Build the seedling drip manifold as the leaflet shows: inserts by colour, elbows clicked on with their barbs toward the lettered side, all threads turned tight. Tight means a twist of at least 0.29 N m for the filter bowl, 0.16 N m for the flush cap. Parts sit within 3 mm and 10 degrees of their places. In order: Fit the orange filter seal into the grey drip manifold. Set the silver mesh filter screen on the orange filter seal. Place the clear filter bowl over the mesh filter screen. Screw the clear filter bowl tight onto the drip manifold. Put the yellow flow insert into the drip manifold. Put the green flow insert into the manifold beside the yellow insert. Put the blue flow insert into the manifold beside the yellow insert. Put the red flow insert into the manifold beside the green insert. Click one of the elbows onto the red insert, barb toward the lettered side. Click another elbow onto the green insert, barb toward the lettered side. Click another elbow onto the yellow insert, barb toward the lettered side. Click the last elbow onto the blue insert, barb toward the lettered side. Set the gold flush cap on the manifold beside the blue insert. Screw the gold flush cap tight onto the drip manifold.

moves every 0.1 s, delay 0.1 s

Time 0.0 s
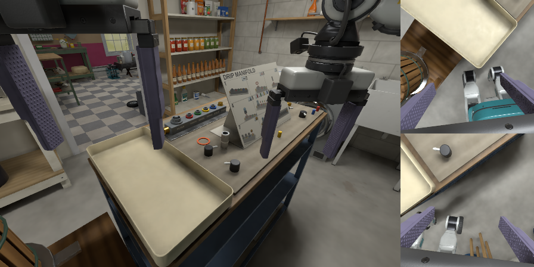C530 R554559327500600500600500501128e607503276 L471534301500600500600500501128e409482261 E499531

hold
R500497500 L500497500
R500491500e500491500 L500491500e500491500
R500483500e500482500 L500483500e500482500
R500477500e500478500 L500477500e500478500
R500475500e499478500 L500475500e501478500
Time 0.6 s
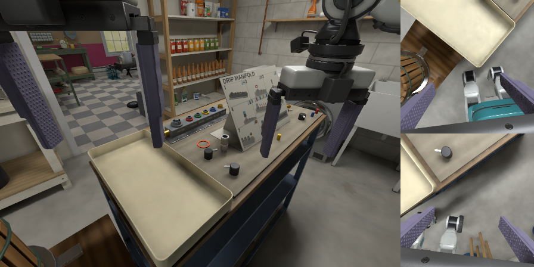C530 R554558327500600500600500501128e607503276 L471533301500600500600500501128e409481261 E499531

R500475500e499478500 L500475500e501479500
R500478500e500479500 L500478500e500480500
R500481500e500480500 L500481500e500480500
R500482500e500480500 L500482500e500480500
R500486500e501482500 L500486500e499481500
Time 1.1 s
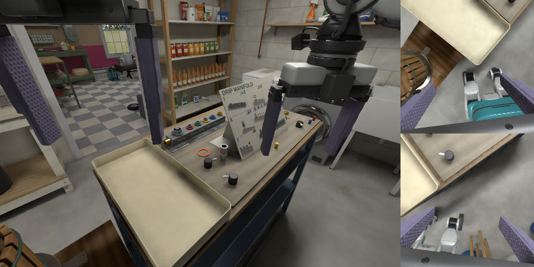C530 R554557327500600500600500501128e607503276 L471532301500600500600500501128e410482261 E499531

R500493500e502489501 L500493500e498488500
R500499500 L500499500
hold
hold
hold
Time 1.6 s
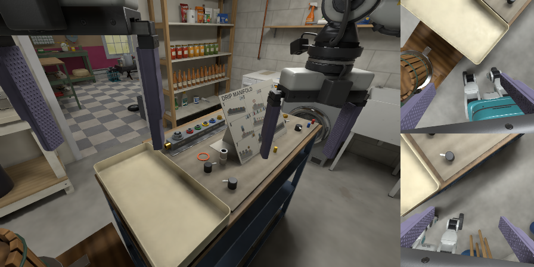C530 R554559327500600500600500501128e607503276 L471534301500600500600500501128e409482261 E499531

hold
B499500495
B498500485
B496500474
B494500463
R501500499 B492500453
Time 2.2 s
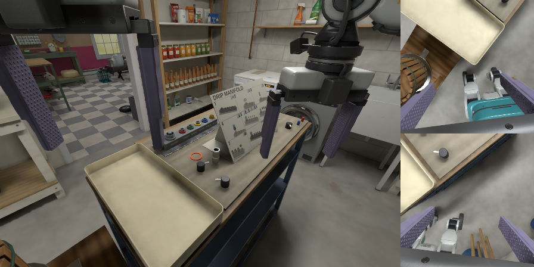C530 R554559327500600500600500501128e606503277 L471534301500600500600500501128e408482260 E499531

R501500499 L501500500 B491501445
B490501438
R501499500 L501500500 B489501431
B488501426
B488501423
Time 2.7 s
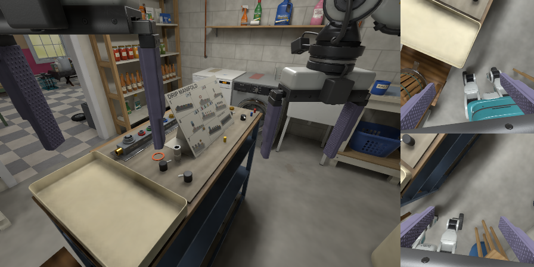C530 R554559327500600500600500501128e606503279 L471534301500600500600500501128e408482259 E499531

R500500499 B488500423
B488500423
B488501425
B488501429
B489501435
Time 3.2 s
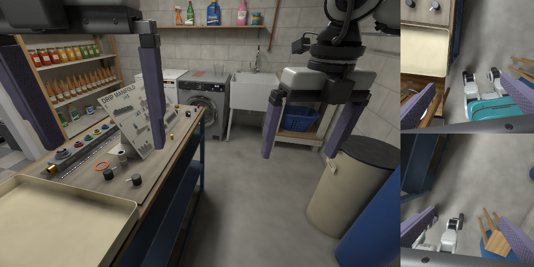C530 R554559327500600500600500501128e606503279 L471534301500600500600500501128e408482259 E499531

B491501441
B492500449
R499500501 B493500459
B495500469
B497500479
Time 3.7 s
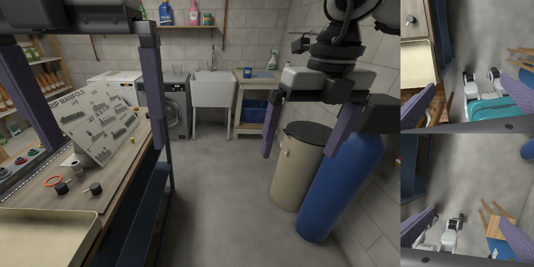C530 R554559327500600500600500501128e607503277 L471534301500600500600500501128e409482260 E499531

R498500501 L498500500 B499500491
B505500499
B516500501
B529500500
B541500500
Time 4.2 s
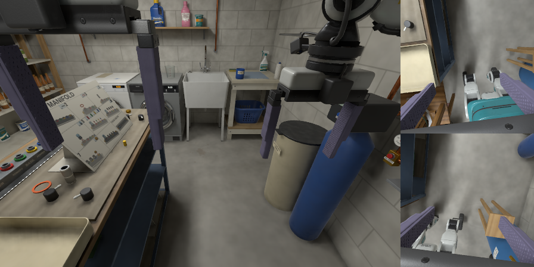C530 R554558328500600501600500501128e607503275 L471533301500600501600500501128e409482260 E499531

B551500500
B558500500
B562500500
B562500500
B559500500
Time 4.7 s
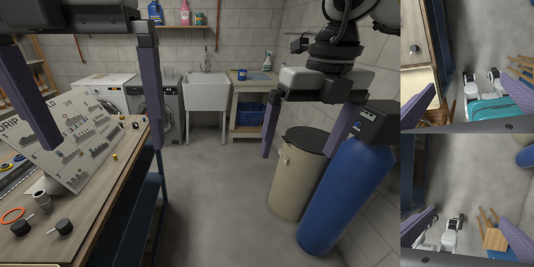C530 R554559327500600500600500501128e607503272 L471534301500600500600500501128e409482257 E499531

B554500500
B546500500
B536500500
B523500500
B510500500
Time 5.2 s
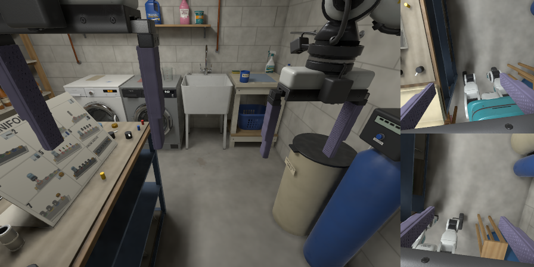C531 R554559327500600500600500501128e607503274 L471534301500600500600500501128e409482259 E499531

hold
hold
hold
hold
hold
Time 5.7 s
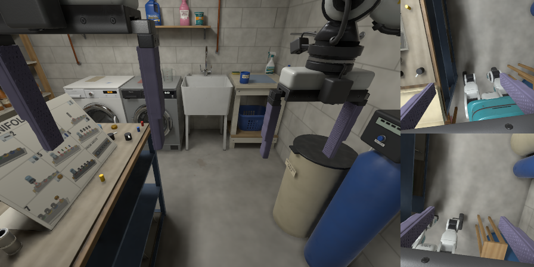C530 R554559327500600500600500501128e607503276 L471534301500600500600500501128e409482261 E499531

hold
hold
E512501
E537502
E570504
E602505
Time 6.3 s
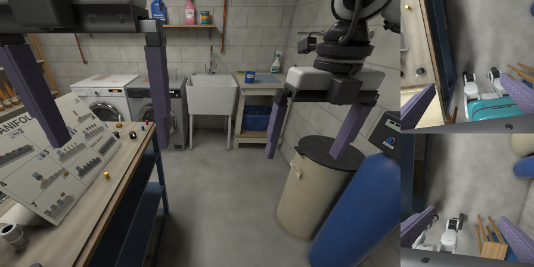C530 R556559326500600500600500498128e608503273 L473534302500600500600500499128e410482263 E501531

E627507
E641507
E642507
E631507
E608506
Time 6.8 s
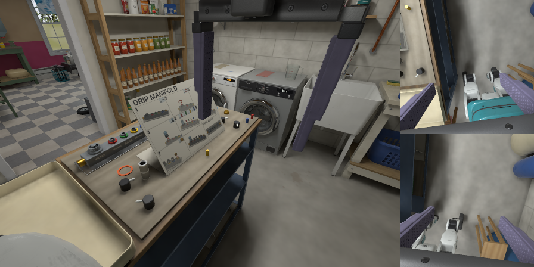C532 R604558271500600500577500436128e611502197 L524533305500600500577500436128e451481314 E540533

E575504
hold
hold
hold
hold
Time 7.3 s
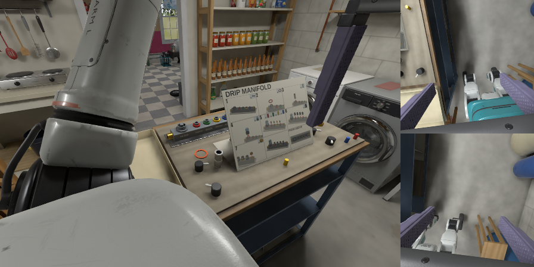C534 R611558228500600500545500411128e589502157 L551533290500600500546500411128e487481328 E563534

hold
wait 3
L500500500499500500500
L501500500498500500500
L501500500496500500500
L501500499494500501500
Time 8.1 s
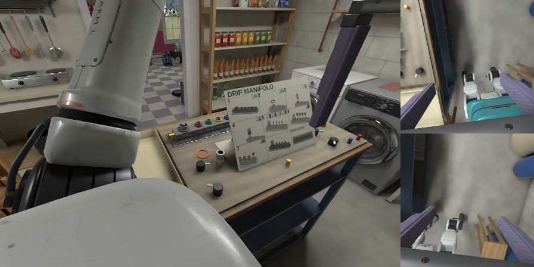C534 R611558227500600500545500411128e589502157 L551533290500600498545498411128e488481328 E563534

L502501500492499501500e503511512
L502501500491499501500
L502500501489499501500e502516517
L503499502487498501500
L503500505486497501500e501522521
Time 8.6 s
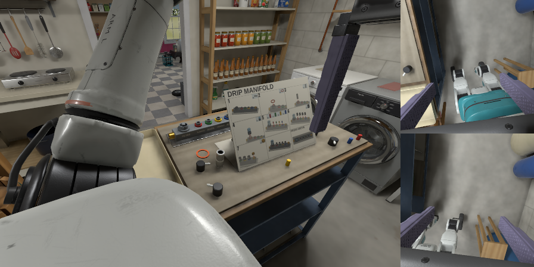C534 R611558227500600500545500411128e589502156 L552533290499599485546487412128e489487335 E563534

L503499506484497501500e500525522
L503499509483496501500e498527522
L504499512482495501500e495529522
L503499515481495501500e493531521
L503499519480493500500e490533521
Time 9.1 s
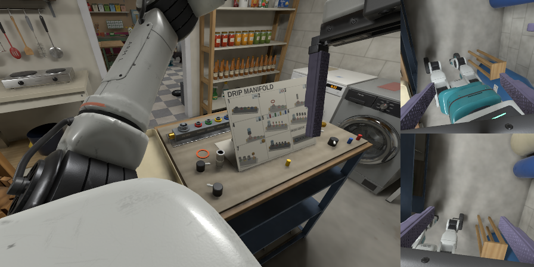C534 R611558227500600500545500411128e589502156 L554532294499589453553461425128e488501346 E563534

L502500525480492501500e487536520
L501501530479490501500e484536518
L499503534479489501500e480537516
L497504539479487500500e475535513
L494507545480486500500e471535510
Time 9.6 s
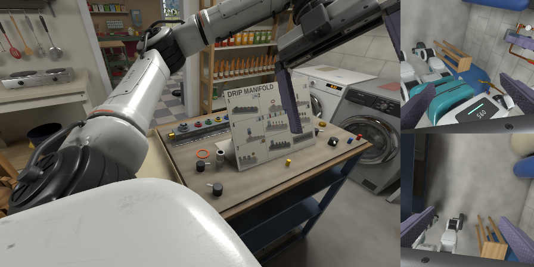C534 R611558227500600500545500411128e589502156 L555532309509564424563437455128e480520357 E563534

L490509550481484501500e469533507
L485511553482482501500e465530504
L479513556483481501500e460527500
L473514558485480501500e458521497
L467514559487479502500e457513493
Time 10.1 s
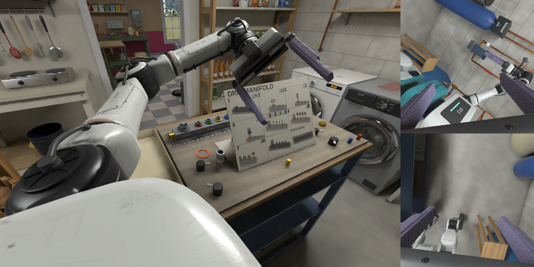C534 R611557227500600500545500411128e589502156 L548537337536533413571429502128e461537360 E563534

L461513559489478502500e455507489
L456511557492477503500
L452508553495478504500
Re500500499 L449506548498479505500e463488483
L450504543501480507500e468479481
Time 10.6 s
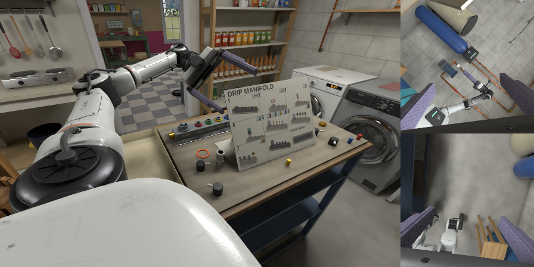C534 R611557227500600500545500411128e589502156 L529543366566520428565436541128e438540353 E563534

L448504541503480510500e471474481
L451502534505483511500e479471483
L460504527507487512500e488472488
L466504523507490514500e495473490
L469503521507491515500e499471490
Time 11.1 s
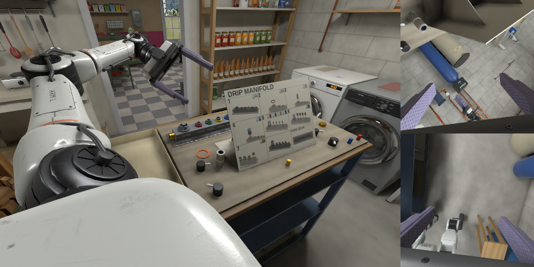C534 R611557227500600500545500411128e589502157 L500546388583537458556443560128e425528345 E563534

L472501519508493516500e504470491
L476498516509494516500e506471494
L480496515508496516500e512471495
L484493514508497516500e516471496
L489491513508498516500e518473497
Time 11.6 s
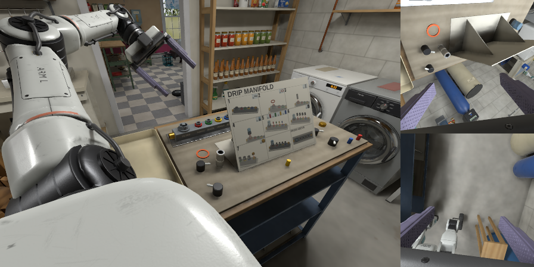C534 R611558227500600500545500411128e589502157 L487546397574563474563450560128e428512341 E563534

L493489511508499515500e520475498
L497489510508501515500e523477498
L501490510508502515500e525480499
L506491509507502514500e526482500
L509491508506502513500e527484500
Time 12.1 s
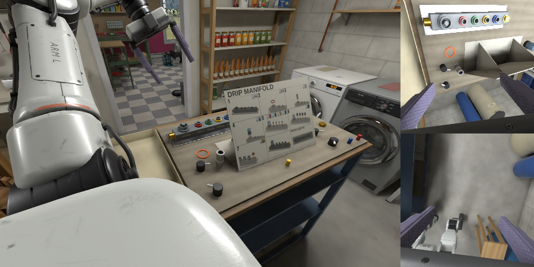C534 R611558227500600500545500411128e589502157 L482540404549586487577464553128e440499340 E563534

L512492507506503512500e528487501
L514494506506505512500
L516496505505505511500
L518498504504504510500
L518500503503505509500
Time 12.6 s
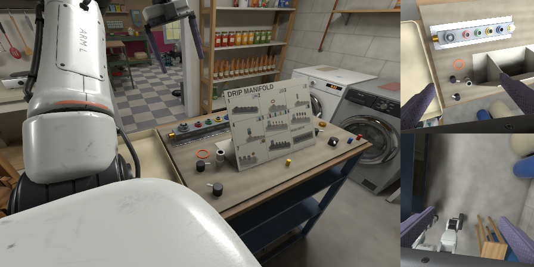C534 R611558227500600500545500411128e589502157 L489536408527596495587478543128e456492341 E563534

L518501503503505509500
L517502502503504508500
L517503501502504507500
L515504501502504506500
L514504501502504505500
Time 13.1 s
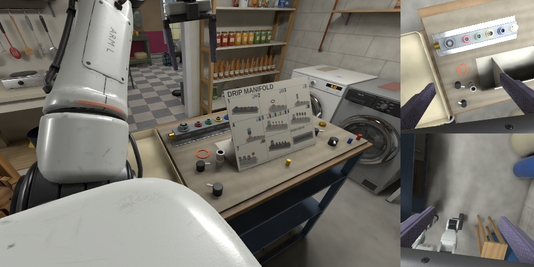C534 R611558227500600500545500411128e589502157 L498537409511599498593490536128e470491342 E563534

L513504500501504504500
L511504500501503504500
L509504500500502503500
L507502500500502502500
L504501500
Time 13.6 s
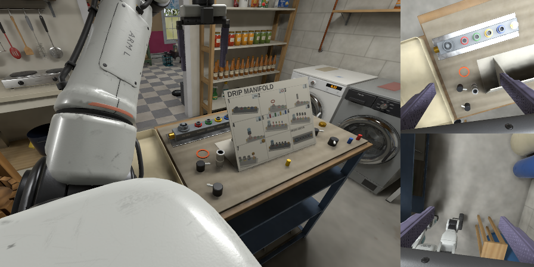C534 R611558227500600500545500411128e589502157 L506539409501600500596499529128e478492342 E563534

L502501499
L501501499500500500500
L500500500
hold
hold
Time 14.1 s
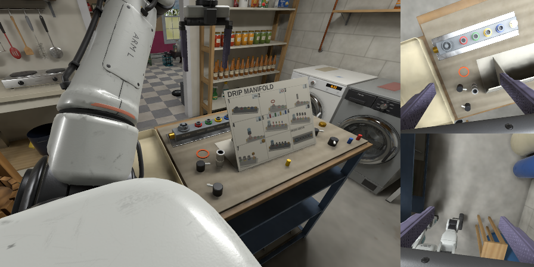C534 R611558227500600500545500411128e589502157 L507539409500600500596500528128e479492342 E563534

L493515497500495500500e479495498
L487530493500489501460e460494497
L484541490500486500460e453498498
L486548488501484500460e459501497
L489552486500483500500e469502496
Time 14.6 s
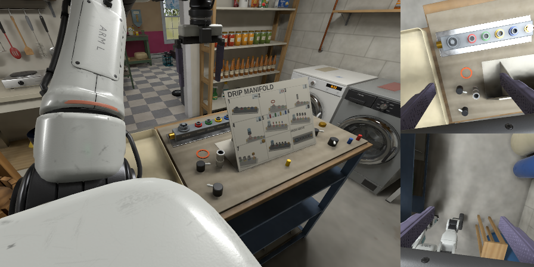C534 R611558227500600500545500411128e589502156 L502554406500600500590500543117e466491341 E563534

L493552484500482500460
L498552484500482500460
L502553484500482500460
L507552484500482500460
L511552484499483500500e514504507
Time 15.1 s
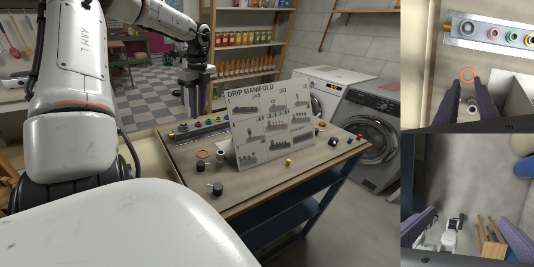C534 R611557227500600500545500411128e589502157 L500583397500600501570500571017e456492341 E563534

L511552488500487500500
L509551492500491500500
L505544495500495499500
L502533498
L501517499
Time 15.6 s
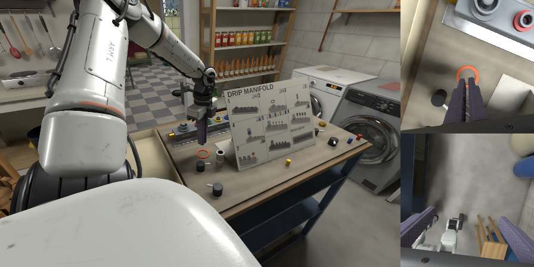C534 R611558227500600500545500411128e589502156 L504607392499600500556500583006e463497346 E563534

L500505500500500500500
L500500500
hold
L500502500
L501510500
L501519499
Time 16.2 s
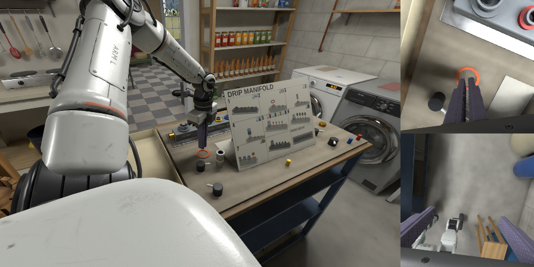C534 R611558227500600500545500411128e589502156 L504612392500600500556500583006e464500348 E563534

L501522500
L501518500e506508505
L500511500e504504502
L500504500500500499515e502501501
hold
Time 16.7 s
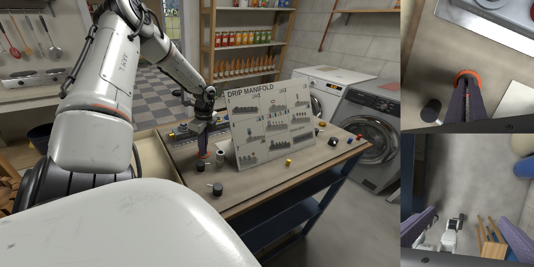C534 R611558227500600500545500411128e589502156 L505621392499600500556500583006e467504351 E563534

hold
hold
hold
hold
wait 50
L500484501
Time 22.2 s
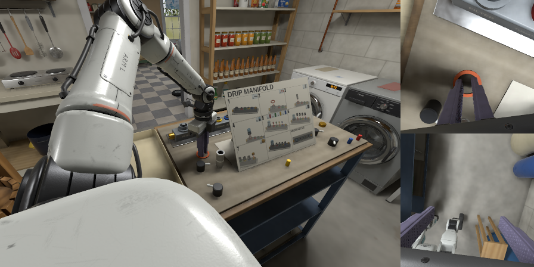C534 R611558227500600500545500411128e589502156 L505622392500600500556500583017e467504351 E563534

L499468502
L495456506
L489453511
L481460521
L474471530
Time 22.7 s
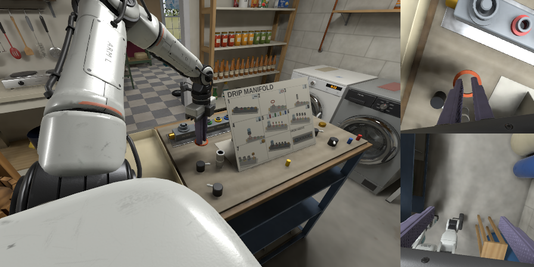C534 R611558227500600500545500411128e589502157 L503604395501600500556499583017e461497346 E563534

L469483537
L467491541500500501500e497518510
L469495544e504523514
L475497542
L485509529
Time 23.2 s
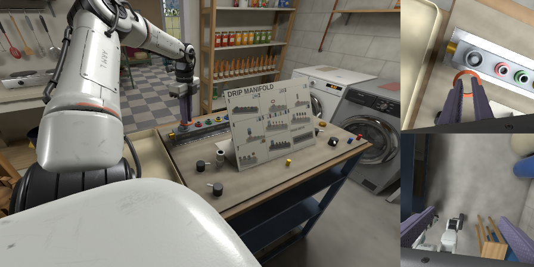C534 R611558227500600500545500411128e589502156 L488595412500600500556500583017e457505350 E563534

L495519514
L500515505
hold
hold
hold
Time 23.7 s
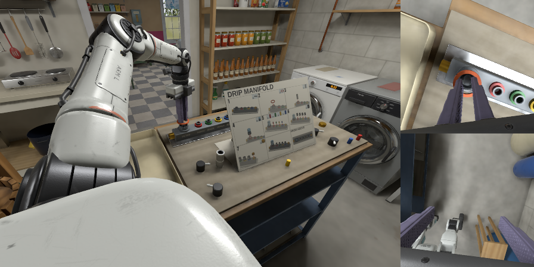C534 R611558227500600500545500411128e589502156 L483600423500600500556500583017e459513354 E563534

hold
L501507500
L502512499
L501509499
hold
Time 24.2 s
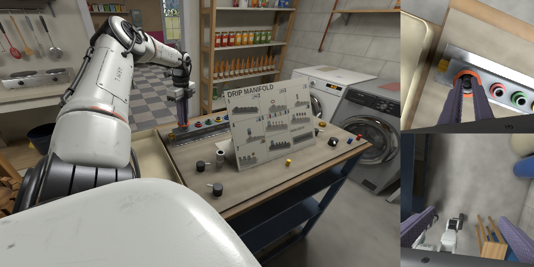C534 R611558227500600500545500411128e589502156 L483603423500600500556500583017e459514355 E563534

L500500500
hold
L500500500500500500491
L500500500500500500491
L500500500500500500491
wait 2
L500503501500500500504
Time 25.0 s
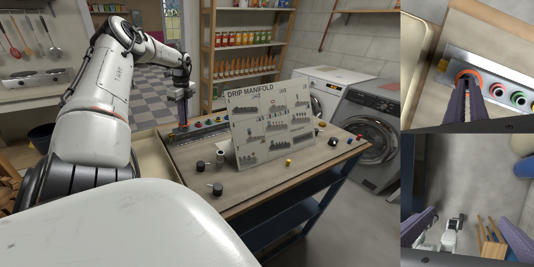C534 R611558227500600500545500411128e589502157 L483603423500600500556500583006e459514355 E563534

hold
hold
hold
L500498500
L500495501500500500534
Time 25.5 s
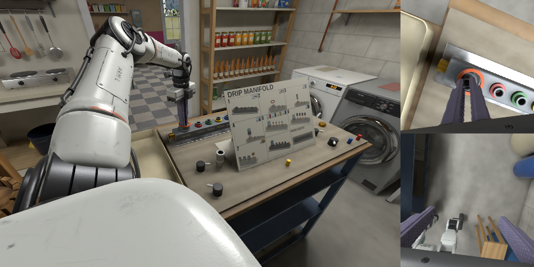C534 R611558227500600500545500411128e589502157 L483603423500600500556500583010e459514355 E563534

L501495502500501500500
L503498503500502500500
hold
L500501501
L500502501
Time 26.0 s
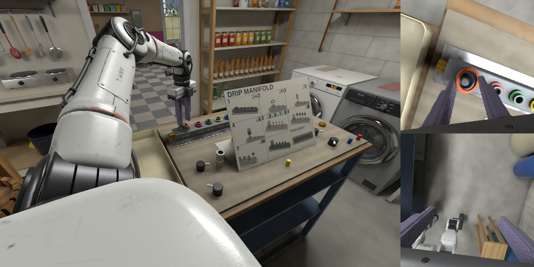C534 R611558227500600500545500411128e589502156 L484601423500600500557500582044e460514355 E563534

L500505501
L501506501
L501506501
L500505500
L500503500
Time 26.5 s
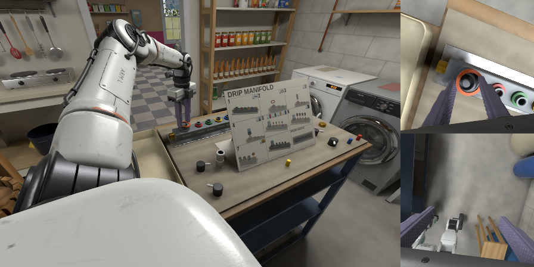C534 R611558227500600500545500411128e589502157 L484603423499600500557501582045e461515355 E563534

L499501499
L499501499
L499504499
L499505500
L500504500
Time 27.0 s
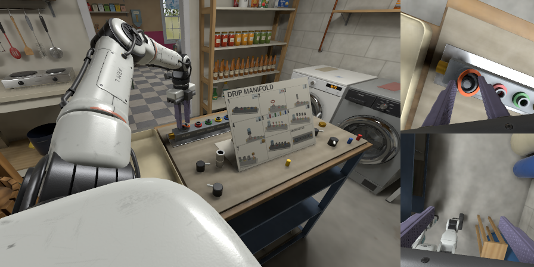C534 R611558227500600500545500411128e589502156 L483605423500600500557500582044e459515355 E563534

L500500500
L500493500
L500487500
L500489500
hold
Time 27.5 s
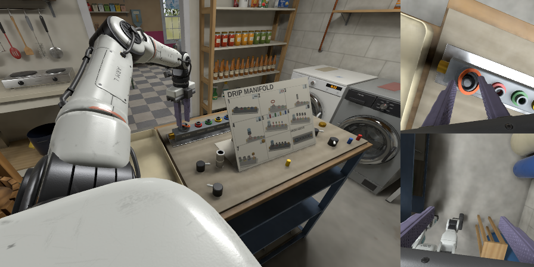C534 R611558227500600500545500411128e589502156 L483603423500600500557500582044e459514355 E563534

hold
hold
L502500502
L503500504
hold
hold
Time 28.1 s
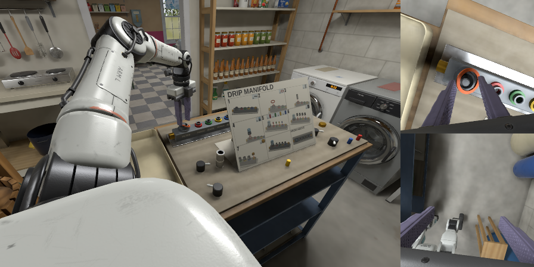C534 R611558227500600500545500411128e589502157 L484601424500600500557500582044e460514355 E563534

L500503500
L500505500
L501506501
L501507501
L500506500
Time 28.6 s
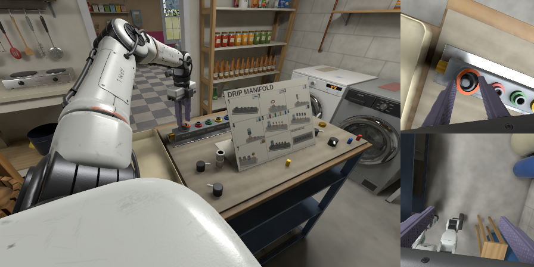C534 R611558227500600500545500411128e589502157 L484603424499600500557501582045e461515356 E563534

L500503500
L500501499
L499501499
L499503499
L499505499
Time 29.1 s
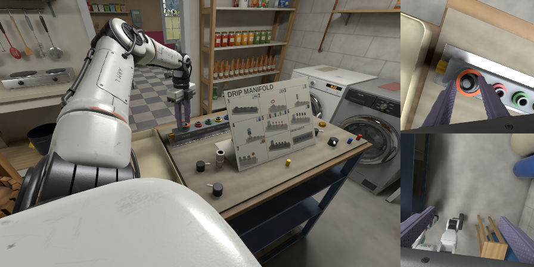C534 R611558227500600500545500411128e589502157 L483604423500600500557500582044e459515355 E563534

L500504500
L500500500
L500492500
L500487500
L500490500
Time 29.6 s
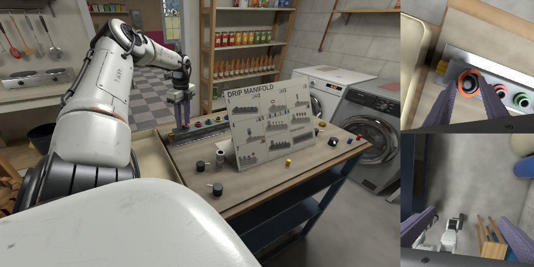C534 R611558227500600500545500411128e589502156 L483604423500600500557500582044e459515355 E563534

hold
hold
hold
L502500502
L503500504
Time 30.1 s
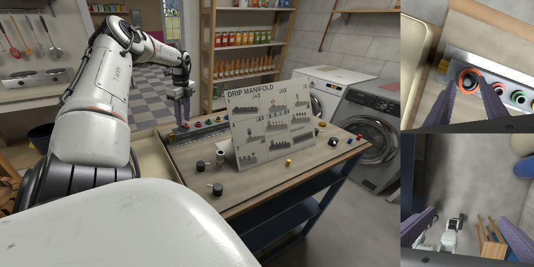C534 R611558227500600500545500411128e589502156 L483602423500600500557500582044e459514354 E563534

hold
L501500501
L501502500
L500505500
L500506501
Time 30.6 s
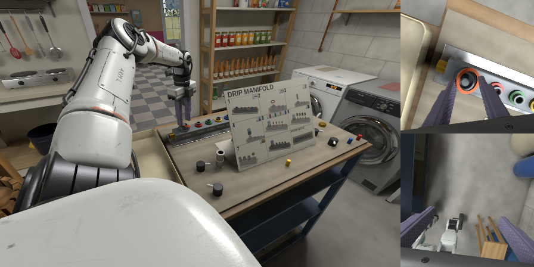C534 R611558227500600500545500411128e589502157 L484602424500600500557500582045e460515355 E563534

L500507501
L500506500
L499504500
L499502499
hold
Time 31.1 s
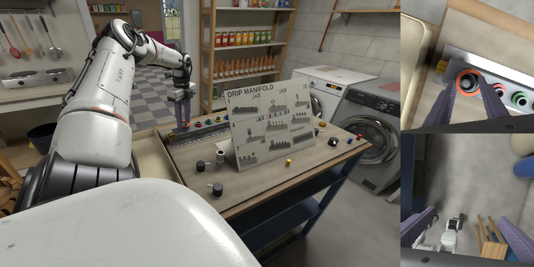C534 R611558227500600500545500411128e589502156 L483604423500600500557500582044e460515355 E563534

L499503499
L499505500
L500504500
L500500500
L500492500
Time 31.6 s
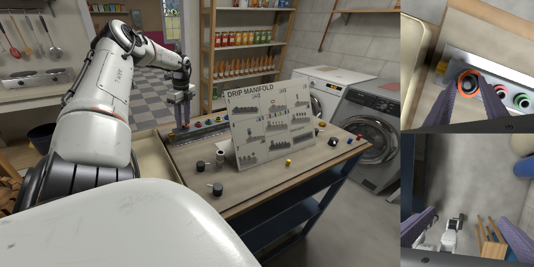C534 R611558227500600500545500411128e589502156 L483605423500600500557500582044e459515355 E563534

L500487500
L500490500
hold
hold
hold
L502500502
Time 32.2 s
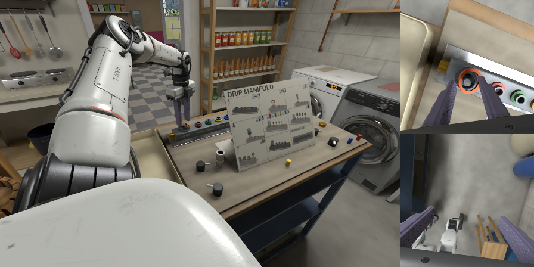C534 R611558227500600500545500411128e589502156 L483601423500600500557500582044e459514354 E563534

L503500503
L502500502
L501500501
L500502501
L500505500
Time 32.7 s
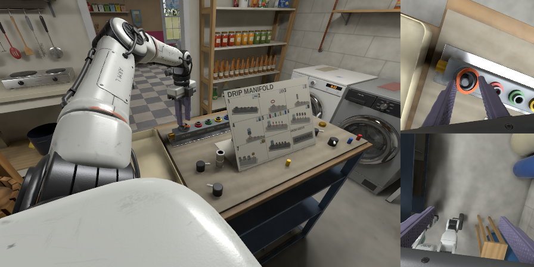C534 R611558227500600500545500411128e589502156 L484601424500600500557500582044e460515355 E563534

L500507500
L500507501
L500505500
L500503500
L499502499
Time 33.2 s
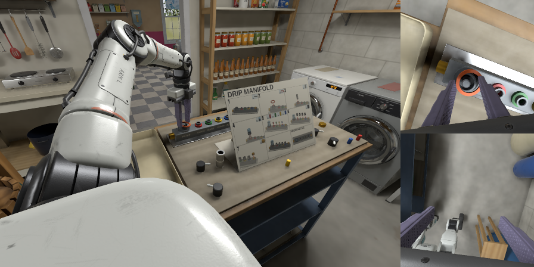C534 R611558227500600500545500411128e589502157 L483603423499600500557501582044e460515355 E563534

hold
L499503499
L500505499
hold
L500500500
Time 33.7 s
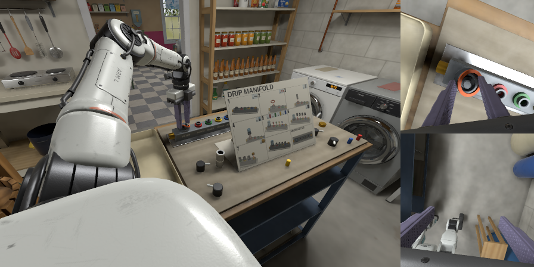C534 R611558227500600500545500411128e589502156 L483605423500600500557500582044e459515355 E563534

L500493500
L500487500
L500489500
hold
hold
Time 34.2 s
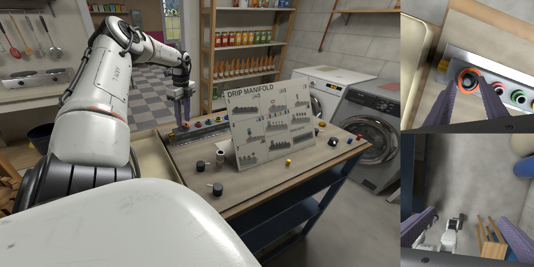C534 R611558227500600500545500411128e589502157 L483601423500600500557500582044e458514355 E563534

hold
L501500502
L502500504
L502501503
hold
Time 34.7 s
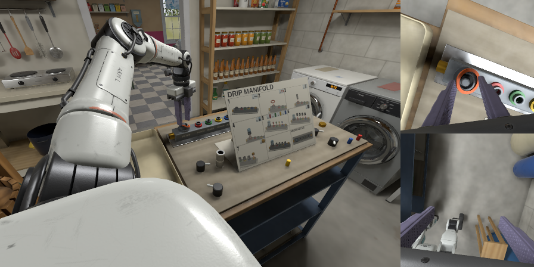C534 R611558227500600500545500411128e589502156 L484601424500600500557500582044e460515355 E563534

L501502501
L500505501
L500506501
L500507501
L500505500
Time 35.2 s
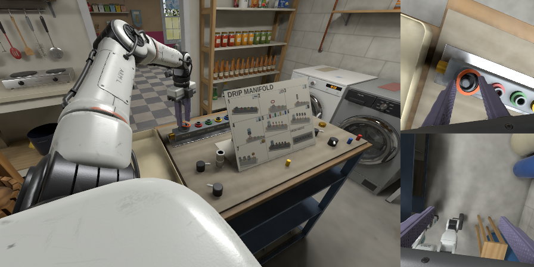C534 R611558227500600500545500411128e589502157 L484603424499600500557501582045e460515356 E563534

L500504500
L500502499
L499502498
L499504498
L499505500
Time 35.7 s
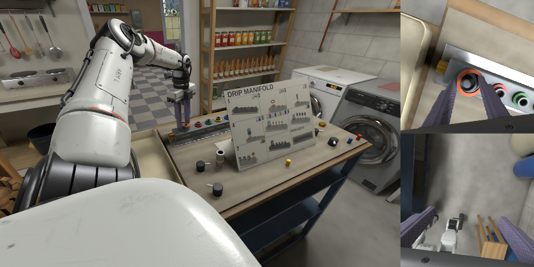C534 R611558227500600500545500411128e589502156 L483604423500600500557500582044e459515355 E563534

hold
L500500500e503498499
L501492500
L501486500
L500489500
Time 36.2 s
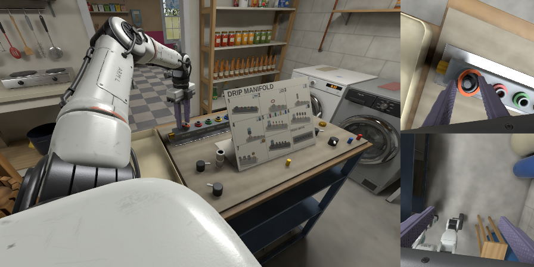C534 R611557227500600500545500411128e589502156 L483603423500600500557500582044e459514355 E563534

hold
hold
hold
L500498501
L501497502
L503497504
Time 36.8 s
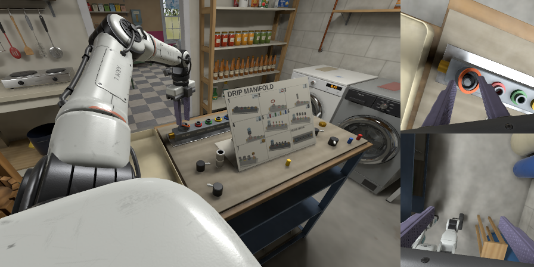C534 R611557227500600500545500411128e589502157 L483601423500600500557500582044e459513354 E563534

L505500505
L504502504
L501504502
L499505500
L499505498
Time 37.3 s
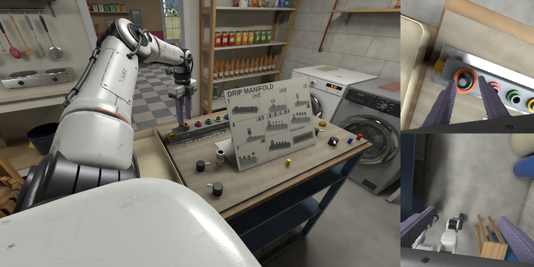C534 R611557227500600500545500411128e589502157 L485601425500600500557500582044e462515355 E563534

L499505498
L499505499
L499504499
hold
hold
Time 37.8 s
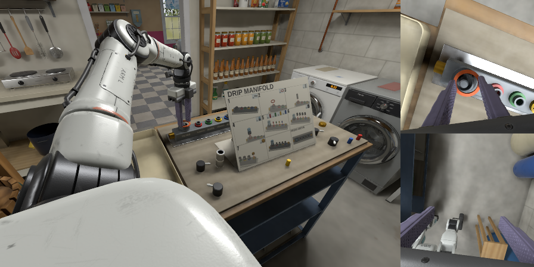C534 R611557227500600500545500411128e589502157 L484603424500600500557500582044e461515355 E563534

L499502498
L498502497
L497502497
L497502497
hold
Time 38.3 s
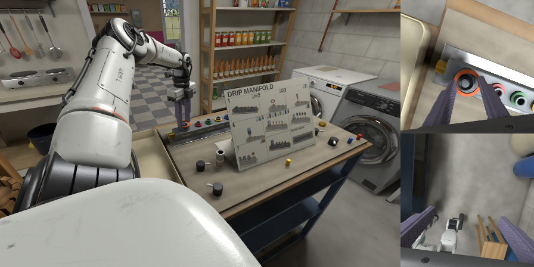C534 R611557227500600500545500411128e589502157 L484603423500600500557500582044e460515355 E563534

L498502498
hold
hold
L498502498
L498502498
L497502498
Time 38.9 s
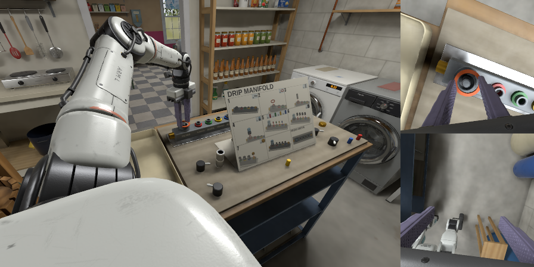C534 R611557227500600500545500411128e589502157 L483603423500600500557499582044e459514355 E563534

L498502498
hold
hold
L499501500
L500500501
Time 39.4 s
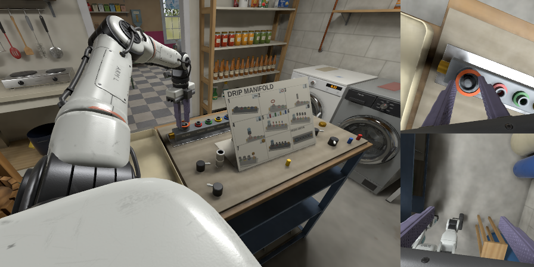C534 R611557227500600500545500411128e589502157 L483603422500600500557500582044e459514355 E563534

L502500503
L503501504500500500510
L502500504
hold
L501500502
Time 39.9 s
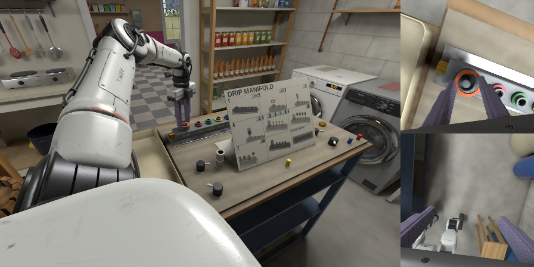C534 R611557227500600500545500411128e589502157 L483603423500600500557501582044e460515355 E563534

L501500502
L501501502498500502500
L500502500495500503500
L500502500494500504500
L501502500494500504500
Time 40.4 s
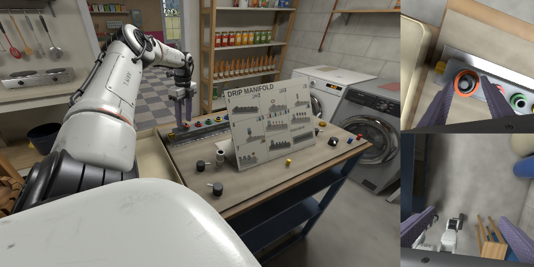C534 R611557227500600500545500411128e589502157 L484603424497600496557505582054e465518357 E563534

hold
hold
hold
hold
L499498500
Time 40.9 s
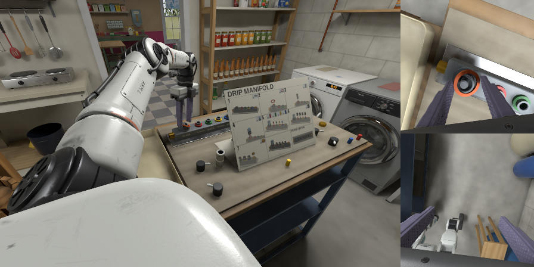C534 R611557227500600500545500411128e589502157 L484604424494599491557511581054e471523358 E563534

L499495499500500500497
L499493499
L500493500
L503495504
L505499506
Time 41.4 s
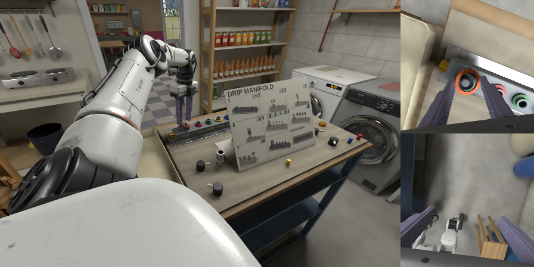C534 R611557227500600500545500411128e589502157 L484601424494599491557511581051e470522358 E563534

L503503504
L501504502
L500504500
L500505499
L499505498
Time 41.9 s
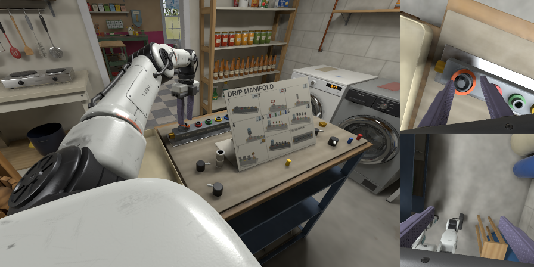C534 R611557227500600500545500411128e589502157 L485602426494599491557511581051e474526359 E563534

L498504498
hold
L499501500
L500501500
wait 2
L499501499
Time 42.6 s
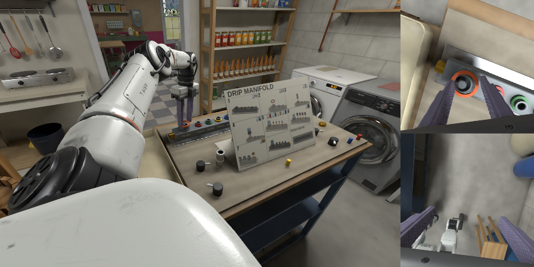C534 R611557227500600500545500411128e589502157 L485604425494599491557511581051e472525359 E563534

L498501498
L497501497
L497501497
L498501497
hold
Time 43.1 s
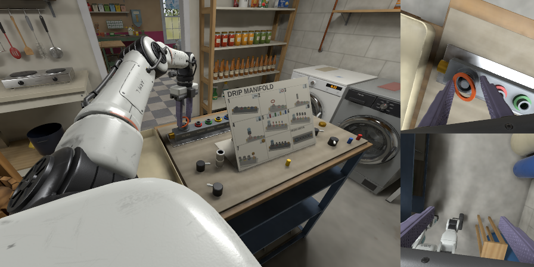C534 R611557227500600500545500411128e589502157 L484604424494599491557511581051e470523358 E563534

L500500499
hold
hold
hold
L502490494500496500494
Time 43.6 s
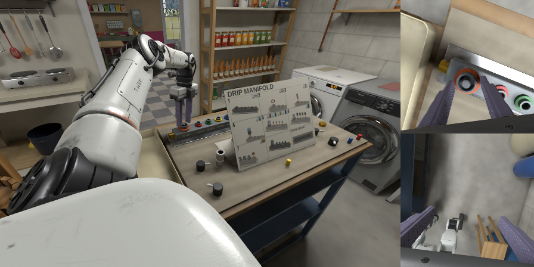C534 R611557227500600500545500411128e589502157 L483604423494599491557511581051e469522358 E563534

L505480485500492500500
L510482473501485500500e482462484
L514490462502479499500e481457480
L518494457502475499500
L521495454502472499500
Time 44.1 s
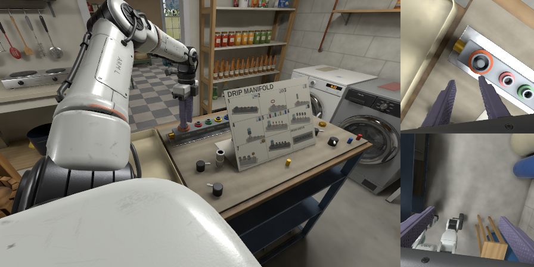C534 R611557227500600500545500411128e589502157 L488597410497600493534508594045e462507352 E563534

L526495455502470499500
L529495457502470500500e506471479
L533496460501471500500e506480485
L537496464501471500500e505487490
L540497468502471500500e509492494
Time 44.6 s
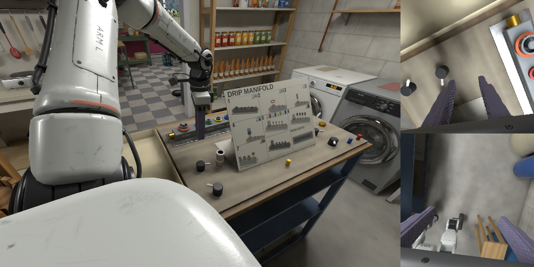C534 R611558227500600500545500411128e589502157 L504595387501600497480503598045e462490340 E563534

L542499471502472501500e514496497
L533507477501478501500e514502503
L521515486501486500500e509508508
L510514494500493499500
hold
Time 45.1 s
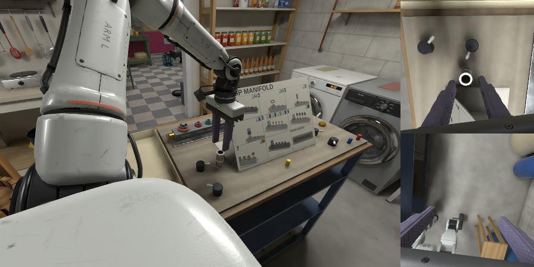C534 R611558227500600500545500411128e589502157 L521598375499600500444499583045e469488339 E563534

L500501500
hold
hold
hold
L501507500e498506506
L501513500e496512510
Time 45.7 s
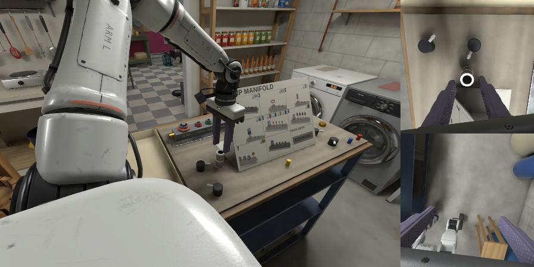C534 R611558227500600500545500411128e589502156 L521599375500600500443500582045e469489340 E563534

L500517500e495515512
L500517500e495515511
L500516500e499511508
L500513500e502507505
L499508500e502503503
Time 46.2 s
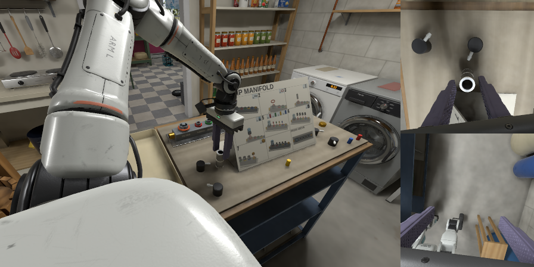C534 R611557227500600500545500411128e589502156 L521607375500600500443500582045e467496346 E563534

Le501501501
L500500500
L500499500500500500481
hold
L500500500
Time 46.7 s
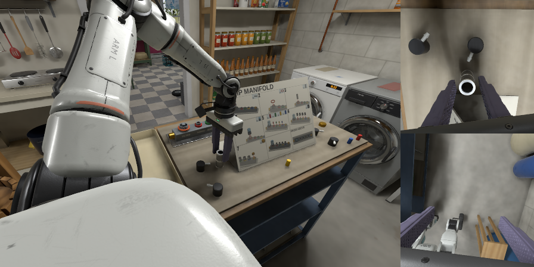C534 R611558227500600500545500411128e589502157 L521609375500600500443500582045e468497346 E563534

hold
hold
hold
hold
hold
L499485502
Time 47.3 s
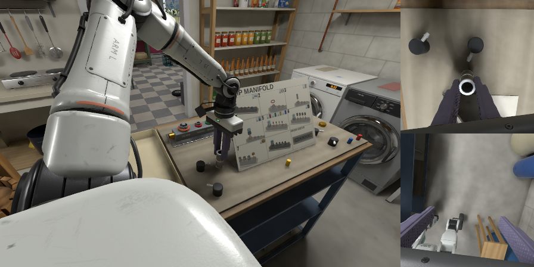C534 R611558227500600500545500411128e589502157 L521609375500600500443500582028e468497346 E563534

L496470505
L488465515
L479469526
L473478534
L469487539
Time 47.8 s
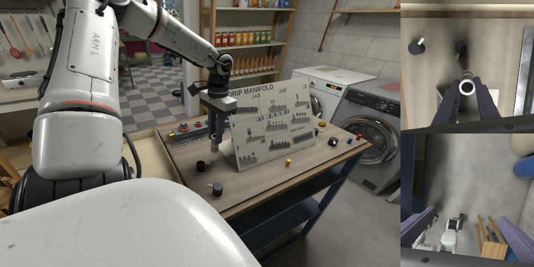C534 R611558227500600500545500411128e589502157 L514594383501600500443500582028e460494344 E563534

L468491541
L468492541
L468492540
L467492540
L468492541
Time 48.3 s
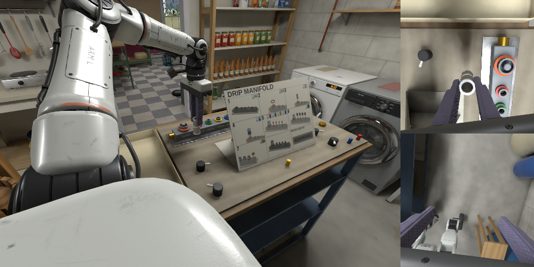C534 R611558227500600500545500411128e589502156 L497589405501600499443501582028e453502347 E563534

L469492540
L475497533
L482501524
L490502513
hold
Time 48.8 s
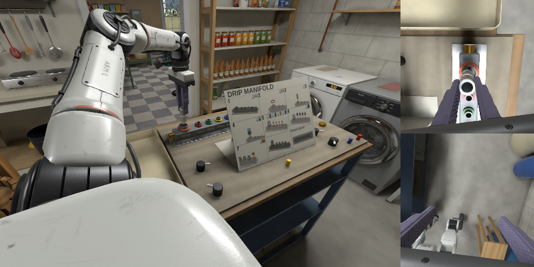C534 R611558227500600500545500411128e589502156 L483587422500600499443501582028e456511353 E563534

hold
hold
L500507500
L500514501
L500515500
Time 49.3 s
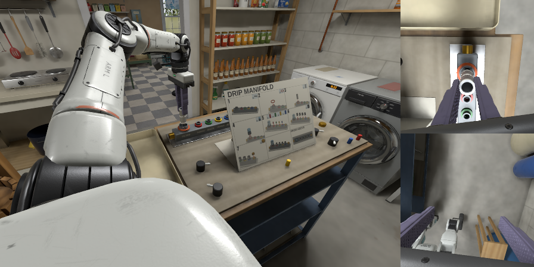C534 R611558227500600500545500411128e589502157 L483588423500600500443500582028e456512353 E563534

L501512500
L500511500
L500510500
L500506500
hold
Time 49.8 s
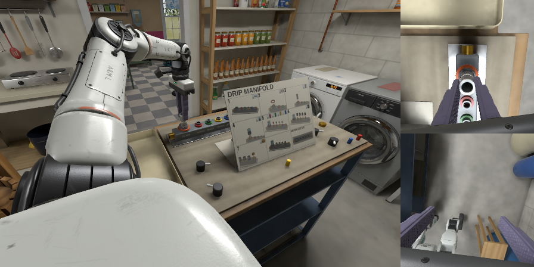C534 R611558227500600500545500411128e589502156 L483596423500600500443500582028e456514354 E563534

hold
L500501500500499500514
hold
hold
hold
hold
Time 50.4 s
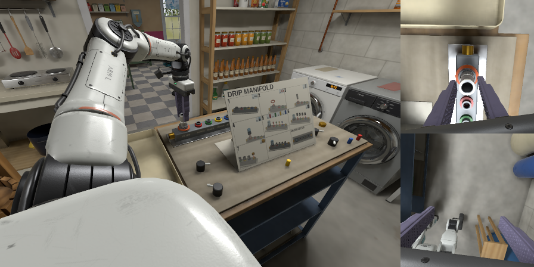C534 R611558227500600500545500411128e589502156 L483596423500600500442500582042e456515354 E563534

hold
L500483499500501500540
L499467497500503500540
L496455490500507500537
L493452483500511500500
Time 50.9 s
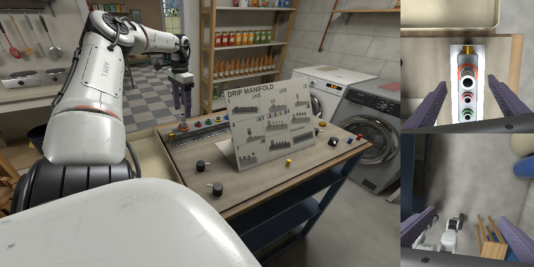C534 R611558227500600500545500411128e589502156 L483589422500600500444500583082e455512353 E563534

L491450479500514500500
L490450477500515501500
L491451476499515501500
L491451476499515501500
L491451477499515500500
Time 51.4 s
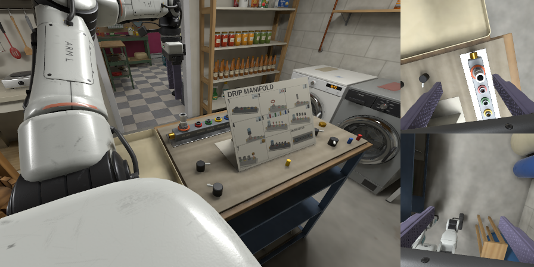C534 R611558227500600500545500411128e589502157 L478559410500600501470499595100e445500343 E563534

L491453477499514500500
L493460481499512500500
L495470486499509501500
L497485493
L499496498500501500500
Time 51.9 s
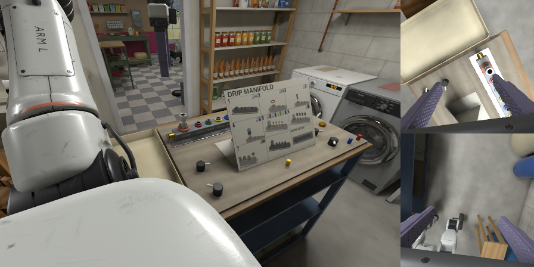C534 R611558227500600500545500411128e589502157 L474539400500600500490500600100e442492336 E563534

hold
hold
hold
B503500500
B509500500
B516500500
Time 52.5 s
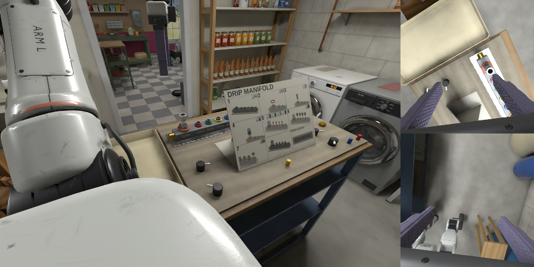C534 R611558227500600500545500411128e589502157 L474538400500600500491500600100e442492335 E563534

B522500499
B529500499
B535500499
B541500499
B546500499
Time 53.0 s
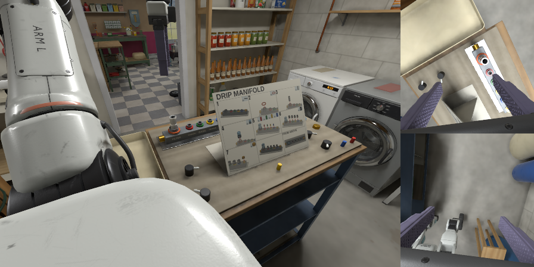C534 R611557227500600500545500411128e589502157 L474538400500600500491500600100e442492335 E563534

B551500499
B555500498
B559500498
B562500498
B566500498
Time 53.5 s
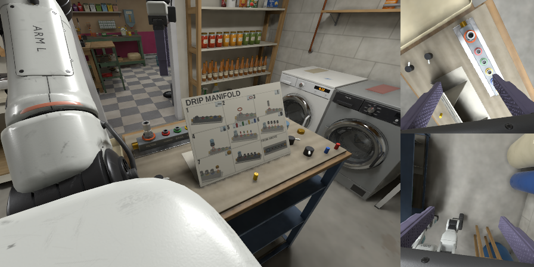C534 R611558227500600500545500411128e589502157 L474538400500600500491500600100e442492335 E563534

B568500498
B570500498
B571499498
B572499498
B572500498
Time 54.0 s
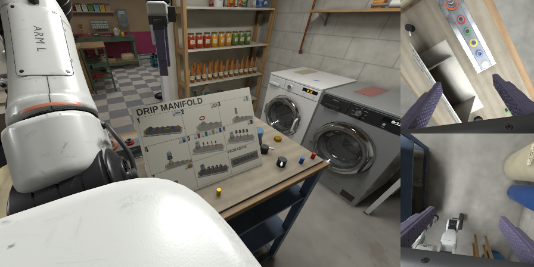C534 R611558227500600500545500411128e589502156 L474538400500600500491500600100e442492335 E563534

B572500498
B571500498
B569500498
B566500498
B563500499
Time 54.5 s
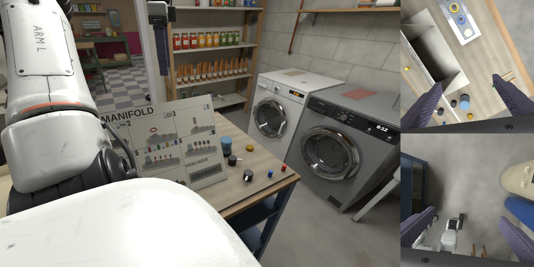C534 R611558227500600500545500411128e592502158 L474538400500600500491500600100e445492337 E563534

B560500499
B556500498
B552500498
B547500499
B542500499
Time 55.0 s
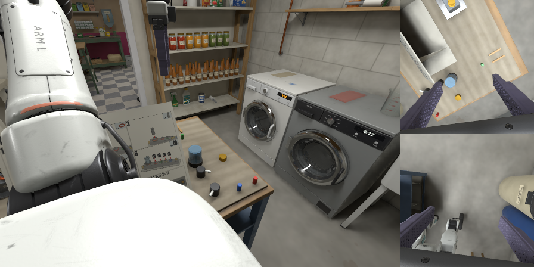C534 R611558227500600500545500411128e591502158 L474538400500600500491500600100e444491336 E563534

B536500499
B530500499
B524500500
B517500500
B511500500
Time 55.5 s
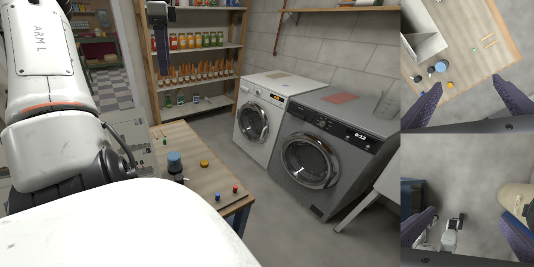C534 R611558227500600500545500411128e588502156 L474538400500600500491500600100e441491335 E563534

hold
hold
hold
hold
hold
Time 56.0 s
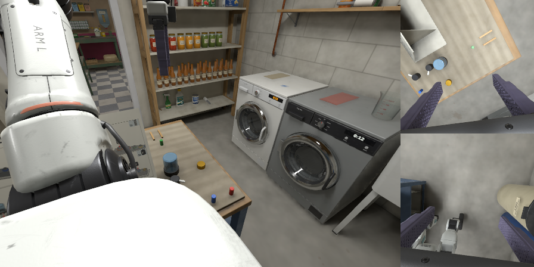C534 R611558227500600500545500411128e589502157 L474538400500600500491500600100e442492335 E563534

L501512493500496500500
L501525485500491500468
L501534479500487500500
L501539476500485500500
L502542474500484500500
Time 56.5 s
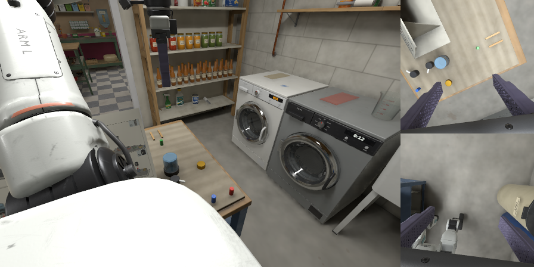C534 R611558227500600500545500411128e589502157 L474547394500600500479499598100e434493332 E563534

L502543474499484499500
L501543474499484499500e488499487
L501542474500483500500e491498488
L502542473500483500500e487507494
L502542474500484500500e488509497
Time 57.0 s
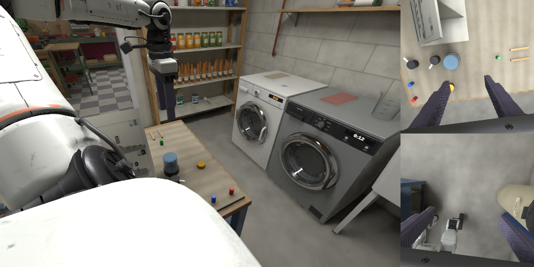C534 R611558227500600500545500411128e589502156 L475571380500600500450499587068e425493324 E563534

L502544477499486500500e495504499
L501543480499487500500
L501536486500491500500
L500527492500496500500
L500515497500499499500
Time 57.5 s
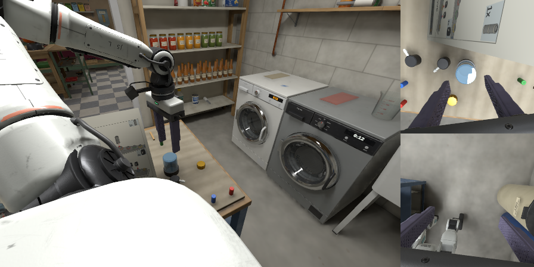C534 R611558227500600500545500411128e589502157 L476594369499600500430500572068e423496325 E563534

hold
L500499500500500500500
L500499500
L500501500
L499509500
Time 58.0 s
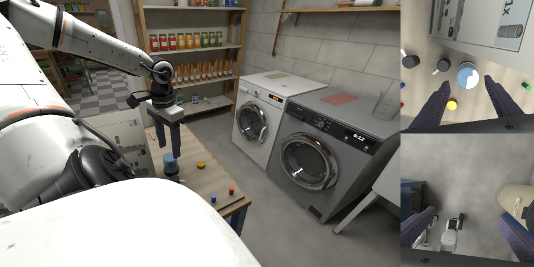C534 R611557227500600500545500411128e589502157 L476597368500600500429500571068e423496326 E563534

L498518499
L498522499
L499521500
L500520500
L500517500
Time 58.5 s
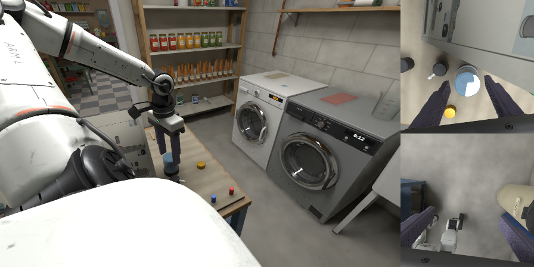C534 R611557227500600500545500411128e589502156 L475606367500600500429500571068e425499329 E563534

L500511500
hold
hold
L500499500500500500478
hold
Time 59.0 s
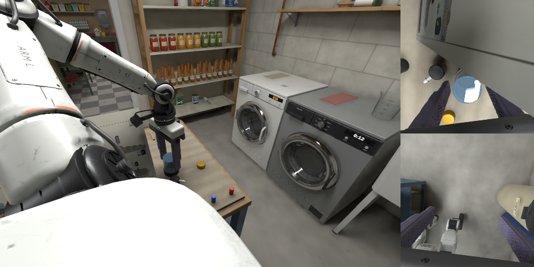C534 R611557227500600500545500411128e589502157 L475611367500600500429500571068e426500331 E563534

hold
hold
hold
hold
L500485500500500500496
L499469500500499500500
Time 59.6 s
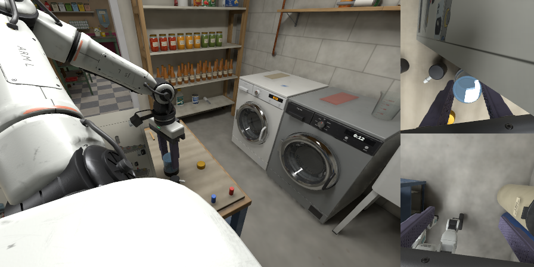C534 R611557227500600500545500411128e589502156 L475610367500600500429500571049e426500331 E563534

L497457501500497500500
L495451503500495500500
L491450506500492500500e489494480
L486452510500487500500e482507486
L477459515500480500500e480516492
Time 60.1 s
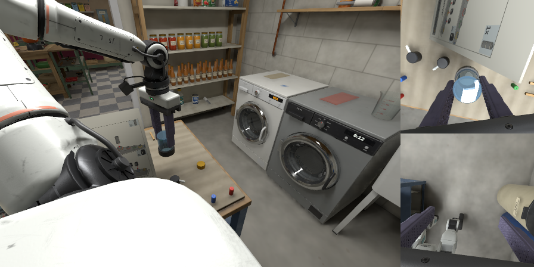C534 R611558227500600500545500411128e589502157 L473588369500600500424500565049e421495321 E563534

L469468520500473500500e485515495
L462481523499468501500e489513498
L459492523500465501500e494507498
L457498521500464501500
L456499517500463501500
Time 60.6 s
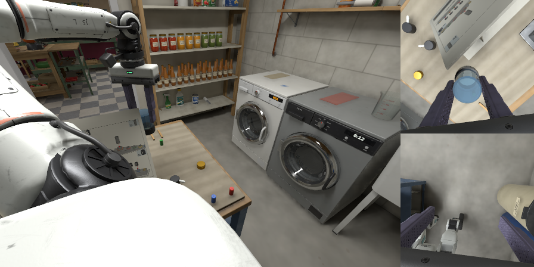C534 R611558227500600500545500411128e589502156 L456574379501600500402501518049e413501318 E563534

L455499512501463501500
L454500509501464501500
L453499506501464501500
L453499503500464501500
L452499501500464500500
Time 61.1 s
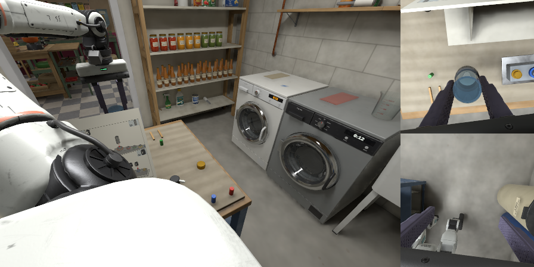C534 R611557227500600500545500411128e589502156 L428573386500600500417500444049e413498313 E563534

L453500500500465500500
L461500499500471501500e497501497
L472499499500479501500
L485500499500489501500
L495500499
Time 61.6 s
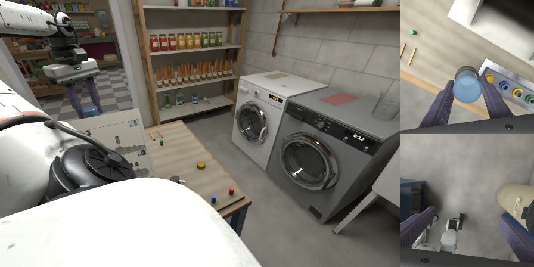C534 R611558227500600500545500411128e589502156 L408573386500600500457500410049e412499311 E563534

hold
L500499500500500500500
L500500500 B499500500
B494500500
B486500500
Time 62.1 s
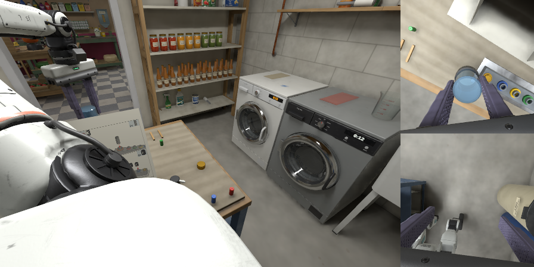C534 R611558227500600500545500411128e589502156 L407573386500600500458500409049e412498311 E563534

B475500501
B465500501
B456500502
B449500502
B443500502
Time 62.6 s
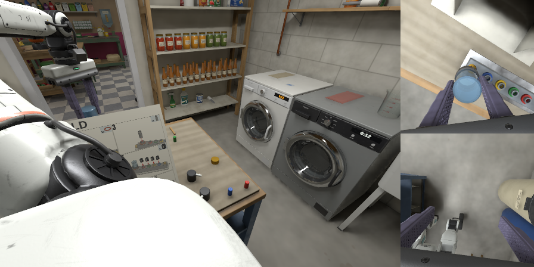C534 R611558227500600500545500411128e589502156 L407573386500600500458500409049e412498311 E563534

B438500501
B435500502
B433500502
B433500502
B436500502
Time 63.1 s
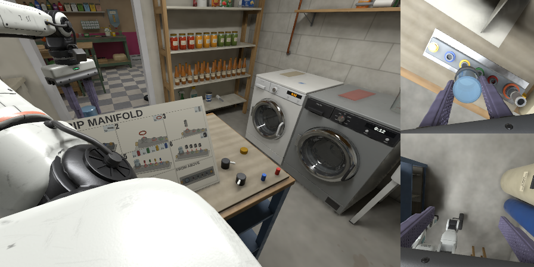C534 R611558227500600500545500411128e592502158 L407573386500600500458500409049e415498313 E563534

B440500502
B444500502
B450499501
B458499501
B467500501
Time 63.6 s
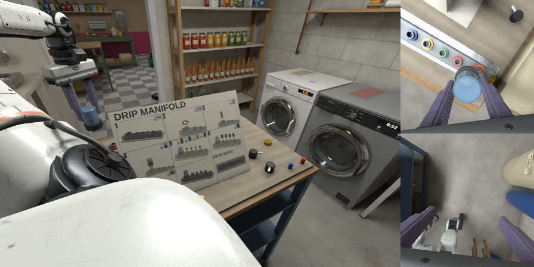C534 R611558227500600500545500411128e591502158 L407573386500600500458500409049e414499312 E563534

L502500501 B477500501
B487500501
hold
hold
hold
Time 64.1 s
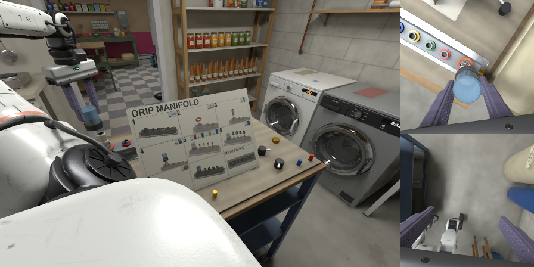C534 R611558227500600500545500411128e589502156 L407573386500600500458500409049e412499311 E563534

hold
hold
L503510500
L506520501
L504526501
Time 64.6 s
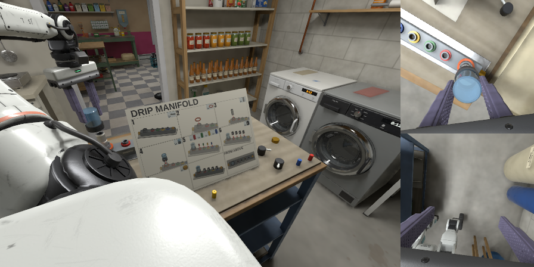C534 R611558227500600500545500411128e589502157 L408576386500600500458500409049e412499311 E563534

L501526501
L500526500
L500525500
L500520500
L500514500
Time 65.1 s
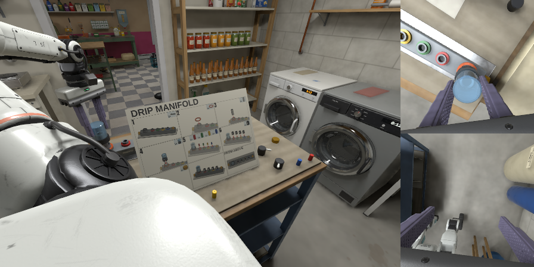C534 R611558227500600500545500411128e589502156 L409590386500600500458500409049e410503313 E563534

L500511500
L500509500
L500505500
hold
hold
L501505500500523500500
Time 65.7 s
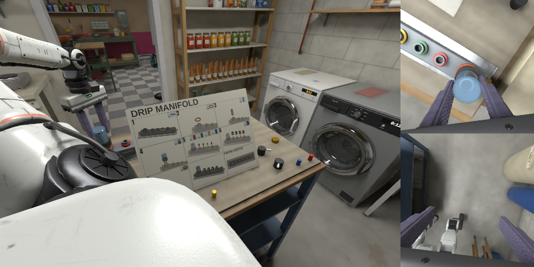C534 R611558227500600500545500411128e589502157 L408594386500600500458500409049e410504315 E563534

L501505500500545500500e490514497
L500502500500553501500e489516495
L500501500500553500500
L500501500500554500500
L500501501500554500500
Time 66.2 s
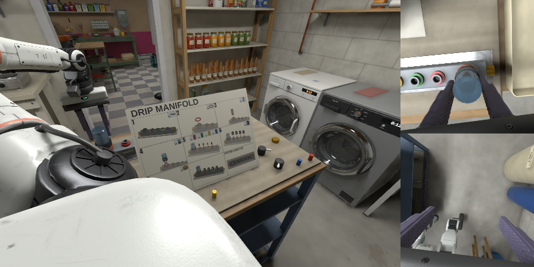C534 R611558227500600500545500411128e589502157 L409595386500600500412500452049e406510313 E563534

L500501501500554500500
L500501501500554500500
L500501501500554500500e494513498
L500501500500554500500
L500501501500554500500
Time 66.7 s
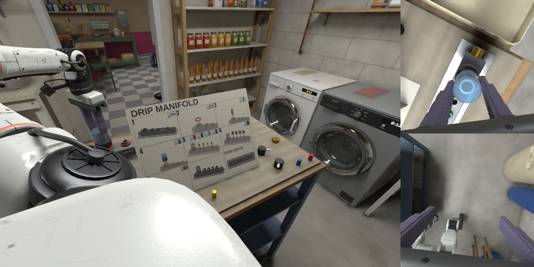C534 R611558227500600500545500411128e589502157 L409595386500600500418500557049e403516312 E563534

L500501501500554500500
L500501500500554500500e496512499
L500501500500554500500
L500500500500553500500
L500500500500553500500
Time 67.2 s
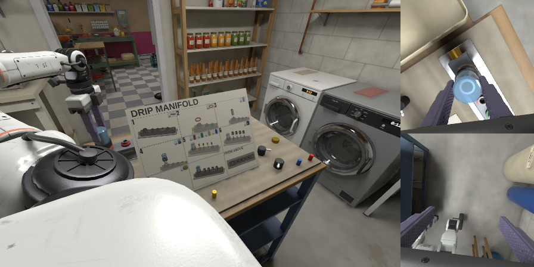C534 R611558227500600500545500411128e589502156 L409595386500600500505500600049e401522312 E563534

L500500500500554500500
L500500500500554500500e497511499
L500500500500553500500
L500500500500550500500
L500500500500531500500
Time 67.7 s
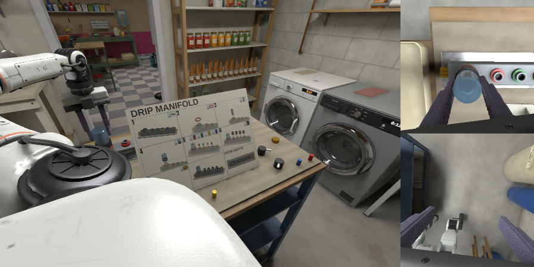C534 R611558227500600500545500411128e589502156 L409595386500600500587500549049e400526312 E563534

L500500500500511500500
hold
hold
L500500500500500500510
hold
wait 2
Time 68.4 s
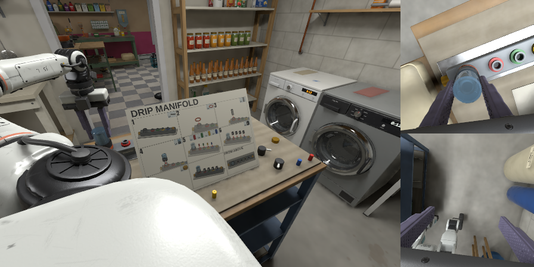C534 R611558227500600500545500411128e589502156 L409595386500600500597500523049e400527312 E563534

hold
hold
L500500500500496500500
L500500500500478500500
L500500500500458500500e501496500
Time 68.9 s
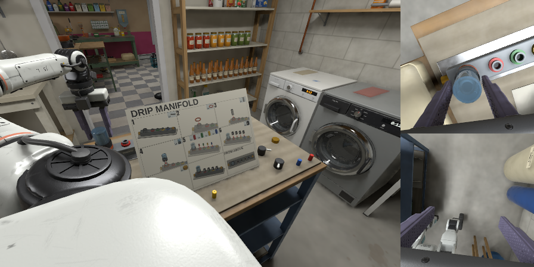C534 R611558227500600500545500411128e589502156 L409595386500600500597500524059e400526312 E563534

L500500500500449500500
L500500500501447500500
L500500500501447500500e501494499
L500500500500447499500
L500500500500447499500
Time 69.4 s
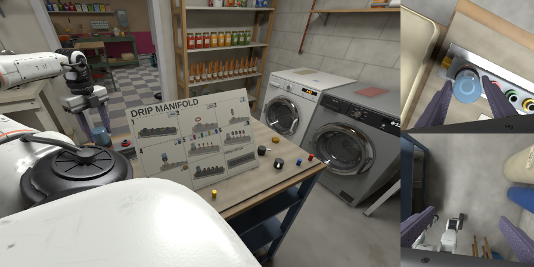C534 R611558227500600500545500411128e589502156 L409595386500600500549500587059e400523312 E563534

L500500500500448500500
L500500500500448500500e502493500
L500500500500447500500
L500500500500447500500
L500500500500447500500e503492500
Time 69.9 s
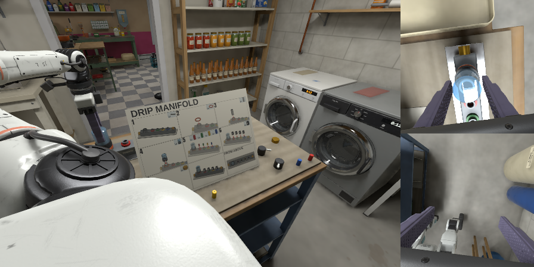C534 R611558227500600500545500411128e589502156 L409595386500600500445500583059e402519312 E563534

L500500500500447500500
L500500500500448500500
L500500500500448500500
L500500500501447500500
L500500500500447500500e505491501
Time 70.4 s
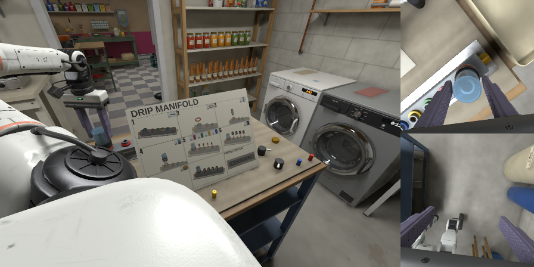C534 R611558227500600500545500411128e589502156 L409595386500600500400500499059e405513313 E563534

L500500500500448500500
L500500500500448500500
L500500500500447500500
L500500500500447500500
L500500500500447500500e509488503
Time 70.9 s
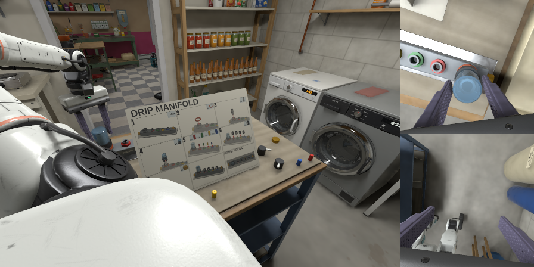C534 R611558227500600500545500411128e589502156 L409595386500600500439500421059e409506314 E563534

L500499500500447500500
L500500500500448500500
L500500500500448500500e512488505
L500500500500448500500
L500500500500447500500
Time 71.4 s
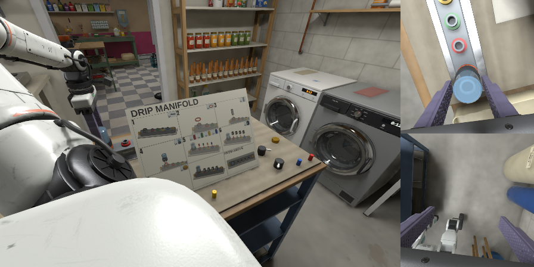C534 R611558227500600500545500411128e589502156 L409595386500600500543500410059e415499317 E563534

L500500500500451500500
L500500500500470500500e507495503
L500500500500489500500
hold
hold
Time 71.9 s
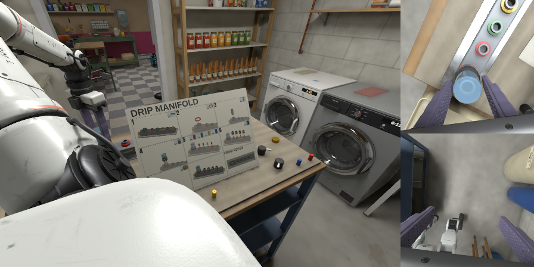C534 R611558227500600500545500411128e589502156 L409595386500600500590500456059e420495320 E563534

L500500500500501500487
hold
L500500499
hold
L500500500500504500500
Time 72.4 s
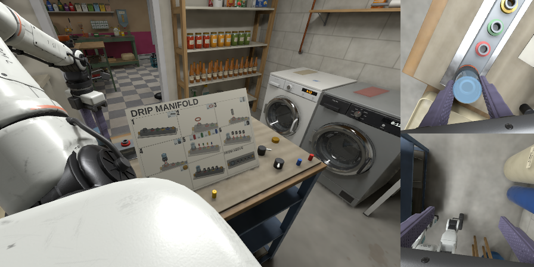C534 R611558227500600500545500411128e589502156 L409595386500600500590500456049e420495319 E563534

L500500500500522500496
L500500500500541500500
L500500500500549500500
L500500500500551500500e484514493
L500500500500551500500
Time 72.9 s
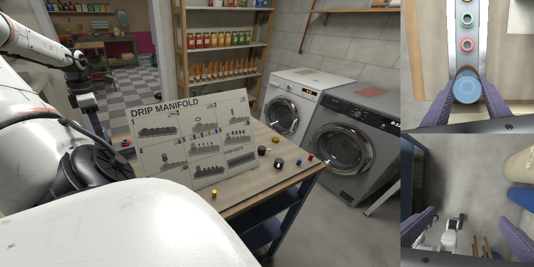C534 R611558227500600500545500411128e589502156 L409595386500600500548500412049e416498318 E563534

L500500500500551500500
L500500500500551500500
L500500500500551500500
L500500500500552500500e489515496
L500500500500552500500
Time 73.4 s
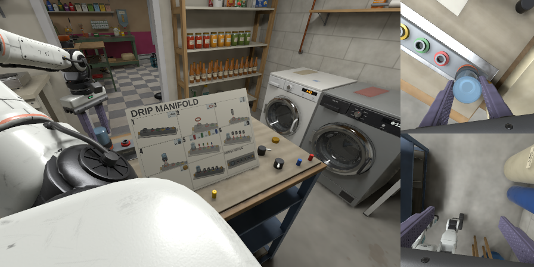C534 R611558227500600500545500411128e589502156 L409595386500600500455500411049e410505315 E563534

L500500500500551500500
L500500501500551500500
L500500501500551500500e493513498
L500500501500551500500
L500500501500551500500
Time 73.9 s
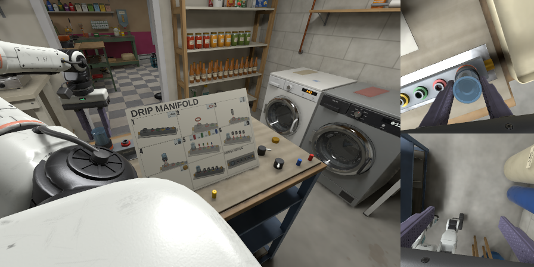C534 R611558227500600500545500411128e589502157 L409595386500600500403500477049e405512313 E563534

L500500501500551500500
L500500501500552500500e495512499
L500500501500552500500
L500500501500551500500
L500500501500551500500
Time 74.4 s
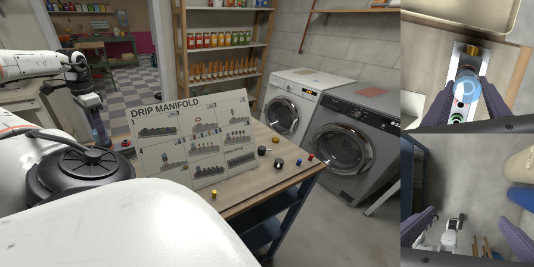C534 R611558227500600500545500411128e589502156 L409596386500600500433500574049e402518312 E563534

L501500501500551500500e497510500
L501500500500551500500
L501500500500552500500
L501500500500552500500
L501500500500551500500e497511500
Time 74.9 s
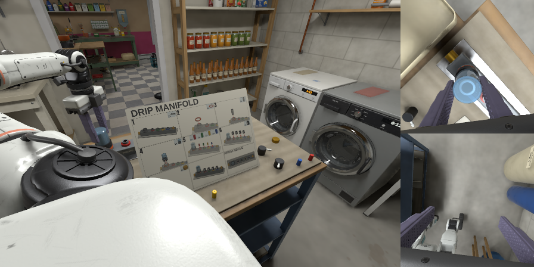C534 R611558227500600500545500411128e589502156 L409596386500600500524500597049e401522312 E563534

L500500500500551500500
L500500500500552500500
L500500500500548500500
L500500500500530500500
hold
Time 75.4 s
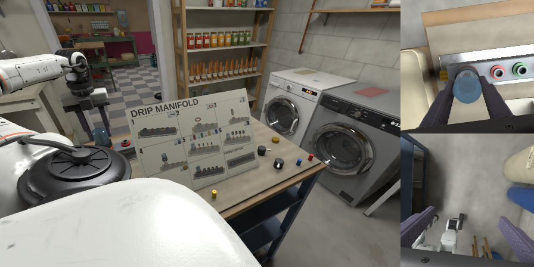C534 R611558227500600500545500411128e589502156 L409596386500600500591500541049e400526312 E563534

hold
L500500500500500500500
L500500500500500500510
hold
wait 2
L500500500500497500500
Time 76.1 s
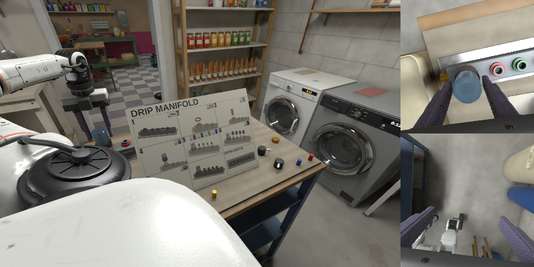C534 R611558227500600500545500411128e589502156 L409596386500600500593500538059e400526312 E563534

L500500500500479500500
L500500500500459500500e501496500
L500500500500450500500
L500500499500449500500
L500500499500449500500e501495500
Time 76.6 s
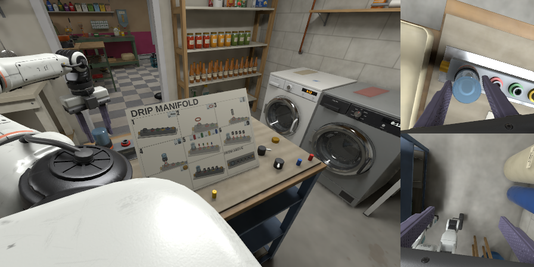C534 R611558227500600500545500411128e589502156 L409596386500600500555500584059e400524312 E563534

L500500500500449500500
L500500500500448500500
L500500500500448500500
L500500500500449500500e502494500
L500500500500449500500
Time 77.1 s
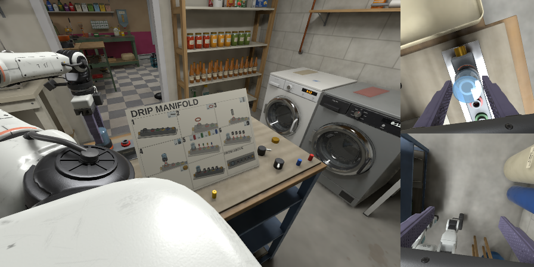C534 R611558227500600500545500411128e589502156 L409596386500600499470501596059e401520312 E563534

L501500500501449500500
L500499500501449500500
L500499500500449500500e504491501
L500500500500449500500
L500501500500449500500
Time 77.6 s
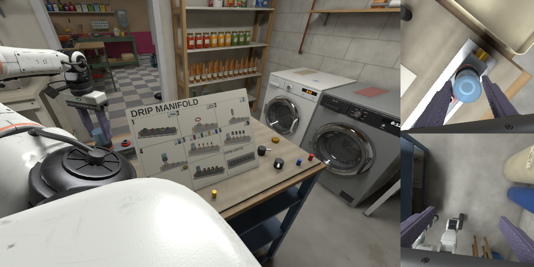C534 R611558227500600500545500411128e589502157 L409596386500600500402500521059e403515313 E563534

L500500500500449500500e504492502
L500500500500449500500
L500500501500449500500
L500500500500449500500
L500500500500449500500
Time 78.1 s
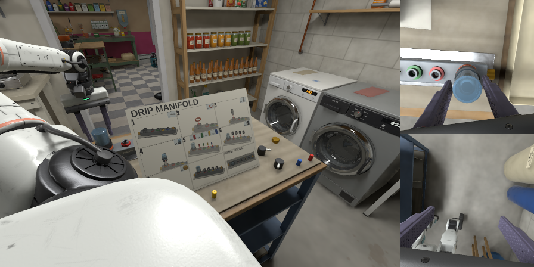C534 R611558227500600500545500411128e589502156 L409596386500600500428500431059e406510314 E563534

L500500500500449500500e508489503
L500500500500448500500
L500500500500448500500
L500499500500449500500
L500499500500449500500e510489505
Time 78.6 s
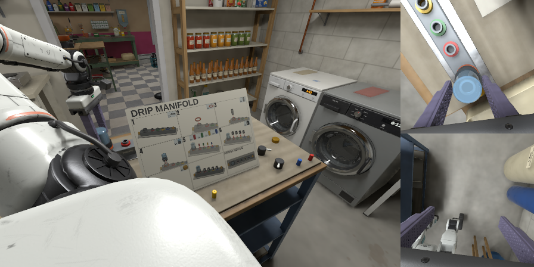C534 R611558227500600500545500411128e589502156 L409596386500600500507500400059e412502316 E563534

L500500500500449500500
L500501500500449500500
L500500500500453500500
L501500500500471500500
L500500499500490500500
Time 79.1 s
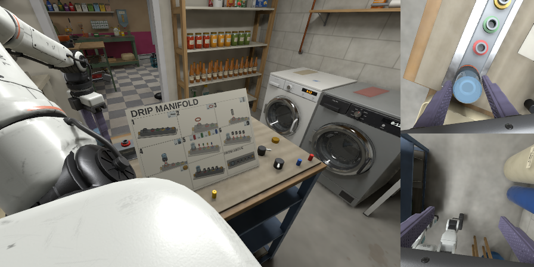C534 R611558227500600500545500411128e589502156 L409596386500600500588500452059e419496319 E563534

hold
hold
L500500500500500500487
hold
hold
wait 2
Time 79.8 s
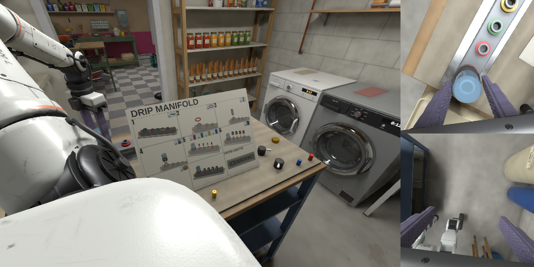C534 R611558227500600500545500411128e589502156 L409596386500600501590500456053e420495319 E563534

hold
L500500500500504500500
L500500500500522500496e491508496
L500500500500541500500
L500500500500549500500
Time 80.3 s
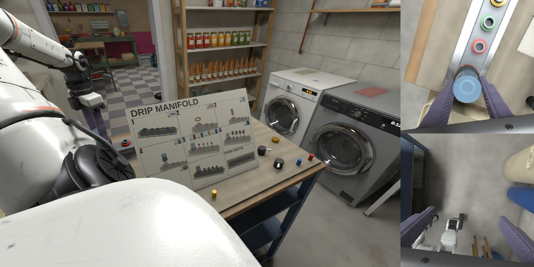C534 R611558227500600500545500411128e589502156 L409596386500600500577500437049e418496318 E563534

L501500500500551500500
L501500500500551500500e486514495
L501500500500551500500
L501500500500552500500
L501500500500552500500
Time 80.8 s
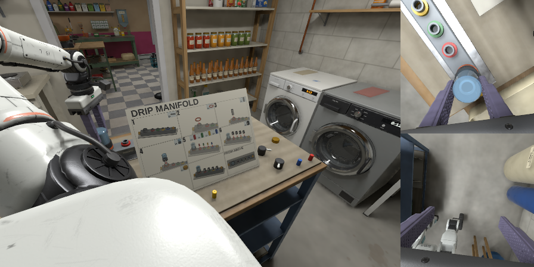C534 R611558227500600500545500411128e589502156 L409596386500600500502500400049e411503315 E563534

L501500500500551500500e490515497
L500500500500551500500
L500500500500551500500
L500500500500551500500
L500500500500551500500e493513498
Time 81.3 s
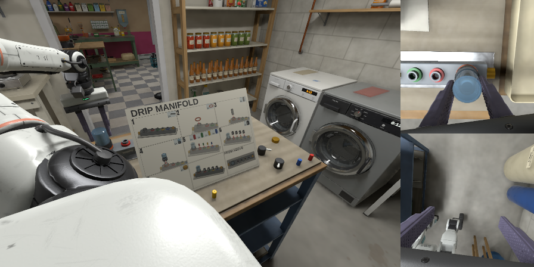C534 R611558227500600500545500411128e589502156 L409596386500600500413500450049e406510313 E563534

L500500500500551500500
L500500500500551500500
L500500500500552500500
L500500500500552500500e495512499
L500500500500551500500
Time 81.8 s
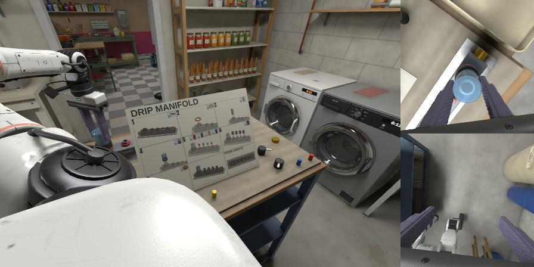C534 R611558227500600500545500411128e589502156 L409596386500600500410500544049e403516313 E563534

L500500500500551500500
L500500500500551500500
L500500500500551500500
L500500500500552500500e497510500
L500500500500552500500
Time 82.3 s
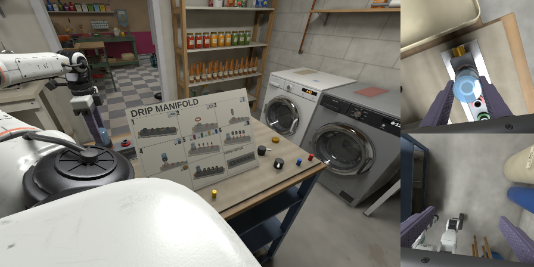C534 R611558227500600500545500411128e589502156 L409596386500600500485500599049e401521312 E563534

L500500500500551500500
L500500500500551500500
L500500500500551500500e498508501
L500500500500551500500
L500500500500548500500
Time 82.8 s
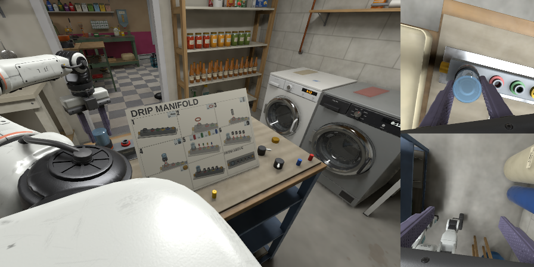C534 R611558227500600500545500411128e589502156 L409597386500600500573500568049e400525312 E563534

L500500501500530500500
L500500501500511500500
hold
hold
L500500501500499500510
hold
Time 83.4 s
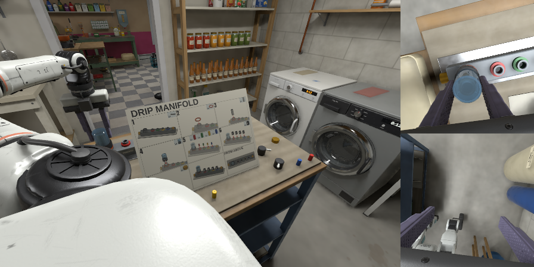C534 R611558227500600500545500411128e589502157 L409597386500600500593500537049e400527312 E563534

hold
hold
L500500499500496500500
L500500499500478500500e500500500
L500500500500458500500
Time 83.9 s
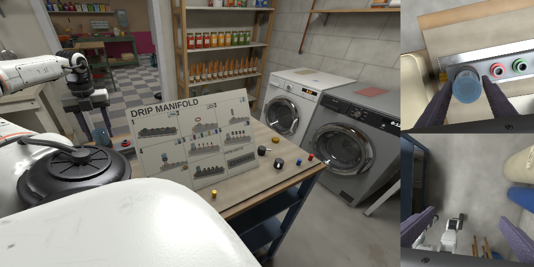C534 R611558227500600500545500411128e589502156 L409597386500600500592500540059e400526312 E563534

L500500500500449500500
L500500500500448500500e502494502
L500500500500448500500
L500500500500447500500
L500500499500447500500e502493501
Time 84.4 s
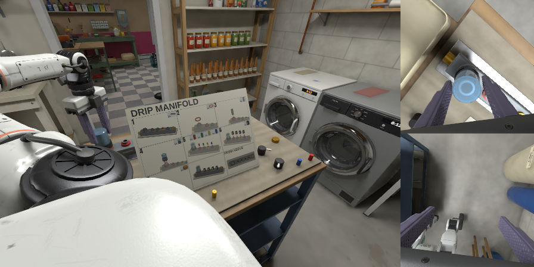C534 R611558227500600500545500411128e589502156 L409596386500600500526500596059e400523312 E563534

L500500500500447500500
L500500500500447500500
L500500500500448500500e502493500
L500500500501448500500
L500500500501447500500
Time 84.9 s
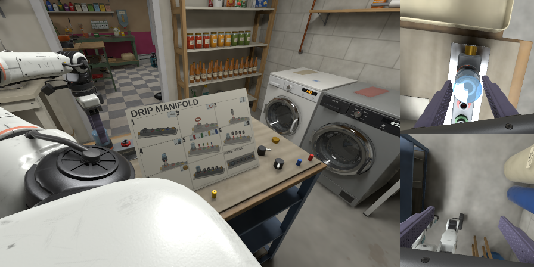C534 R611558227500600500545500411128e589502156 L409597386500600499426501567059e402519313 E563534

L500500500500447500500
L500500500500448500500e504492501
L500500500500448500500
L500500500500447500500
L500500500500447500500
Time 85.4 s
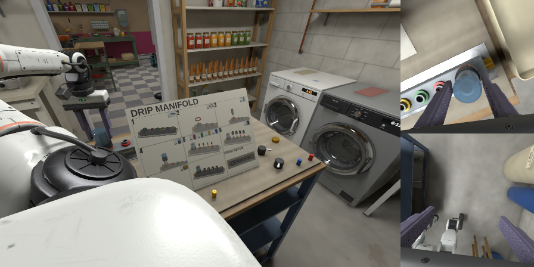C534 R611558227500600500545500411128e589502156 L409596386500600500403500474059e404514313 E563534

L500500500500448500500e505490502
L500499500500448500500
L500500500500447500500
L500500500500447500500
L500500500500448500500e509489504
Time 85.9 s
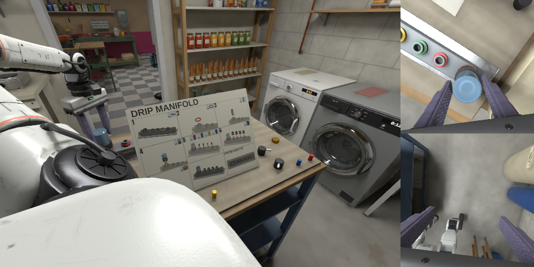C534 R611558227500600500545500411128e589502156 L409597386501600500460500408059e408507314 E563534

L500500500500448500500
L500500500500448500500
L500500500500448500500e512487506
L500500500499451500500
L500500500499469500500
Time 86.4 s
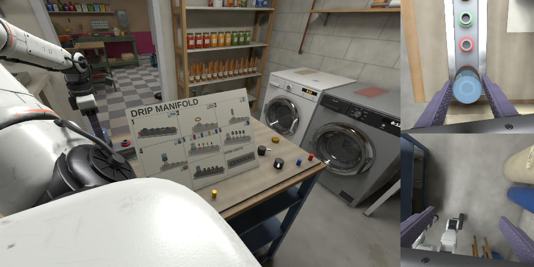C534 R611558227500600500545500411128e589502156 L409596386500600501555500416059e414500317 E563534

hold
L500500500500499500500
hold
L500500500500500500487
hold
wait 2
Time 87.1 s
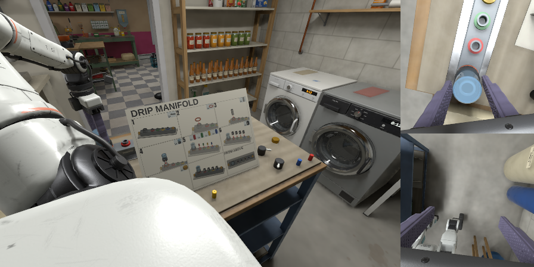C534 R611558227500600500545500411128e589502156 L409597386500600500576500435059e416498318 E563534

hold
hold
L500500500500504500500
L500500500500522500496e492507495
L500500500500540500500
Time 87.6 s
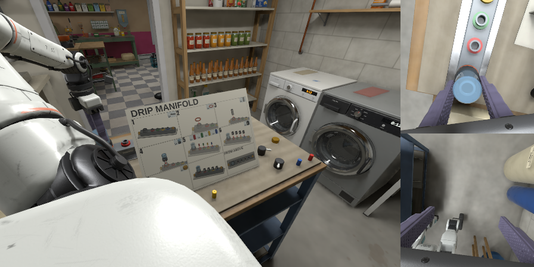C534 R611558227500600500545500411128e589502156 L409597386500600500574500433049e416498318 E563534

L500500500500549500500
L500500500500550500500
L500500500500550500500e487514494
L500500500500551500500
L500500500500551499500
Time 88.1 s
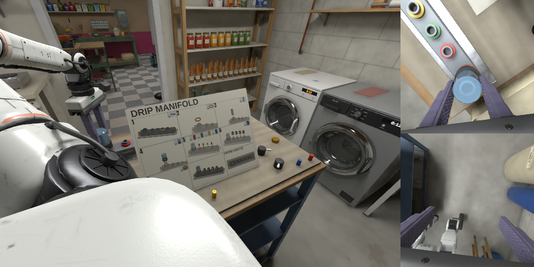C534 R611558227500600500545500411128e589502156 L409597386500600500487500401049e410505315 E563534

L500500500500550499500
L500500500500550499500
L500500500500551499500e492514497
L500500500500551499500
L500500500500550499500
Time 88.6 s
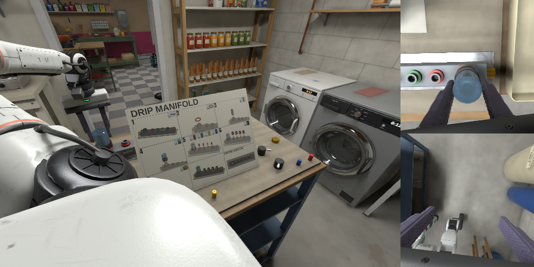C534 R611558227500600500545500411128e589502156 L409597386500600500416500445049e405511313 E563534

L500500500500550499500
L500499500500551499500e494513499
L500499500500551500500
L500499500499550500500
L500499500499550500500
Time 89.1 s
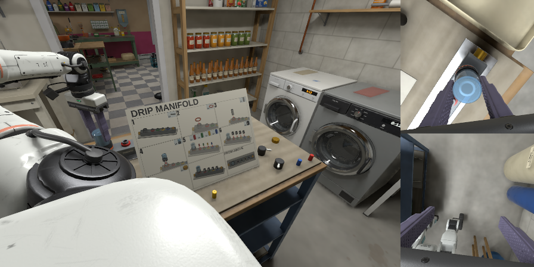C534 R611558227500600500545500411128e589502156 L409597386500600500411500545049e403517312 E563534

L500499500499551500500e497511501
L500499500499551500500
L500499500500551500500
L500499500500551500500
L500499500499550500500e498509501
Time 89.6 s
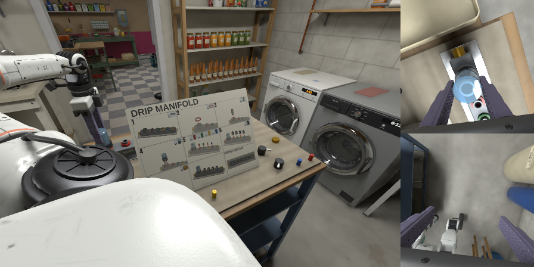C534 R611558227500600500545500411128e589502156 L409597386500600500477500597049e401522312 E563534

L500499500500550500500
L500499500500548500500
L500500500500531500500
L502500499500513500505
hold
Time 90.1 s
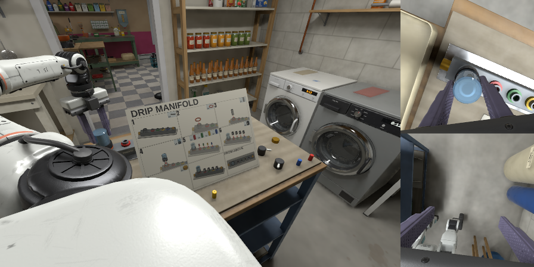C534 R611558227500600500545500411128e589502156 L409597386500600500554500584050e400525312 E563534

hold
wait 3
L501500500500518500500
L501500500500532500500
L500500500500525500500e499505500
hold
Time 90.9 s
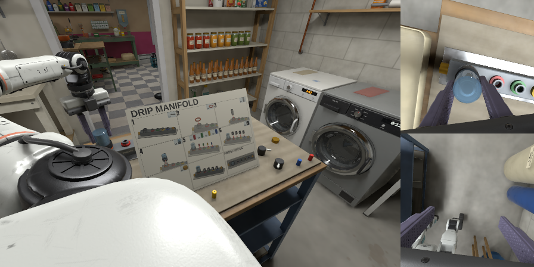C534 R611558227500600500545500411128e589502156 L409597386500600500572500570050e400526312 E563534

hold
hold
L500500500500503500510
hold
hold
hold
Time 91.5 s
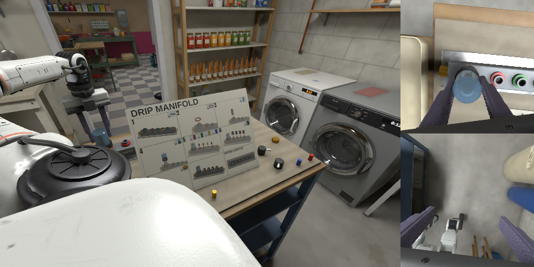C534 R611558227500600500545500411128e589502156 L409597386500600500577500564056e400526312 E563534

hold
hold
L500484500
L501466499500500500471
L503454496
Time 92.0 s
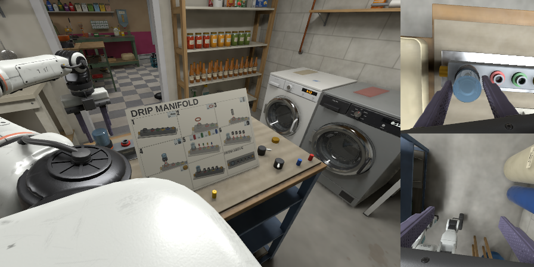C534 R611558227500600500545500411128e589502156 L409594386500600500578500563059e400525312 E563534

L507450492500501500500e503483495
L515453483e501484490
L524461474499502500500e499486484
L530471467499503500500
L534479463500503499500
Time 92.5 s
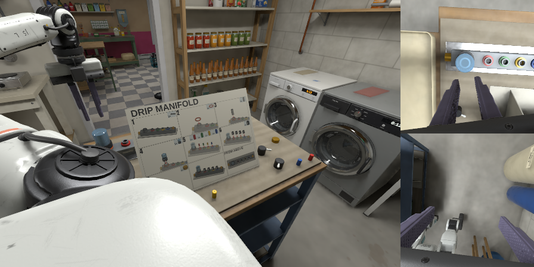C534 R611558227500600500545500411128e589502156 L415570379500600500579500561030e401516307 E563534

L536486460499503499500e494500478
L538490459499503499500e493511487
L539492460499503499500e493516493
L540492462499503499500e496511498
L543492464499504499500e500501502
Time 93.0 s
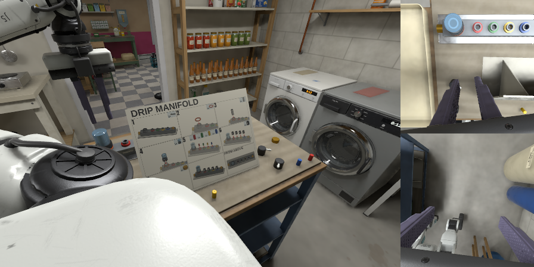C534 R611558227500600500545500411128e589502157 L435561358499600501583500556030e397518297 E563534

L546491468499504499500
L548491473499503499500
L551491479499503499500
L554491485498504499500
L556492491498504499500e525474534
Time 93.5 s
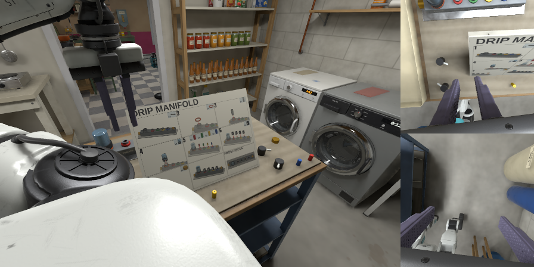C534 R611558227500600500545500411128e589502157 L457557343499600501586500551030e401513302 E563534

L557496496499503498500e530474535
L557500498499503498500e533478536
L556509499499503498500e535482535
L553518500500503498500e536486533
L547529500500503498500e534491530
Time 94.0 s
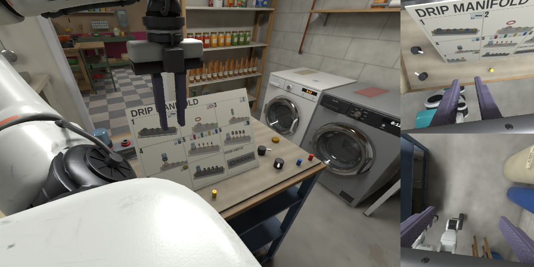C534 R611558227500600500545500411128e589502157 L489555339499600500589501545030e418499321 E563534

L541539499499502498500e531496527
L533546500499502498500
L525550501
L519553500500501498500
L514555500
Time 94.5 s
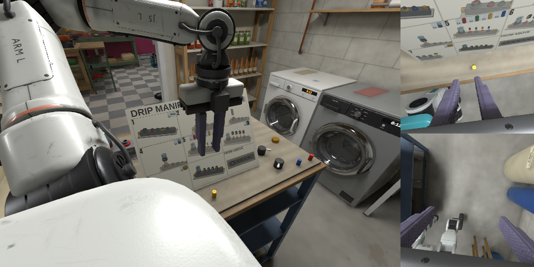C534 R611558227500600500545500411128e589502156 L509576339499600500591501541030e435497336 E563534

L510555500e521510518
L506553500
L504545499
L502535499
L501519500
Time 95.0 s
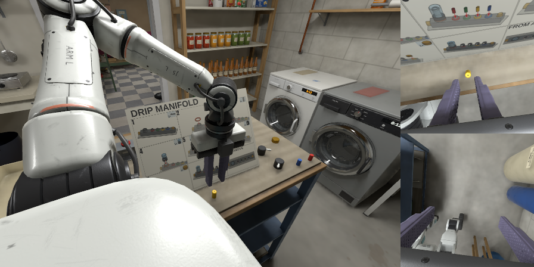C534 R611558227500600500545500411128e589502156 L513604339499600500591501541030e447503346 E563534

L500506500
hold
hold
hold
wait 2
L501500501
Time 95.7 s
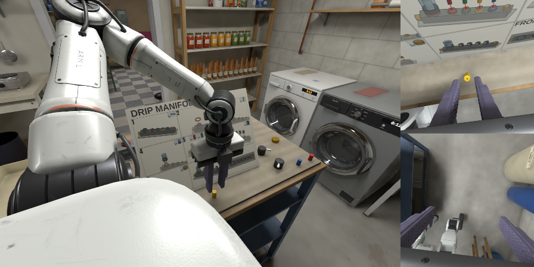C534 R611558227500600500545500411128e589502156 L513609339500600500591500541030e448505348 E563534

hold
L500500500
hold
hold
L499508501
L498515502
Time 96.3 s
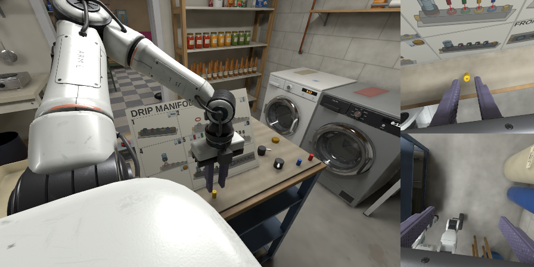C534 R611558227500600500545500411128e589502156 L514610339500600500591500541030e448505348 E563534

L498518501
L500515500
L500509500
hold
L500500500
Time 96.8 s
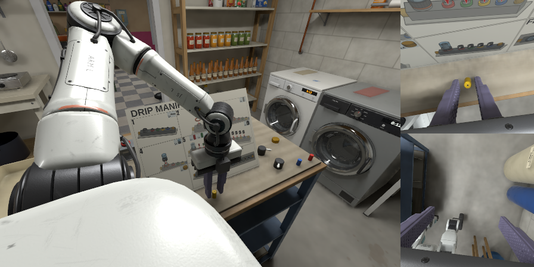C534 R611558227500600500545500411128e589502156 L513617340500600500591500541030e451508350 E563534

L500500500500501500480
hold
L500500500
hold
hold
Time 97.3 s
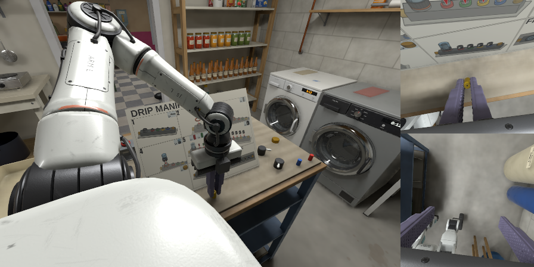C534 R611558227500600500545500411128e589502156 L513617340500600500592500540013e451508350 E563534

hold
L500485500500499500497
L500468500500499500497
L499456501500500500497e484480483
L497450502500500501497
L496448505500500501497
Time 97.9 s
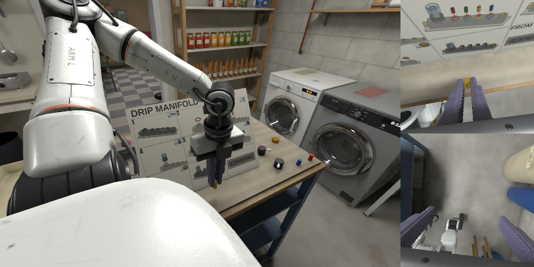C534 R611558227500600500545500411128e589502156 L513602340500600500591500541013e446503346 E563534

L494447506500499500497
L492447508500499500497
L490448511500498501497
L488450514500498501497
L485452517500498501497e488492484
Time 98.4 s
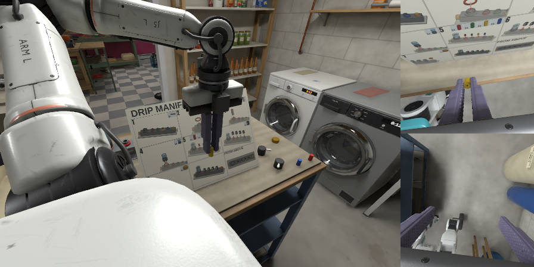C534 R611558227500600500545500411128e589502157 L509573345500600500590500543013e435497336 E563534

L481455521500497500497e489493485
L477458524500496500497
L474463528500496501497
L471469532500495501497
L468475535500494501497
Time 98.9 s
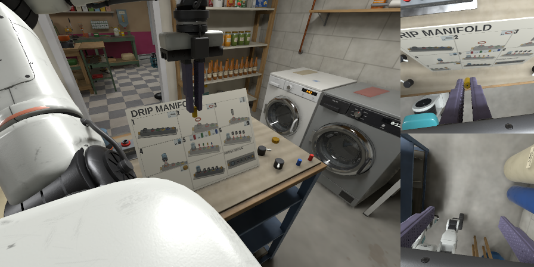C534 R611558227500600500545500411128e589502156 L497550357501600500588499548013e428495329 E563534

L465481537501494501497
L464488539501495501497e496503499
L463494540501494501497e499501500
L463500540501494501497e502496498
L463506540501494501497e503498501
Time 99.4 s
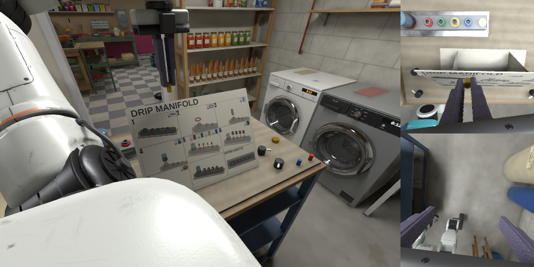C534 R611558227500600500545500411128e589502156 L479542376501600499582499557013e425497328 E563534

L464514539501494502497e502505507
L466522538501494501497
L470531535501495501497
L474538530501496501497
L478544524501497501497
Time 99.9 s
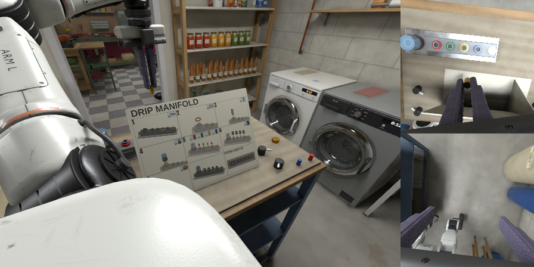C534 R611558227500600500545500411128e589502156 L459553397501600499576500566013e425502332 E563534

L482548520501497501497
L487551515501498501497
L491553511501498501497
L494553507500499501497
L496550504500499501497
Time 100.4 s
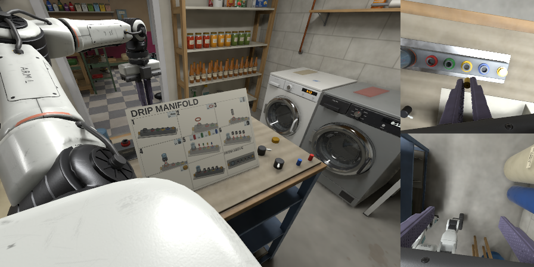C534 R611558227500600500545500411128e589502156 L451580406500600500572500569013e422512336 E563534

L498543502501500500497
L499532501501500500497
L500517500500500500497
L500505500500500500497
L500499500500500500497
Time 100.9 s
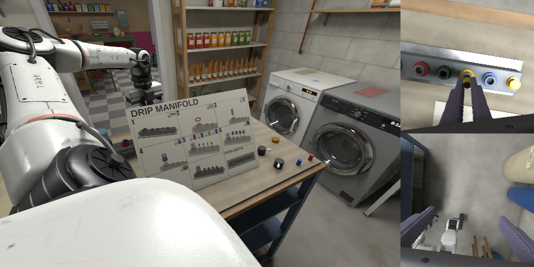C534 R611558227500600500545500411128e589502156 L451598407500600500572500569013e422517338 E563534

L500499500500500500497
L500501500500500500497
L499506500500500500497
L499511500500500500497
L500512500500500500497
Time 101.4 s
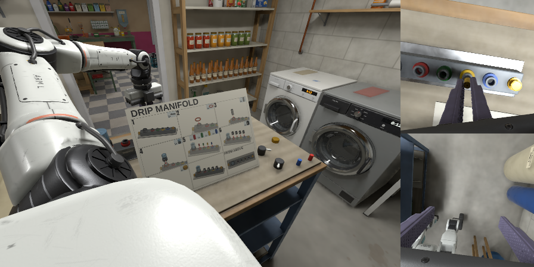C534 R611558227500600500545500411128e589502156 L450599407500600500572500569013e422517339 E563534

L500512500500500500497
L500511500501500500497
L500510500500500500497
L500505500500500500497
L500502500500500500497
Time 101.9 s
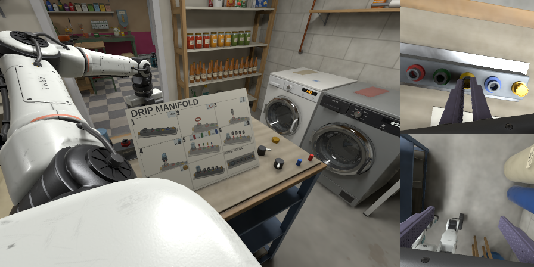C534 R611558227500600500545500411128e589502157 L450605407500600500572500569013e422519340 E563534

L500500500500500500506
hold
L500500500500500500513
hold
hold
hold
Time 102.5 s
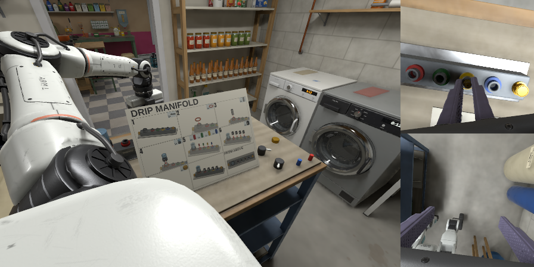C534 R611558227500600500545500411128e589502156 L450605407500600500572500569026e422519340 E563534

hold
hold
Le503494500
Le507487500
Le511483501
Le513482502
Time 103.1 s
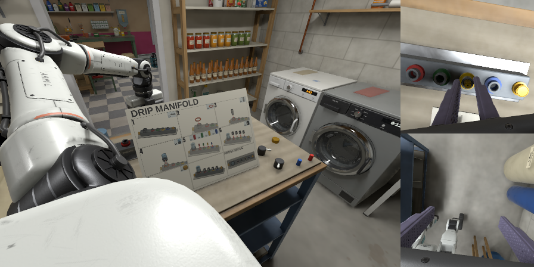C534 R611558227500600500545500411128e589502156 L450606407500600500572500569026e424516340 E563534

Le514483502
Le516483502
Le517483502
Le517484502
Le518486502
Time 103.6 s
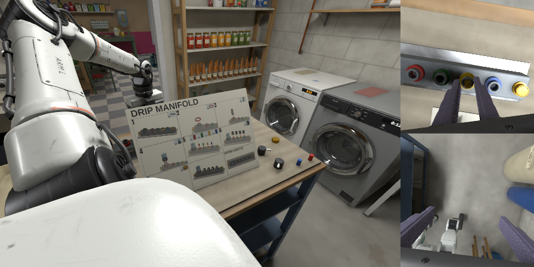C534 R611558227500600500545500411128e589502156 L450606407500600500572500569026e432507341 E563534

Le519487502
Le520488503
Le520489503
L500500500e516493502
Le508497501
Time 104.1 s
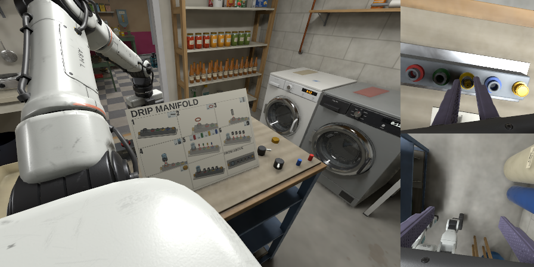C534 R611558227500600500545500411128e589502156 L450606407500600500572500569026e443500342 E563534

hold
hold
hold
L502484500500499500504
L506470502
L522471508500496500500
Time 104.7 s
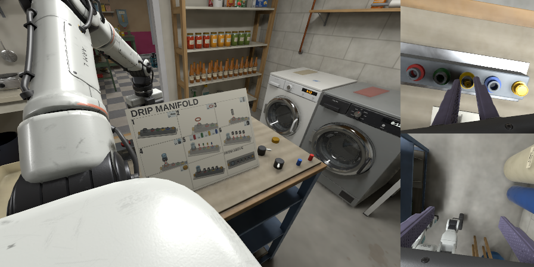C534 R611558227500600500545500411128e589502156 L451603406500600500572500569026e445498342 E563534

L537484513500493500500
L547499517500491500500e530507515
L550509518500490500500e534514520
L550514518500490500500e534519520
L548514518500491499500e533521518
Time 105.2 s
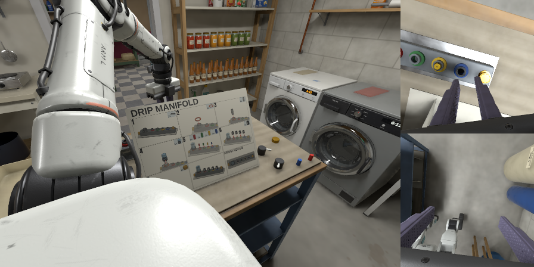C534 R611558227500600500545500411128e589502156 L470596414499600500562500578030e457499346 E563534

L541512515500492499500
L531509512501494499500
L517505507501497499500
hold
hold
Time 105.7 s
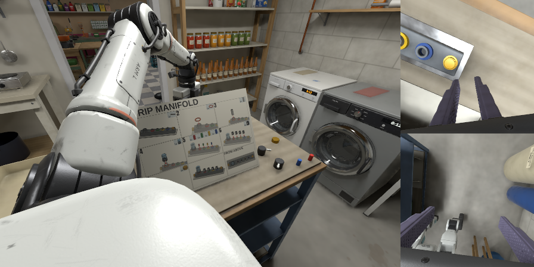C534 R611558227500600500545500411128e589502156 L489602420500600500552500585030e471508353 E563534

hold
L500500500 B501500500
B507500500
B519500500
B532500499
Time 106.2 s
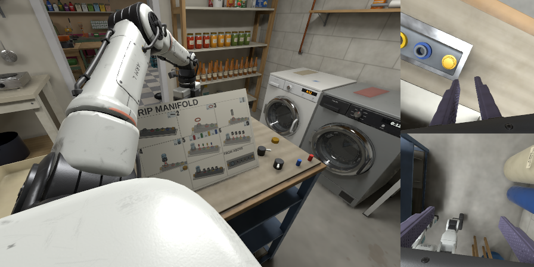C534 R611558227500600500545500411128e589502157 L490602421500600500552500585030e471508353 E563534

B544500499
B552500499
B558500499
B562500498
B563500498
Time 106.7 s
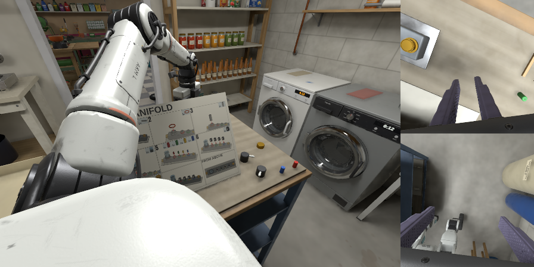C534 R611558227500600500545500411128e589502156 L490602421500600500552500585030e471508353 E563534

B560500499
B554500499
B545500499
B535500499
B523500500
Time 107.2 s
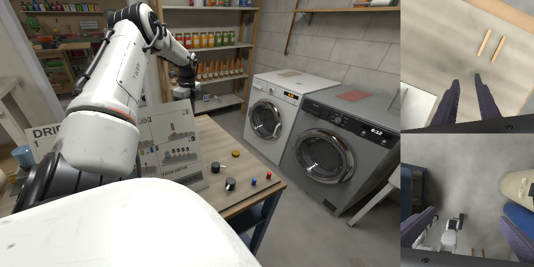C534 R611558227500600500545500411128e588502156 L489602421500600500552500585030e470508353 E563534

B511500500
hold
hold
hold
hold
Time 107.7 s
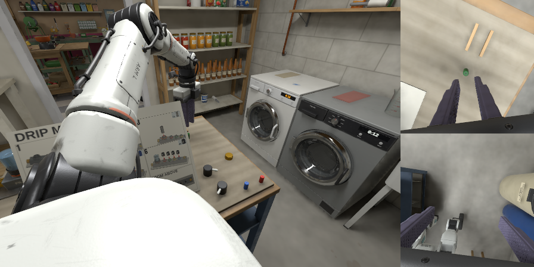C534 R611558227500600500545500411128e589502157 L490602421500600500552500585030e471508353 E563534

hold
hold
L498510500
L497520501
L496525501
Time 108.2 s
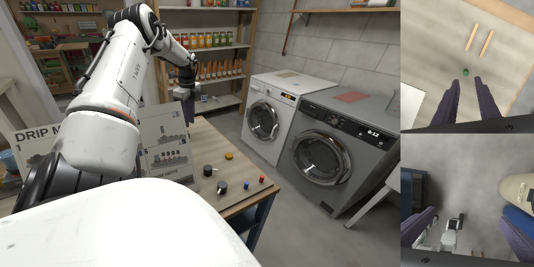C534 R611558227500600500545500411128e589502157 L489604421500600500552500585030e471509353 E563534

L497524501
L497523500
L499519500
L500511500
hold
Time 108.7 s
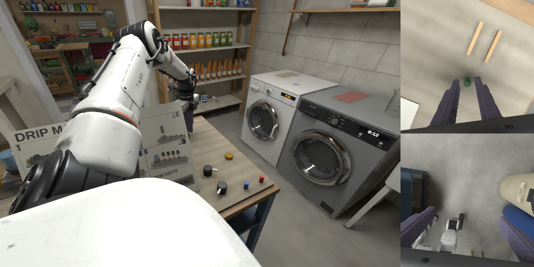C534 R611558227500600500545500411128e589502156 L488616421500600500552500585030e470515356 E563534

hold
L500500500500500500480
L500500500
hold
hold
hold
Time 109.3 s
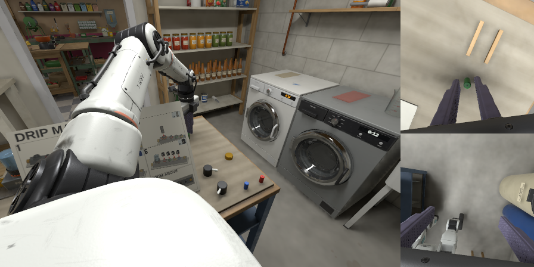C534 R611558227500600500545500411128e589502156 L488617421500600500552500585029e470516356 E563534

hold
hold
L500500500500500500497
L500500500500500500497
L500500500500500500497
L500500500500500500497
L500500500500500500506
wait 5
L499500500
hold
hold
hold
L493491494500499500500
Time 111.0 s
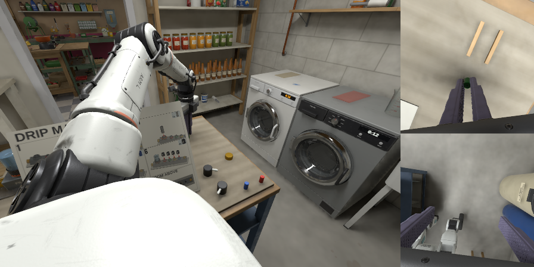C534 R611558227500600500545500411128e589502156 L488617421500600500552500585013e470516356 E563534

L484482488500498500500
L473481480500496500500e481470486
L463487474500494500500e479468482
L459490470499493500500
L459491470499494501500
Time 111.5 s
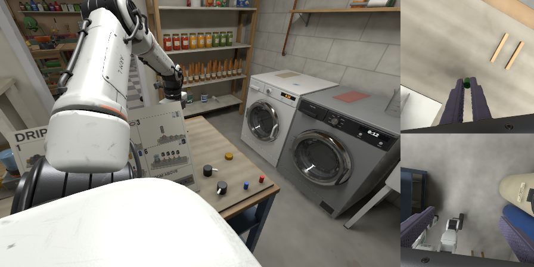C534 R611558227500600500545500411128e589502156 L474610411501600501546499589013e462503350 E563534

L458491470499494501500
L458491471499494501500
L458491472499493501500e484481479
L457491473500493501500e486483479
L456491475500494500500e484486479
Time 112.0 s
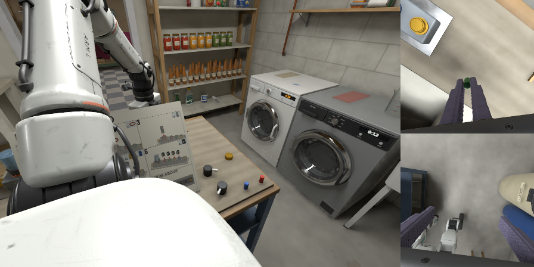C534 R611558227500600500545500411128e589502156 L451605395500600500534500594013e450491338 E563534

L455491477499494500500
L454491479499494501500
L453491480499494501500
L453491482500493501500
L452491484500493500500
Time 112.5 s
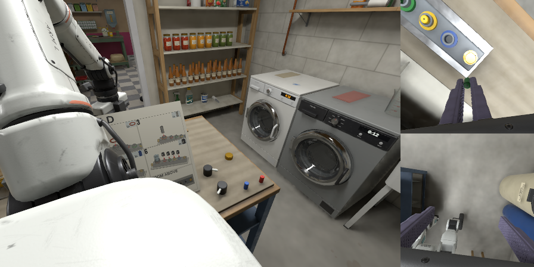C534 R611558227500600500545500411128e589502156 L426600383501600500523500597013e439485327 E563534

L451491486500494500500e484502489
L451491487499494501500
L451491488499494501500
L451492488500494501500
L451494488500493501500
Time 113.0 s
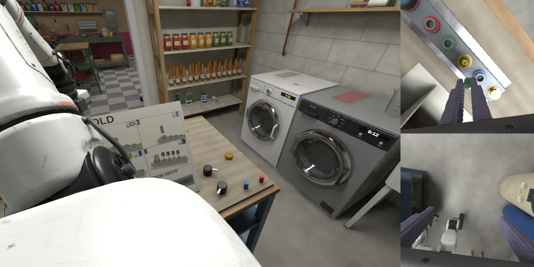C534 R611558227500600500545500411128e589502156 L399595376501600500511500599013e429487320 E563534

L453498489500494501500
L465507492500496501500
L479515495500497501500
L491511498
hold
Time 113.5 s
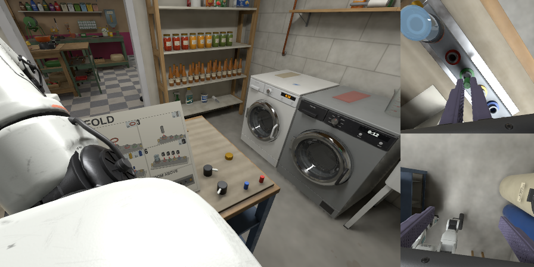C534 R611558227500600500545500411128e589502156 L380598371500600500502500600013e420494318 E563534

L501500500
L501500500
L500502500
L500507500
L501512500
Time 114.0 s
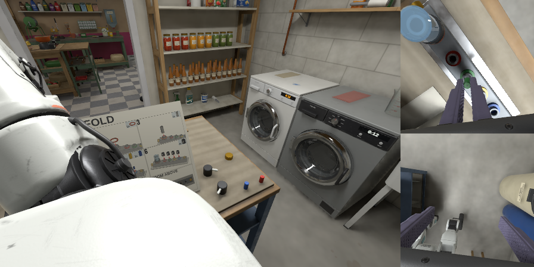C534 R611558227500600500545500411128e589502156 L380599371500600500502500600013e420494319 E563534

L501513500
L500511500
L501510500
L501509500
L501506500
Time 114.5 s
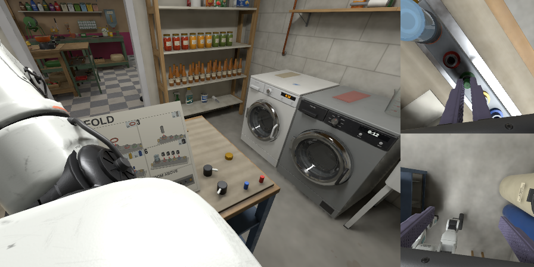C534 R611558227500600500545500411128e589502156 L380605371500600500502500600013e419497320 E563534

hold
hold
L501501500500500499513
hold
hold
hold
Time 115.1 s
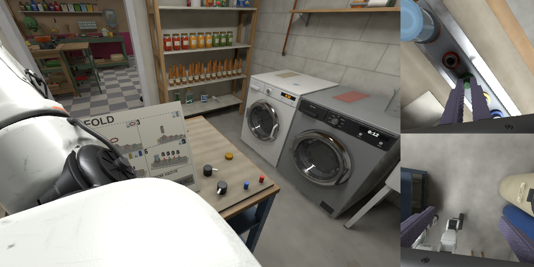C534 R611558227500600500545500411128e589502157 L380606371500600500502500600015e418498320 E563534

hold
L499499500
hold
hold
hold
L501485501500500500504e507492500
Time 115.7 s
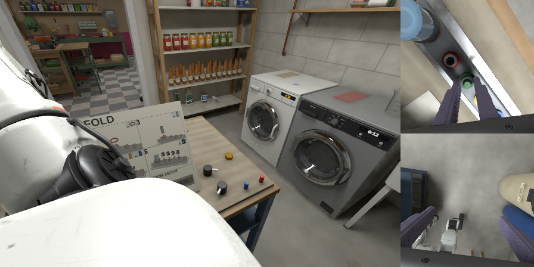C534 R611558227500600500545500411128e589502156 L381606371500600500502500600026e418498320 E563534

L505470502
L519467507
L535475512
L544488516
L548499517
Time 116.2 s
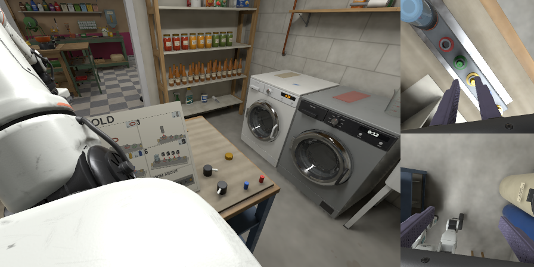C534 R611558227500600500545500411128e589502157 L391593375500600500502500600030e425490319 E563534

L550505518
L550505518
L551505519e524496515
L551504519
L550505518
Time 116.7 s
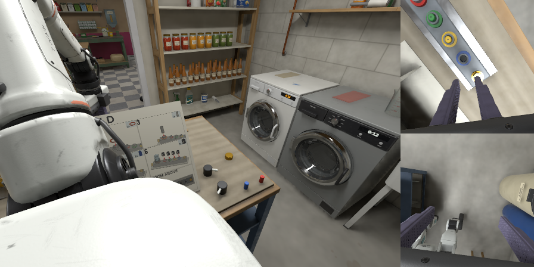C534 R611558227500600500545500411128e589502157 L419595385500600500502500600030e438485326 E563534

L550505518
L550505518
L550504518e525503515
L550504518e527504515
L550504518
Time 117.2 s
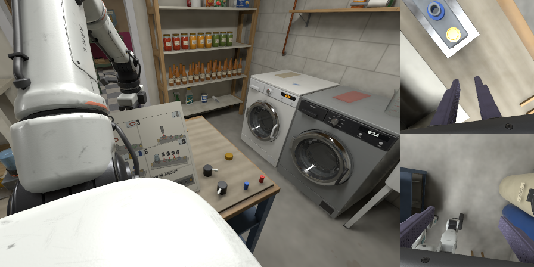C534 R611558227500600500545500411128e589502156 L446598395500600500502500600030e451486334 E563534

L550504519
L550504519
L550504518e527512514
L550505518e524514514
L550504518e519516514
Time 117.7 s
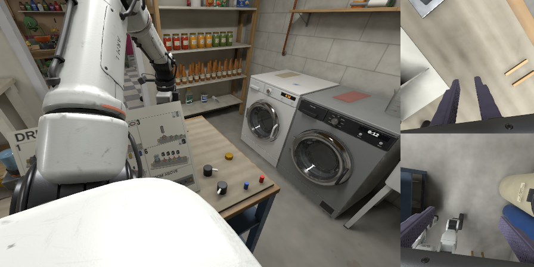C534 R611558227500600500545500411128e589502156 L474600405500600500502500600030e466491342 E563534

L550504516e520517513
L551505511e518517511
L552506503e513516510
L550505492e508509506
L548505482e506503502
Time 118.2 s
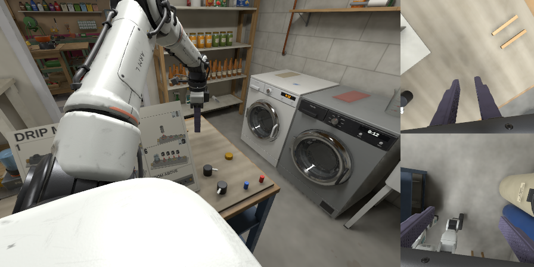C534 R611558227500600500545500411128e589502156 L502603410500600500502500600030e476500348 E563534

L542505470e501497499
L535505462500500500500e496493496
L528504456e492491495
L524504453e490493496
L522504451e490495497
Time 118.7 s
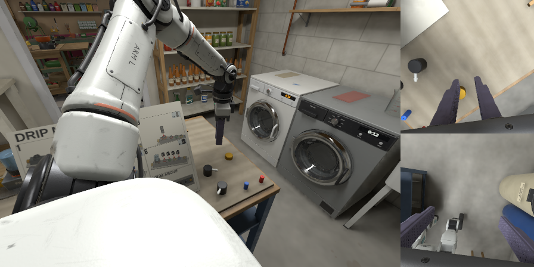C534 R611558227500600500545500411128e589502156 L522606391499600500502500600030e477498347 E563534

L522504451e492498499
L521504451e495501501
L521505451e499504503
L521505451e503506504
L521504453e506507504
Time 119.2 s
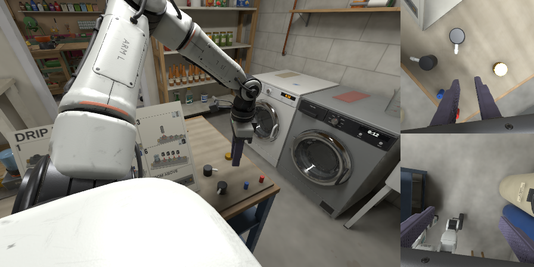C534 R611558227500600500545500411128e589502157 L534608364500600501502499600030e474497347 E563534

L517504461e509506503
L513503471e507505503
L507501484e502505503
hold
hold
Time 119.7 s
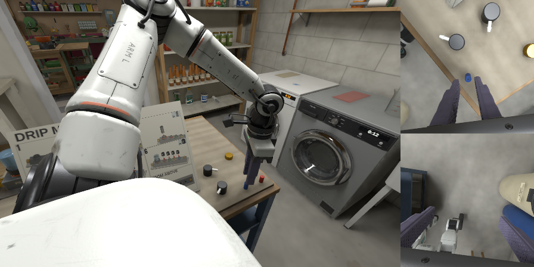C534 R611558227500600500545500411128e589502157 L541609348500600500502500600030e478500348 E563534

hold
L500508501
L500516502
L499519502
L500516501
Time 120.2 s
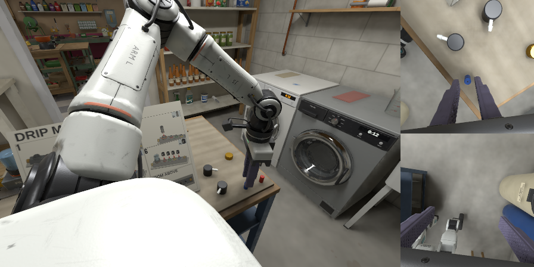C534 R611558227500600500545500411128e589502156 L541614348500600500502500600030e480502349 E563534

L500509500
L500503500
hold
L500500500500500499480
hold
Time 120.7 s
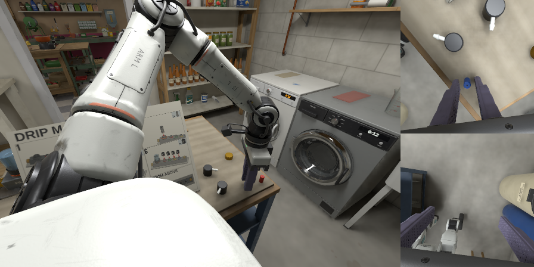C534 R611558227500600500545500411128e589502156 L541617348500600500502500600030e482503349 E563534

hold
hold
hold
hold
L499484500500500500497
L499467501500500500497
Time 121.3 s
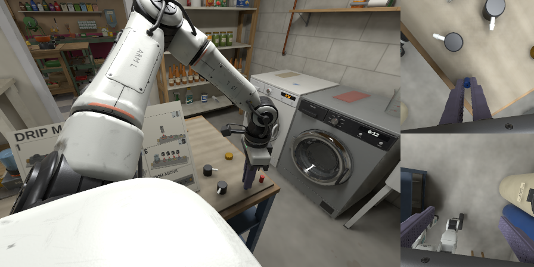C534 R611558227500600500545500411128e589502156 L540616348500600500502500600013e481503349 E563534

L497455504500500500497
L493451508500500501506
L487451514
L482454519
L476462526
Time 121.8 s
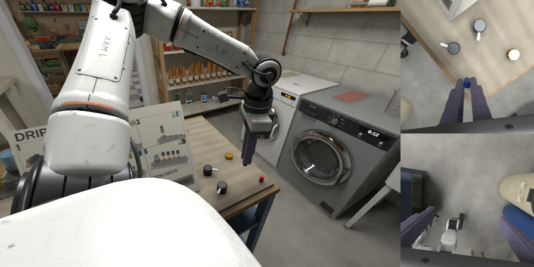C534 R611558227500600500545500411128e589502157 L536591353501600500502500600013e468497346 E563534

L471471533
L467482538
L465491540
L463497541
L463500542
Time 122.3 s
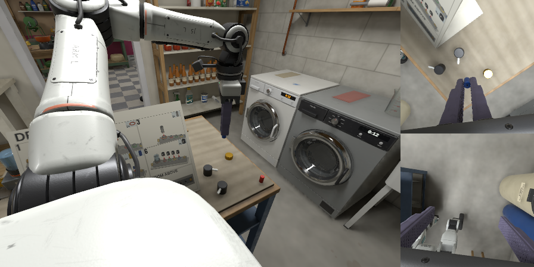C534 R611558227500600500545500411128e589502156 L520579372501600499502501600013e450502347 E563534

L462501542
L460501540
L457501535
L453501530
L450501524
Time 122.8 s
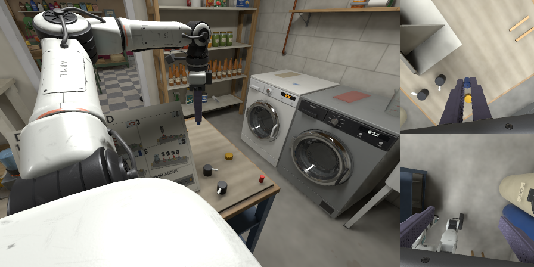C534 R611558227500600500545500411128e589502156 L498579392501600499502501600013e439511347 E563534

L447501517
L445500509
L444500502
L445500495
L446500491
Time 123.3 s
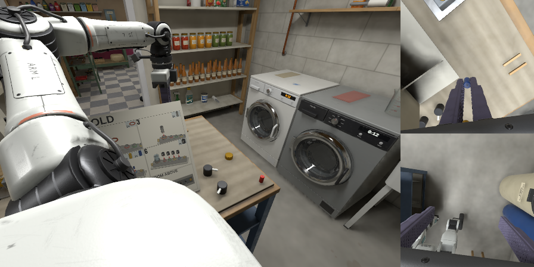C534 R611558227500600500545500411128e589502156 L469579398501600500502500600013e426510339 E563534

L446500488
L446500488
L447500488
L447500488
L447500488
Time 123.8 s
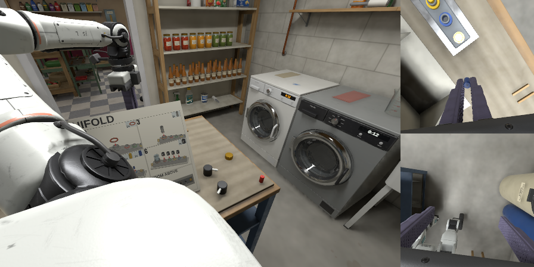C534 R611558227500600500545500411128e589502156 L443580392501600500502500600013e414507323 E563534

L447500488
L447503489
L450509489
L459524491
L470536493
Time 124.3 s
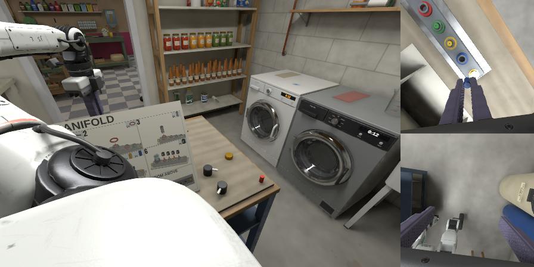C534 R611558227500600500545500411128e589502156 L412583385501600500502500600013e406508311 E563534

L483538496
L493531499
L498517500
L500505500
hold
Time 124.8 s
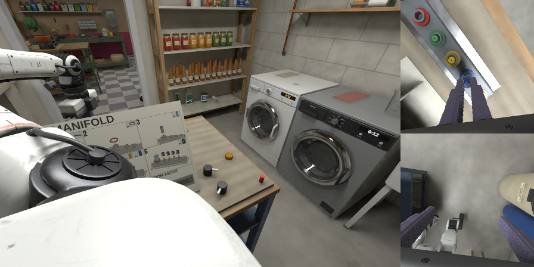C534 R611558227500600500545500411128e589502156 L405598384500600500502500600013e403514310 E563534

hold
L500506500
L501511499
L501513499
L500511500
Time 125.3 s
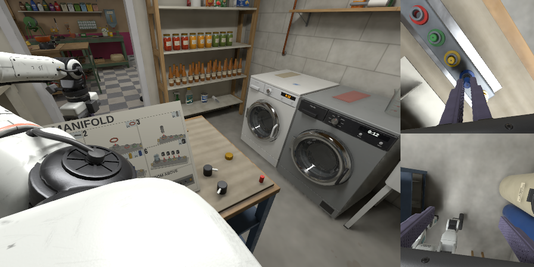C534 R611558227500600500545500411128e589502156 L405601384500600500502500600013e403515311 E563534

L500510500
L500510500
L500506500
hold
hold
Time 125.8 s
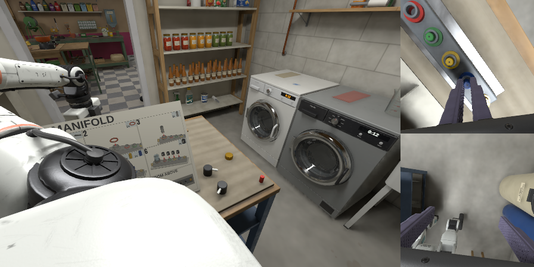C534 R611558227500600500545500411128e589502156 L405606384500600500502500600013e402517312 E563534

L500500500500500500513
hold
hold
hold
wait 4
L500485500500500500504
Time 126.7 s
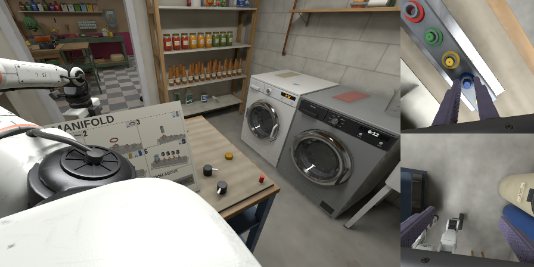C534 R611558227500600500545500411128e589502156 L405606384500600500502500600026e402517312 E563534

L501468500
L505455501
L510450502
L520452503e507484501
L529457505
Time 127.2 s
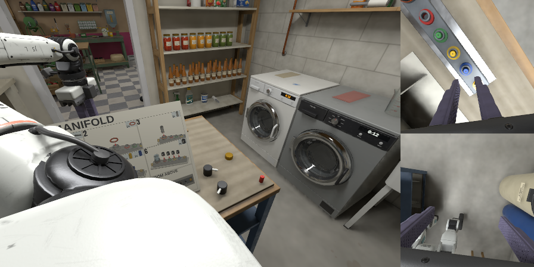C534 R611558227500600500545500411128e589502157 L407588384500600500502500600030e404510310 E563534

L539468507
L548481508
L552493509
L553502509
L553507509
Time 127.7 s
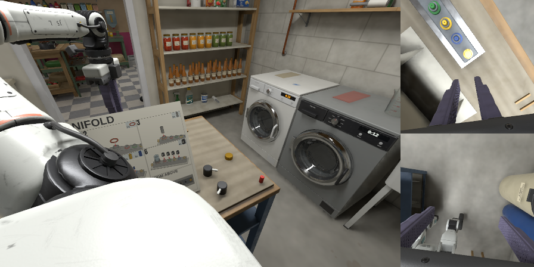C534 R611558227500600500545500411128e589502156 L432573388500600500502500600030e411503315 E563534

L553509509
L553509510
L553509510
L553509509
L553509509
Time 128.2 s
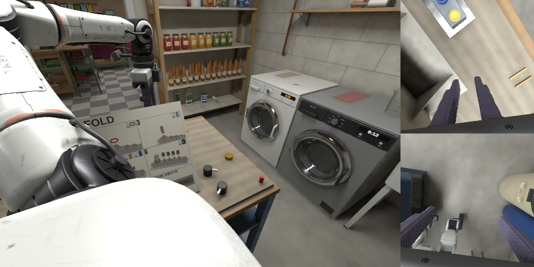C534 R611558227500600500545500411128e589502156 L462578393499600500502500600030e420504329 E563534

L553509509
L553509510
L551508509
L549508509
L547507508
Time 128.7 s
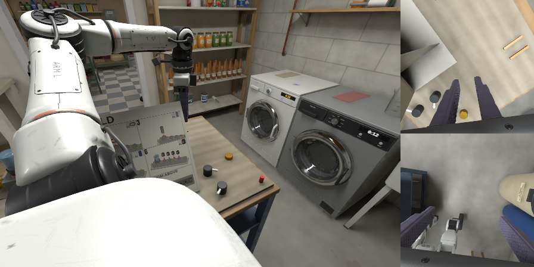C534 R611558227500600500545500411128e589502156 L490583398499600500502500600030e435511345 E563534

L545507506
L546507503
L550508498
L552509491
L551510482
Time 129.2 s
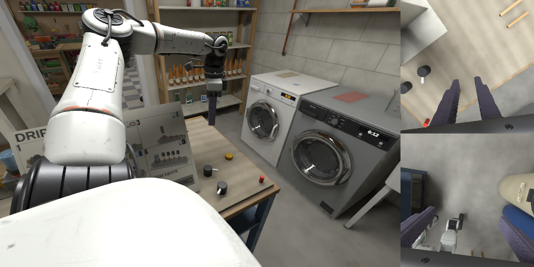C534 R611558227500600500545500411128e589502156 L516588399499600499502501600030e456510353 E563534

L548510474
L543509467
L537508461
L533508457
L530508455
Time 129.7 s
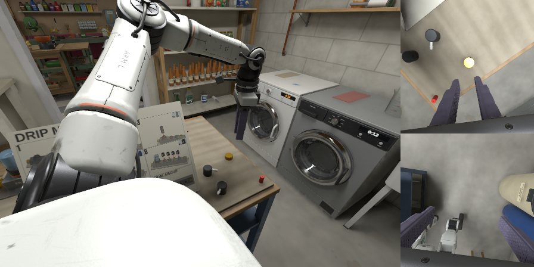C534 R611558227500600500545500411128e589502156 L539593382499600500502500600030e473505351 E563534

L528509454
L527513456e520497495
L525521460e521506499
L519527469e520509500
L511529482
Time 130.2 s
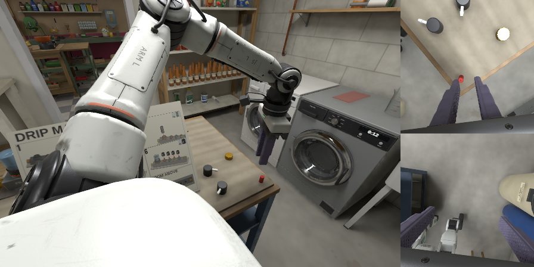C534 R611558227500600500545500411128e589502156 L554601358499600500502500600030e485502348 E563534

L504524493
L501512499
hold
hold
hold
hold
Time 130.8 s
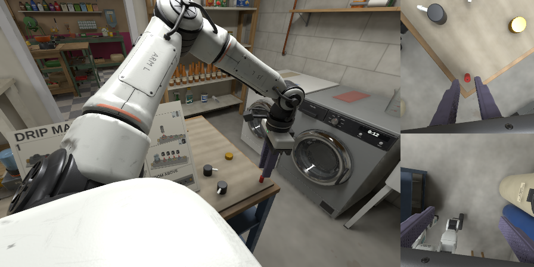C534 R611558227500600500545500411128e589502157 L556609355500600500502500600030e490505348 E563534

L499509500
L499516500
L499518500
L500516501
L500509500
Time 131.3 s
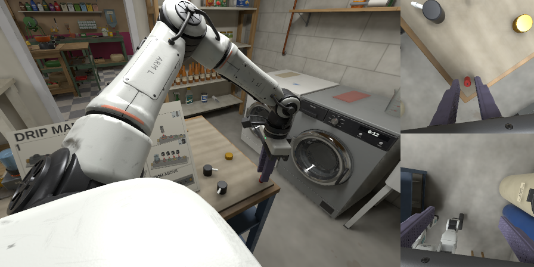C534 R611558227500600500545500411128e589502156 L555615355500600500502500600030e492507349 E563534

hold
L500500500
L500500500500500500480
hold
hold
hold
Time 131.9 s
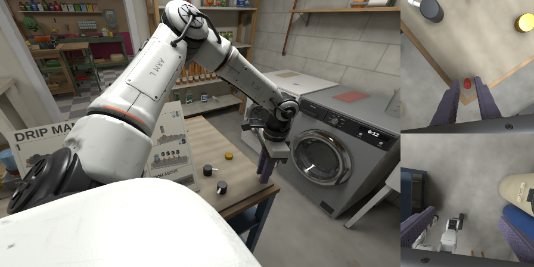C534 R611558227500600500545500411128e589502156 L555617355500600500502500600030e493508349 E563534

hold
hold
hold
L500500500500500500497
L500500500500500500497
L500500500500500500497
L500500500500500500506
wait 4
L494490506
L486481514
L475481523
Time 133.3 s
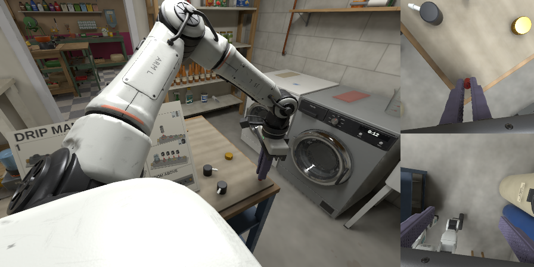C534 R611558227500600500545500411128e589502156 L554615356500600500502500600013e491507349 E563534

L467487531
L464489535
L463490535
L463490535
L464490535
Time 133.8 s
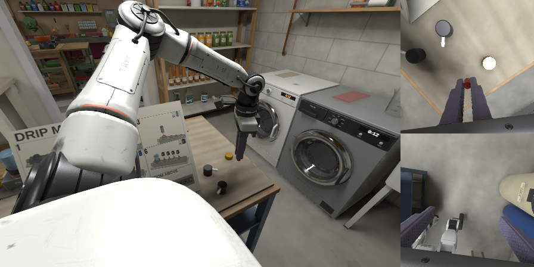C534 R611558227500600500545500411128e589502156 L537607372501600500502500600013e472508353 E563534

L464490535
L463489536
L463489536
L464490535e479514501
L464490535e483513501
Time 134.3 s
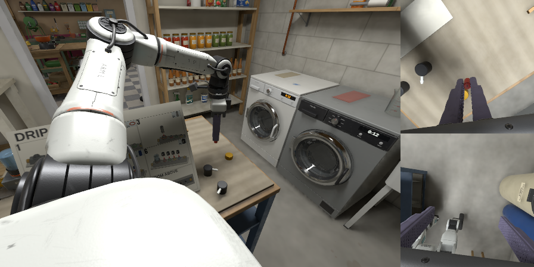C534 R611558227500600500545500411128e589502156 L515601394501600500502500600013e456514354 E563534

L463490535
L463489535
L464490536
L465490536
L466490533
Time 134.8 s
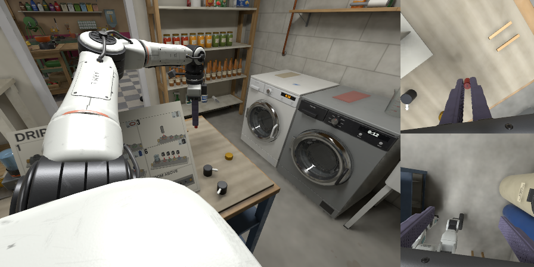C534 R611558227500600500545500411128e589502156 L495596413501600499502501600013e449520354 E563534

L471491528
L479494521
L489497511
L497499504
hold
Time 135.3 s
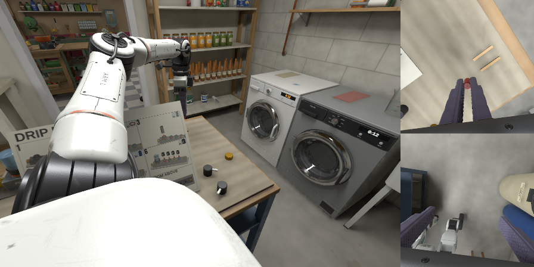C534 R611558227500600500545500411128e589502156 L484592424500600500502500600013e453521356 E563534

hold
B499500500
B495500500
B489500500
B480500500
B472500501
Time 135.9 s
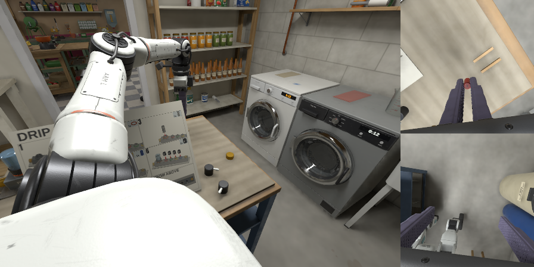C534 R611558227500600500545500411128e588502156 L484592424500600500502500600013e453521356 E563534

B464500501
B458500501
B451500500
B446500501
B441500501
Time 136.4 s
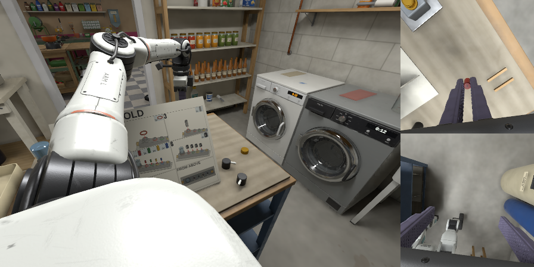C534 R611558227500600500545500411128e588502156 L484592424500600500502500600013e453521356 E563534

B437500501
B434500501
B432500501
B430500501
B430500501
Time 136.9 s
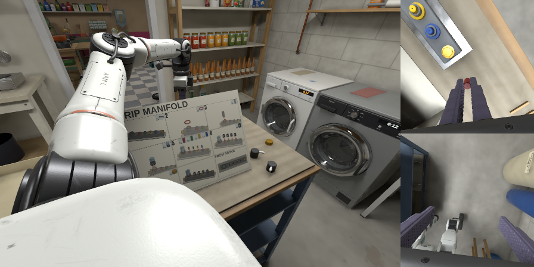C534 R611558227500600500545500411128e589502156 L484592424500600500502500600013e453521356 E563534

B431500501
B433500501
B435500501
B439500501
B444500501
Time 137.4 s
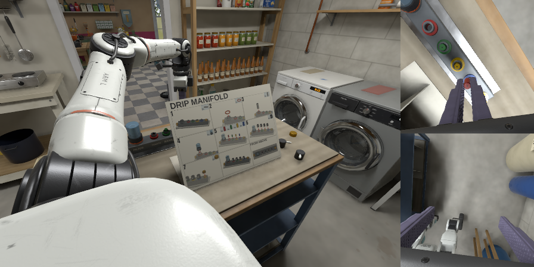C534 R611558227500600500545500411128e589502156 L484592424500600500502500600013e454521356 E563534

B449500501
B455500501
B462500500
B469500500
B477500500
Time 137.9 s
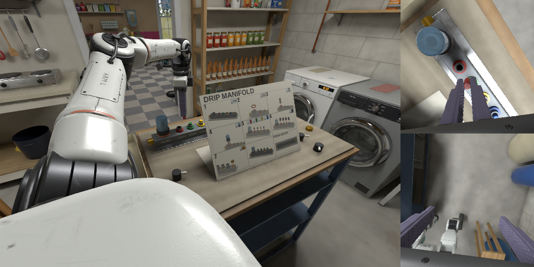C534 R611558227500600500545500411128e589502157 L484592425500600500502500600013e454521356 E563534

B485500501
B493500500
hold
hold
hold
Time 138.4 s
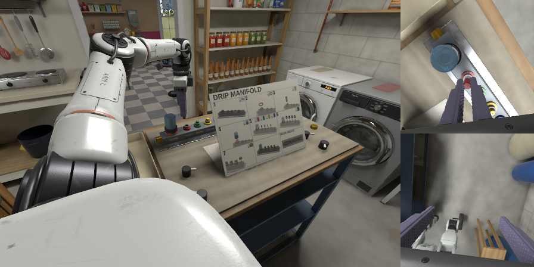C534 R611558227500600500545500411128e589502156 L484592424500600500502500600013e454521356 E563534

hold
L502510500
L505519500
L505521500
L504517500
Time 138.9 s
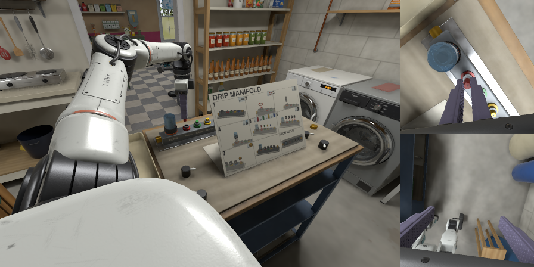C534 R611558227500600500545500411128e589502156 L485596424500600500502500600013e454522356 E563534

L502514499
L500512499
L500511501
L500510500
hold
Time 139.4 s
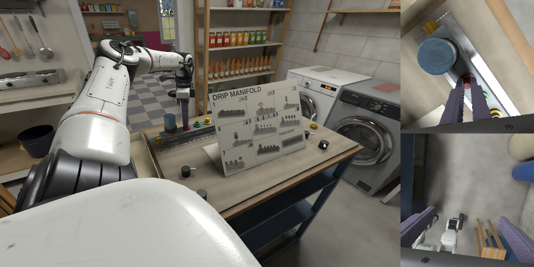C534 R611558227500600500545500411128e589502156 L486604424500600500502500600013e455524357 E563534

L500501500
hold
hold
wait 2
L501500501
hold
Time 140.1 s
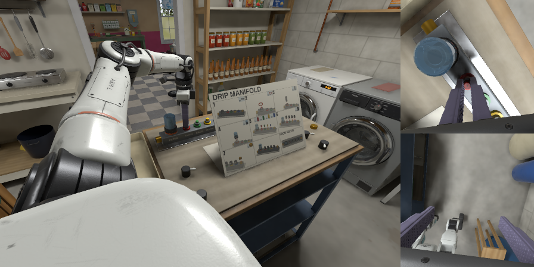C534 R611558227500600500545500411128e589502156 L486606424500600500502500600013e455525357 E563534

hold
hold
L500500500500500500513
hold
hold
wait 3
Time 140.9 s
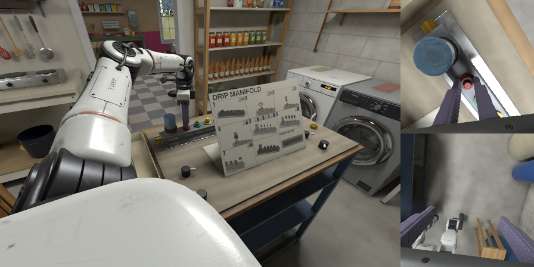C534 R611558227500600500545500411128e589502156 L486606424500600500502500600026e455525357 E563534

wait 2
L500486500500500500523
L500470498
L501458492
L501457486500499500500
L501475478500498500500e474498492
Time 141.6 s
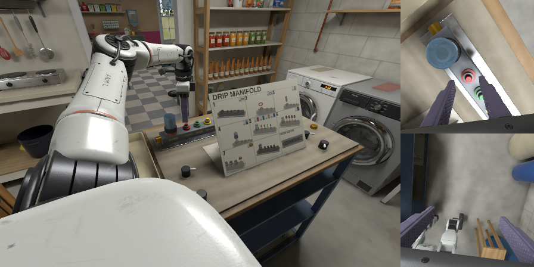C534 R611558227500600500545500411128e589502156 L486594423500600500502500600049e453521356 E563534

L501495471500497500500e468509493
L503504468499497500500e472504491
L504507464499497500500e477491487
L503510460500497500500e478484484
L502513456500497500500
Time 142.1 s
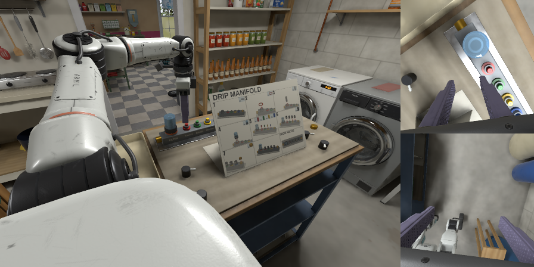C534 R611558227500600500545500411128e589502156 L488590408500600501497499600049e439519350 E563534

L501514452499496500500
L501515449498496500500
L502515449499496500500
L502516450499496500500
L502519452499496500500
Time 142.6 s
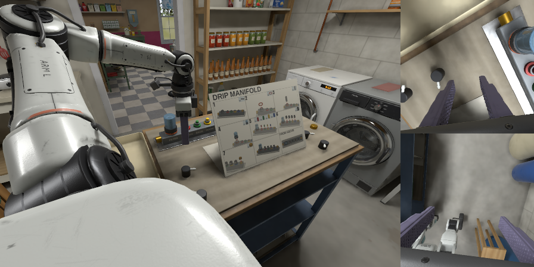C534 R611558227500600500545500411128e589502156 L488597382500600501490499599049e429508340 E563534

L502521461499497500500
L501523475499498500500
L501519487
hold
L500502499
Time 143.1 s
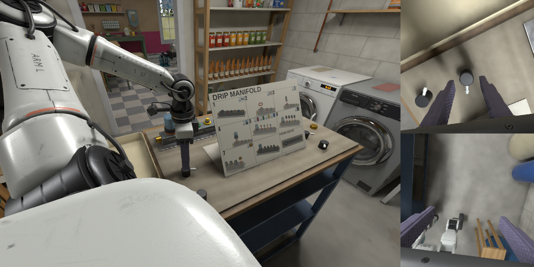C534 R611558227500600500545500411128e589502156 L489608364500600500485500599049e428505337 E563534

hold
hold
L500507501
L499515502
L499518501
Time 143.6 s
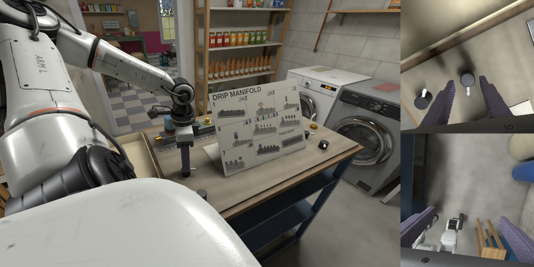C534 R611558227500600500545500411128e589502157 L489610364500600500485500599049e429506338 E563534

L500517500
L500515500
L500513500
L500508500
hold
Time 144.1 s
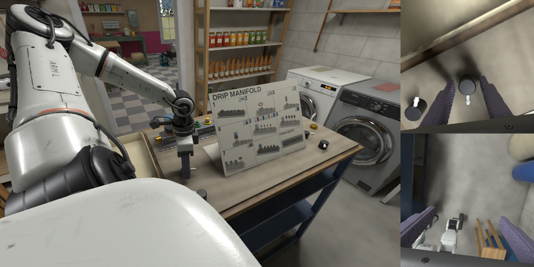C534 R611558227500600500545500411128e589502156 L489619364500600500485500599049e431510342 E563534

L500500500
L501500500500500500469
hold
L500500500
hold
hold
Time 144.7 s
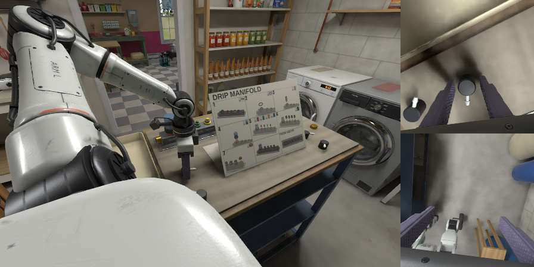C534 R611558227500600500545500411128e589502156 L489619364500600500485500599049e431510342 E563534

hold
hold
hold
L500486501
L500471502500501500500
L500460508500505500500
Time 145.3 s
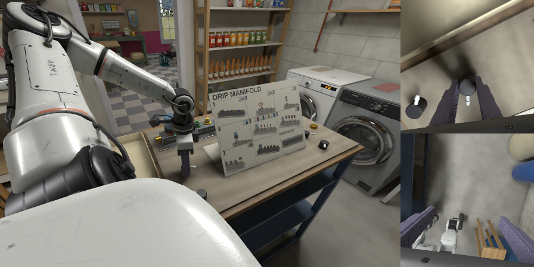C534 R611558227500600500545500411128e589502156 L489615364500600500485500599032e430509341 E563534

L499456515500509500500
L498461527499515500500
L498470537499520500500
L498482544500524500500
L498490549501527500500
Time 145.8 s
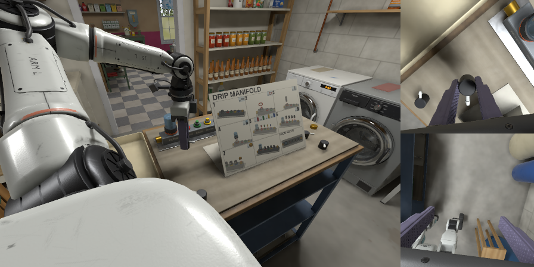C534 R611558227500600500545500411128e589502156 L488595378501600499512501599032e427507338 E563534

L498495551501529501500
L498497550501528501500
L498498540501522500500
L498498530501517500500
L499498526502515501500e511526512
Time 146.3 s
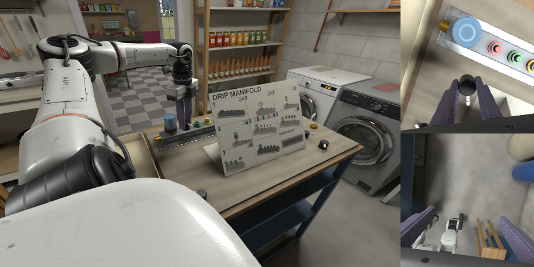C534 R611558227500600500545500411128e589502156 L487593402501600499555501583032e434521348 E563534

L499499525501514501500e514524512
L498501523500512500500e515510509
L498501520500510500500
L500500519501510500500
L500500519501510500500
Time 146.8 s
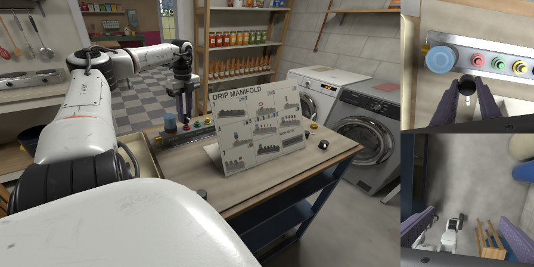C534 R611558227500600500545500411128e589502156 L486592414500600499573501568032e442528354 E563534

L500501519501510500500e521484503
L500506518501510500500
L500514516501509500500
L500515512500507500500
L500508506
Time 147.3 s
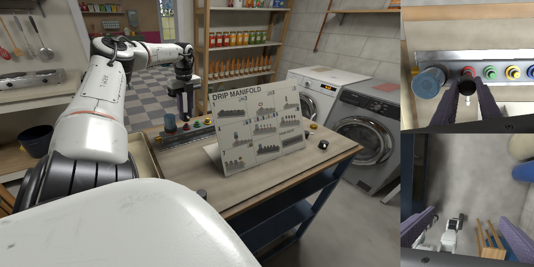C534 R611558227500600500545500411128e589502156 L486597424500600500584501554032e453522356 E563534

hold
hold
hold
hold
L499507500
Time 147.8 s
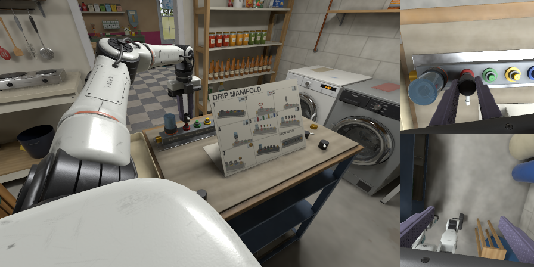C534 R611558227500600500545500411128e589502156 L486598425500600500585500552032e455523357 E563534

L499514499500499500500
L499515500
L500513500
L500512500
L500511500
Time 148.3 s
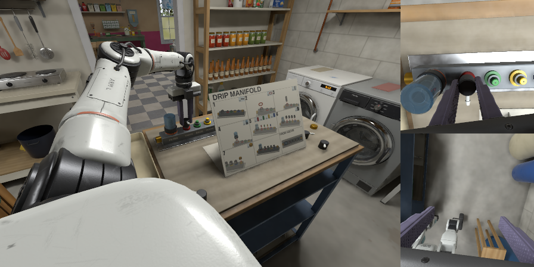C534 R611558227500600500545500411128e589502156 L486604424500600500585500553032e455525357 E563534

L500507500
hold
hold
L499508500
L499513500
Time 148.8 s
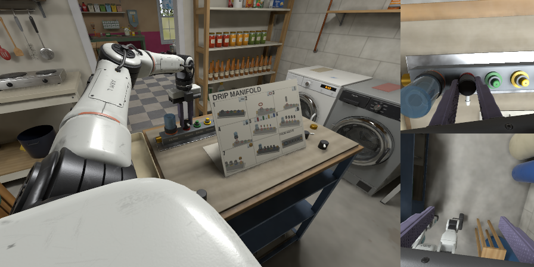C534 R611558227500600500545500411128e589502157 L486606425500600500585500553032e455526358 E563534

L499517500
L499521500
L499521500
hold
hold
L499513500
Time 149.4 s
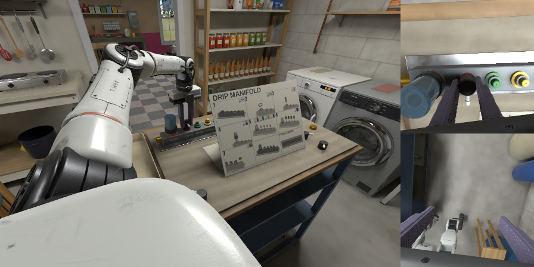C533 R611558228500600501545501411128e589502158 L486606426500600501585500553032e456526359 E563534

L499505500
L499501500
L500498500
L500497500
hold
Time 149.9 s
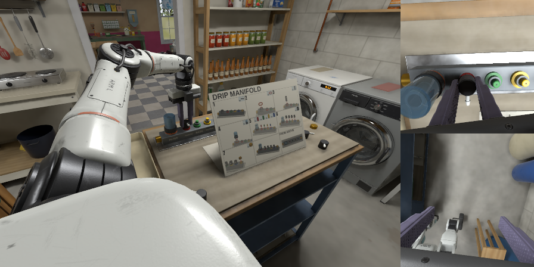C534 R611558227500600500545500411128e589502156 L486606425500600500585500553032e455526357 E563534

hold
L500497500500501500510
hold
hold
hold
hold
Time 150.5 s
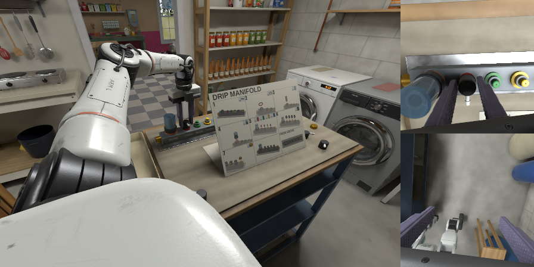C534 R611558227500600500545500411128e589502156 L486605425500600501585500553042e455525357 E563534

hold
hold
hold
L500485500500500500508
L500469500
L500457499
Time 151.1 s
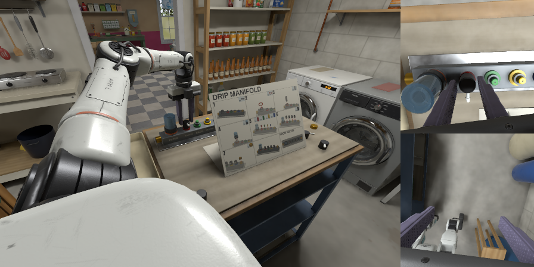C534 R611558227500600500545500411128e589502156 L486601425500600500585500553042e454525357 E563534

L500451498
L500447497500499500500
L500447496
L500448494499499500500
L501449491499498500500
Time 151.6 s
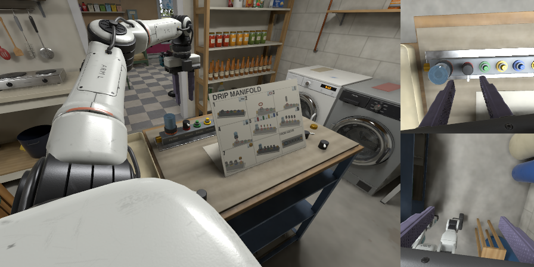C534 R611558227500600500545500411128e589502156 L486573423501600501584499553050e456515354 E563534

L502451485500496501500
L502457477500495501500
L503479468499493500500e472493490
L506501462499492500500
L510513459500491500500e461507490
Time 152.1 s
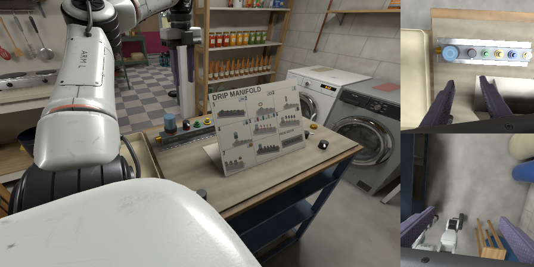C534 R611558227500600500545500411128e589502157 L487553411500600500579500561050e452505349 E563534

L515518455500490500500e468505489
L518520452499490500500e476506492
L520521453499490500500e482507494
L520521454499489500500e487504495
L521521454498489499500e491502496
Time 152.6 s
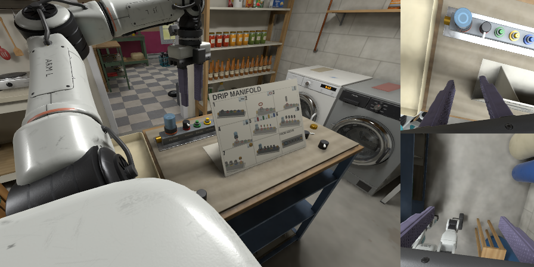C534 R611558227500600500545500411128e589502156 L496563386499600502566499575050e436509344 E563534

L522521453498489499500
L521521453499489499500
L519521453499489499500
L516521453499489499500e502502502
L510522452499489500500
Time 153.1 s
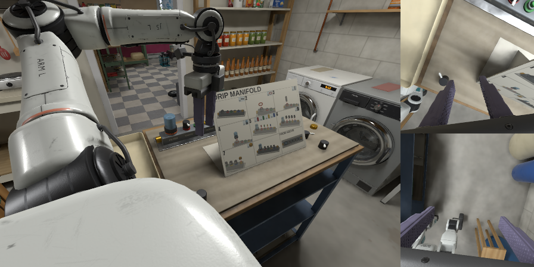C534 R611558227500600500545500411128e589502157 L506574361500600501549499587050e433508342 E563534

L503523451499489499500
L495527457499490499500
L489535468499492499500
L489544479498495500500
L493549488499497500500
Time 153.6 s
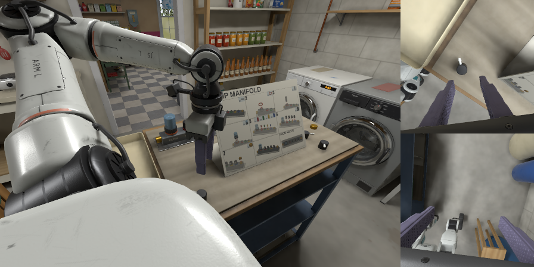C534 R611558227500600500545500411128e589502157 L505590340500600501533499594050e431508341 E563534

L496546495
L498537498
L500522499
L501509500
L500501500
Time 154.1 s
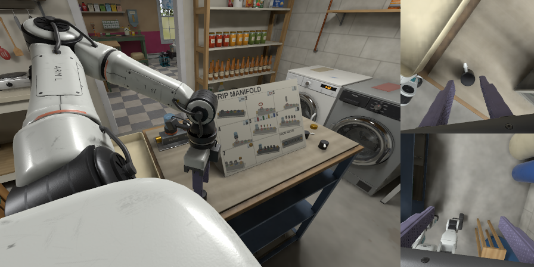C534 R611558227500600500545500411128e589502156 L503609337500600500531500595050e434514345 E563534

hold
hold
hold
L500507501
L500515502
L501518501
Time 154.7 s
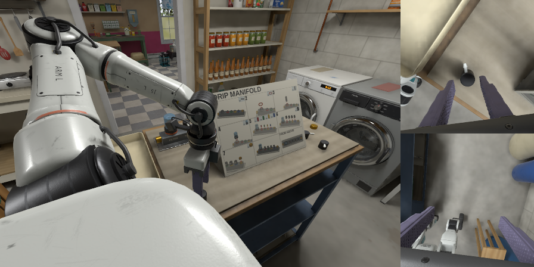C534 R611558227500600500545500411128e589502156 L503610338500600501531500595050e434514346 E563534

L501517500
L500515500
L500514500
L500508500
hold
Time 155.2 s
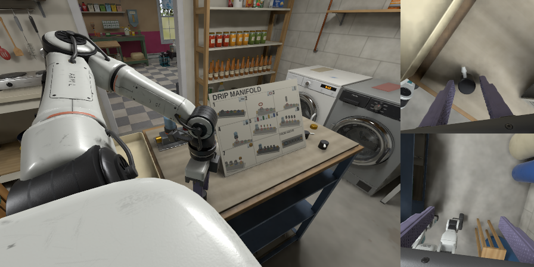C534 R611558227500600500545500411128e589502156 L503619338500600500531500595050e436520349 E563534

L500500500
L500500500500500500469
hold
hold
hold
hold
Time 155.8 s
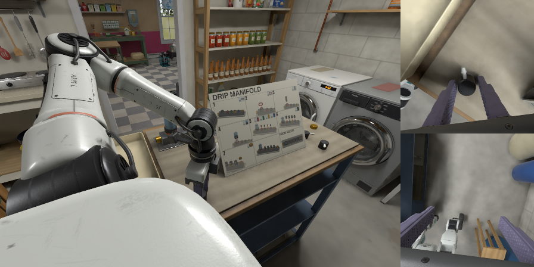C534 R611558227500600500545500411128e589502156 L503619338500600500531500595043e436520349 E563534

hold
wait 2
L493489504500496500500
L485478509500491500500
L475474516499484500500
L466476522499478500500
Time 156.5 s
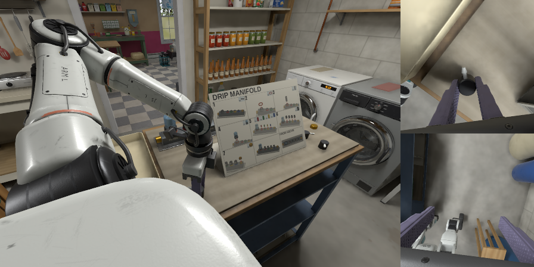C534 R611558227500600500545500411128e589502156 L501616339500600501527500596032e434512345 E563534

L461478525500475500500
L460479526500474500500
L460479525500474501500
L460479526500475501500
L460479526500475501500e480502475
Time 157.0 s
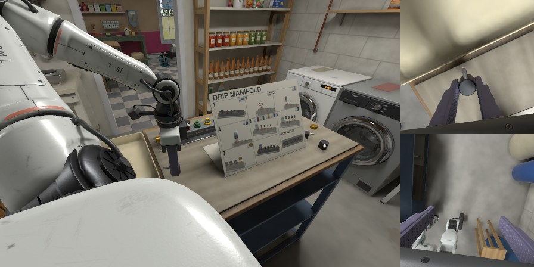C534 R611558227500600500545500411128e589502156 L480602353501600500479501598032e422496324 E563534

L460479526500475501500e475514480
L460479526501475501500e478517485
L460479525500475501500e485512488
L460479525500474501500e489510492
L461479526500474501500e492509495
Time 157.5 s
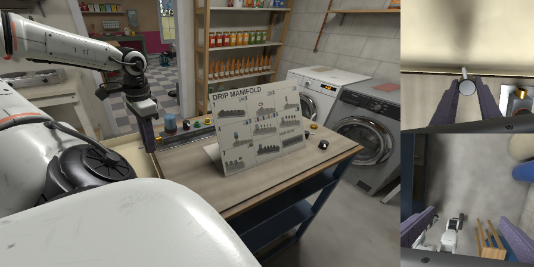C534 R611558227500600500545500411128e589502156 L458591367501600500436501577032e411501313 E563534

L461480526500475501500e498502498
L462481524500476501500e502497500
L469483520501480501500
L477488515501485501500
L487494509500492501500
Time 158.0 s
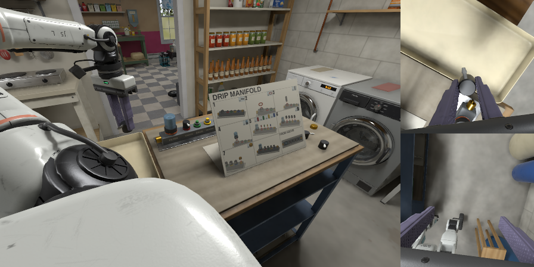C534 R611558227500600500545500411128e589502156 L438580380501600500408501540032e409502311 E563534

hold
hold
hold
B501500500
B505500500
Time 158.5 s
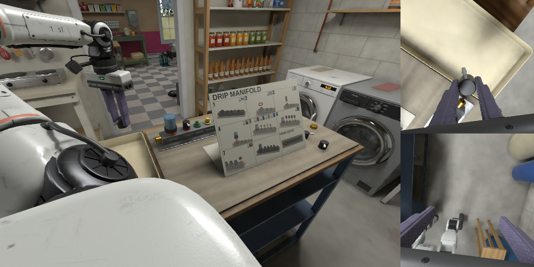C534 R611558227500600500545500411128e589502156 L434578382500600500406500534032e410502312 E563534

B512500500
B521500500
B529500499
B537500499
B544500499
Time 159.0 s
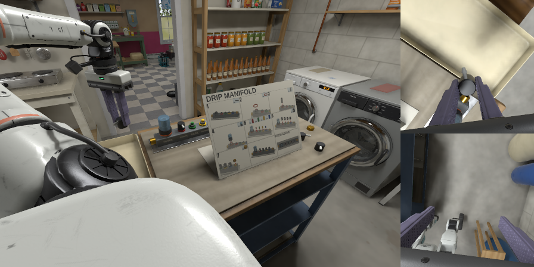C534 R611558227500600500545500411128e589502157 L435578383500600500406500534032e410502312 E563534

B550500499
B556500499
B561500499
B564500499
B567500499
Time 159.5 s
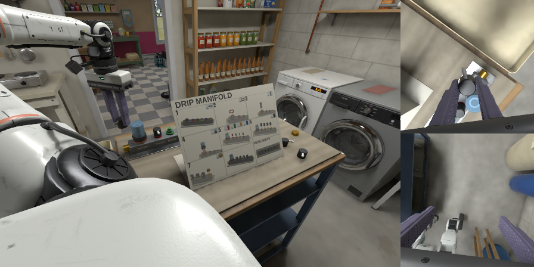C534 R611558227500600500545500411128e589502156 L435578382500600500406500534032e410502312 E563534

B569500499
B569500499
B569500499
B567500499
B564500499
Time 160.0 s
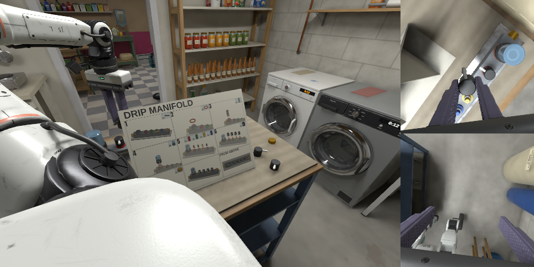C534 R611558227500600500545500411128e592502158 L434578382500600500406500534032e413502314 E563534

B561500499
B557500499
B551500500
B544500500
B537500499
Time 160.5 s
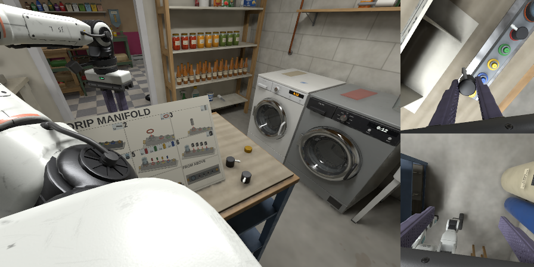C534 R611558227500600500545500411128e588502156 L434578382500600500406500534032e410502312 E563534

B530500499
B522500500
B514500500
hold
hold
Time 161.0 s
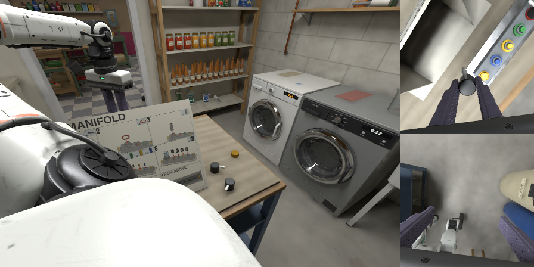C534 R611558227500600500545500411128e588502156 L434578382500600500406500534032e410502312 E563534

hold
hold
hold
L490503498500495500500
L479506496500490500500
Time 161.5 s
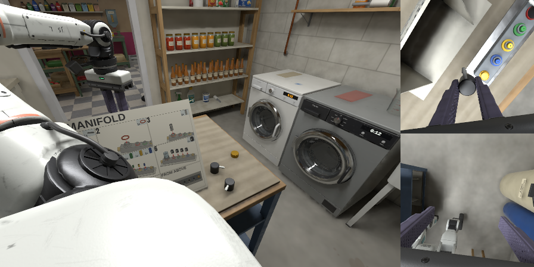C534 R611558227500600500545500411128e589502156 L434578382500600500406500534032e410502312 E563534

L471508495500486500500
L466509495500483500500
L464509495500482500500
L464509494500483501500
L464510494500483501500
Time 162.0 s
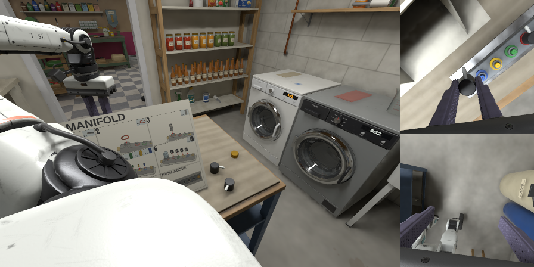C534 R611558227500600500545500411128e589502156 L419583380501600500400501507032e407502307 E563534

L464510494500482501500
L464510494500482501500
L465510494500483500500
L465513494500483500500e493510497
L466516495500483501500
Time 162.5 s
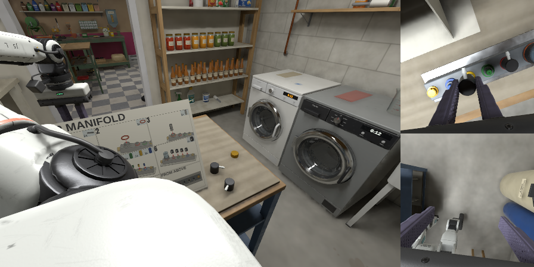C534 R611558227500600500545500411128e589502156 L399588377501600500403501474032e405504304 E563534

L474520496500487501500
L485521498500492501500
L493514499
hold
hold
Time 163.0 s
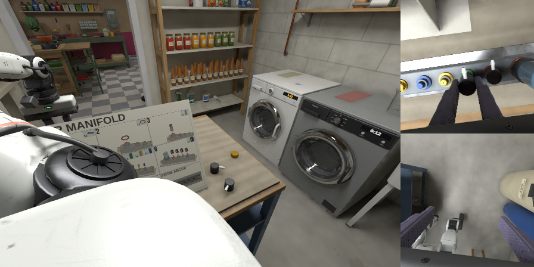C534 R611558227500600500545500411128e589502156 L387598375500600500411500455032e403510304 E563534

hold
hold
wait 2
L499500500
hold
hold
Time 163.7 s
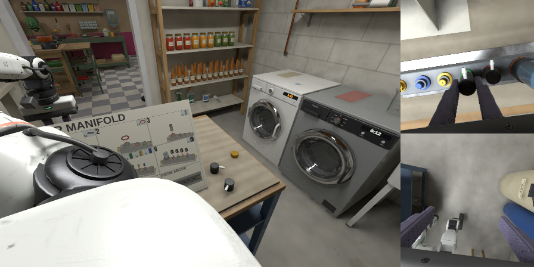C534 R611558227500600500545500411128e589502156 L387598375500600500411500455032e403510304 E563534

hold
L501506500500502500500
L501513500500505500500
L500515500
L499513500
L500512500
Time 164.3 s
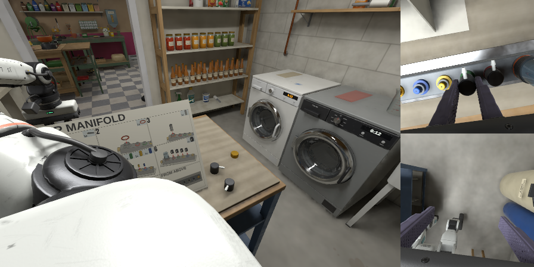C534 R611558227500600500545500411128e589502156 L387602375500600499409500459032e402512305 E563534

L500511499
L500507500
hold
hold
hold
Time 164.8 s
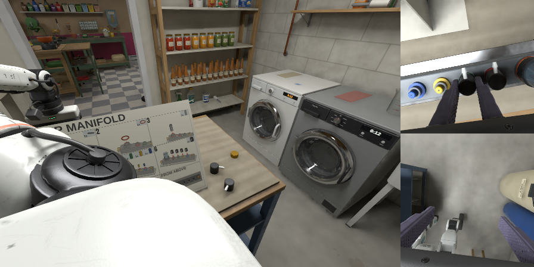C534 R611558227500600500545500411128e589502157 L387606375500600500409500459032e401513306 E563534

L501508500
L501512500
L501517500
L501520500
L501520500
hold
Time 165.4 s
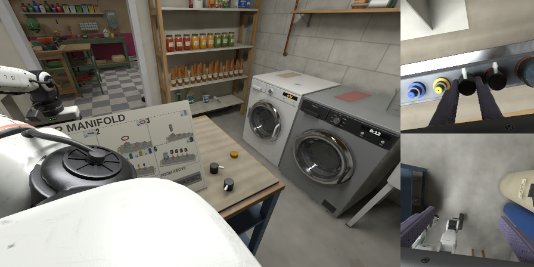C533 R611559227500600501545501411128e588502157 L386606376500600501409500459032e401514307 E563534

hold
L501512500
L501505500
L501501500
L501498500
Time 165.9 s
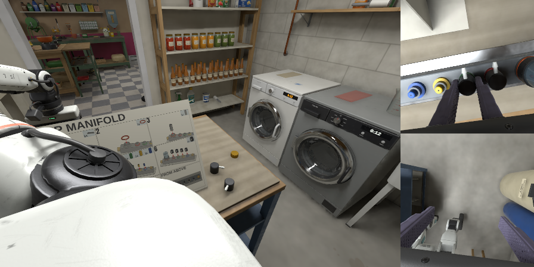C534 R611558227500600500545500411128e589502156 L387606375500600501409500459032e401513306 E563534

L501497500
hold
hold
hold
L501497500500500499510
hold
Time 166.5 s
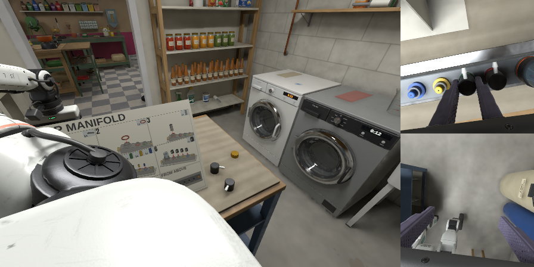C534 R611558227500600500545500411128e589502156 L387606374500600500409500459032e402513305 E563534

hold
hold
hold
hold
hold
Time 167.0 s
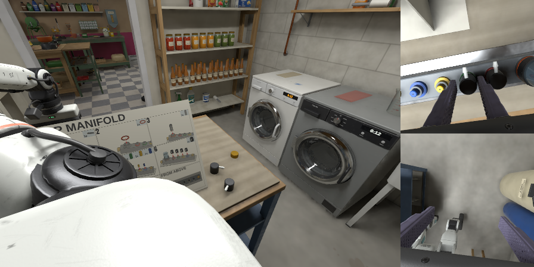C534 R611558227500600500545500411128e589502156 L387605375500600500409501459042e402513305 E563534

hold
L500485500500500500507e501497497
L502469501e503490495
L512463505500502501500e507484498
L526466511500504500500e509484504
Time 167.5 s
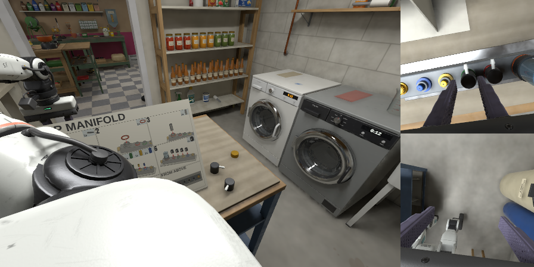C534 R611558227500600500545500411128e589502156 L388598375501600500409501459042e402510304 E563534

L538479517499505500500e510488511
L546494520499506500500
L549502521500506500500
L549504521500506499500
L549504521500507499500
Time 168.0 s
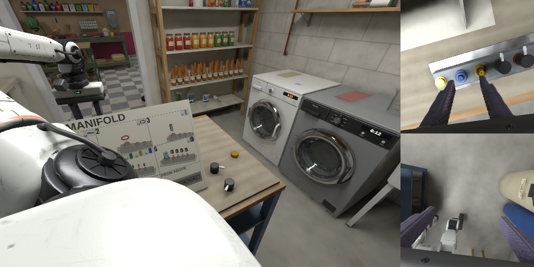C534 R611558227500600500545500411128e589502156 L411589385500600500405500469049e408504311 E563534

L549504522500507500500
L548504522501506500500
L548504521501506499500e513509526
L549504521500506499500
L548504522500506500500
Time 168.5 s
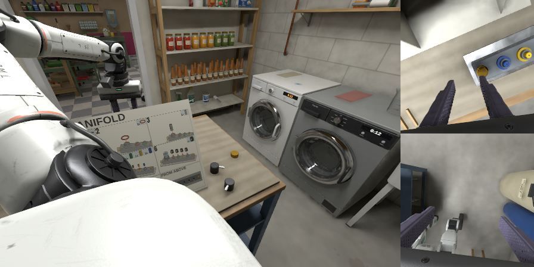C534 R611558227500600500545500411128e589502156 L438591397500600500402500481049e416506325 E563534

L548504522500506500500
L549503521501507499500
L549503521501507499500
L547504521501506500500
L538504517500505500500e519529524
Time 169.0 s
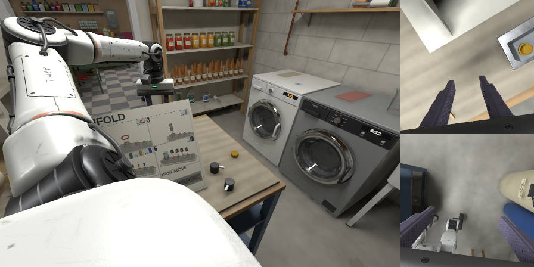C534 R611558227500600500545500411128e589502156 L462593407500600500400500492049e427514342 E563534

L529502513500504499500e513531518
L526501512501503499500
L524501511501503500500
L520501508501503500500e515524512
L515501506e511509506
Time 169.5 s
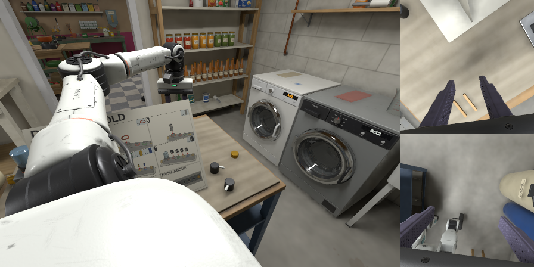C534 R611558227500600500545500411128e589502156 L480595415500600499400500500049e437531352 E563534

L512500505501501499500e510494504
L513500505500502499500e513483503
L514500505500502500500e516480503
L515501504500502500500e516483502
L514501504500502499500e515487502
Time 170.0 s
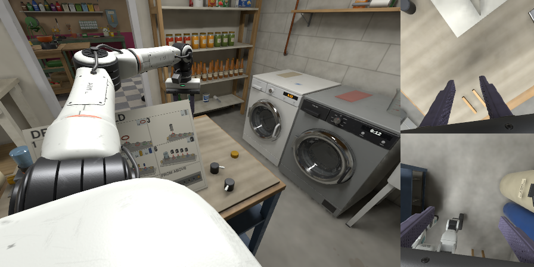C534 R611558227500600500545500411128e589502156 L487595417500600500400500503049e444527355 E563534

L518501503500503499500e518487502
L533503498500506500500
L545505490501508500500
L544506476501509500500
L535505464500509499500
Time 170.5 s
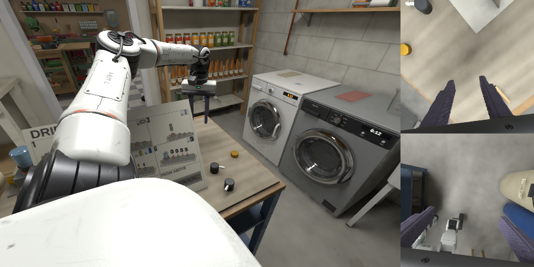C534 R611558227500600500545500411128e589502156 L503597415500600500401500514049e457520356 E563534

L525503456500508499500
L519503451500507500500e482500496
L516504449500506500500e482504497
L514504449499506499500
L514503449499507499500
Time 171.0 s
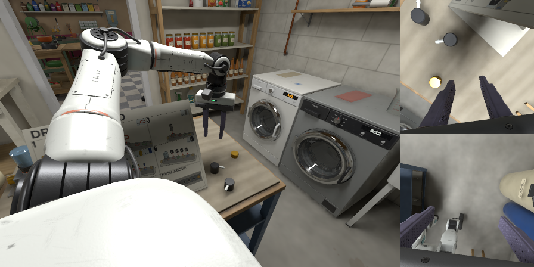C534 R611558227500600500545500411128e589502156 L516599389500600501404499527049e451518354 E563534

L513504448499507500500
L514504448499506500500
L514504449499506500500
L514507449499506500500
L512511454499506500500
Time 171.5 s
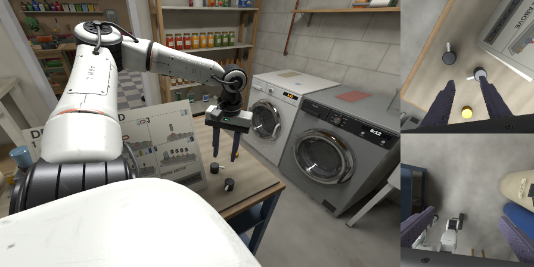C534 R611558227500600500545500411128e589502156 L523602361500600501408500539049e450515353 E563534

L508517468499504500500
L505518482499502500500
L503511492
L501504498
hold
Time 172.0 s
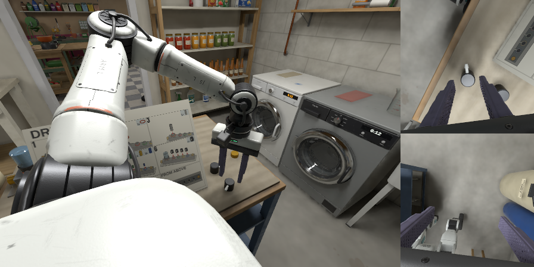C534 R611558227500600500545500411128e589502156 L527608348500600501410499544049e458511353 E563534

hold
hold
L500507502
L500514503
L500518502
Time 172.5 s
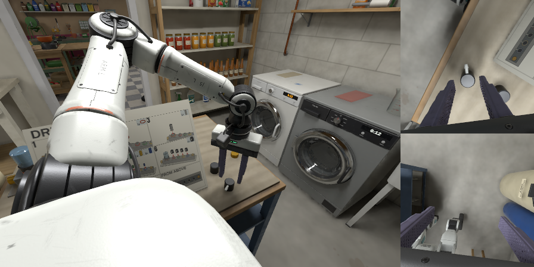C534 R611558227500600500545500411128e589502157 L527611349500600500410500544049e458512354 E563534

L500518501
L500516500
L500513500
L500508500
hold
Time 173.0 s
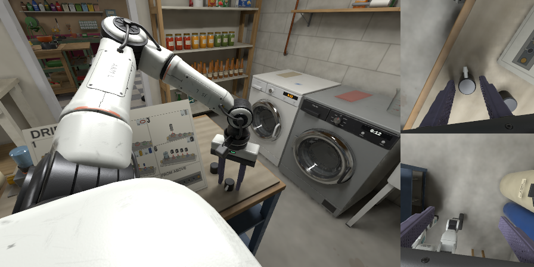C534 R611558227500600500545500411128e589502156 L526619349500600500410500544049e462514355 E563534

hold
L500500500500500500469
hold
hold
hold
hold
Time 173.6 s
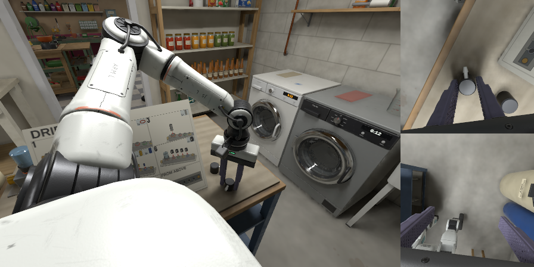C534 R611558227500600500545500411128e589502156 L527619349500600500410500544032e462514355 E563534

hold
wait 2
L500485500e490501499
L499468500e483498497
L498456500
L496451501
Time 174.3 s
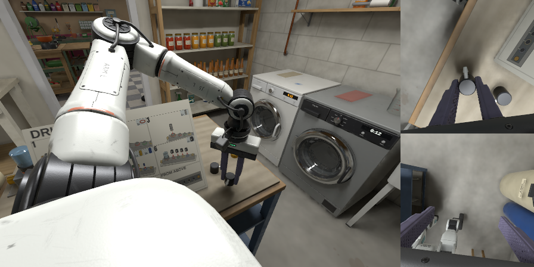C534 R611558227500600500545500411128e589502156 L526610349500600500410500544032e458514354 E563534

L494448502500499500500
L491447503500498500500
L487448503499497501500
L484449504499496501500
L480451505500495501500
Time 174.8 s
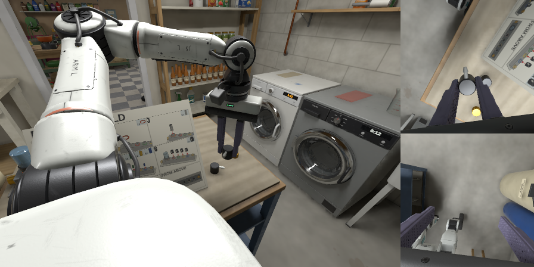C534 R611558227500600500545500411128e589502156 L521582351501600500409501541032e447510350 E563534

L476453506500495501500
L471456507500494501500
L466459509500492501500e478496486
L461464510500491501500e474484476
L457469511500491501500e472475466
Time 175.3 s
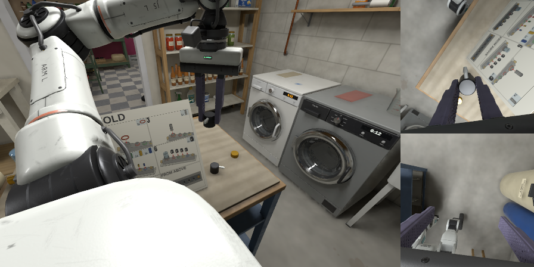C534 R611558227500600500545500411128e589502156 L506557354501600500404501530032e435510345 E563534

L453475512500490501500e471474460
L451480512500489501500e473477457
L449486513501488501500e476489464
L448490513501488501500e477501473
L448494514500488501500
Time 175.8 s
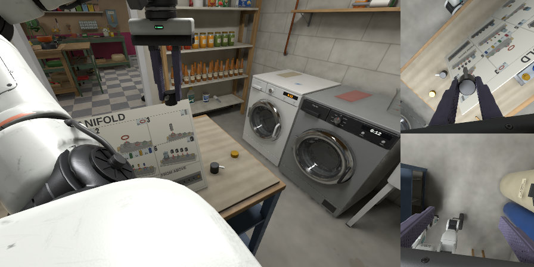C534 R611558227500600500545500411128e589502157 L480546361501600500400501510032e419500325 E563534

L447498514500488502500
L447500514500489502500
L447500514501489501500
L447500513501488501500
L447500514500488502500
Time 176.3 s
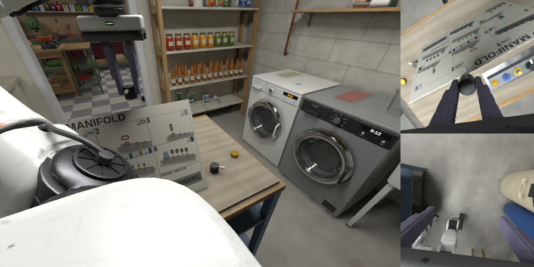C534 R611558227500600500545500411128e589502156 L451545368502600500401502488032e409505314 E563534

L447502514500488502500
L448505514501489501500
L448511514501489501500
L450517513500489502500
L455525512500490502500
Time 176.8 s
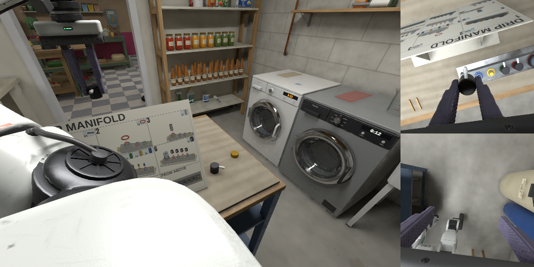C534 R611558227500600500545500411128e589502156 L423549375502600499406501467032e405508308 E563534

L460532512501491501500
L465539510501492501500
L472545508501494501500
L479549507501496501500e491524498
L484550505500497501500
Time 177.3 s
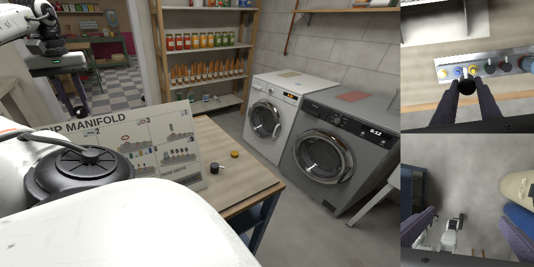C534 R611558227500600500545500411128e589502156 L405567379501600500411501454032e401517307 E563534

L489551503500497501500
L493550502
L497542501
L498531500e497514499
L499516500e498510499
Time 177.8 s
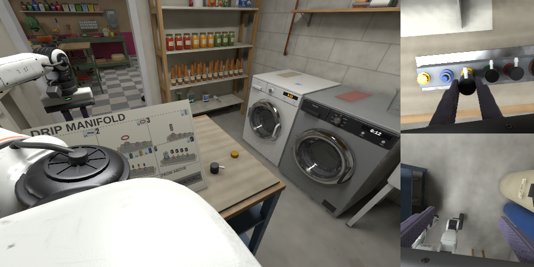C534 R611558227500600500545500411128e589502156 L399595381500600500413500451032e397527306 E563534

L500505500
hold
hold
L500506500
L500512499500501500500
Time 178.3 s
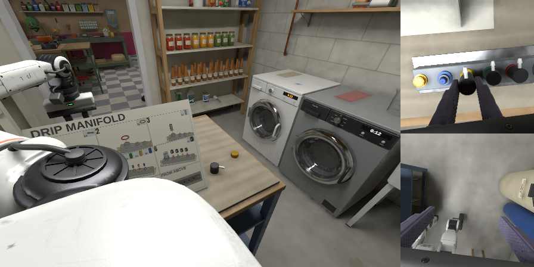C534 R611558227500600500545500411128e589502156 L399598381500600500413500451032e397530306 E563534

L500513500
L499512500
L500512500
L500511500
L500506500
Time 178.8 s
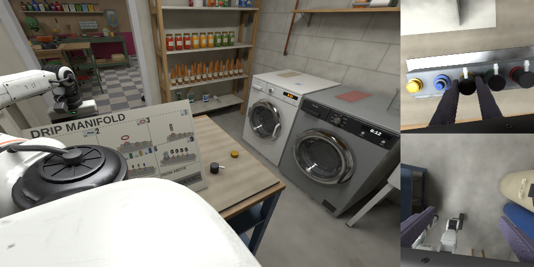C534 R611558227500600500545500411128e589502156 L399605381500600500412500452032e397532306 E563534

L500503500
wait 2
L500507500
L500512500
L500516500
L500520500
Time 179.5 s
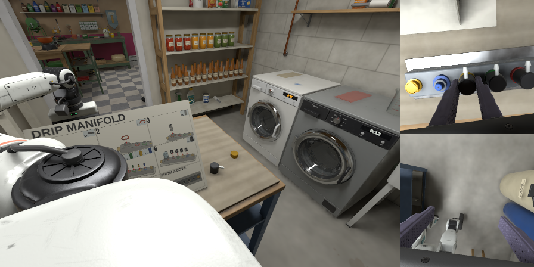C534 R611558227500600500545501411128e588502157 L399606382500600501413500452032e396533307 E563534

L500521500
hold
hold
hold
L500512500
L500504500
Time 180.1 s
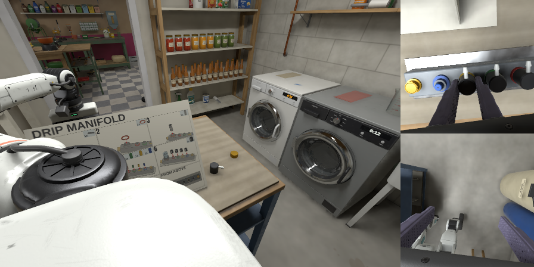C533 R611559227500600501545501411128e588502158 L399606382500600501413500451032e396533307 E563534

L501500500e500501501
L501497500e500502501
L500496500
hold
hold
L501496500500501500510
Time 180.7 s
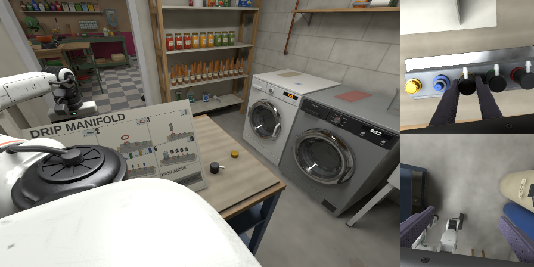C534 R611558227500600500545500411128e589502156 L399606381500600500413500451032e396533305 E563534

hold
hold
hold
hold
hold
hold
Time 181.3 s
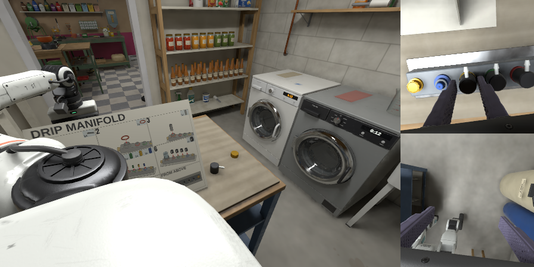C534 R611558227500600500545500411128e589502157 L399605381500600501412500452042e396533306 E563534

hold
hold
L500484499500500500507
L500467500
L501455499
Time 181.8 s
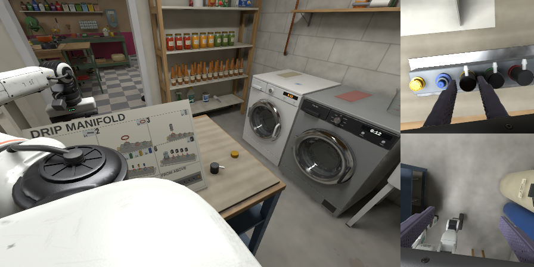C534 R611558227500600500545500411128e589502156 L399600381500600500412500452044e397531305 E563534

L503449499499502500500e504483501
L506447498499503500500
L511447497500505500500
L516448495500507500500
L522450493499509500500
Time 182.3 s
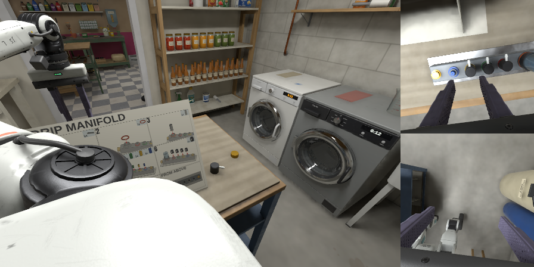C534 R611558227500600500545500411128e589502156 L403572380500600501409500458049e399521306 E563534

L529455491499512500500
L535461490500515499500e506487502
L539470488500517499500
L541479487499519500500
L542487487499519500500
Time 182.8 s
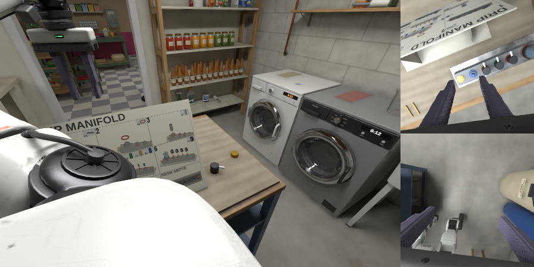C534 R611558227500600500545500411128e589502157 L421550374500600500401500483049e403511307 E563534

L543493488500518499500
L542497488500518499500
L542499489499519499500
L543501490499519499500
L543501492500519499500
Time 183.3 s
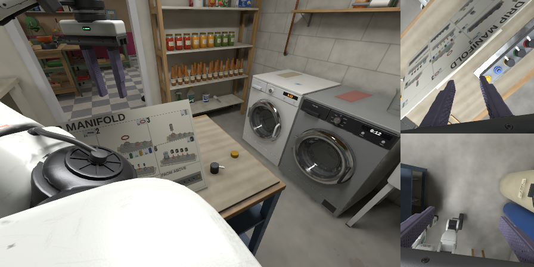C534 R611558227500600500545500411128e589502157 L444547368500600500402500519049e405509310 E563534

L543500494500518499500e511494517
L544500496499518499500e515488516
L544500498499518500500e518488518
L543500499500519499500e520485516
L543501501500519499500e521487518
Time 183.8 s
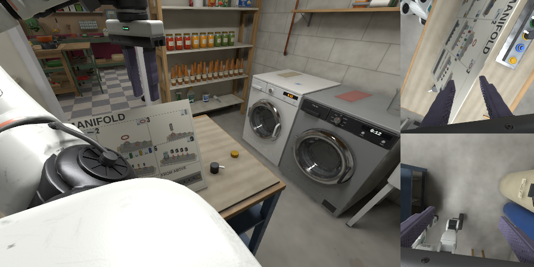C534 R611558227500600500545500411128e589502156 L468547365499600500414499552049e412504319 E563534

L544502502500518499500e524490522
L545505504500518499500e526487518
L544510505500519499500e527489518
L543518504500519499500
L542526504500518499500
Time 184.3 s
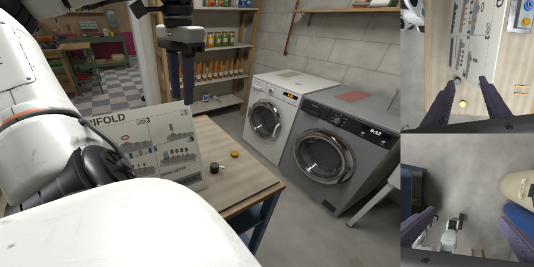C534 R611558227500600500545500411128e589502157 L492551366499600500438500579049e426497330 E563534

L539535504500516499500
L534543504501514499500
L527548503501511499500e515520522
L521551502500508499500
L515553502500506499500
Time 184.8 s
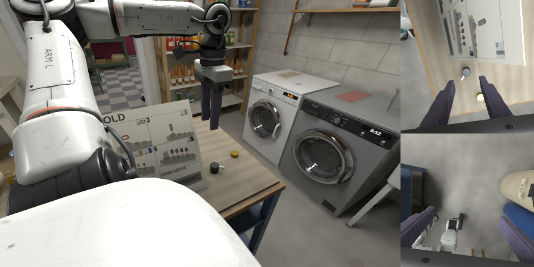C534 R611558227500600500545500411128e589502156 L510573368499600500461500592049e439503343 E563534

L511553502501505499500
L508554501501503499500
L506553501500502499500
L503544501
L501533500
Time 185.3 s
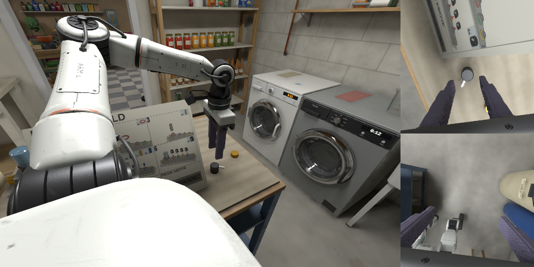C534 R611558227500600500545500411128e589502156 L515599368499600500467500595049e445513351 E563534

L501517500
L500505500
hold
hold
L500507500
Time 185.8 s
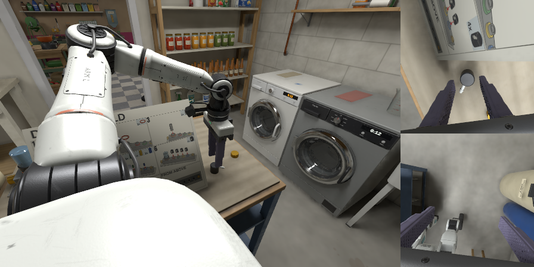C534 R611558227500600500545500411128e589502156 L515608368500600500468500595049e446516352 E563534

L500514500
L500517501
L501517501
L501516500
L500514500
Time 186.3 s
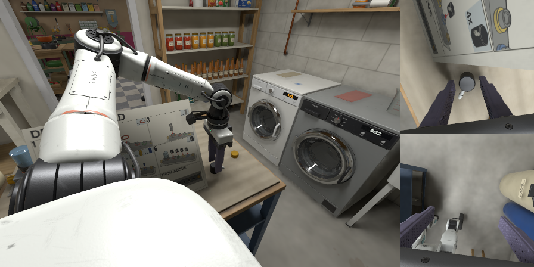C534 R611558227500600500545500411128e589502156 L516616368500600500468500595049e448519354 E563534

L500508500
hold
hold
L500500500500501500469
hold
L500500500500500500500
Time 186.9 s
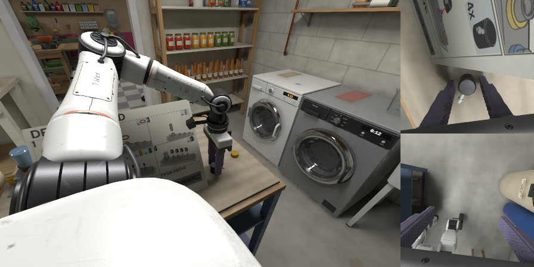C534 R611558227500600500545500411128e589502156 L516619368500600500468500595049e449520354 E563534

hold
hold
hold
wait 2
L500485500
L500468501
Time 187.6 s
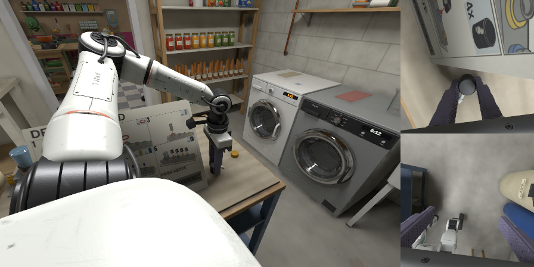C534 R611558227500600500545500411128e589502156 L516619368500600500468500595032e449520354 E563534

L499455502
L498450503
L497447506500501501500
L495448509500502501500
L493449514500503500500
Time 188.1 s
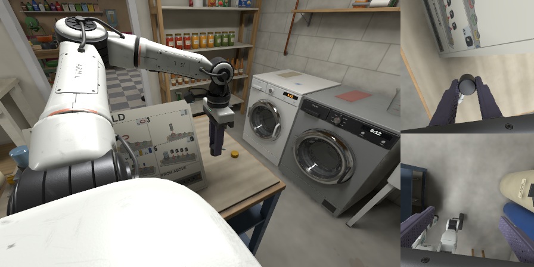C534 R611558227500600500545500411128e589502156 L515595370500600500469500595032e444512350 E563534

L491452519500504500500
L487460528500506501500
L484470537500507501500
L480485543500508500500
L476499545500510500500
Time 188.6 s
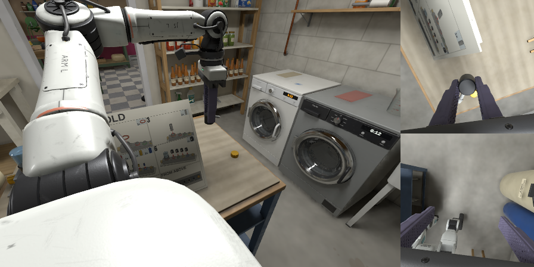C534 R611558227500600500545500411128e589502157 L509572383500600500478501597032e443507347 E563534

L468509540501511501500
L460512531501512501500
L453513519501512501500e477511494
L450513508501512501500e471503486
L448511499501511501500e468497480
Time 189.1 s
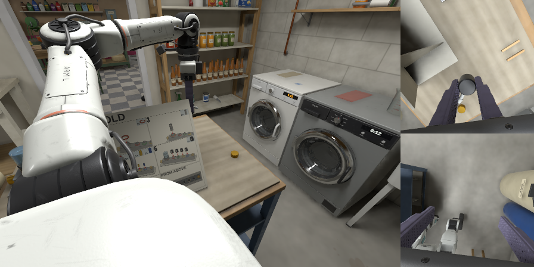C534 R611558227500600500545500411128e589502156 L490575401501600499498501600032e438514348 E563534

L448511493500510501500e469493476
L448512489500510501500
L448512488499510501500
L448511487499509501500
L448510487500509500500
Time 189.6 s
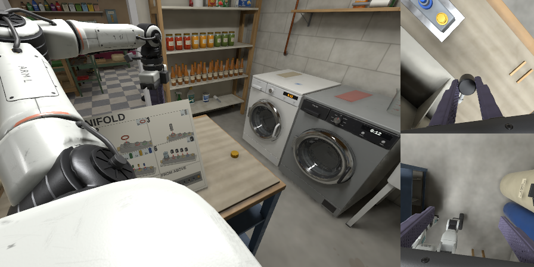C534 R611558227500600500545500411128e589502156 L464581399500600500516499599032e421511335 E563534

L448510488500510500500
L448510488499510501500e479507477
L449510489500509501500
L449511489500509501500
L449512488500510501500
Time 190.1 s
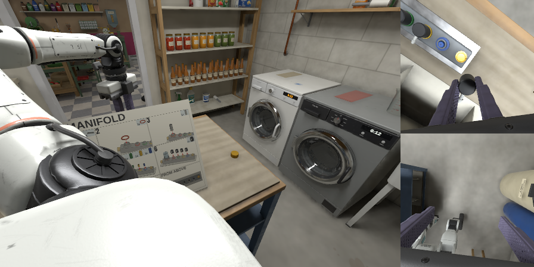C534 R611558227500600500545500411128e589502156 L433587392501600500535499593032e409512321 E563534

L453515489500509501500
L466519493500506500500
L480521496499504500500
L491514499500502501500
hold
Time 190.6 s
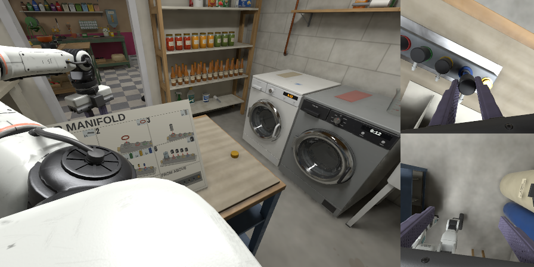C534 R611558227500600500545500411128e589502156 L412596387501600500548500588032e403516314 E563534

hold
hold
L500507500
L500514499
L500515499
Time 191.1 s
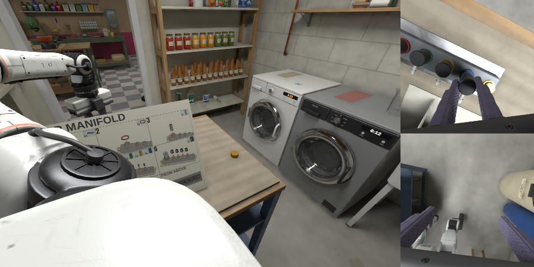C534 R611558227500600500545500411128e589502156 L411599387500600500548500587032e403517314 E563534

L500513500
L501512500
L500511500
L500506500
hold
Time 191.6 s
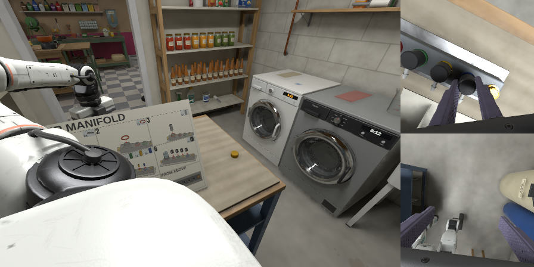C534 R611558227500600500545500411128e589502156 L411606387500600500548500588032e403519314 E563534

L500504500499501500500
hold
hold
L500508500
L500513500
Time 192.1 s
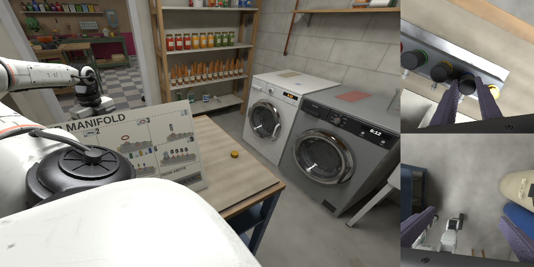C534 R611558227500600500545500411128e589502157 L411606387500600500549500587032e403519315 E563534

L500517500e498509501
L500521500
L500522500
hold
hold
hold
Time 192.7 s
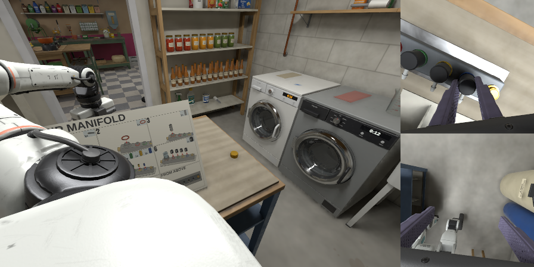C533 R611559228500600501545501411128e588502158 L411606388500600501549499587032e402521316 E563534

L500513500
L500505500
L500501500
L500498500
L500497500
hold
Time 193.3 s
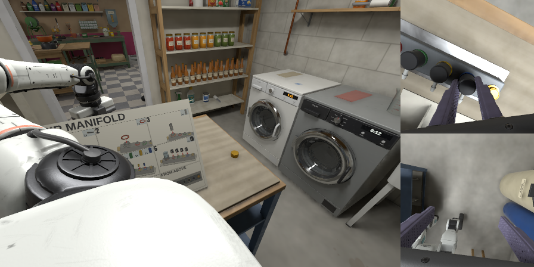C534 R611558227500600500545500411128e589502156 L412606387500600501549499587032e402520314 E563534

hold
hold
L500497500499500500510
hold
hold
hold
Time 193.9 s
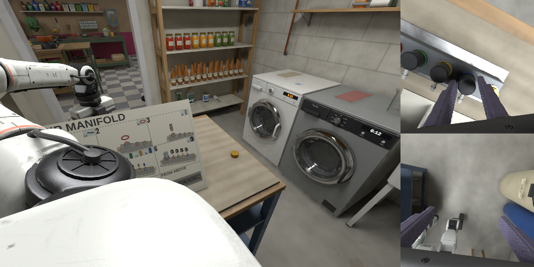C534 R611558227500600500545500411128e589502156 L411605387500600500549500587042e403520314 E563534

hold
hold
hold
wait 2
L500485500500500500506
L501469500
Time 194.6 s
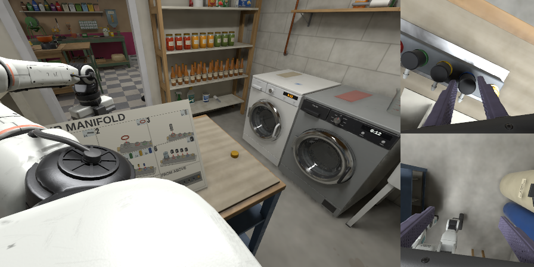C534 R611558227500600500545500411128e589502156 L412604387500600499549500587042e403520315 E563534

L503457500500498500500
L508452502500496500500
L517452504500493500500
L526457505500490500500
L534468508500486500500
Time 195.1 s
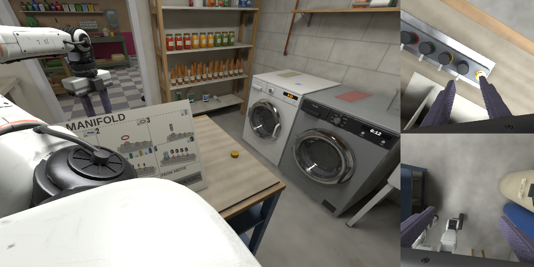C534 R611558227500600500545500411128e589502156 L417580388500600500542500591048e406511313 E563534

L540479509500483500500
L542490510500482500500
L542497510500482499500
L543502510500482499500
L542504509500482499500e514500519
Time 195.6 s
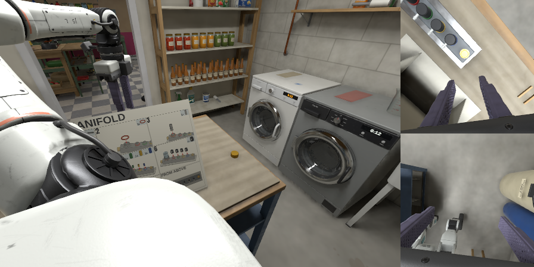C534 R611558227500600500545500411128e589502156 L439572393500600500510500599048e414504321 E563534

L542505509500482500500
L542506510500482500500
L542506510501482499500
L542505510501482499500
L542505509500482499500
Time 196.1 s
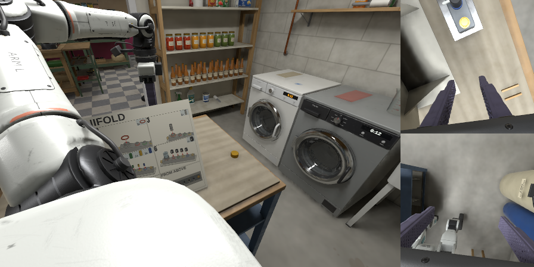C534 R611558227500600500545500411128e589502156 L462575398500600500476500597048e424503332 E563534

L542506509500482499500
L541506508501482500500
L541505507501482500500
L541505505500482499500
L541505503500482499500
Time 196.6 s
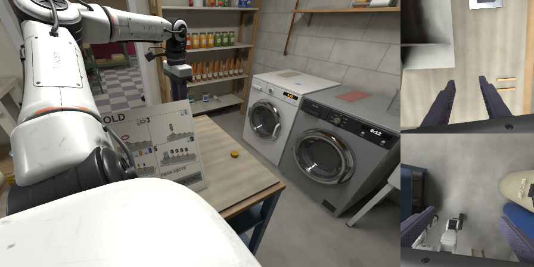C534 R611558227500600500545500411128e589502156 L485578402499600500445500583048e437505343 E563534

L541505500501482499500
L541505498501482499500
L541505495500482500500
L541505493500482500500
L540505490500482499500
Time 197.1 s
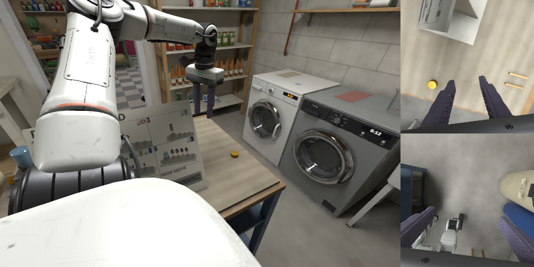C534 R611558227500600500545500411128e589502156 L508581401499600500420500560048e454503348 E563534

L540505487500482499500
L540509485501482499500
L539514484501483499500
L535525485500484499500
L531536487500486499500
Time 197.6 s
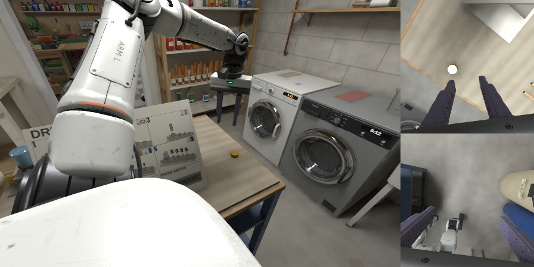C534 R611558227500600500545500411128e589502157 L527585394499600500406499533048e471499348 E563534

L522545491500490499500
L514548495500494499500
L507542498500497499500
L503531499
L501517499
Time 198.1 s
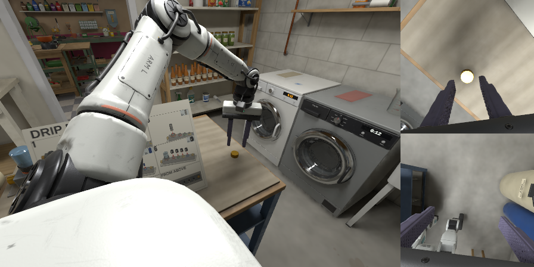C534 R611558227500600500545500411128e589502156 L538609390500600500401500516048e484506350 E563534

L499506500500500500500
hold
hold
L499506500
L499513500
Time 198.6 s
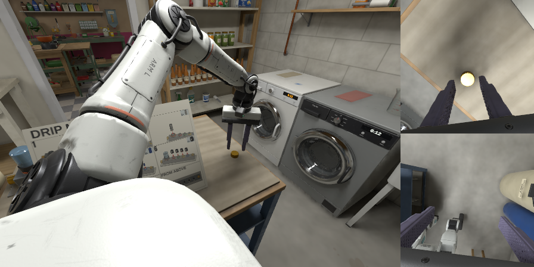C534 R611558227500600500545500411128e589502156 L538612390500600500401500516048e485508351 E563534

L499516500
L500514501
L500512500
L500511500
L500507500
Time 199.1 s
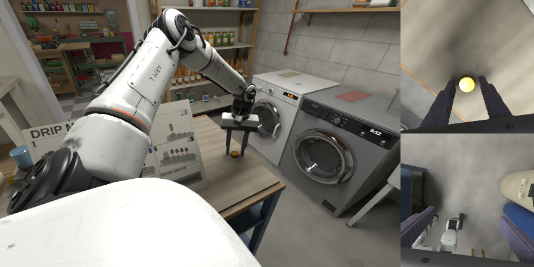C534 R611558227500600500545500411128e589502156 L538620390500600500401500516048e487511352 E563534

hold
hold
L500500500500500500474
L500500500
hold
hold
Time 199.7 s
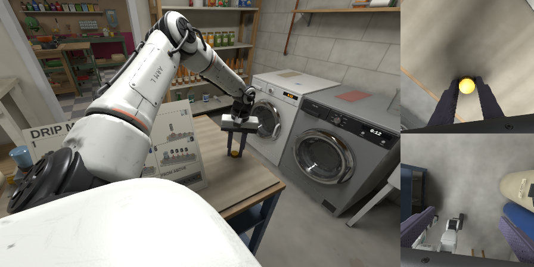C534 R611558227500600500545500411128e589502156 L538621390500600500401500516031e488512352 E563534

hold
hold
L492490504500496500500
L482482509500491500500
L471483513500486500500
L464488517500483500500
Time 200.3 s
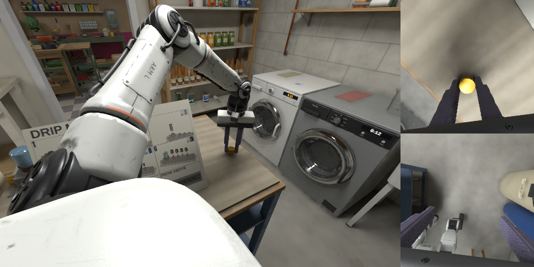C534 R611558227500600500545500411128e589502157 L533616392500600500400500507031e484510352 E563534

L461492519500482500500
L460493519500482501500
L460493519500482501500
L461492519500481501500
L461493517500481501500
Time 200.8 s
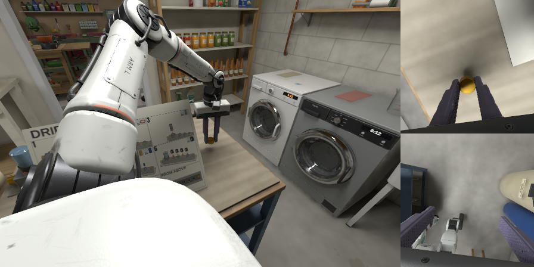C534 R611558227500600500545500411128e589502156 L511612403501600500404501473031e470507353 E563534

L461493516500482500500
L461493514500482500500
L460493511500482501500
L460493508500482501500
L461493504500481501500
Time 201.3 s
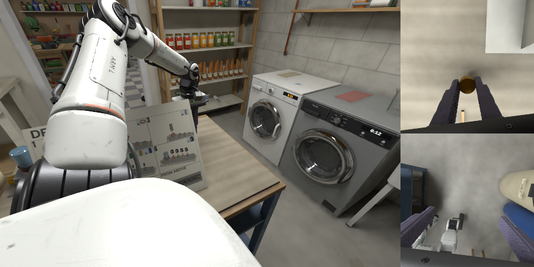C534 R611558227500600500545500411128e589502156 L490608410501600500419500441031e459507351 E563534

L460493501500481501500
L460492499500482501500
L460492495500482501500
L460493492500482500500
L460493489500482500500
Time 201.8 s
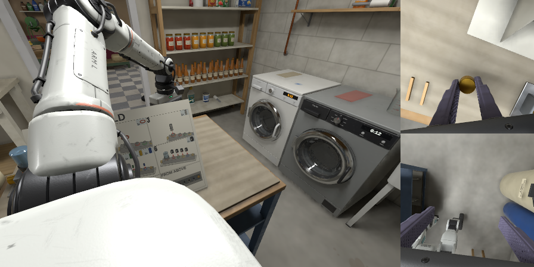C534 R611558227500600500545500411128e589502156 L468604409500600500445500417031e449502346 E563534

L460493487499482501500
L460492485499481501500
L460492483500481501500
L460492483500482501500
L460493484499482500500
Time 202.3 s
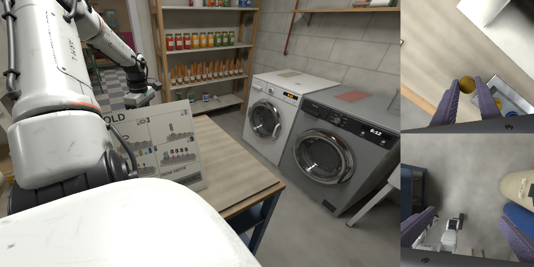C534 R611558227500600500545500411128e589502156 L448600403500600500474501403031e442495338 E563534

L460495484499482500500
L461499484500483501500
L470508487500486501500
L481514492500491500500
L490512497499496500500
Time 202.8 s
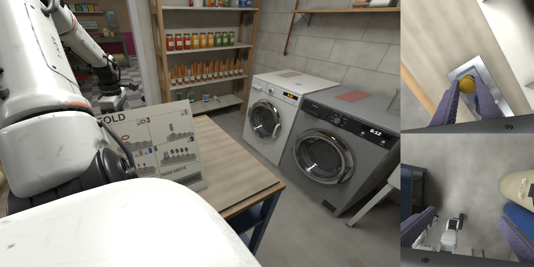C534 R611558227500600500545500411128e589502157 L427600394500600500506500400031e437491332 E563534

hold
L500500500500500501500
hold
hold
L501506501
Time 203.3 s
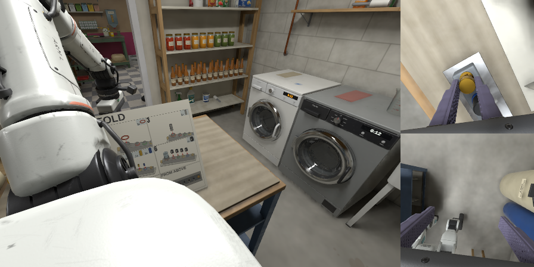C534 R611558227500600500545500411128e589502156 L425603394500600500510500401031e436493333 E563534

L501511501
L500512501
L500509500
L500505500
hold
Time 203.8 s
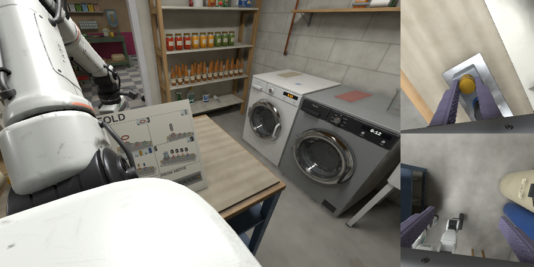C534 R611558227500600500545500411128e589502156 L425607394500600500510500400031e436495334 E563534

hold
L500502500500522500500
L500502500500544500500
L500502500500552500500
L500502500500553500500
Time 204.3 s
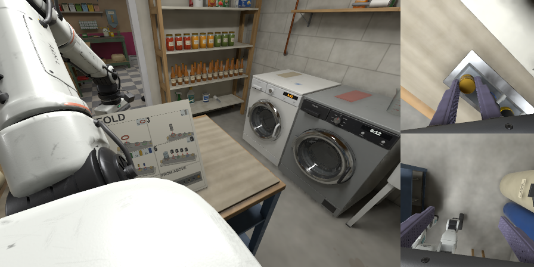C534 R611558227500600500545500411128e589502157 L425607394500600500469500405031e433496333 E563534

L500501500500554500500
L500501500500554500500
L500501501500553500500
L500501501500553500500
L500501501500553500500
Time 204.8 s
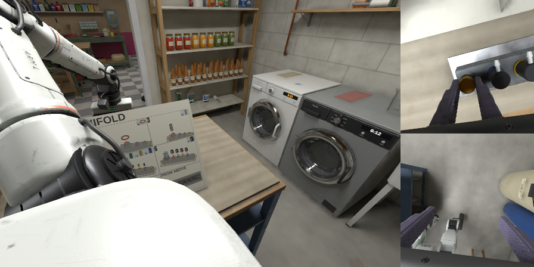C534 R611558227500600500545500411128e589502157 L425607394500600500403500475031e424500330 E563534

L500501501500553500500
L500501501500553500500
L501501501500552500500e486514495
L501501501500552500500
L501501501500553500500
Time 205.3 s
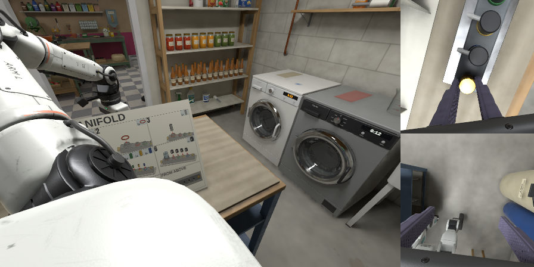C534 R611558227500600500545500411128e589502157 L425608394500600500427500568031e416507327 E563534

L501501501500553500500
L501500501500553500500
L501500500500553500500
L501500500500553500500
L501500500500552500500
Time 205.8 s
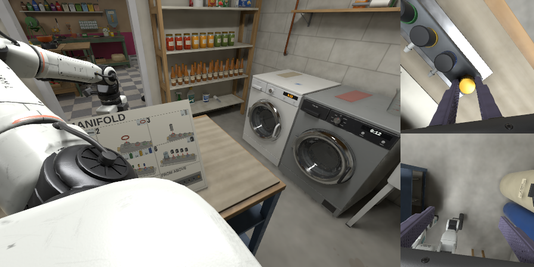C534 R611558227500600500545500411128e589502156 L425608394500600500518500598031e412513325 E563534

L501500500500552500500
L501500500500553500500e494512499
L501500500500549500500
L501500500500531500500
hold
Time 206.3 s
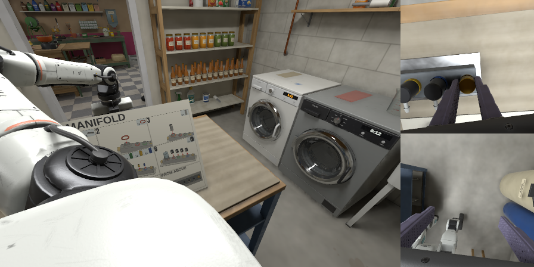C534 R611558227500600500545500411128e589502156 L425608394500600500587500550031e408518324 E563534

hold
L501500500500500500500
hold
L501500500500500500510
hold
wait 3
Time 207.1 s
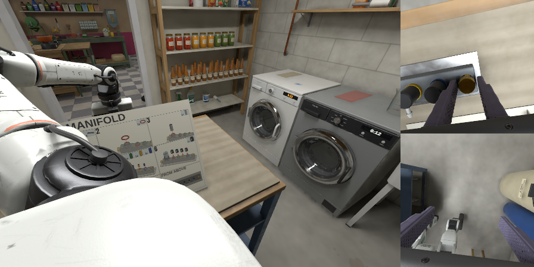C534 R611558227500600500545500411128e589502156 L425608394500600500591500541041e408518324 E563534

L499500500
L499500500500496500500
L499500500500477500500
L499500500500457500500
L500499500500448500500e504493502
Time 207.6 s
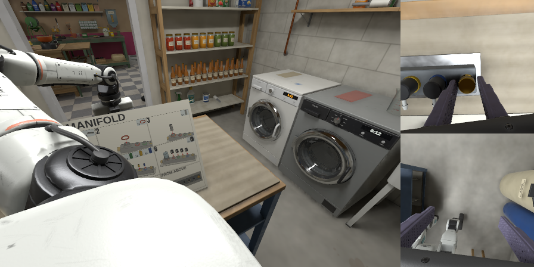C534 R611558227500600500545500411128e589502156 L425608394500600500579500561041e409518324 E563534

L500500500500447500500
L500500500500446500500
L500500500500446500500
L500500500500446500500
L500500500500446500500
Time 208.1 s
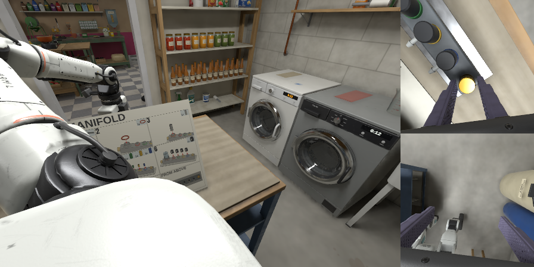C534 R611558227500600500545500411128e589502156 L425608394500600500490500600041e412512325 E563534

L500500500500447500500
L500500500500447500500e507491502
L500500500501446500500
L500500500501446500500
L500500500500446500500
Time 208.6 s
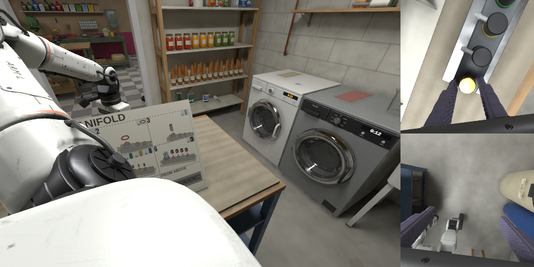C534 R611558227500600500545500411128e589502156 L425608394500600500410500544041e417507327 E563534

L500499500500446500500
L500500500500447500500
L500500500500447500500
L500500500500446500500
L500500500500446500500
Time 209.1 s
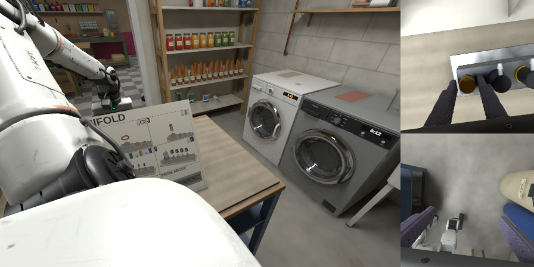C534 R611558227500600500545500411128e589502156 L425608394500600500416500446041e424500330 E563534

L500500500500447500500e514493506
L500500500500447500500
L500500500500447500500
L500500500500446500500
L500500500500446500500
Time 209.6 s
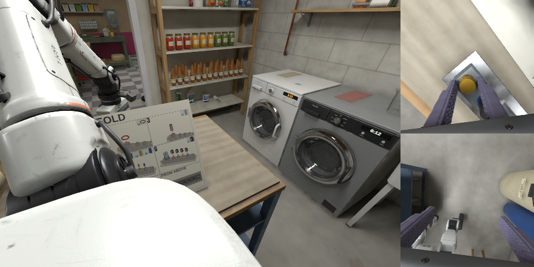C534 R611558227500600500545500411128e589502156 L425608394500600500501500400041e433496334 E563534

L500500500500447500500
L500500500500447500500
L500500500500450500500
L500500500500469500500
hold
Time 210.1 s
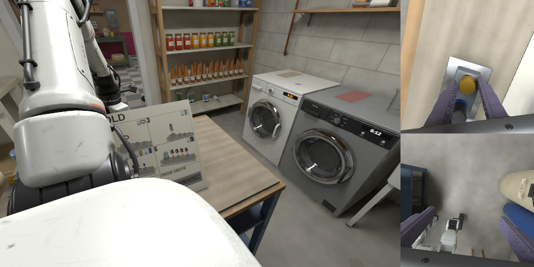C534 R611558227500600500545500411128e589502156 L425608394500600500582500443041e445493338 E563534

hold
hold
L500500500500500500481
hold
hold
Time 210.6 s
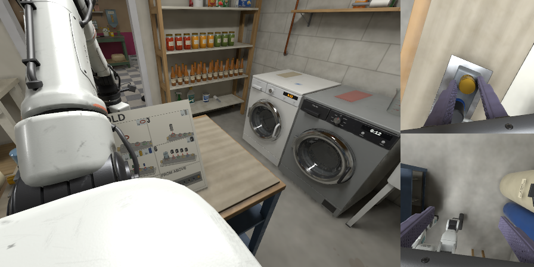C534 R611558227500600500545500411128e589502156 L425608394500600500584500446037e446493339 E563534

hold
L500500499500504500500
L500500499499522500500e488502495
L500500499499541500500
L500500499500550499500
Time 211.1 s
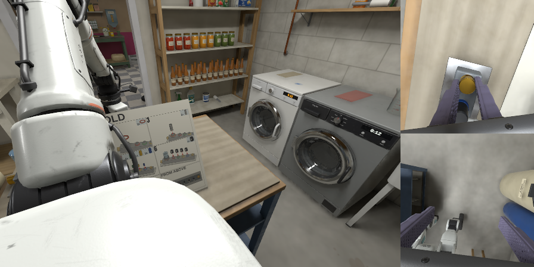C534 R611558227500600500545500411128e589502156 L425607394500600500570500429030e443493338 E563534

L500500500500551499500
L500500500500551500500
L500500500500552500500
L500500500500552500500
L500500500500551500500
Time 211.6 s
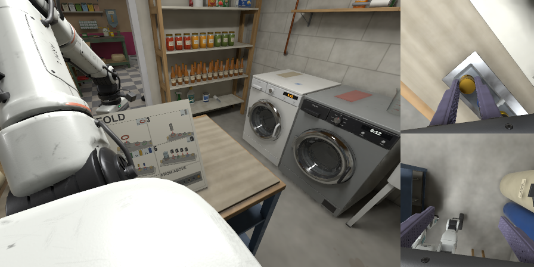C534 R611558227500600500545500411128e589502156 L425607394500600500480500402030e433496333 E563534

L500500500500551500500
L500500501500552500500
L500500501500552500500
L500500501500551500500
L500500501500551500500e483513494
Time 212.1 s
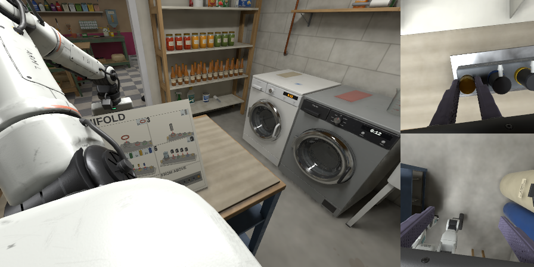C534 R611558227500600500545500411128e589502157 L425608394500600500408500462030e424500330 E563534

L500500501500551500500
L500500501500552500500
L501500501500552500500
L501500501500551500500
L501500501500551500500
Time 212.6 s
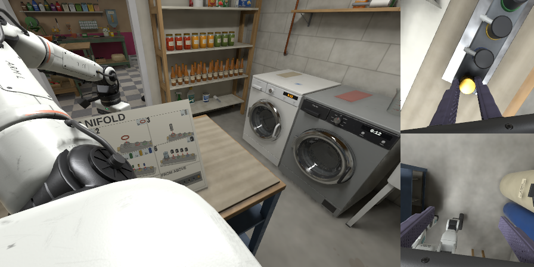C534 R611558227500600500545500411128e589502156 L425608393500600500417500555030e417506327 E563534

L501500501500552500500
L501500501500552500500
L501500501500552499500
L501500501500552499500
L501500500500551500500
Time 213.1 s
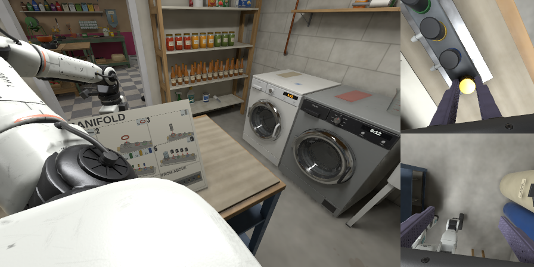C534 R611558227500600500545500411128e589502156 L425608394500600500500500600030e412512325 E563534

L501500500500551500500e492512497
L501500500500552499500
L501500500500548499500
L501500500500530500500
L501500500500511500500
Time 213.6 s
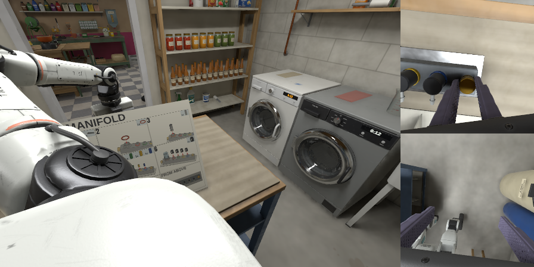C534 R611558227500600500545500411128e589502156 L425608394500600500579500562030e409518324 E563534

hold
hold
L501500500500500500510
hold
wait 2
L499500500500496500500
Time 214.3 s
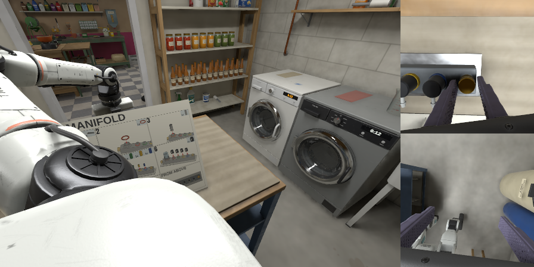C534 R611558227500600500545500411128e589502156 L425608394500600500581500558040e409518324 E563534

L499500500500478500500
L500500500500459500500
L500500500500450500500
L500500500500448500500e504493501
L500499500500448500500
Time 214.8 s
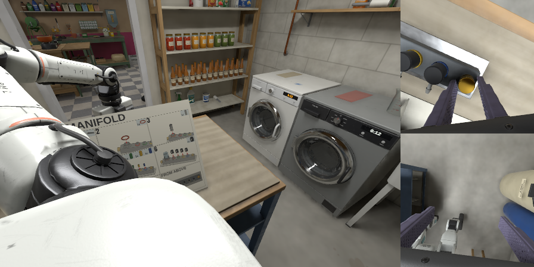C534 R611558227500600500545500411128e589502156 L425608394500600500542500591040e410515325 E563534

L500500500500448500500
L500500500500448500500
L500500500500448500500
L500500500500449500500
L500500500500449500500
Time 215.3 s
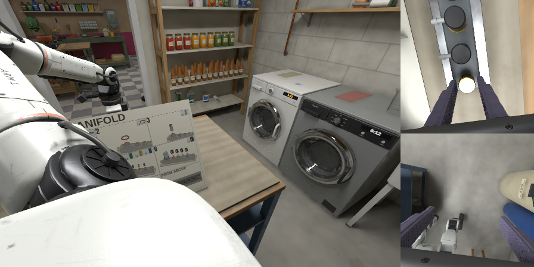C534 R611558227500600500545500411128e589502156 L425608394500600500447500585040e414510326 E563534

L500500500500448500500
L500500500501448500500
L500500500500449500500e509491502
L500500499500449500500
L500500500500448500500
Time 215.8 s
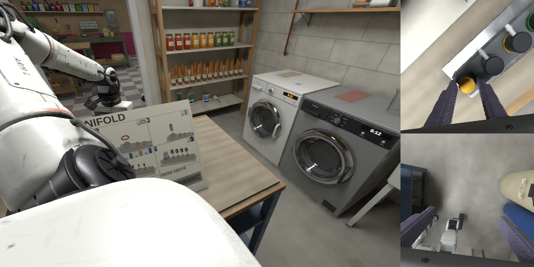C534 R611558227500600500545500411128e589502156 L425608394500600500400500504040e420504329 E563534

L500499500500448500500
L500499500500449500500
L500500500500449500500
L500501500500448500500
L500500500500448500500e515493506
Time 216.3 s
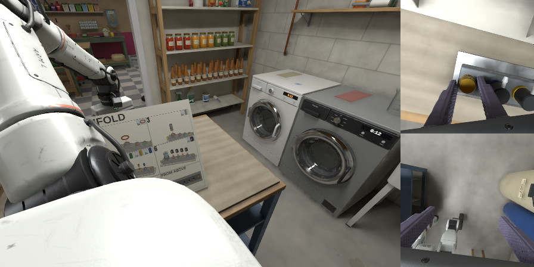C534 R611558227500600500545500411128e589502156 L425608394500600500441500419040e428498331 E563534

L500500500499449500500
L500500500499449500500
L500500500500449500500
L500500500500449501500
L500500500500448500500
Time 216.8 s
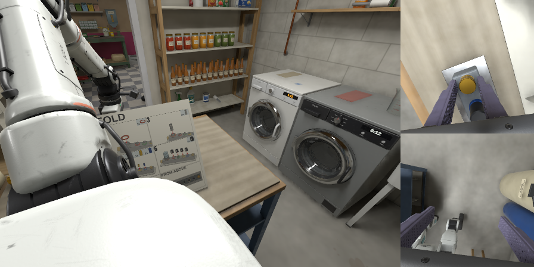C534 R611558227500600500545500411128e589502156 L425608394500600500534500406040e437495335 E563534

L500500500500452500500
L500500499500470500500
L500500500
hold
hold
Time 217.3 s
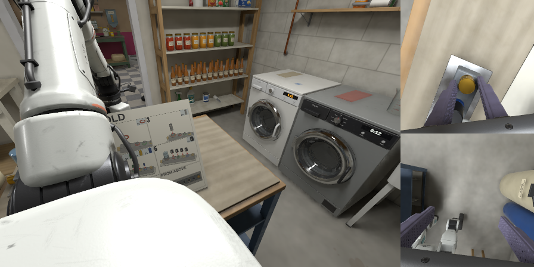C534 R611558227500600500545500411128e589502156 L425608394500600500585500447040e445493338 E563534

L500500500500500500482
hold
hold
hold
hold
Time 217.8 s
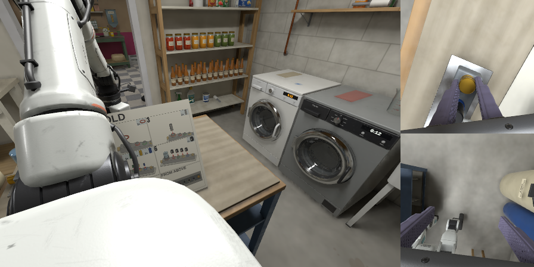C534 R611558227500600500545500411128e589502156 L425608394500600500585500447031e445493338 E563534

hold
L500500500500504500500e495500498
L500500500500522500500e488501496
L500500500500542500500
L500500500500550500500
L500500500500551500500
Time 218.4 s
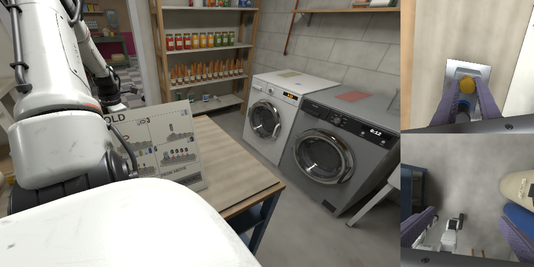C534 R611558227500600500545500411128e589502156 L425608394500600500563500422031e441494337 E563534

L500500500500552500500
L500500500500552500500
L500500500500552500500
L500500500500552500500e480510492
L500500500500551500500
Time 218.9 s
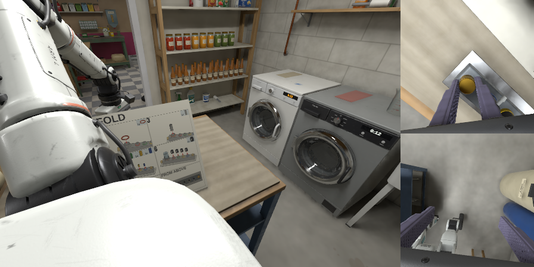C534 R611558227500600500545500411128e589502156 L425608394500600500470500404031e431497333 E563534

L500500500500551500500
L500500501500552500500
L500500501500552500500
L500500501500552500500
L500500501500552500500
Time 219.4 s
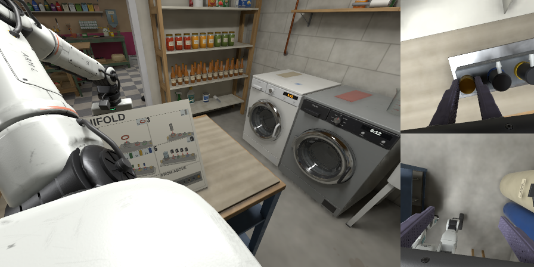C534 R611558227500600500545500411128e589502157 L425608394500600500404500471031e422502329 E563534

L500500501500551500500
L501500501500551500500
L501500501500552500500
L501500501500552500500
L501500501500552500500e489513496
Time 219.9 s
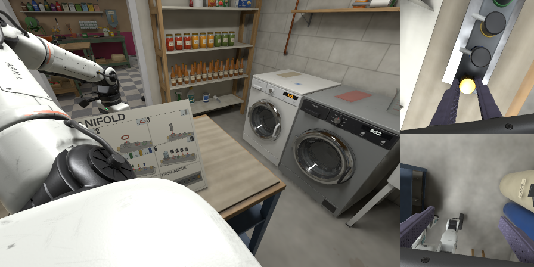C534 R611558227500600500545500411128e589502156 L425608394500600500423500564031e416508327 E563534

L501500501500552499500
L501500501500552499500
L501500500500552500500
L501500500500552500500
L501500500500551499500
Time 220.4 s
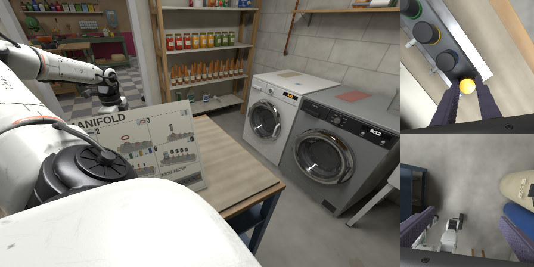C534 R611558227500600500545500411128e589502156 L425608394500600500510500599031e411514325 E563534

L501500500500552500500
L501500500500548500500
L501500500500530500500e496508499
L501500500499511500500
hold
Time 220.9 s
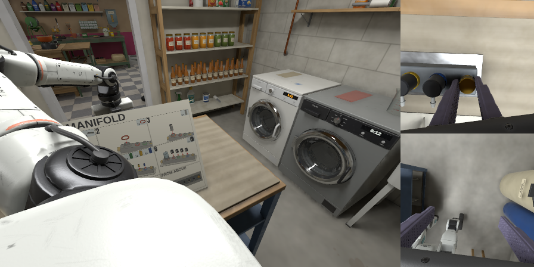C534 R611558227500600500545500411128e589502156 L425609394500600500581500559031e408518324 E563534

hold
L501500500500500500510
L501500500500500500509
hold
hold
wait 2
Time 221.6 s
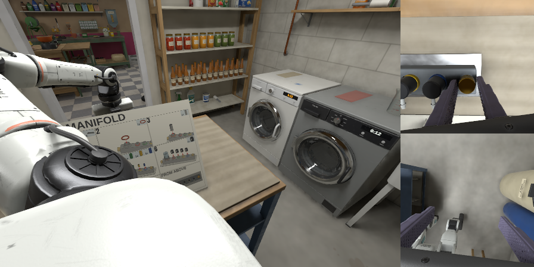C534 R611558227500600500545500411128e589502156 L425609394500600500582500557041e408519324 E563534

L499500500500496500500
L499500500500478500500
L499500500500459500500
L500500500500451500500
L500500500500450500500
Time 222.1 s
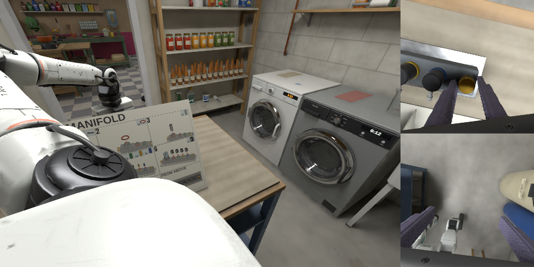C534 R611558227500600500545500411128e589502156 L425609394500600500560500580040e409517324 E563534

L500500500500450500500
L500500500500449500500e505492501
L500500500500449500500
L500500500500450500500
L500500500500450500500
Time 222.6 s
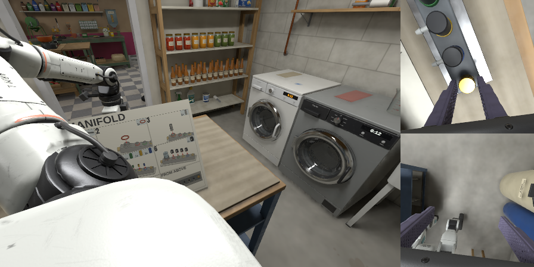C534 R611558227500600500545500411128e589502156 L425609394500600500478500598040e413512326 E563534

L500500500500449500500
L500500500500449500500
L500500500500450500500e508491502
L500500500500450500500
L500500500500450500500
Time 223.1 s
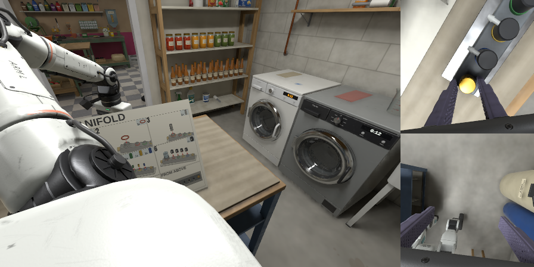C534 R611558227500600500545500411128e589502156 L425609394500600500408501538040e418506328 E563534

L500499500500450501500
L500499500500449501500
L500500500500449500500
L500500500500450500500e511492504
L500500500500450500500
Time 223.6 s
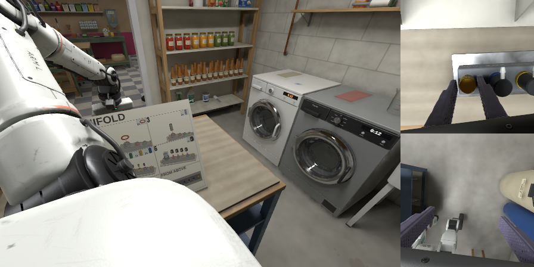C534 R611558227500600500545500411128e589502156 L425608394500600500421500439040e425500331 E563534

L500500499500450500500
L500501500500450500500
L500500500500450500500
L500500500500449500500
L500500500500449500500
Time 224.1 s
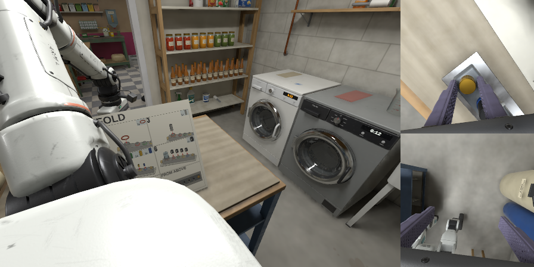C534 R611558227500600500545500411128e589502156 L425609394500600500504500400040e433496334 E563534

L500500500500450500500
L500500500500454500500
L500500500500471500500
hold
L500500500499499500500
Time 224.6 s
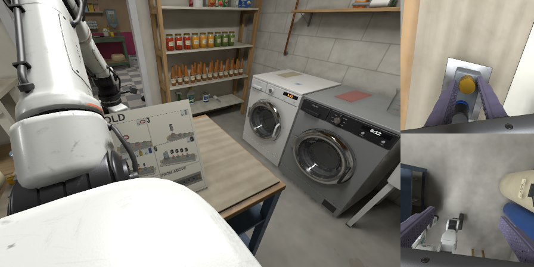C534 R611558227500600500545500411128e589502156 L425609394500600500576500436040e442494338 E563534

hold
hold
L500500500500500500482
hold
hold
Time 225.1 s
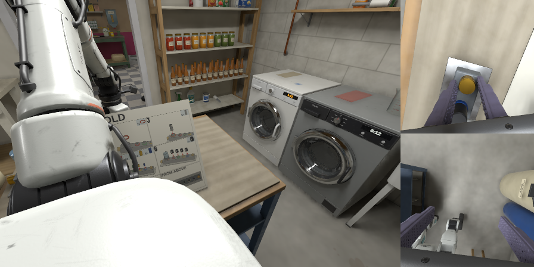C534 R611558227500600500545500411128e589502156 L425609394500600500577500437040e443494338 E563534

hold
L500500499500504500500
L500500499500522500500e488501494
L500500499500542500500
L500500499500550500500
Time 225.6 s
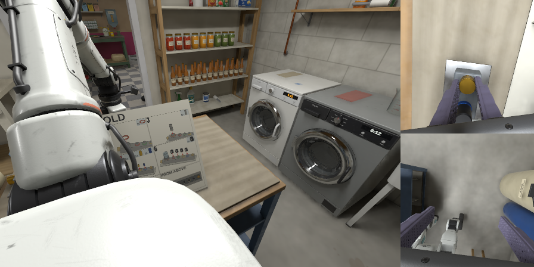C534 R611558227500600500545500411128e589502156 L425608394500600500568500426030e440494337 E563534

L500500500500551500500
L500500500500552499500
L499500500500552499500
L499500500500551500500
L499500500500551500500
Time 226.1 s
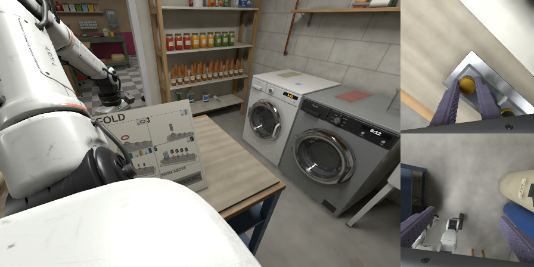C534 R611558227500600500545500411128e589502156 L425609394500600500468500405030e431497333 E563534

L500500501500552499500
L500500501500552500500e482512493
L500500501500552500500
L500500501500552499500
L500500501500552499500
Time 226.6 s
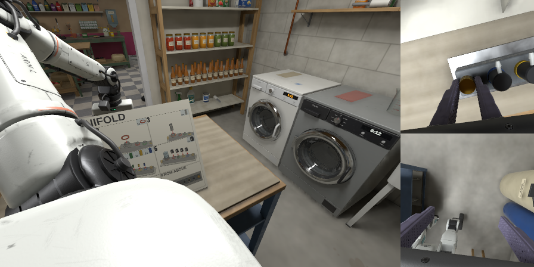C534 R611558227500600500545500411128e589502157 L425609393500600500403500474030e422503329 E563534

L500500501500551500500
L500500501500551499500
L501500501500552499500
L501500501500552499500
L501500501500552499500
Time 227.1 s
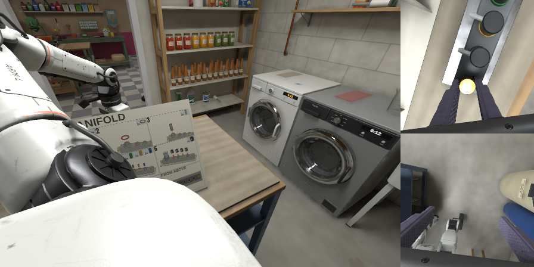C534 R611558227500600500545500411128e589502156 L425609393499600500419500558030e416508327 E563534

L501500501500552499500
L501500501500552499500
L502500501500552499500e491513497
L502500501500552499500
L502500500499552499500
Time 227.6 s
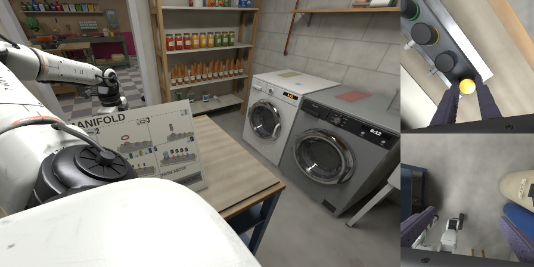C534 R611558227500600500545500411128e589502156 L425609394500600500512500599030e411514325 E563534

L501500500499549500500
L500500500500533500500
hold
hold
hold
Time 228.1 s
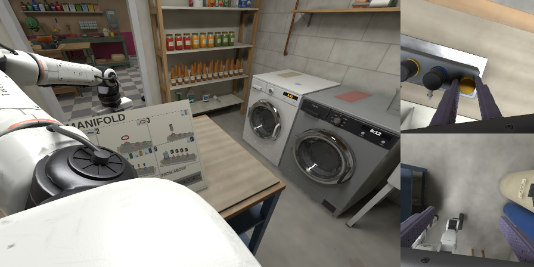C534 R611558227500600500545500411128e589502156 L425609394500600500563500578031e409517324 E563534

L501500500500501500510
hold
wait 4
L499500500
hold
hold
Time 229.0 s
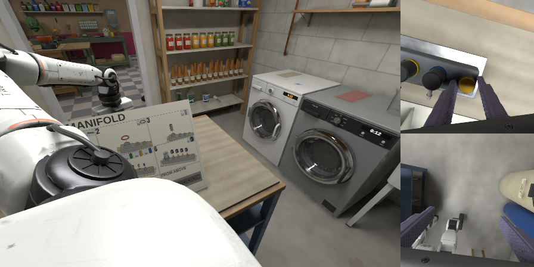C534 R611558227500600500545500411128e589502156 L425609394500600500564500577041e409517324 E563534

hold
L500487500
L500474500500500500529
L501463497
L503458492e497488486
L506459484
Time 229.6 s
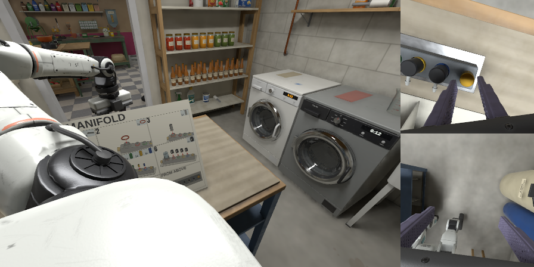C534 R611558227500600500545500411128e589502156 L425599393500600500564500577041e409514322 E563534

L509464478
L510474477500500500500
L508484481
L504493489
hold
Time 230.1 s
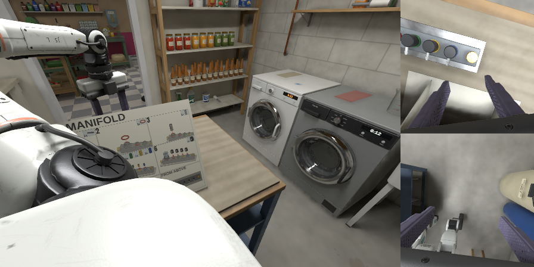C534 R611558227500600500545500411128e589502157 L429582383500600501564500577070e407507312 E563534

hold
hold
hold
hold
hold
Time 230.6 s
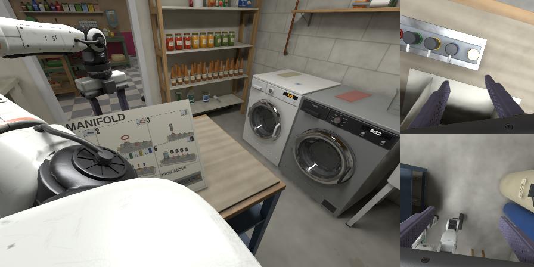C534 R611558227500600500545500411128e589502156 L430582382500600500564500577070e407506311 E563534

hold
hold
hold
hold
hold
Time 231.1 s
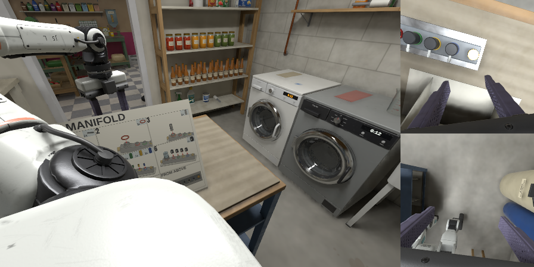C534 R611558227500600500545500411128e589502156 L430582382500600500564500577070e407506311 E563534

done
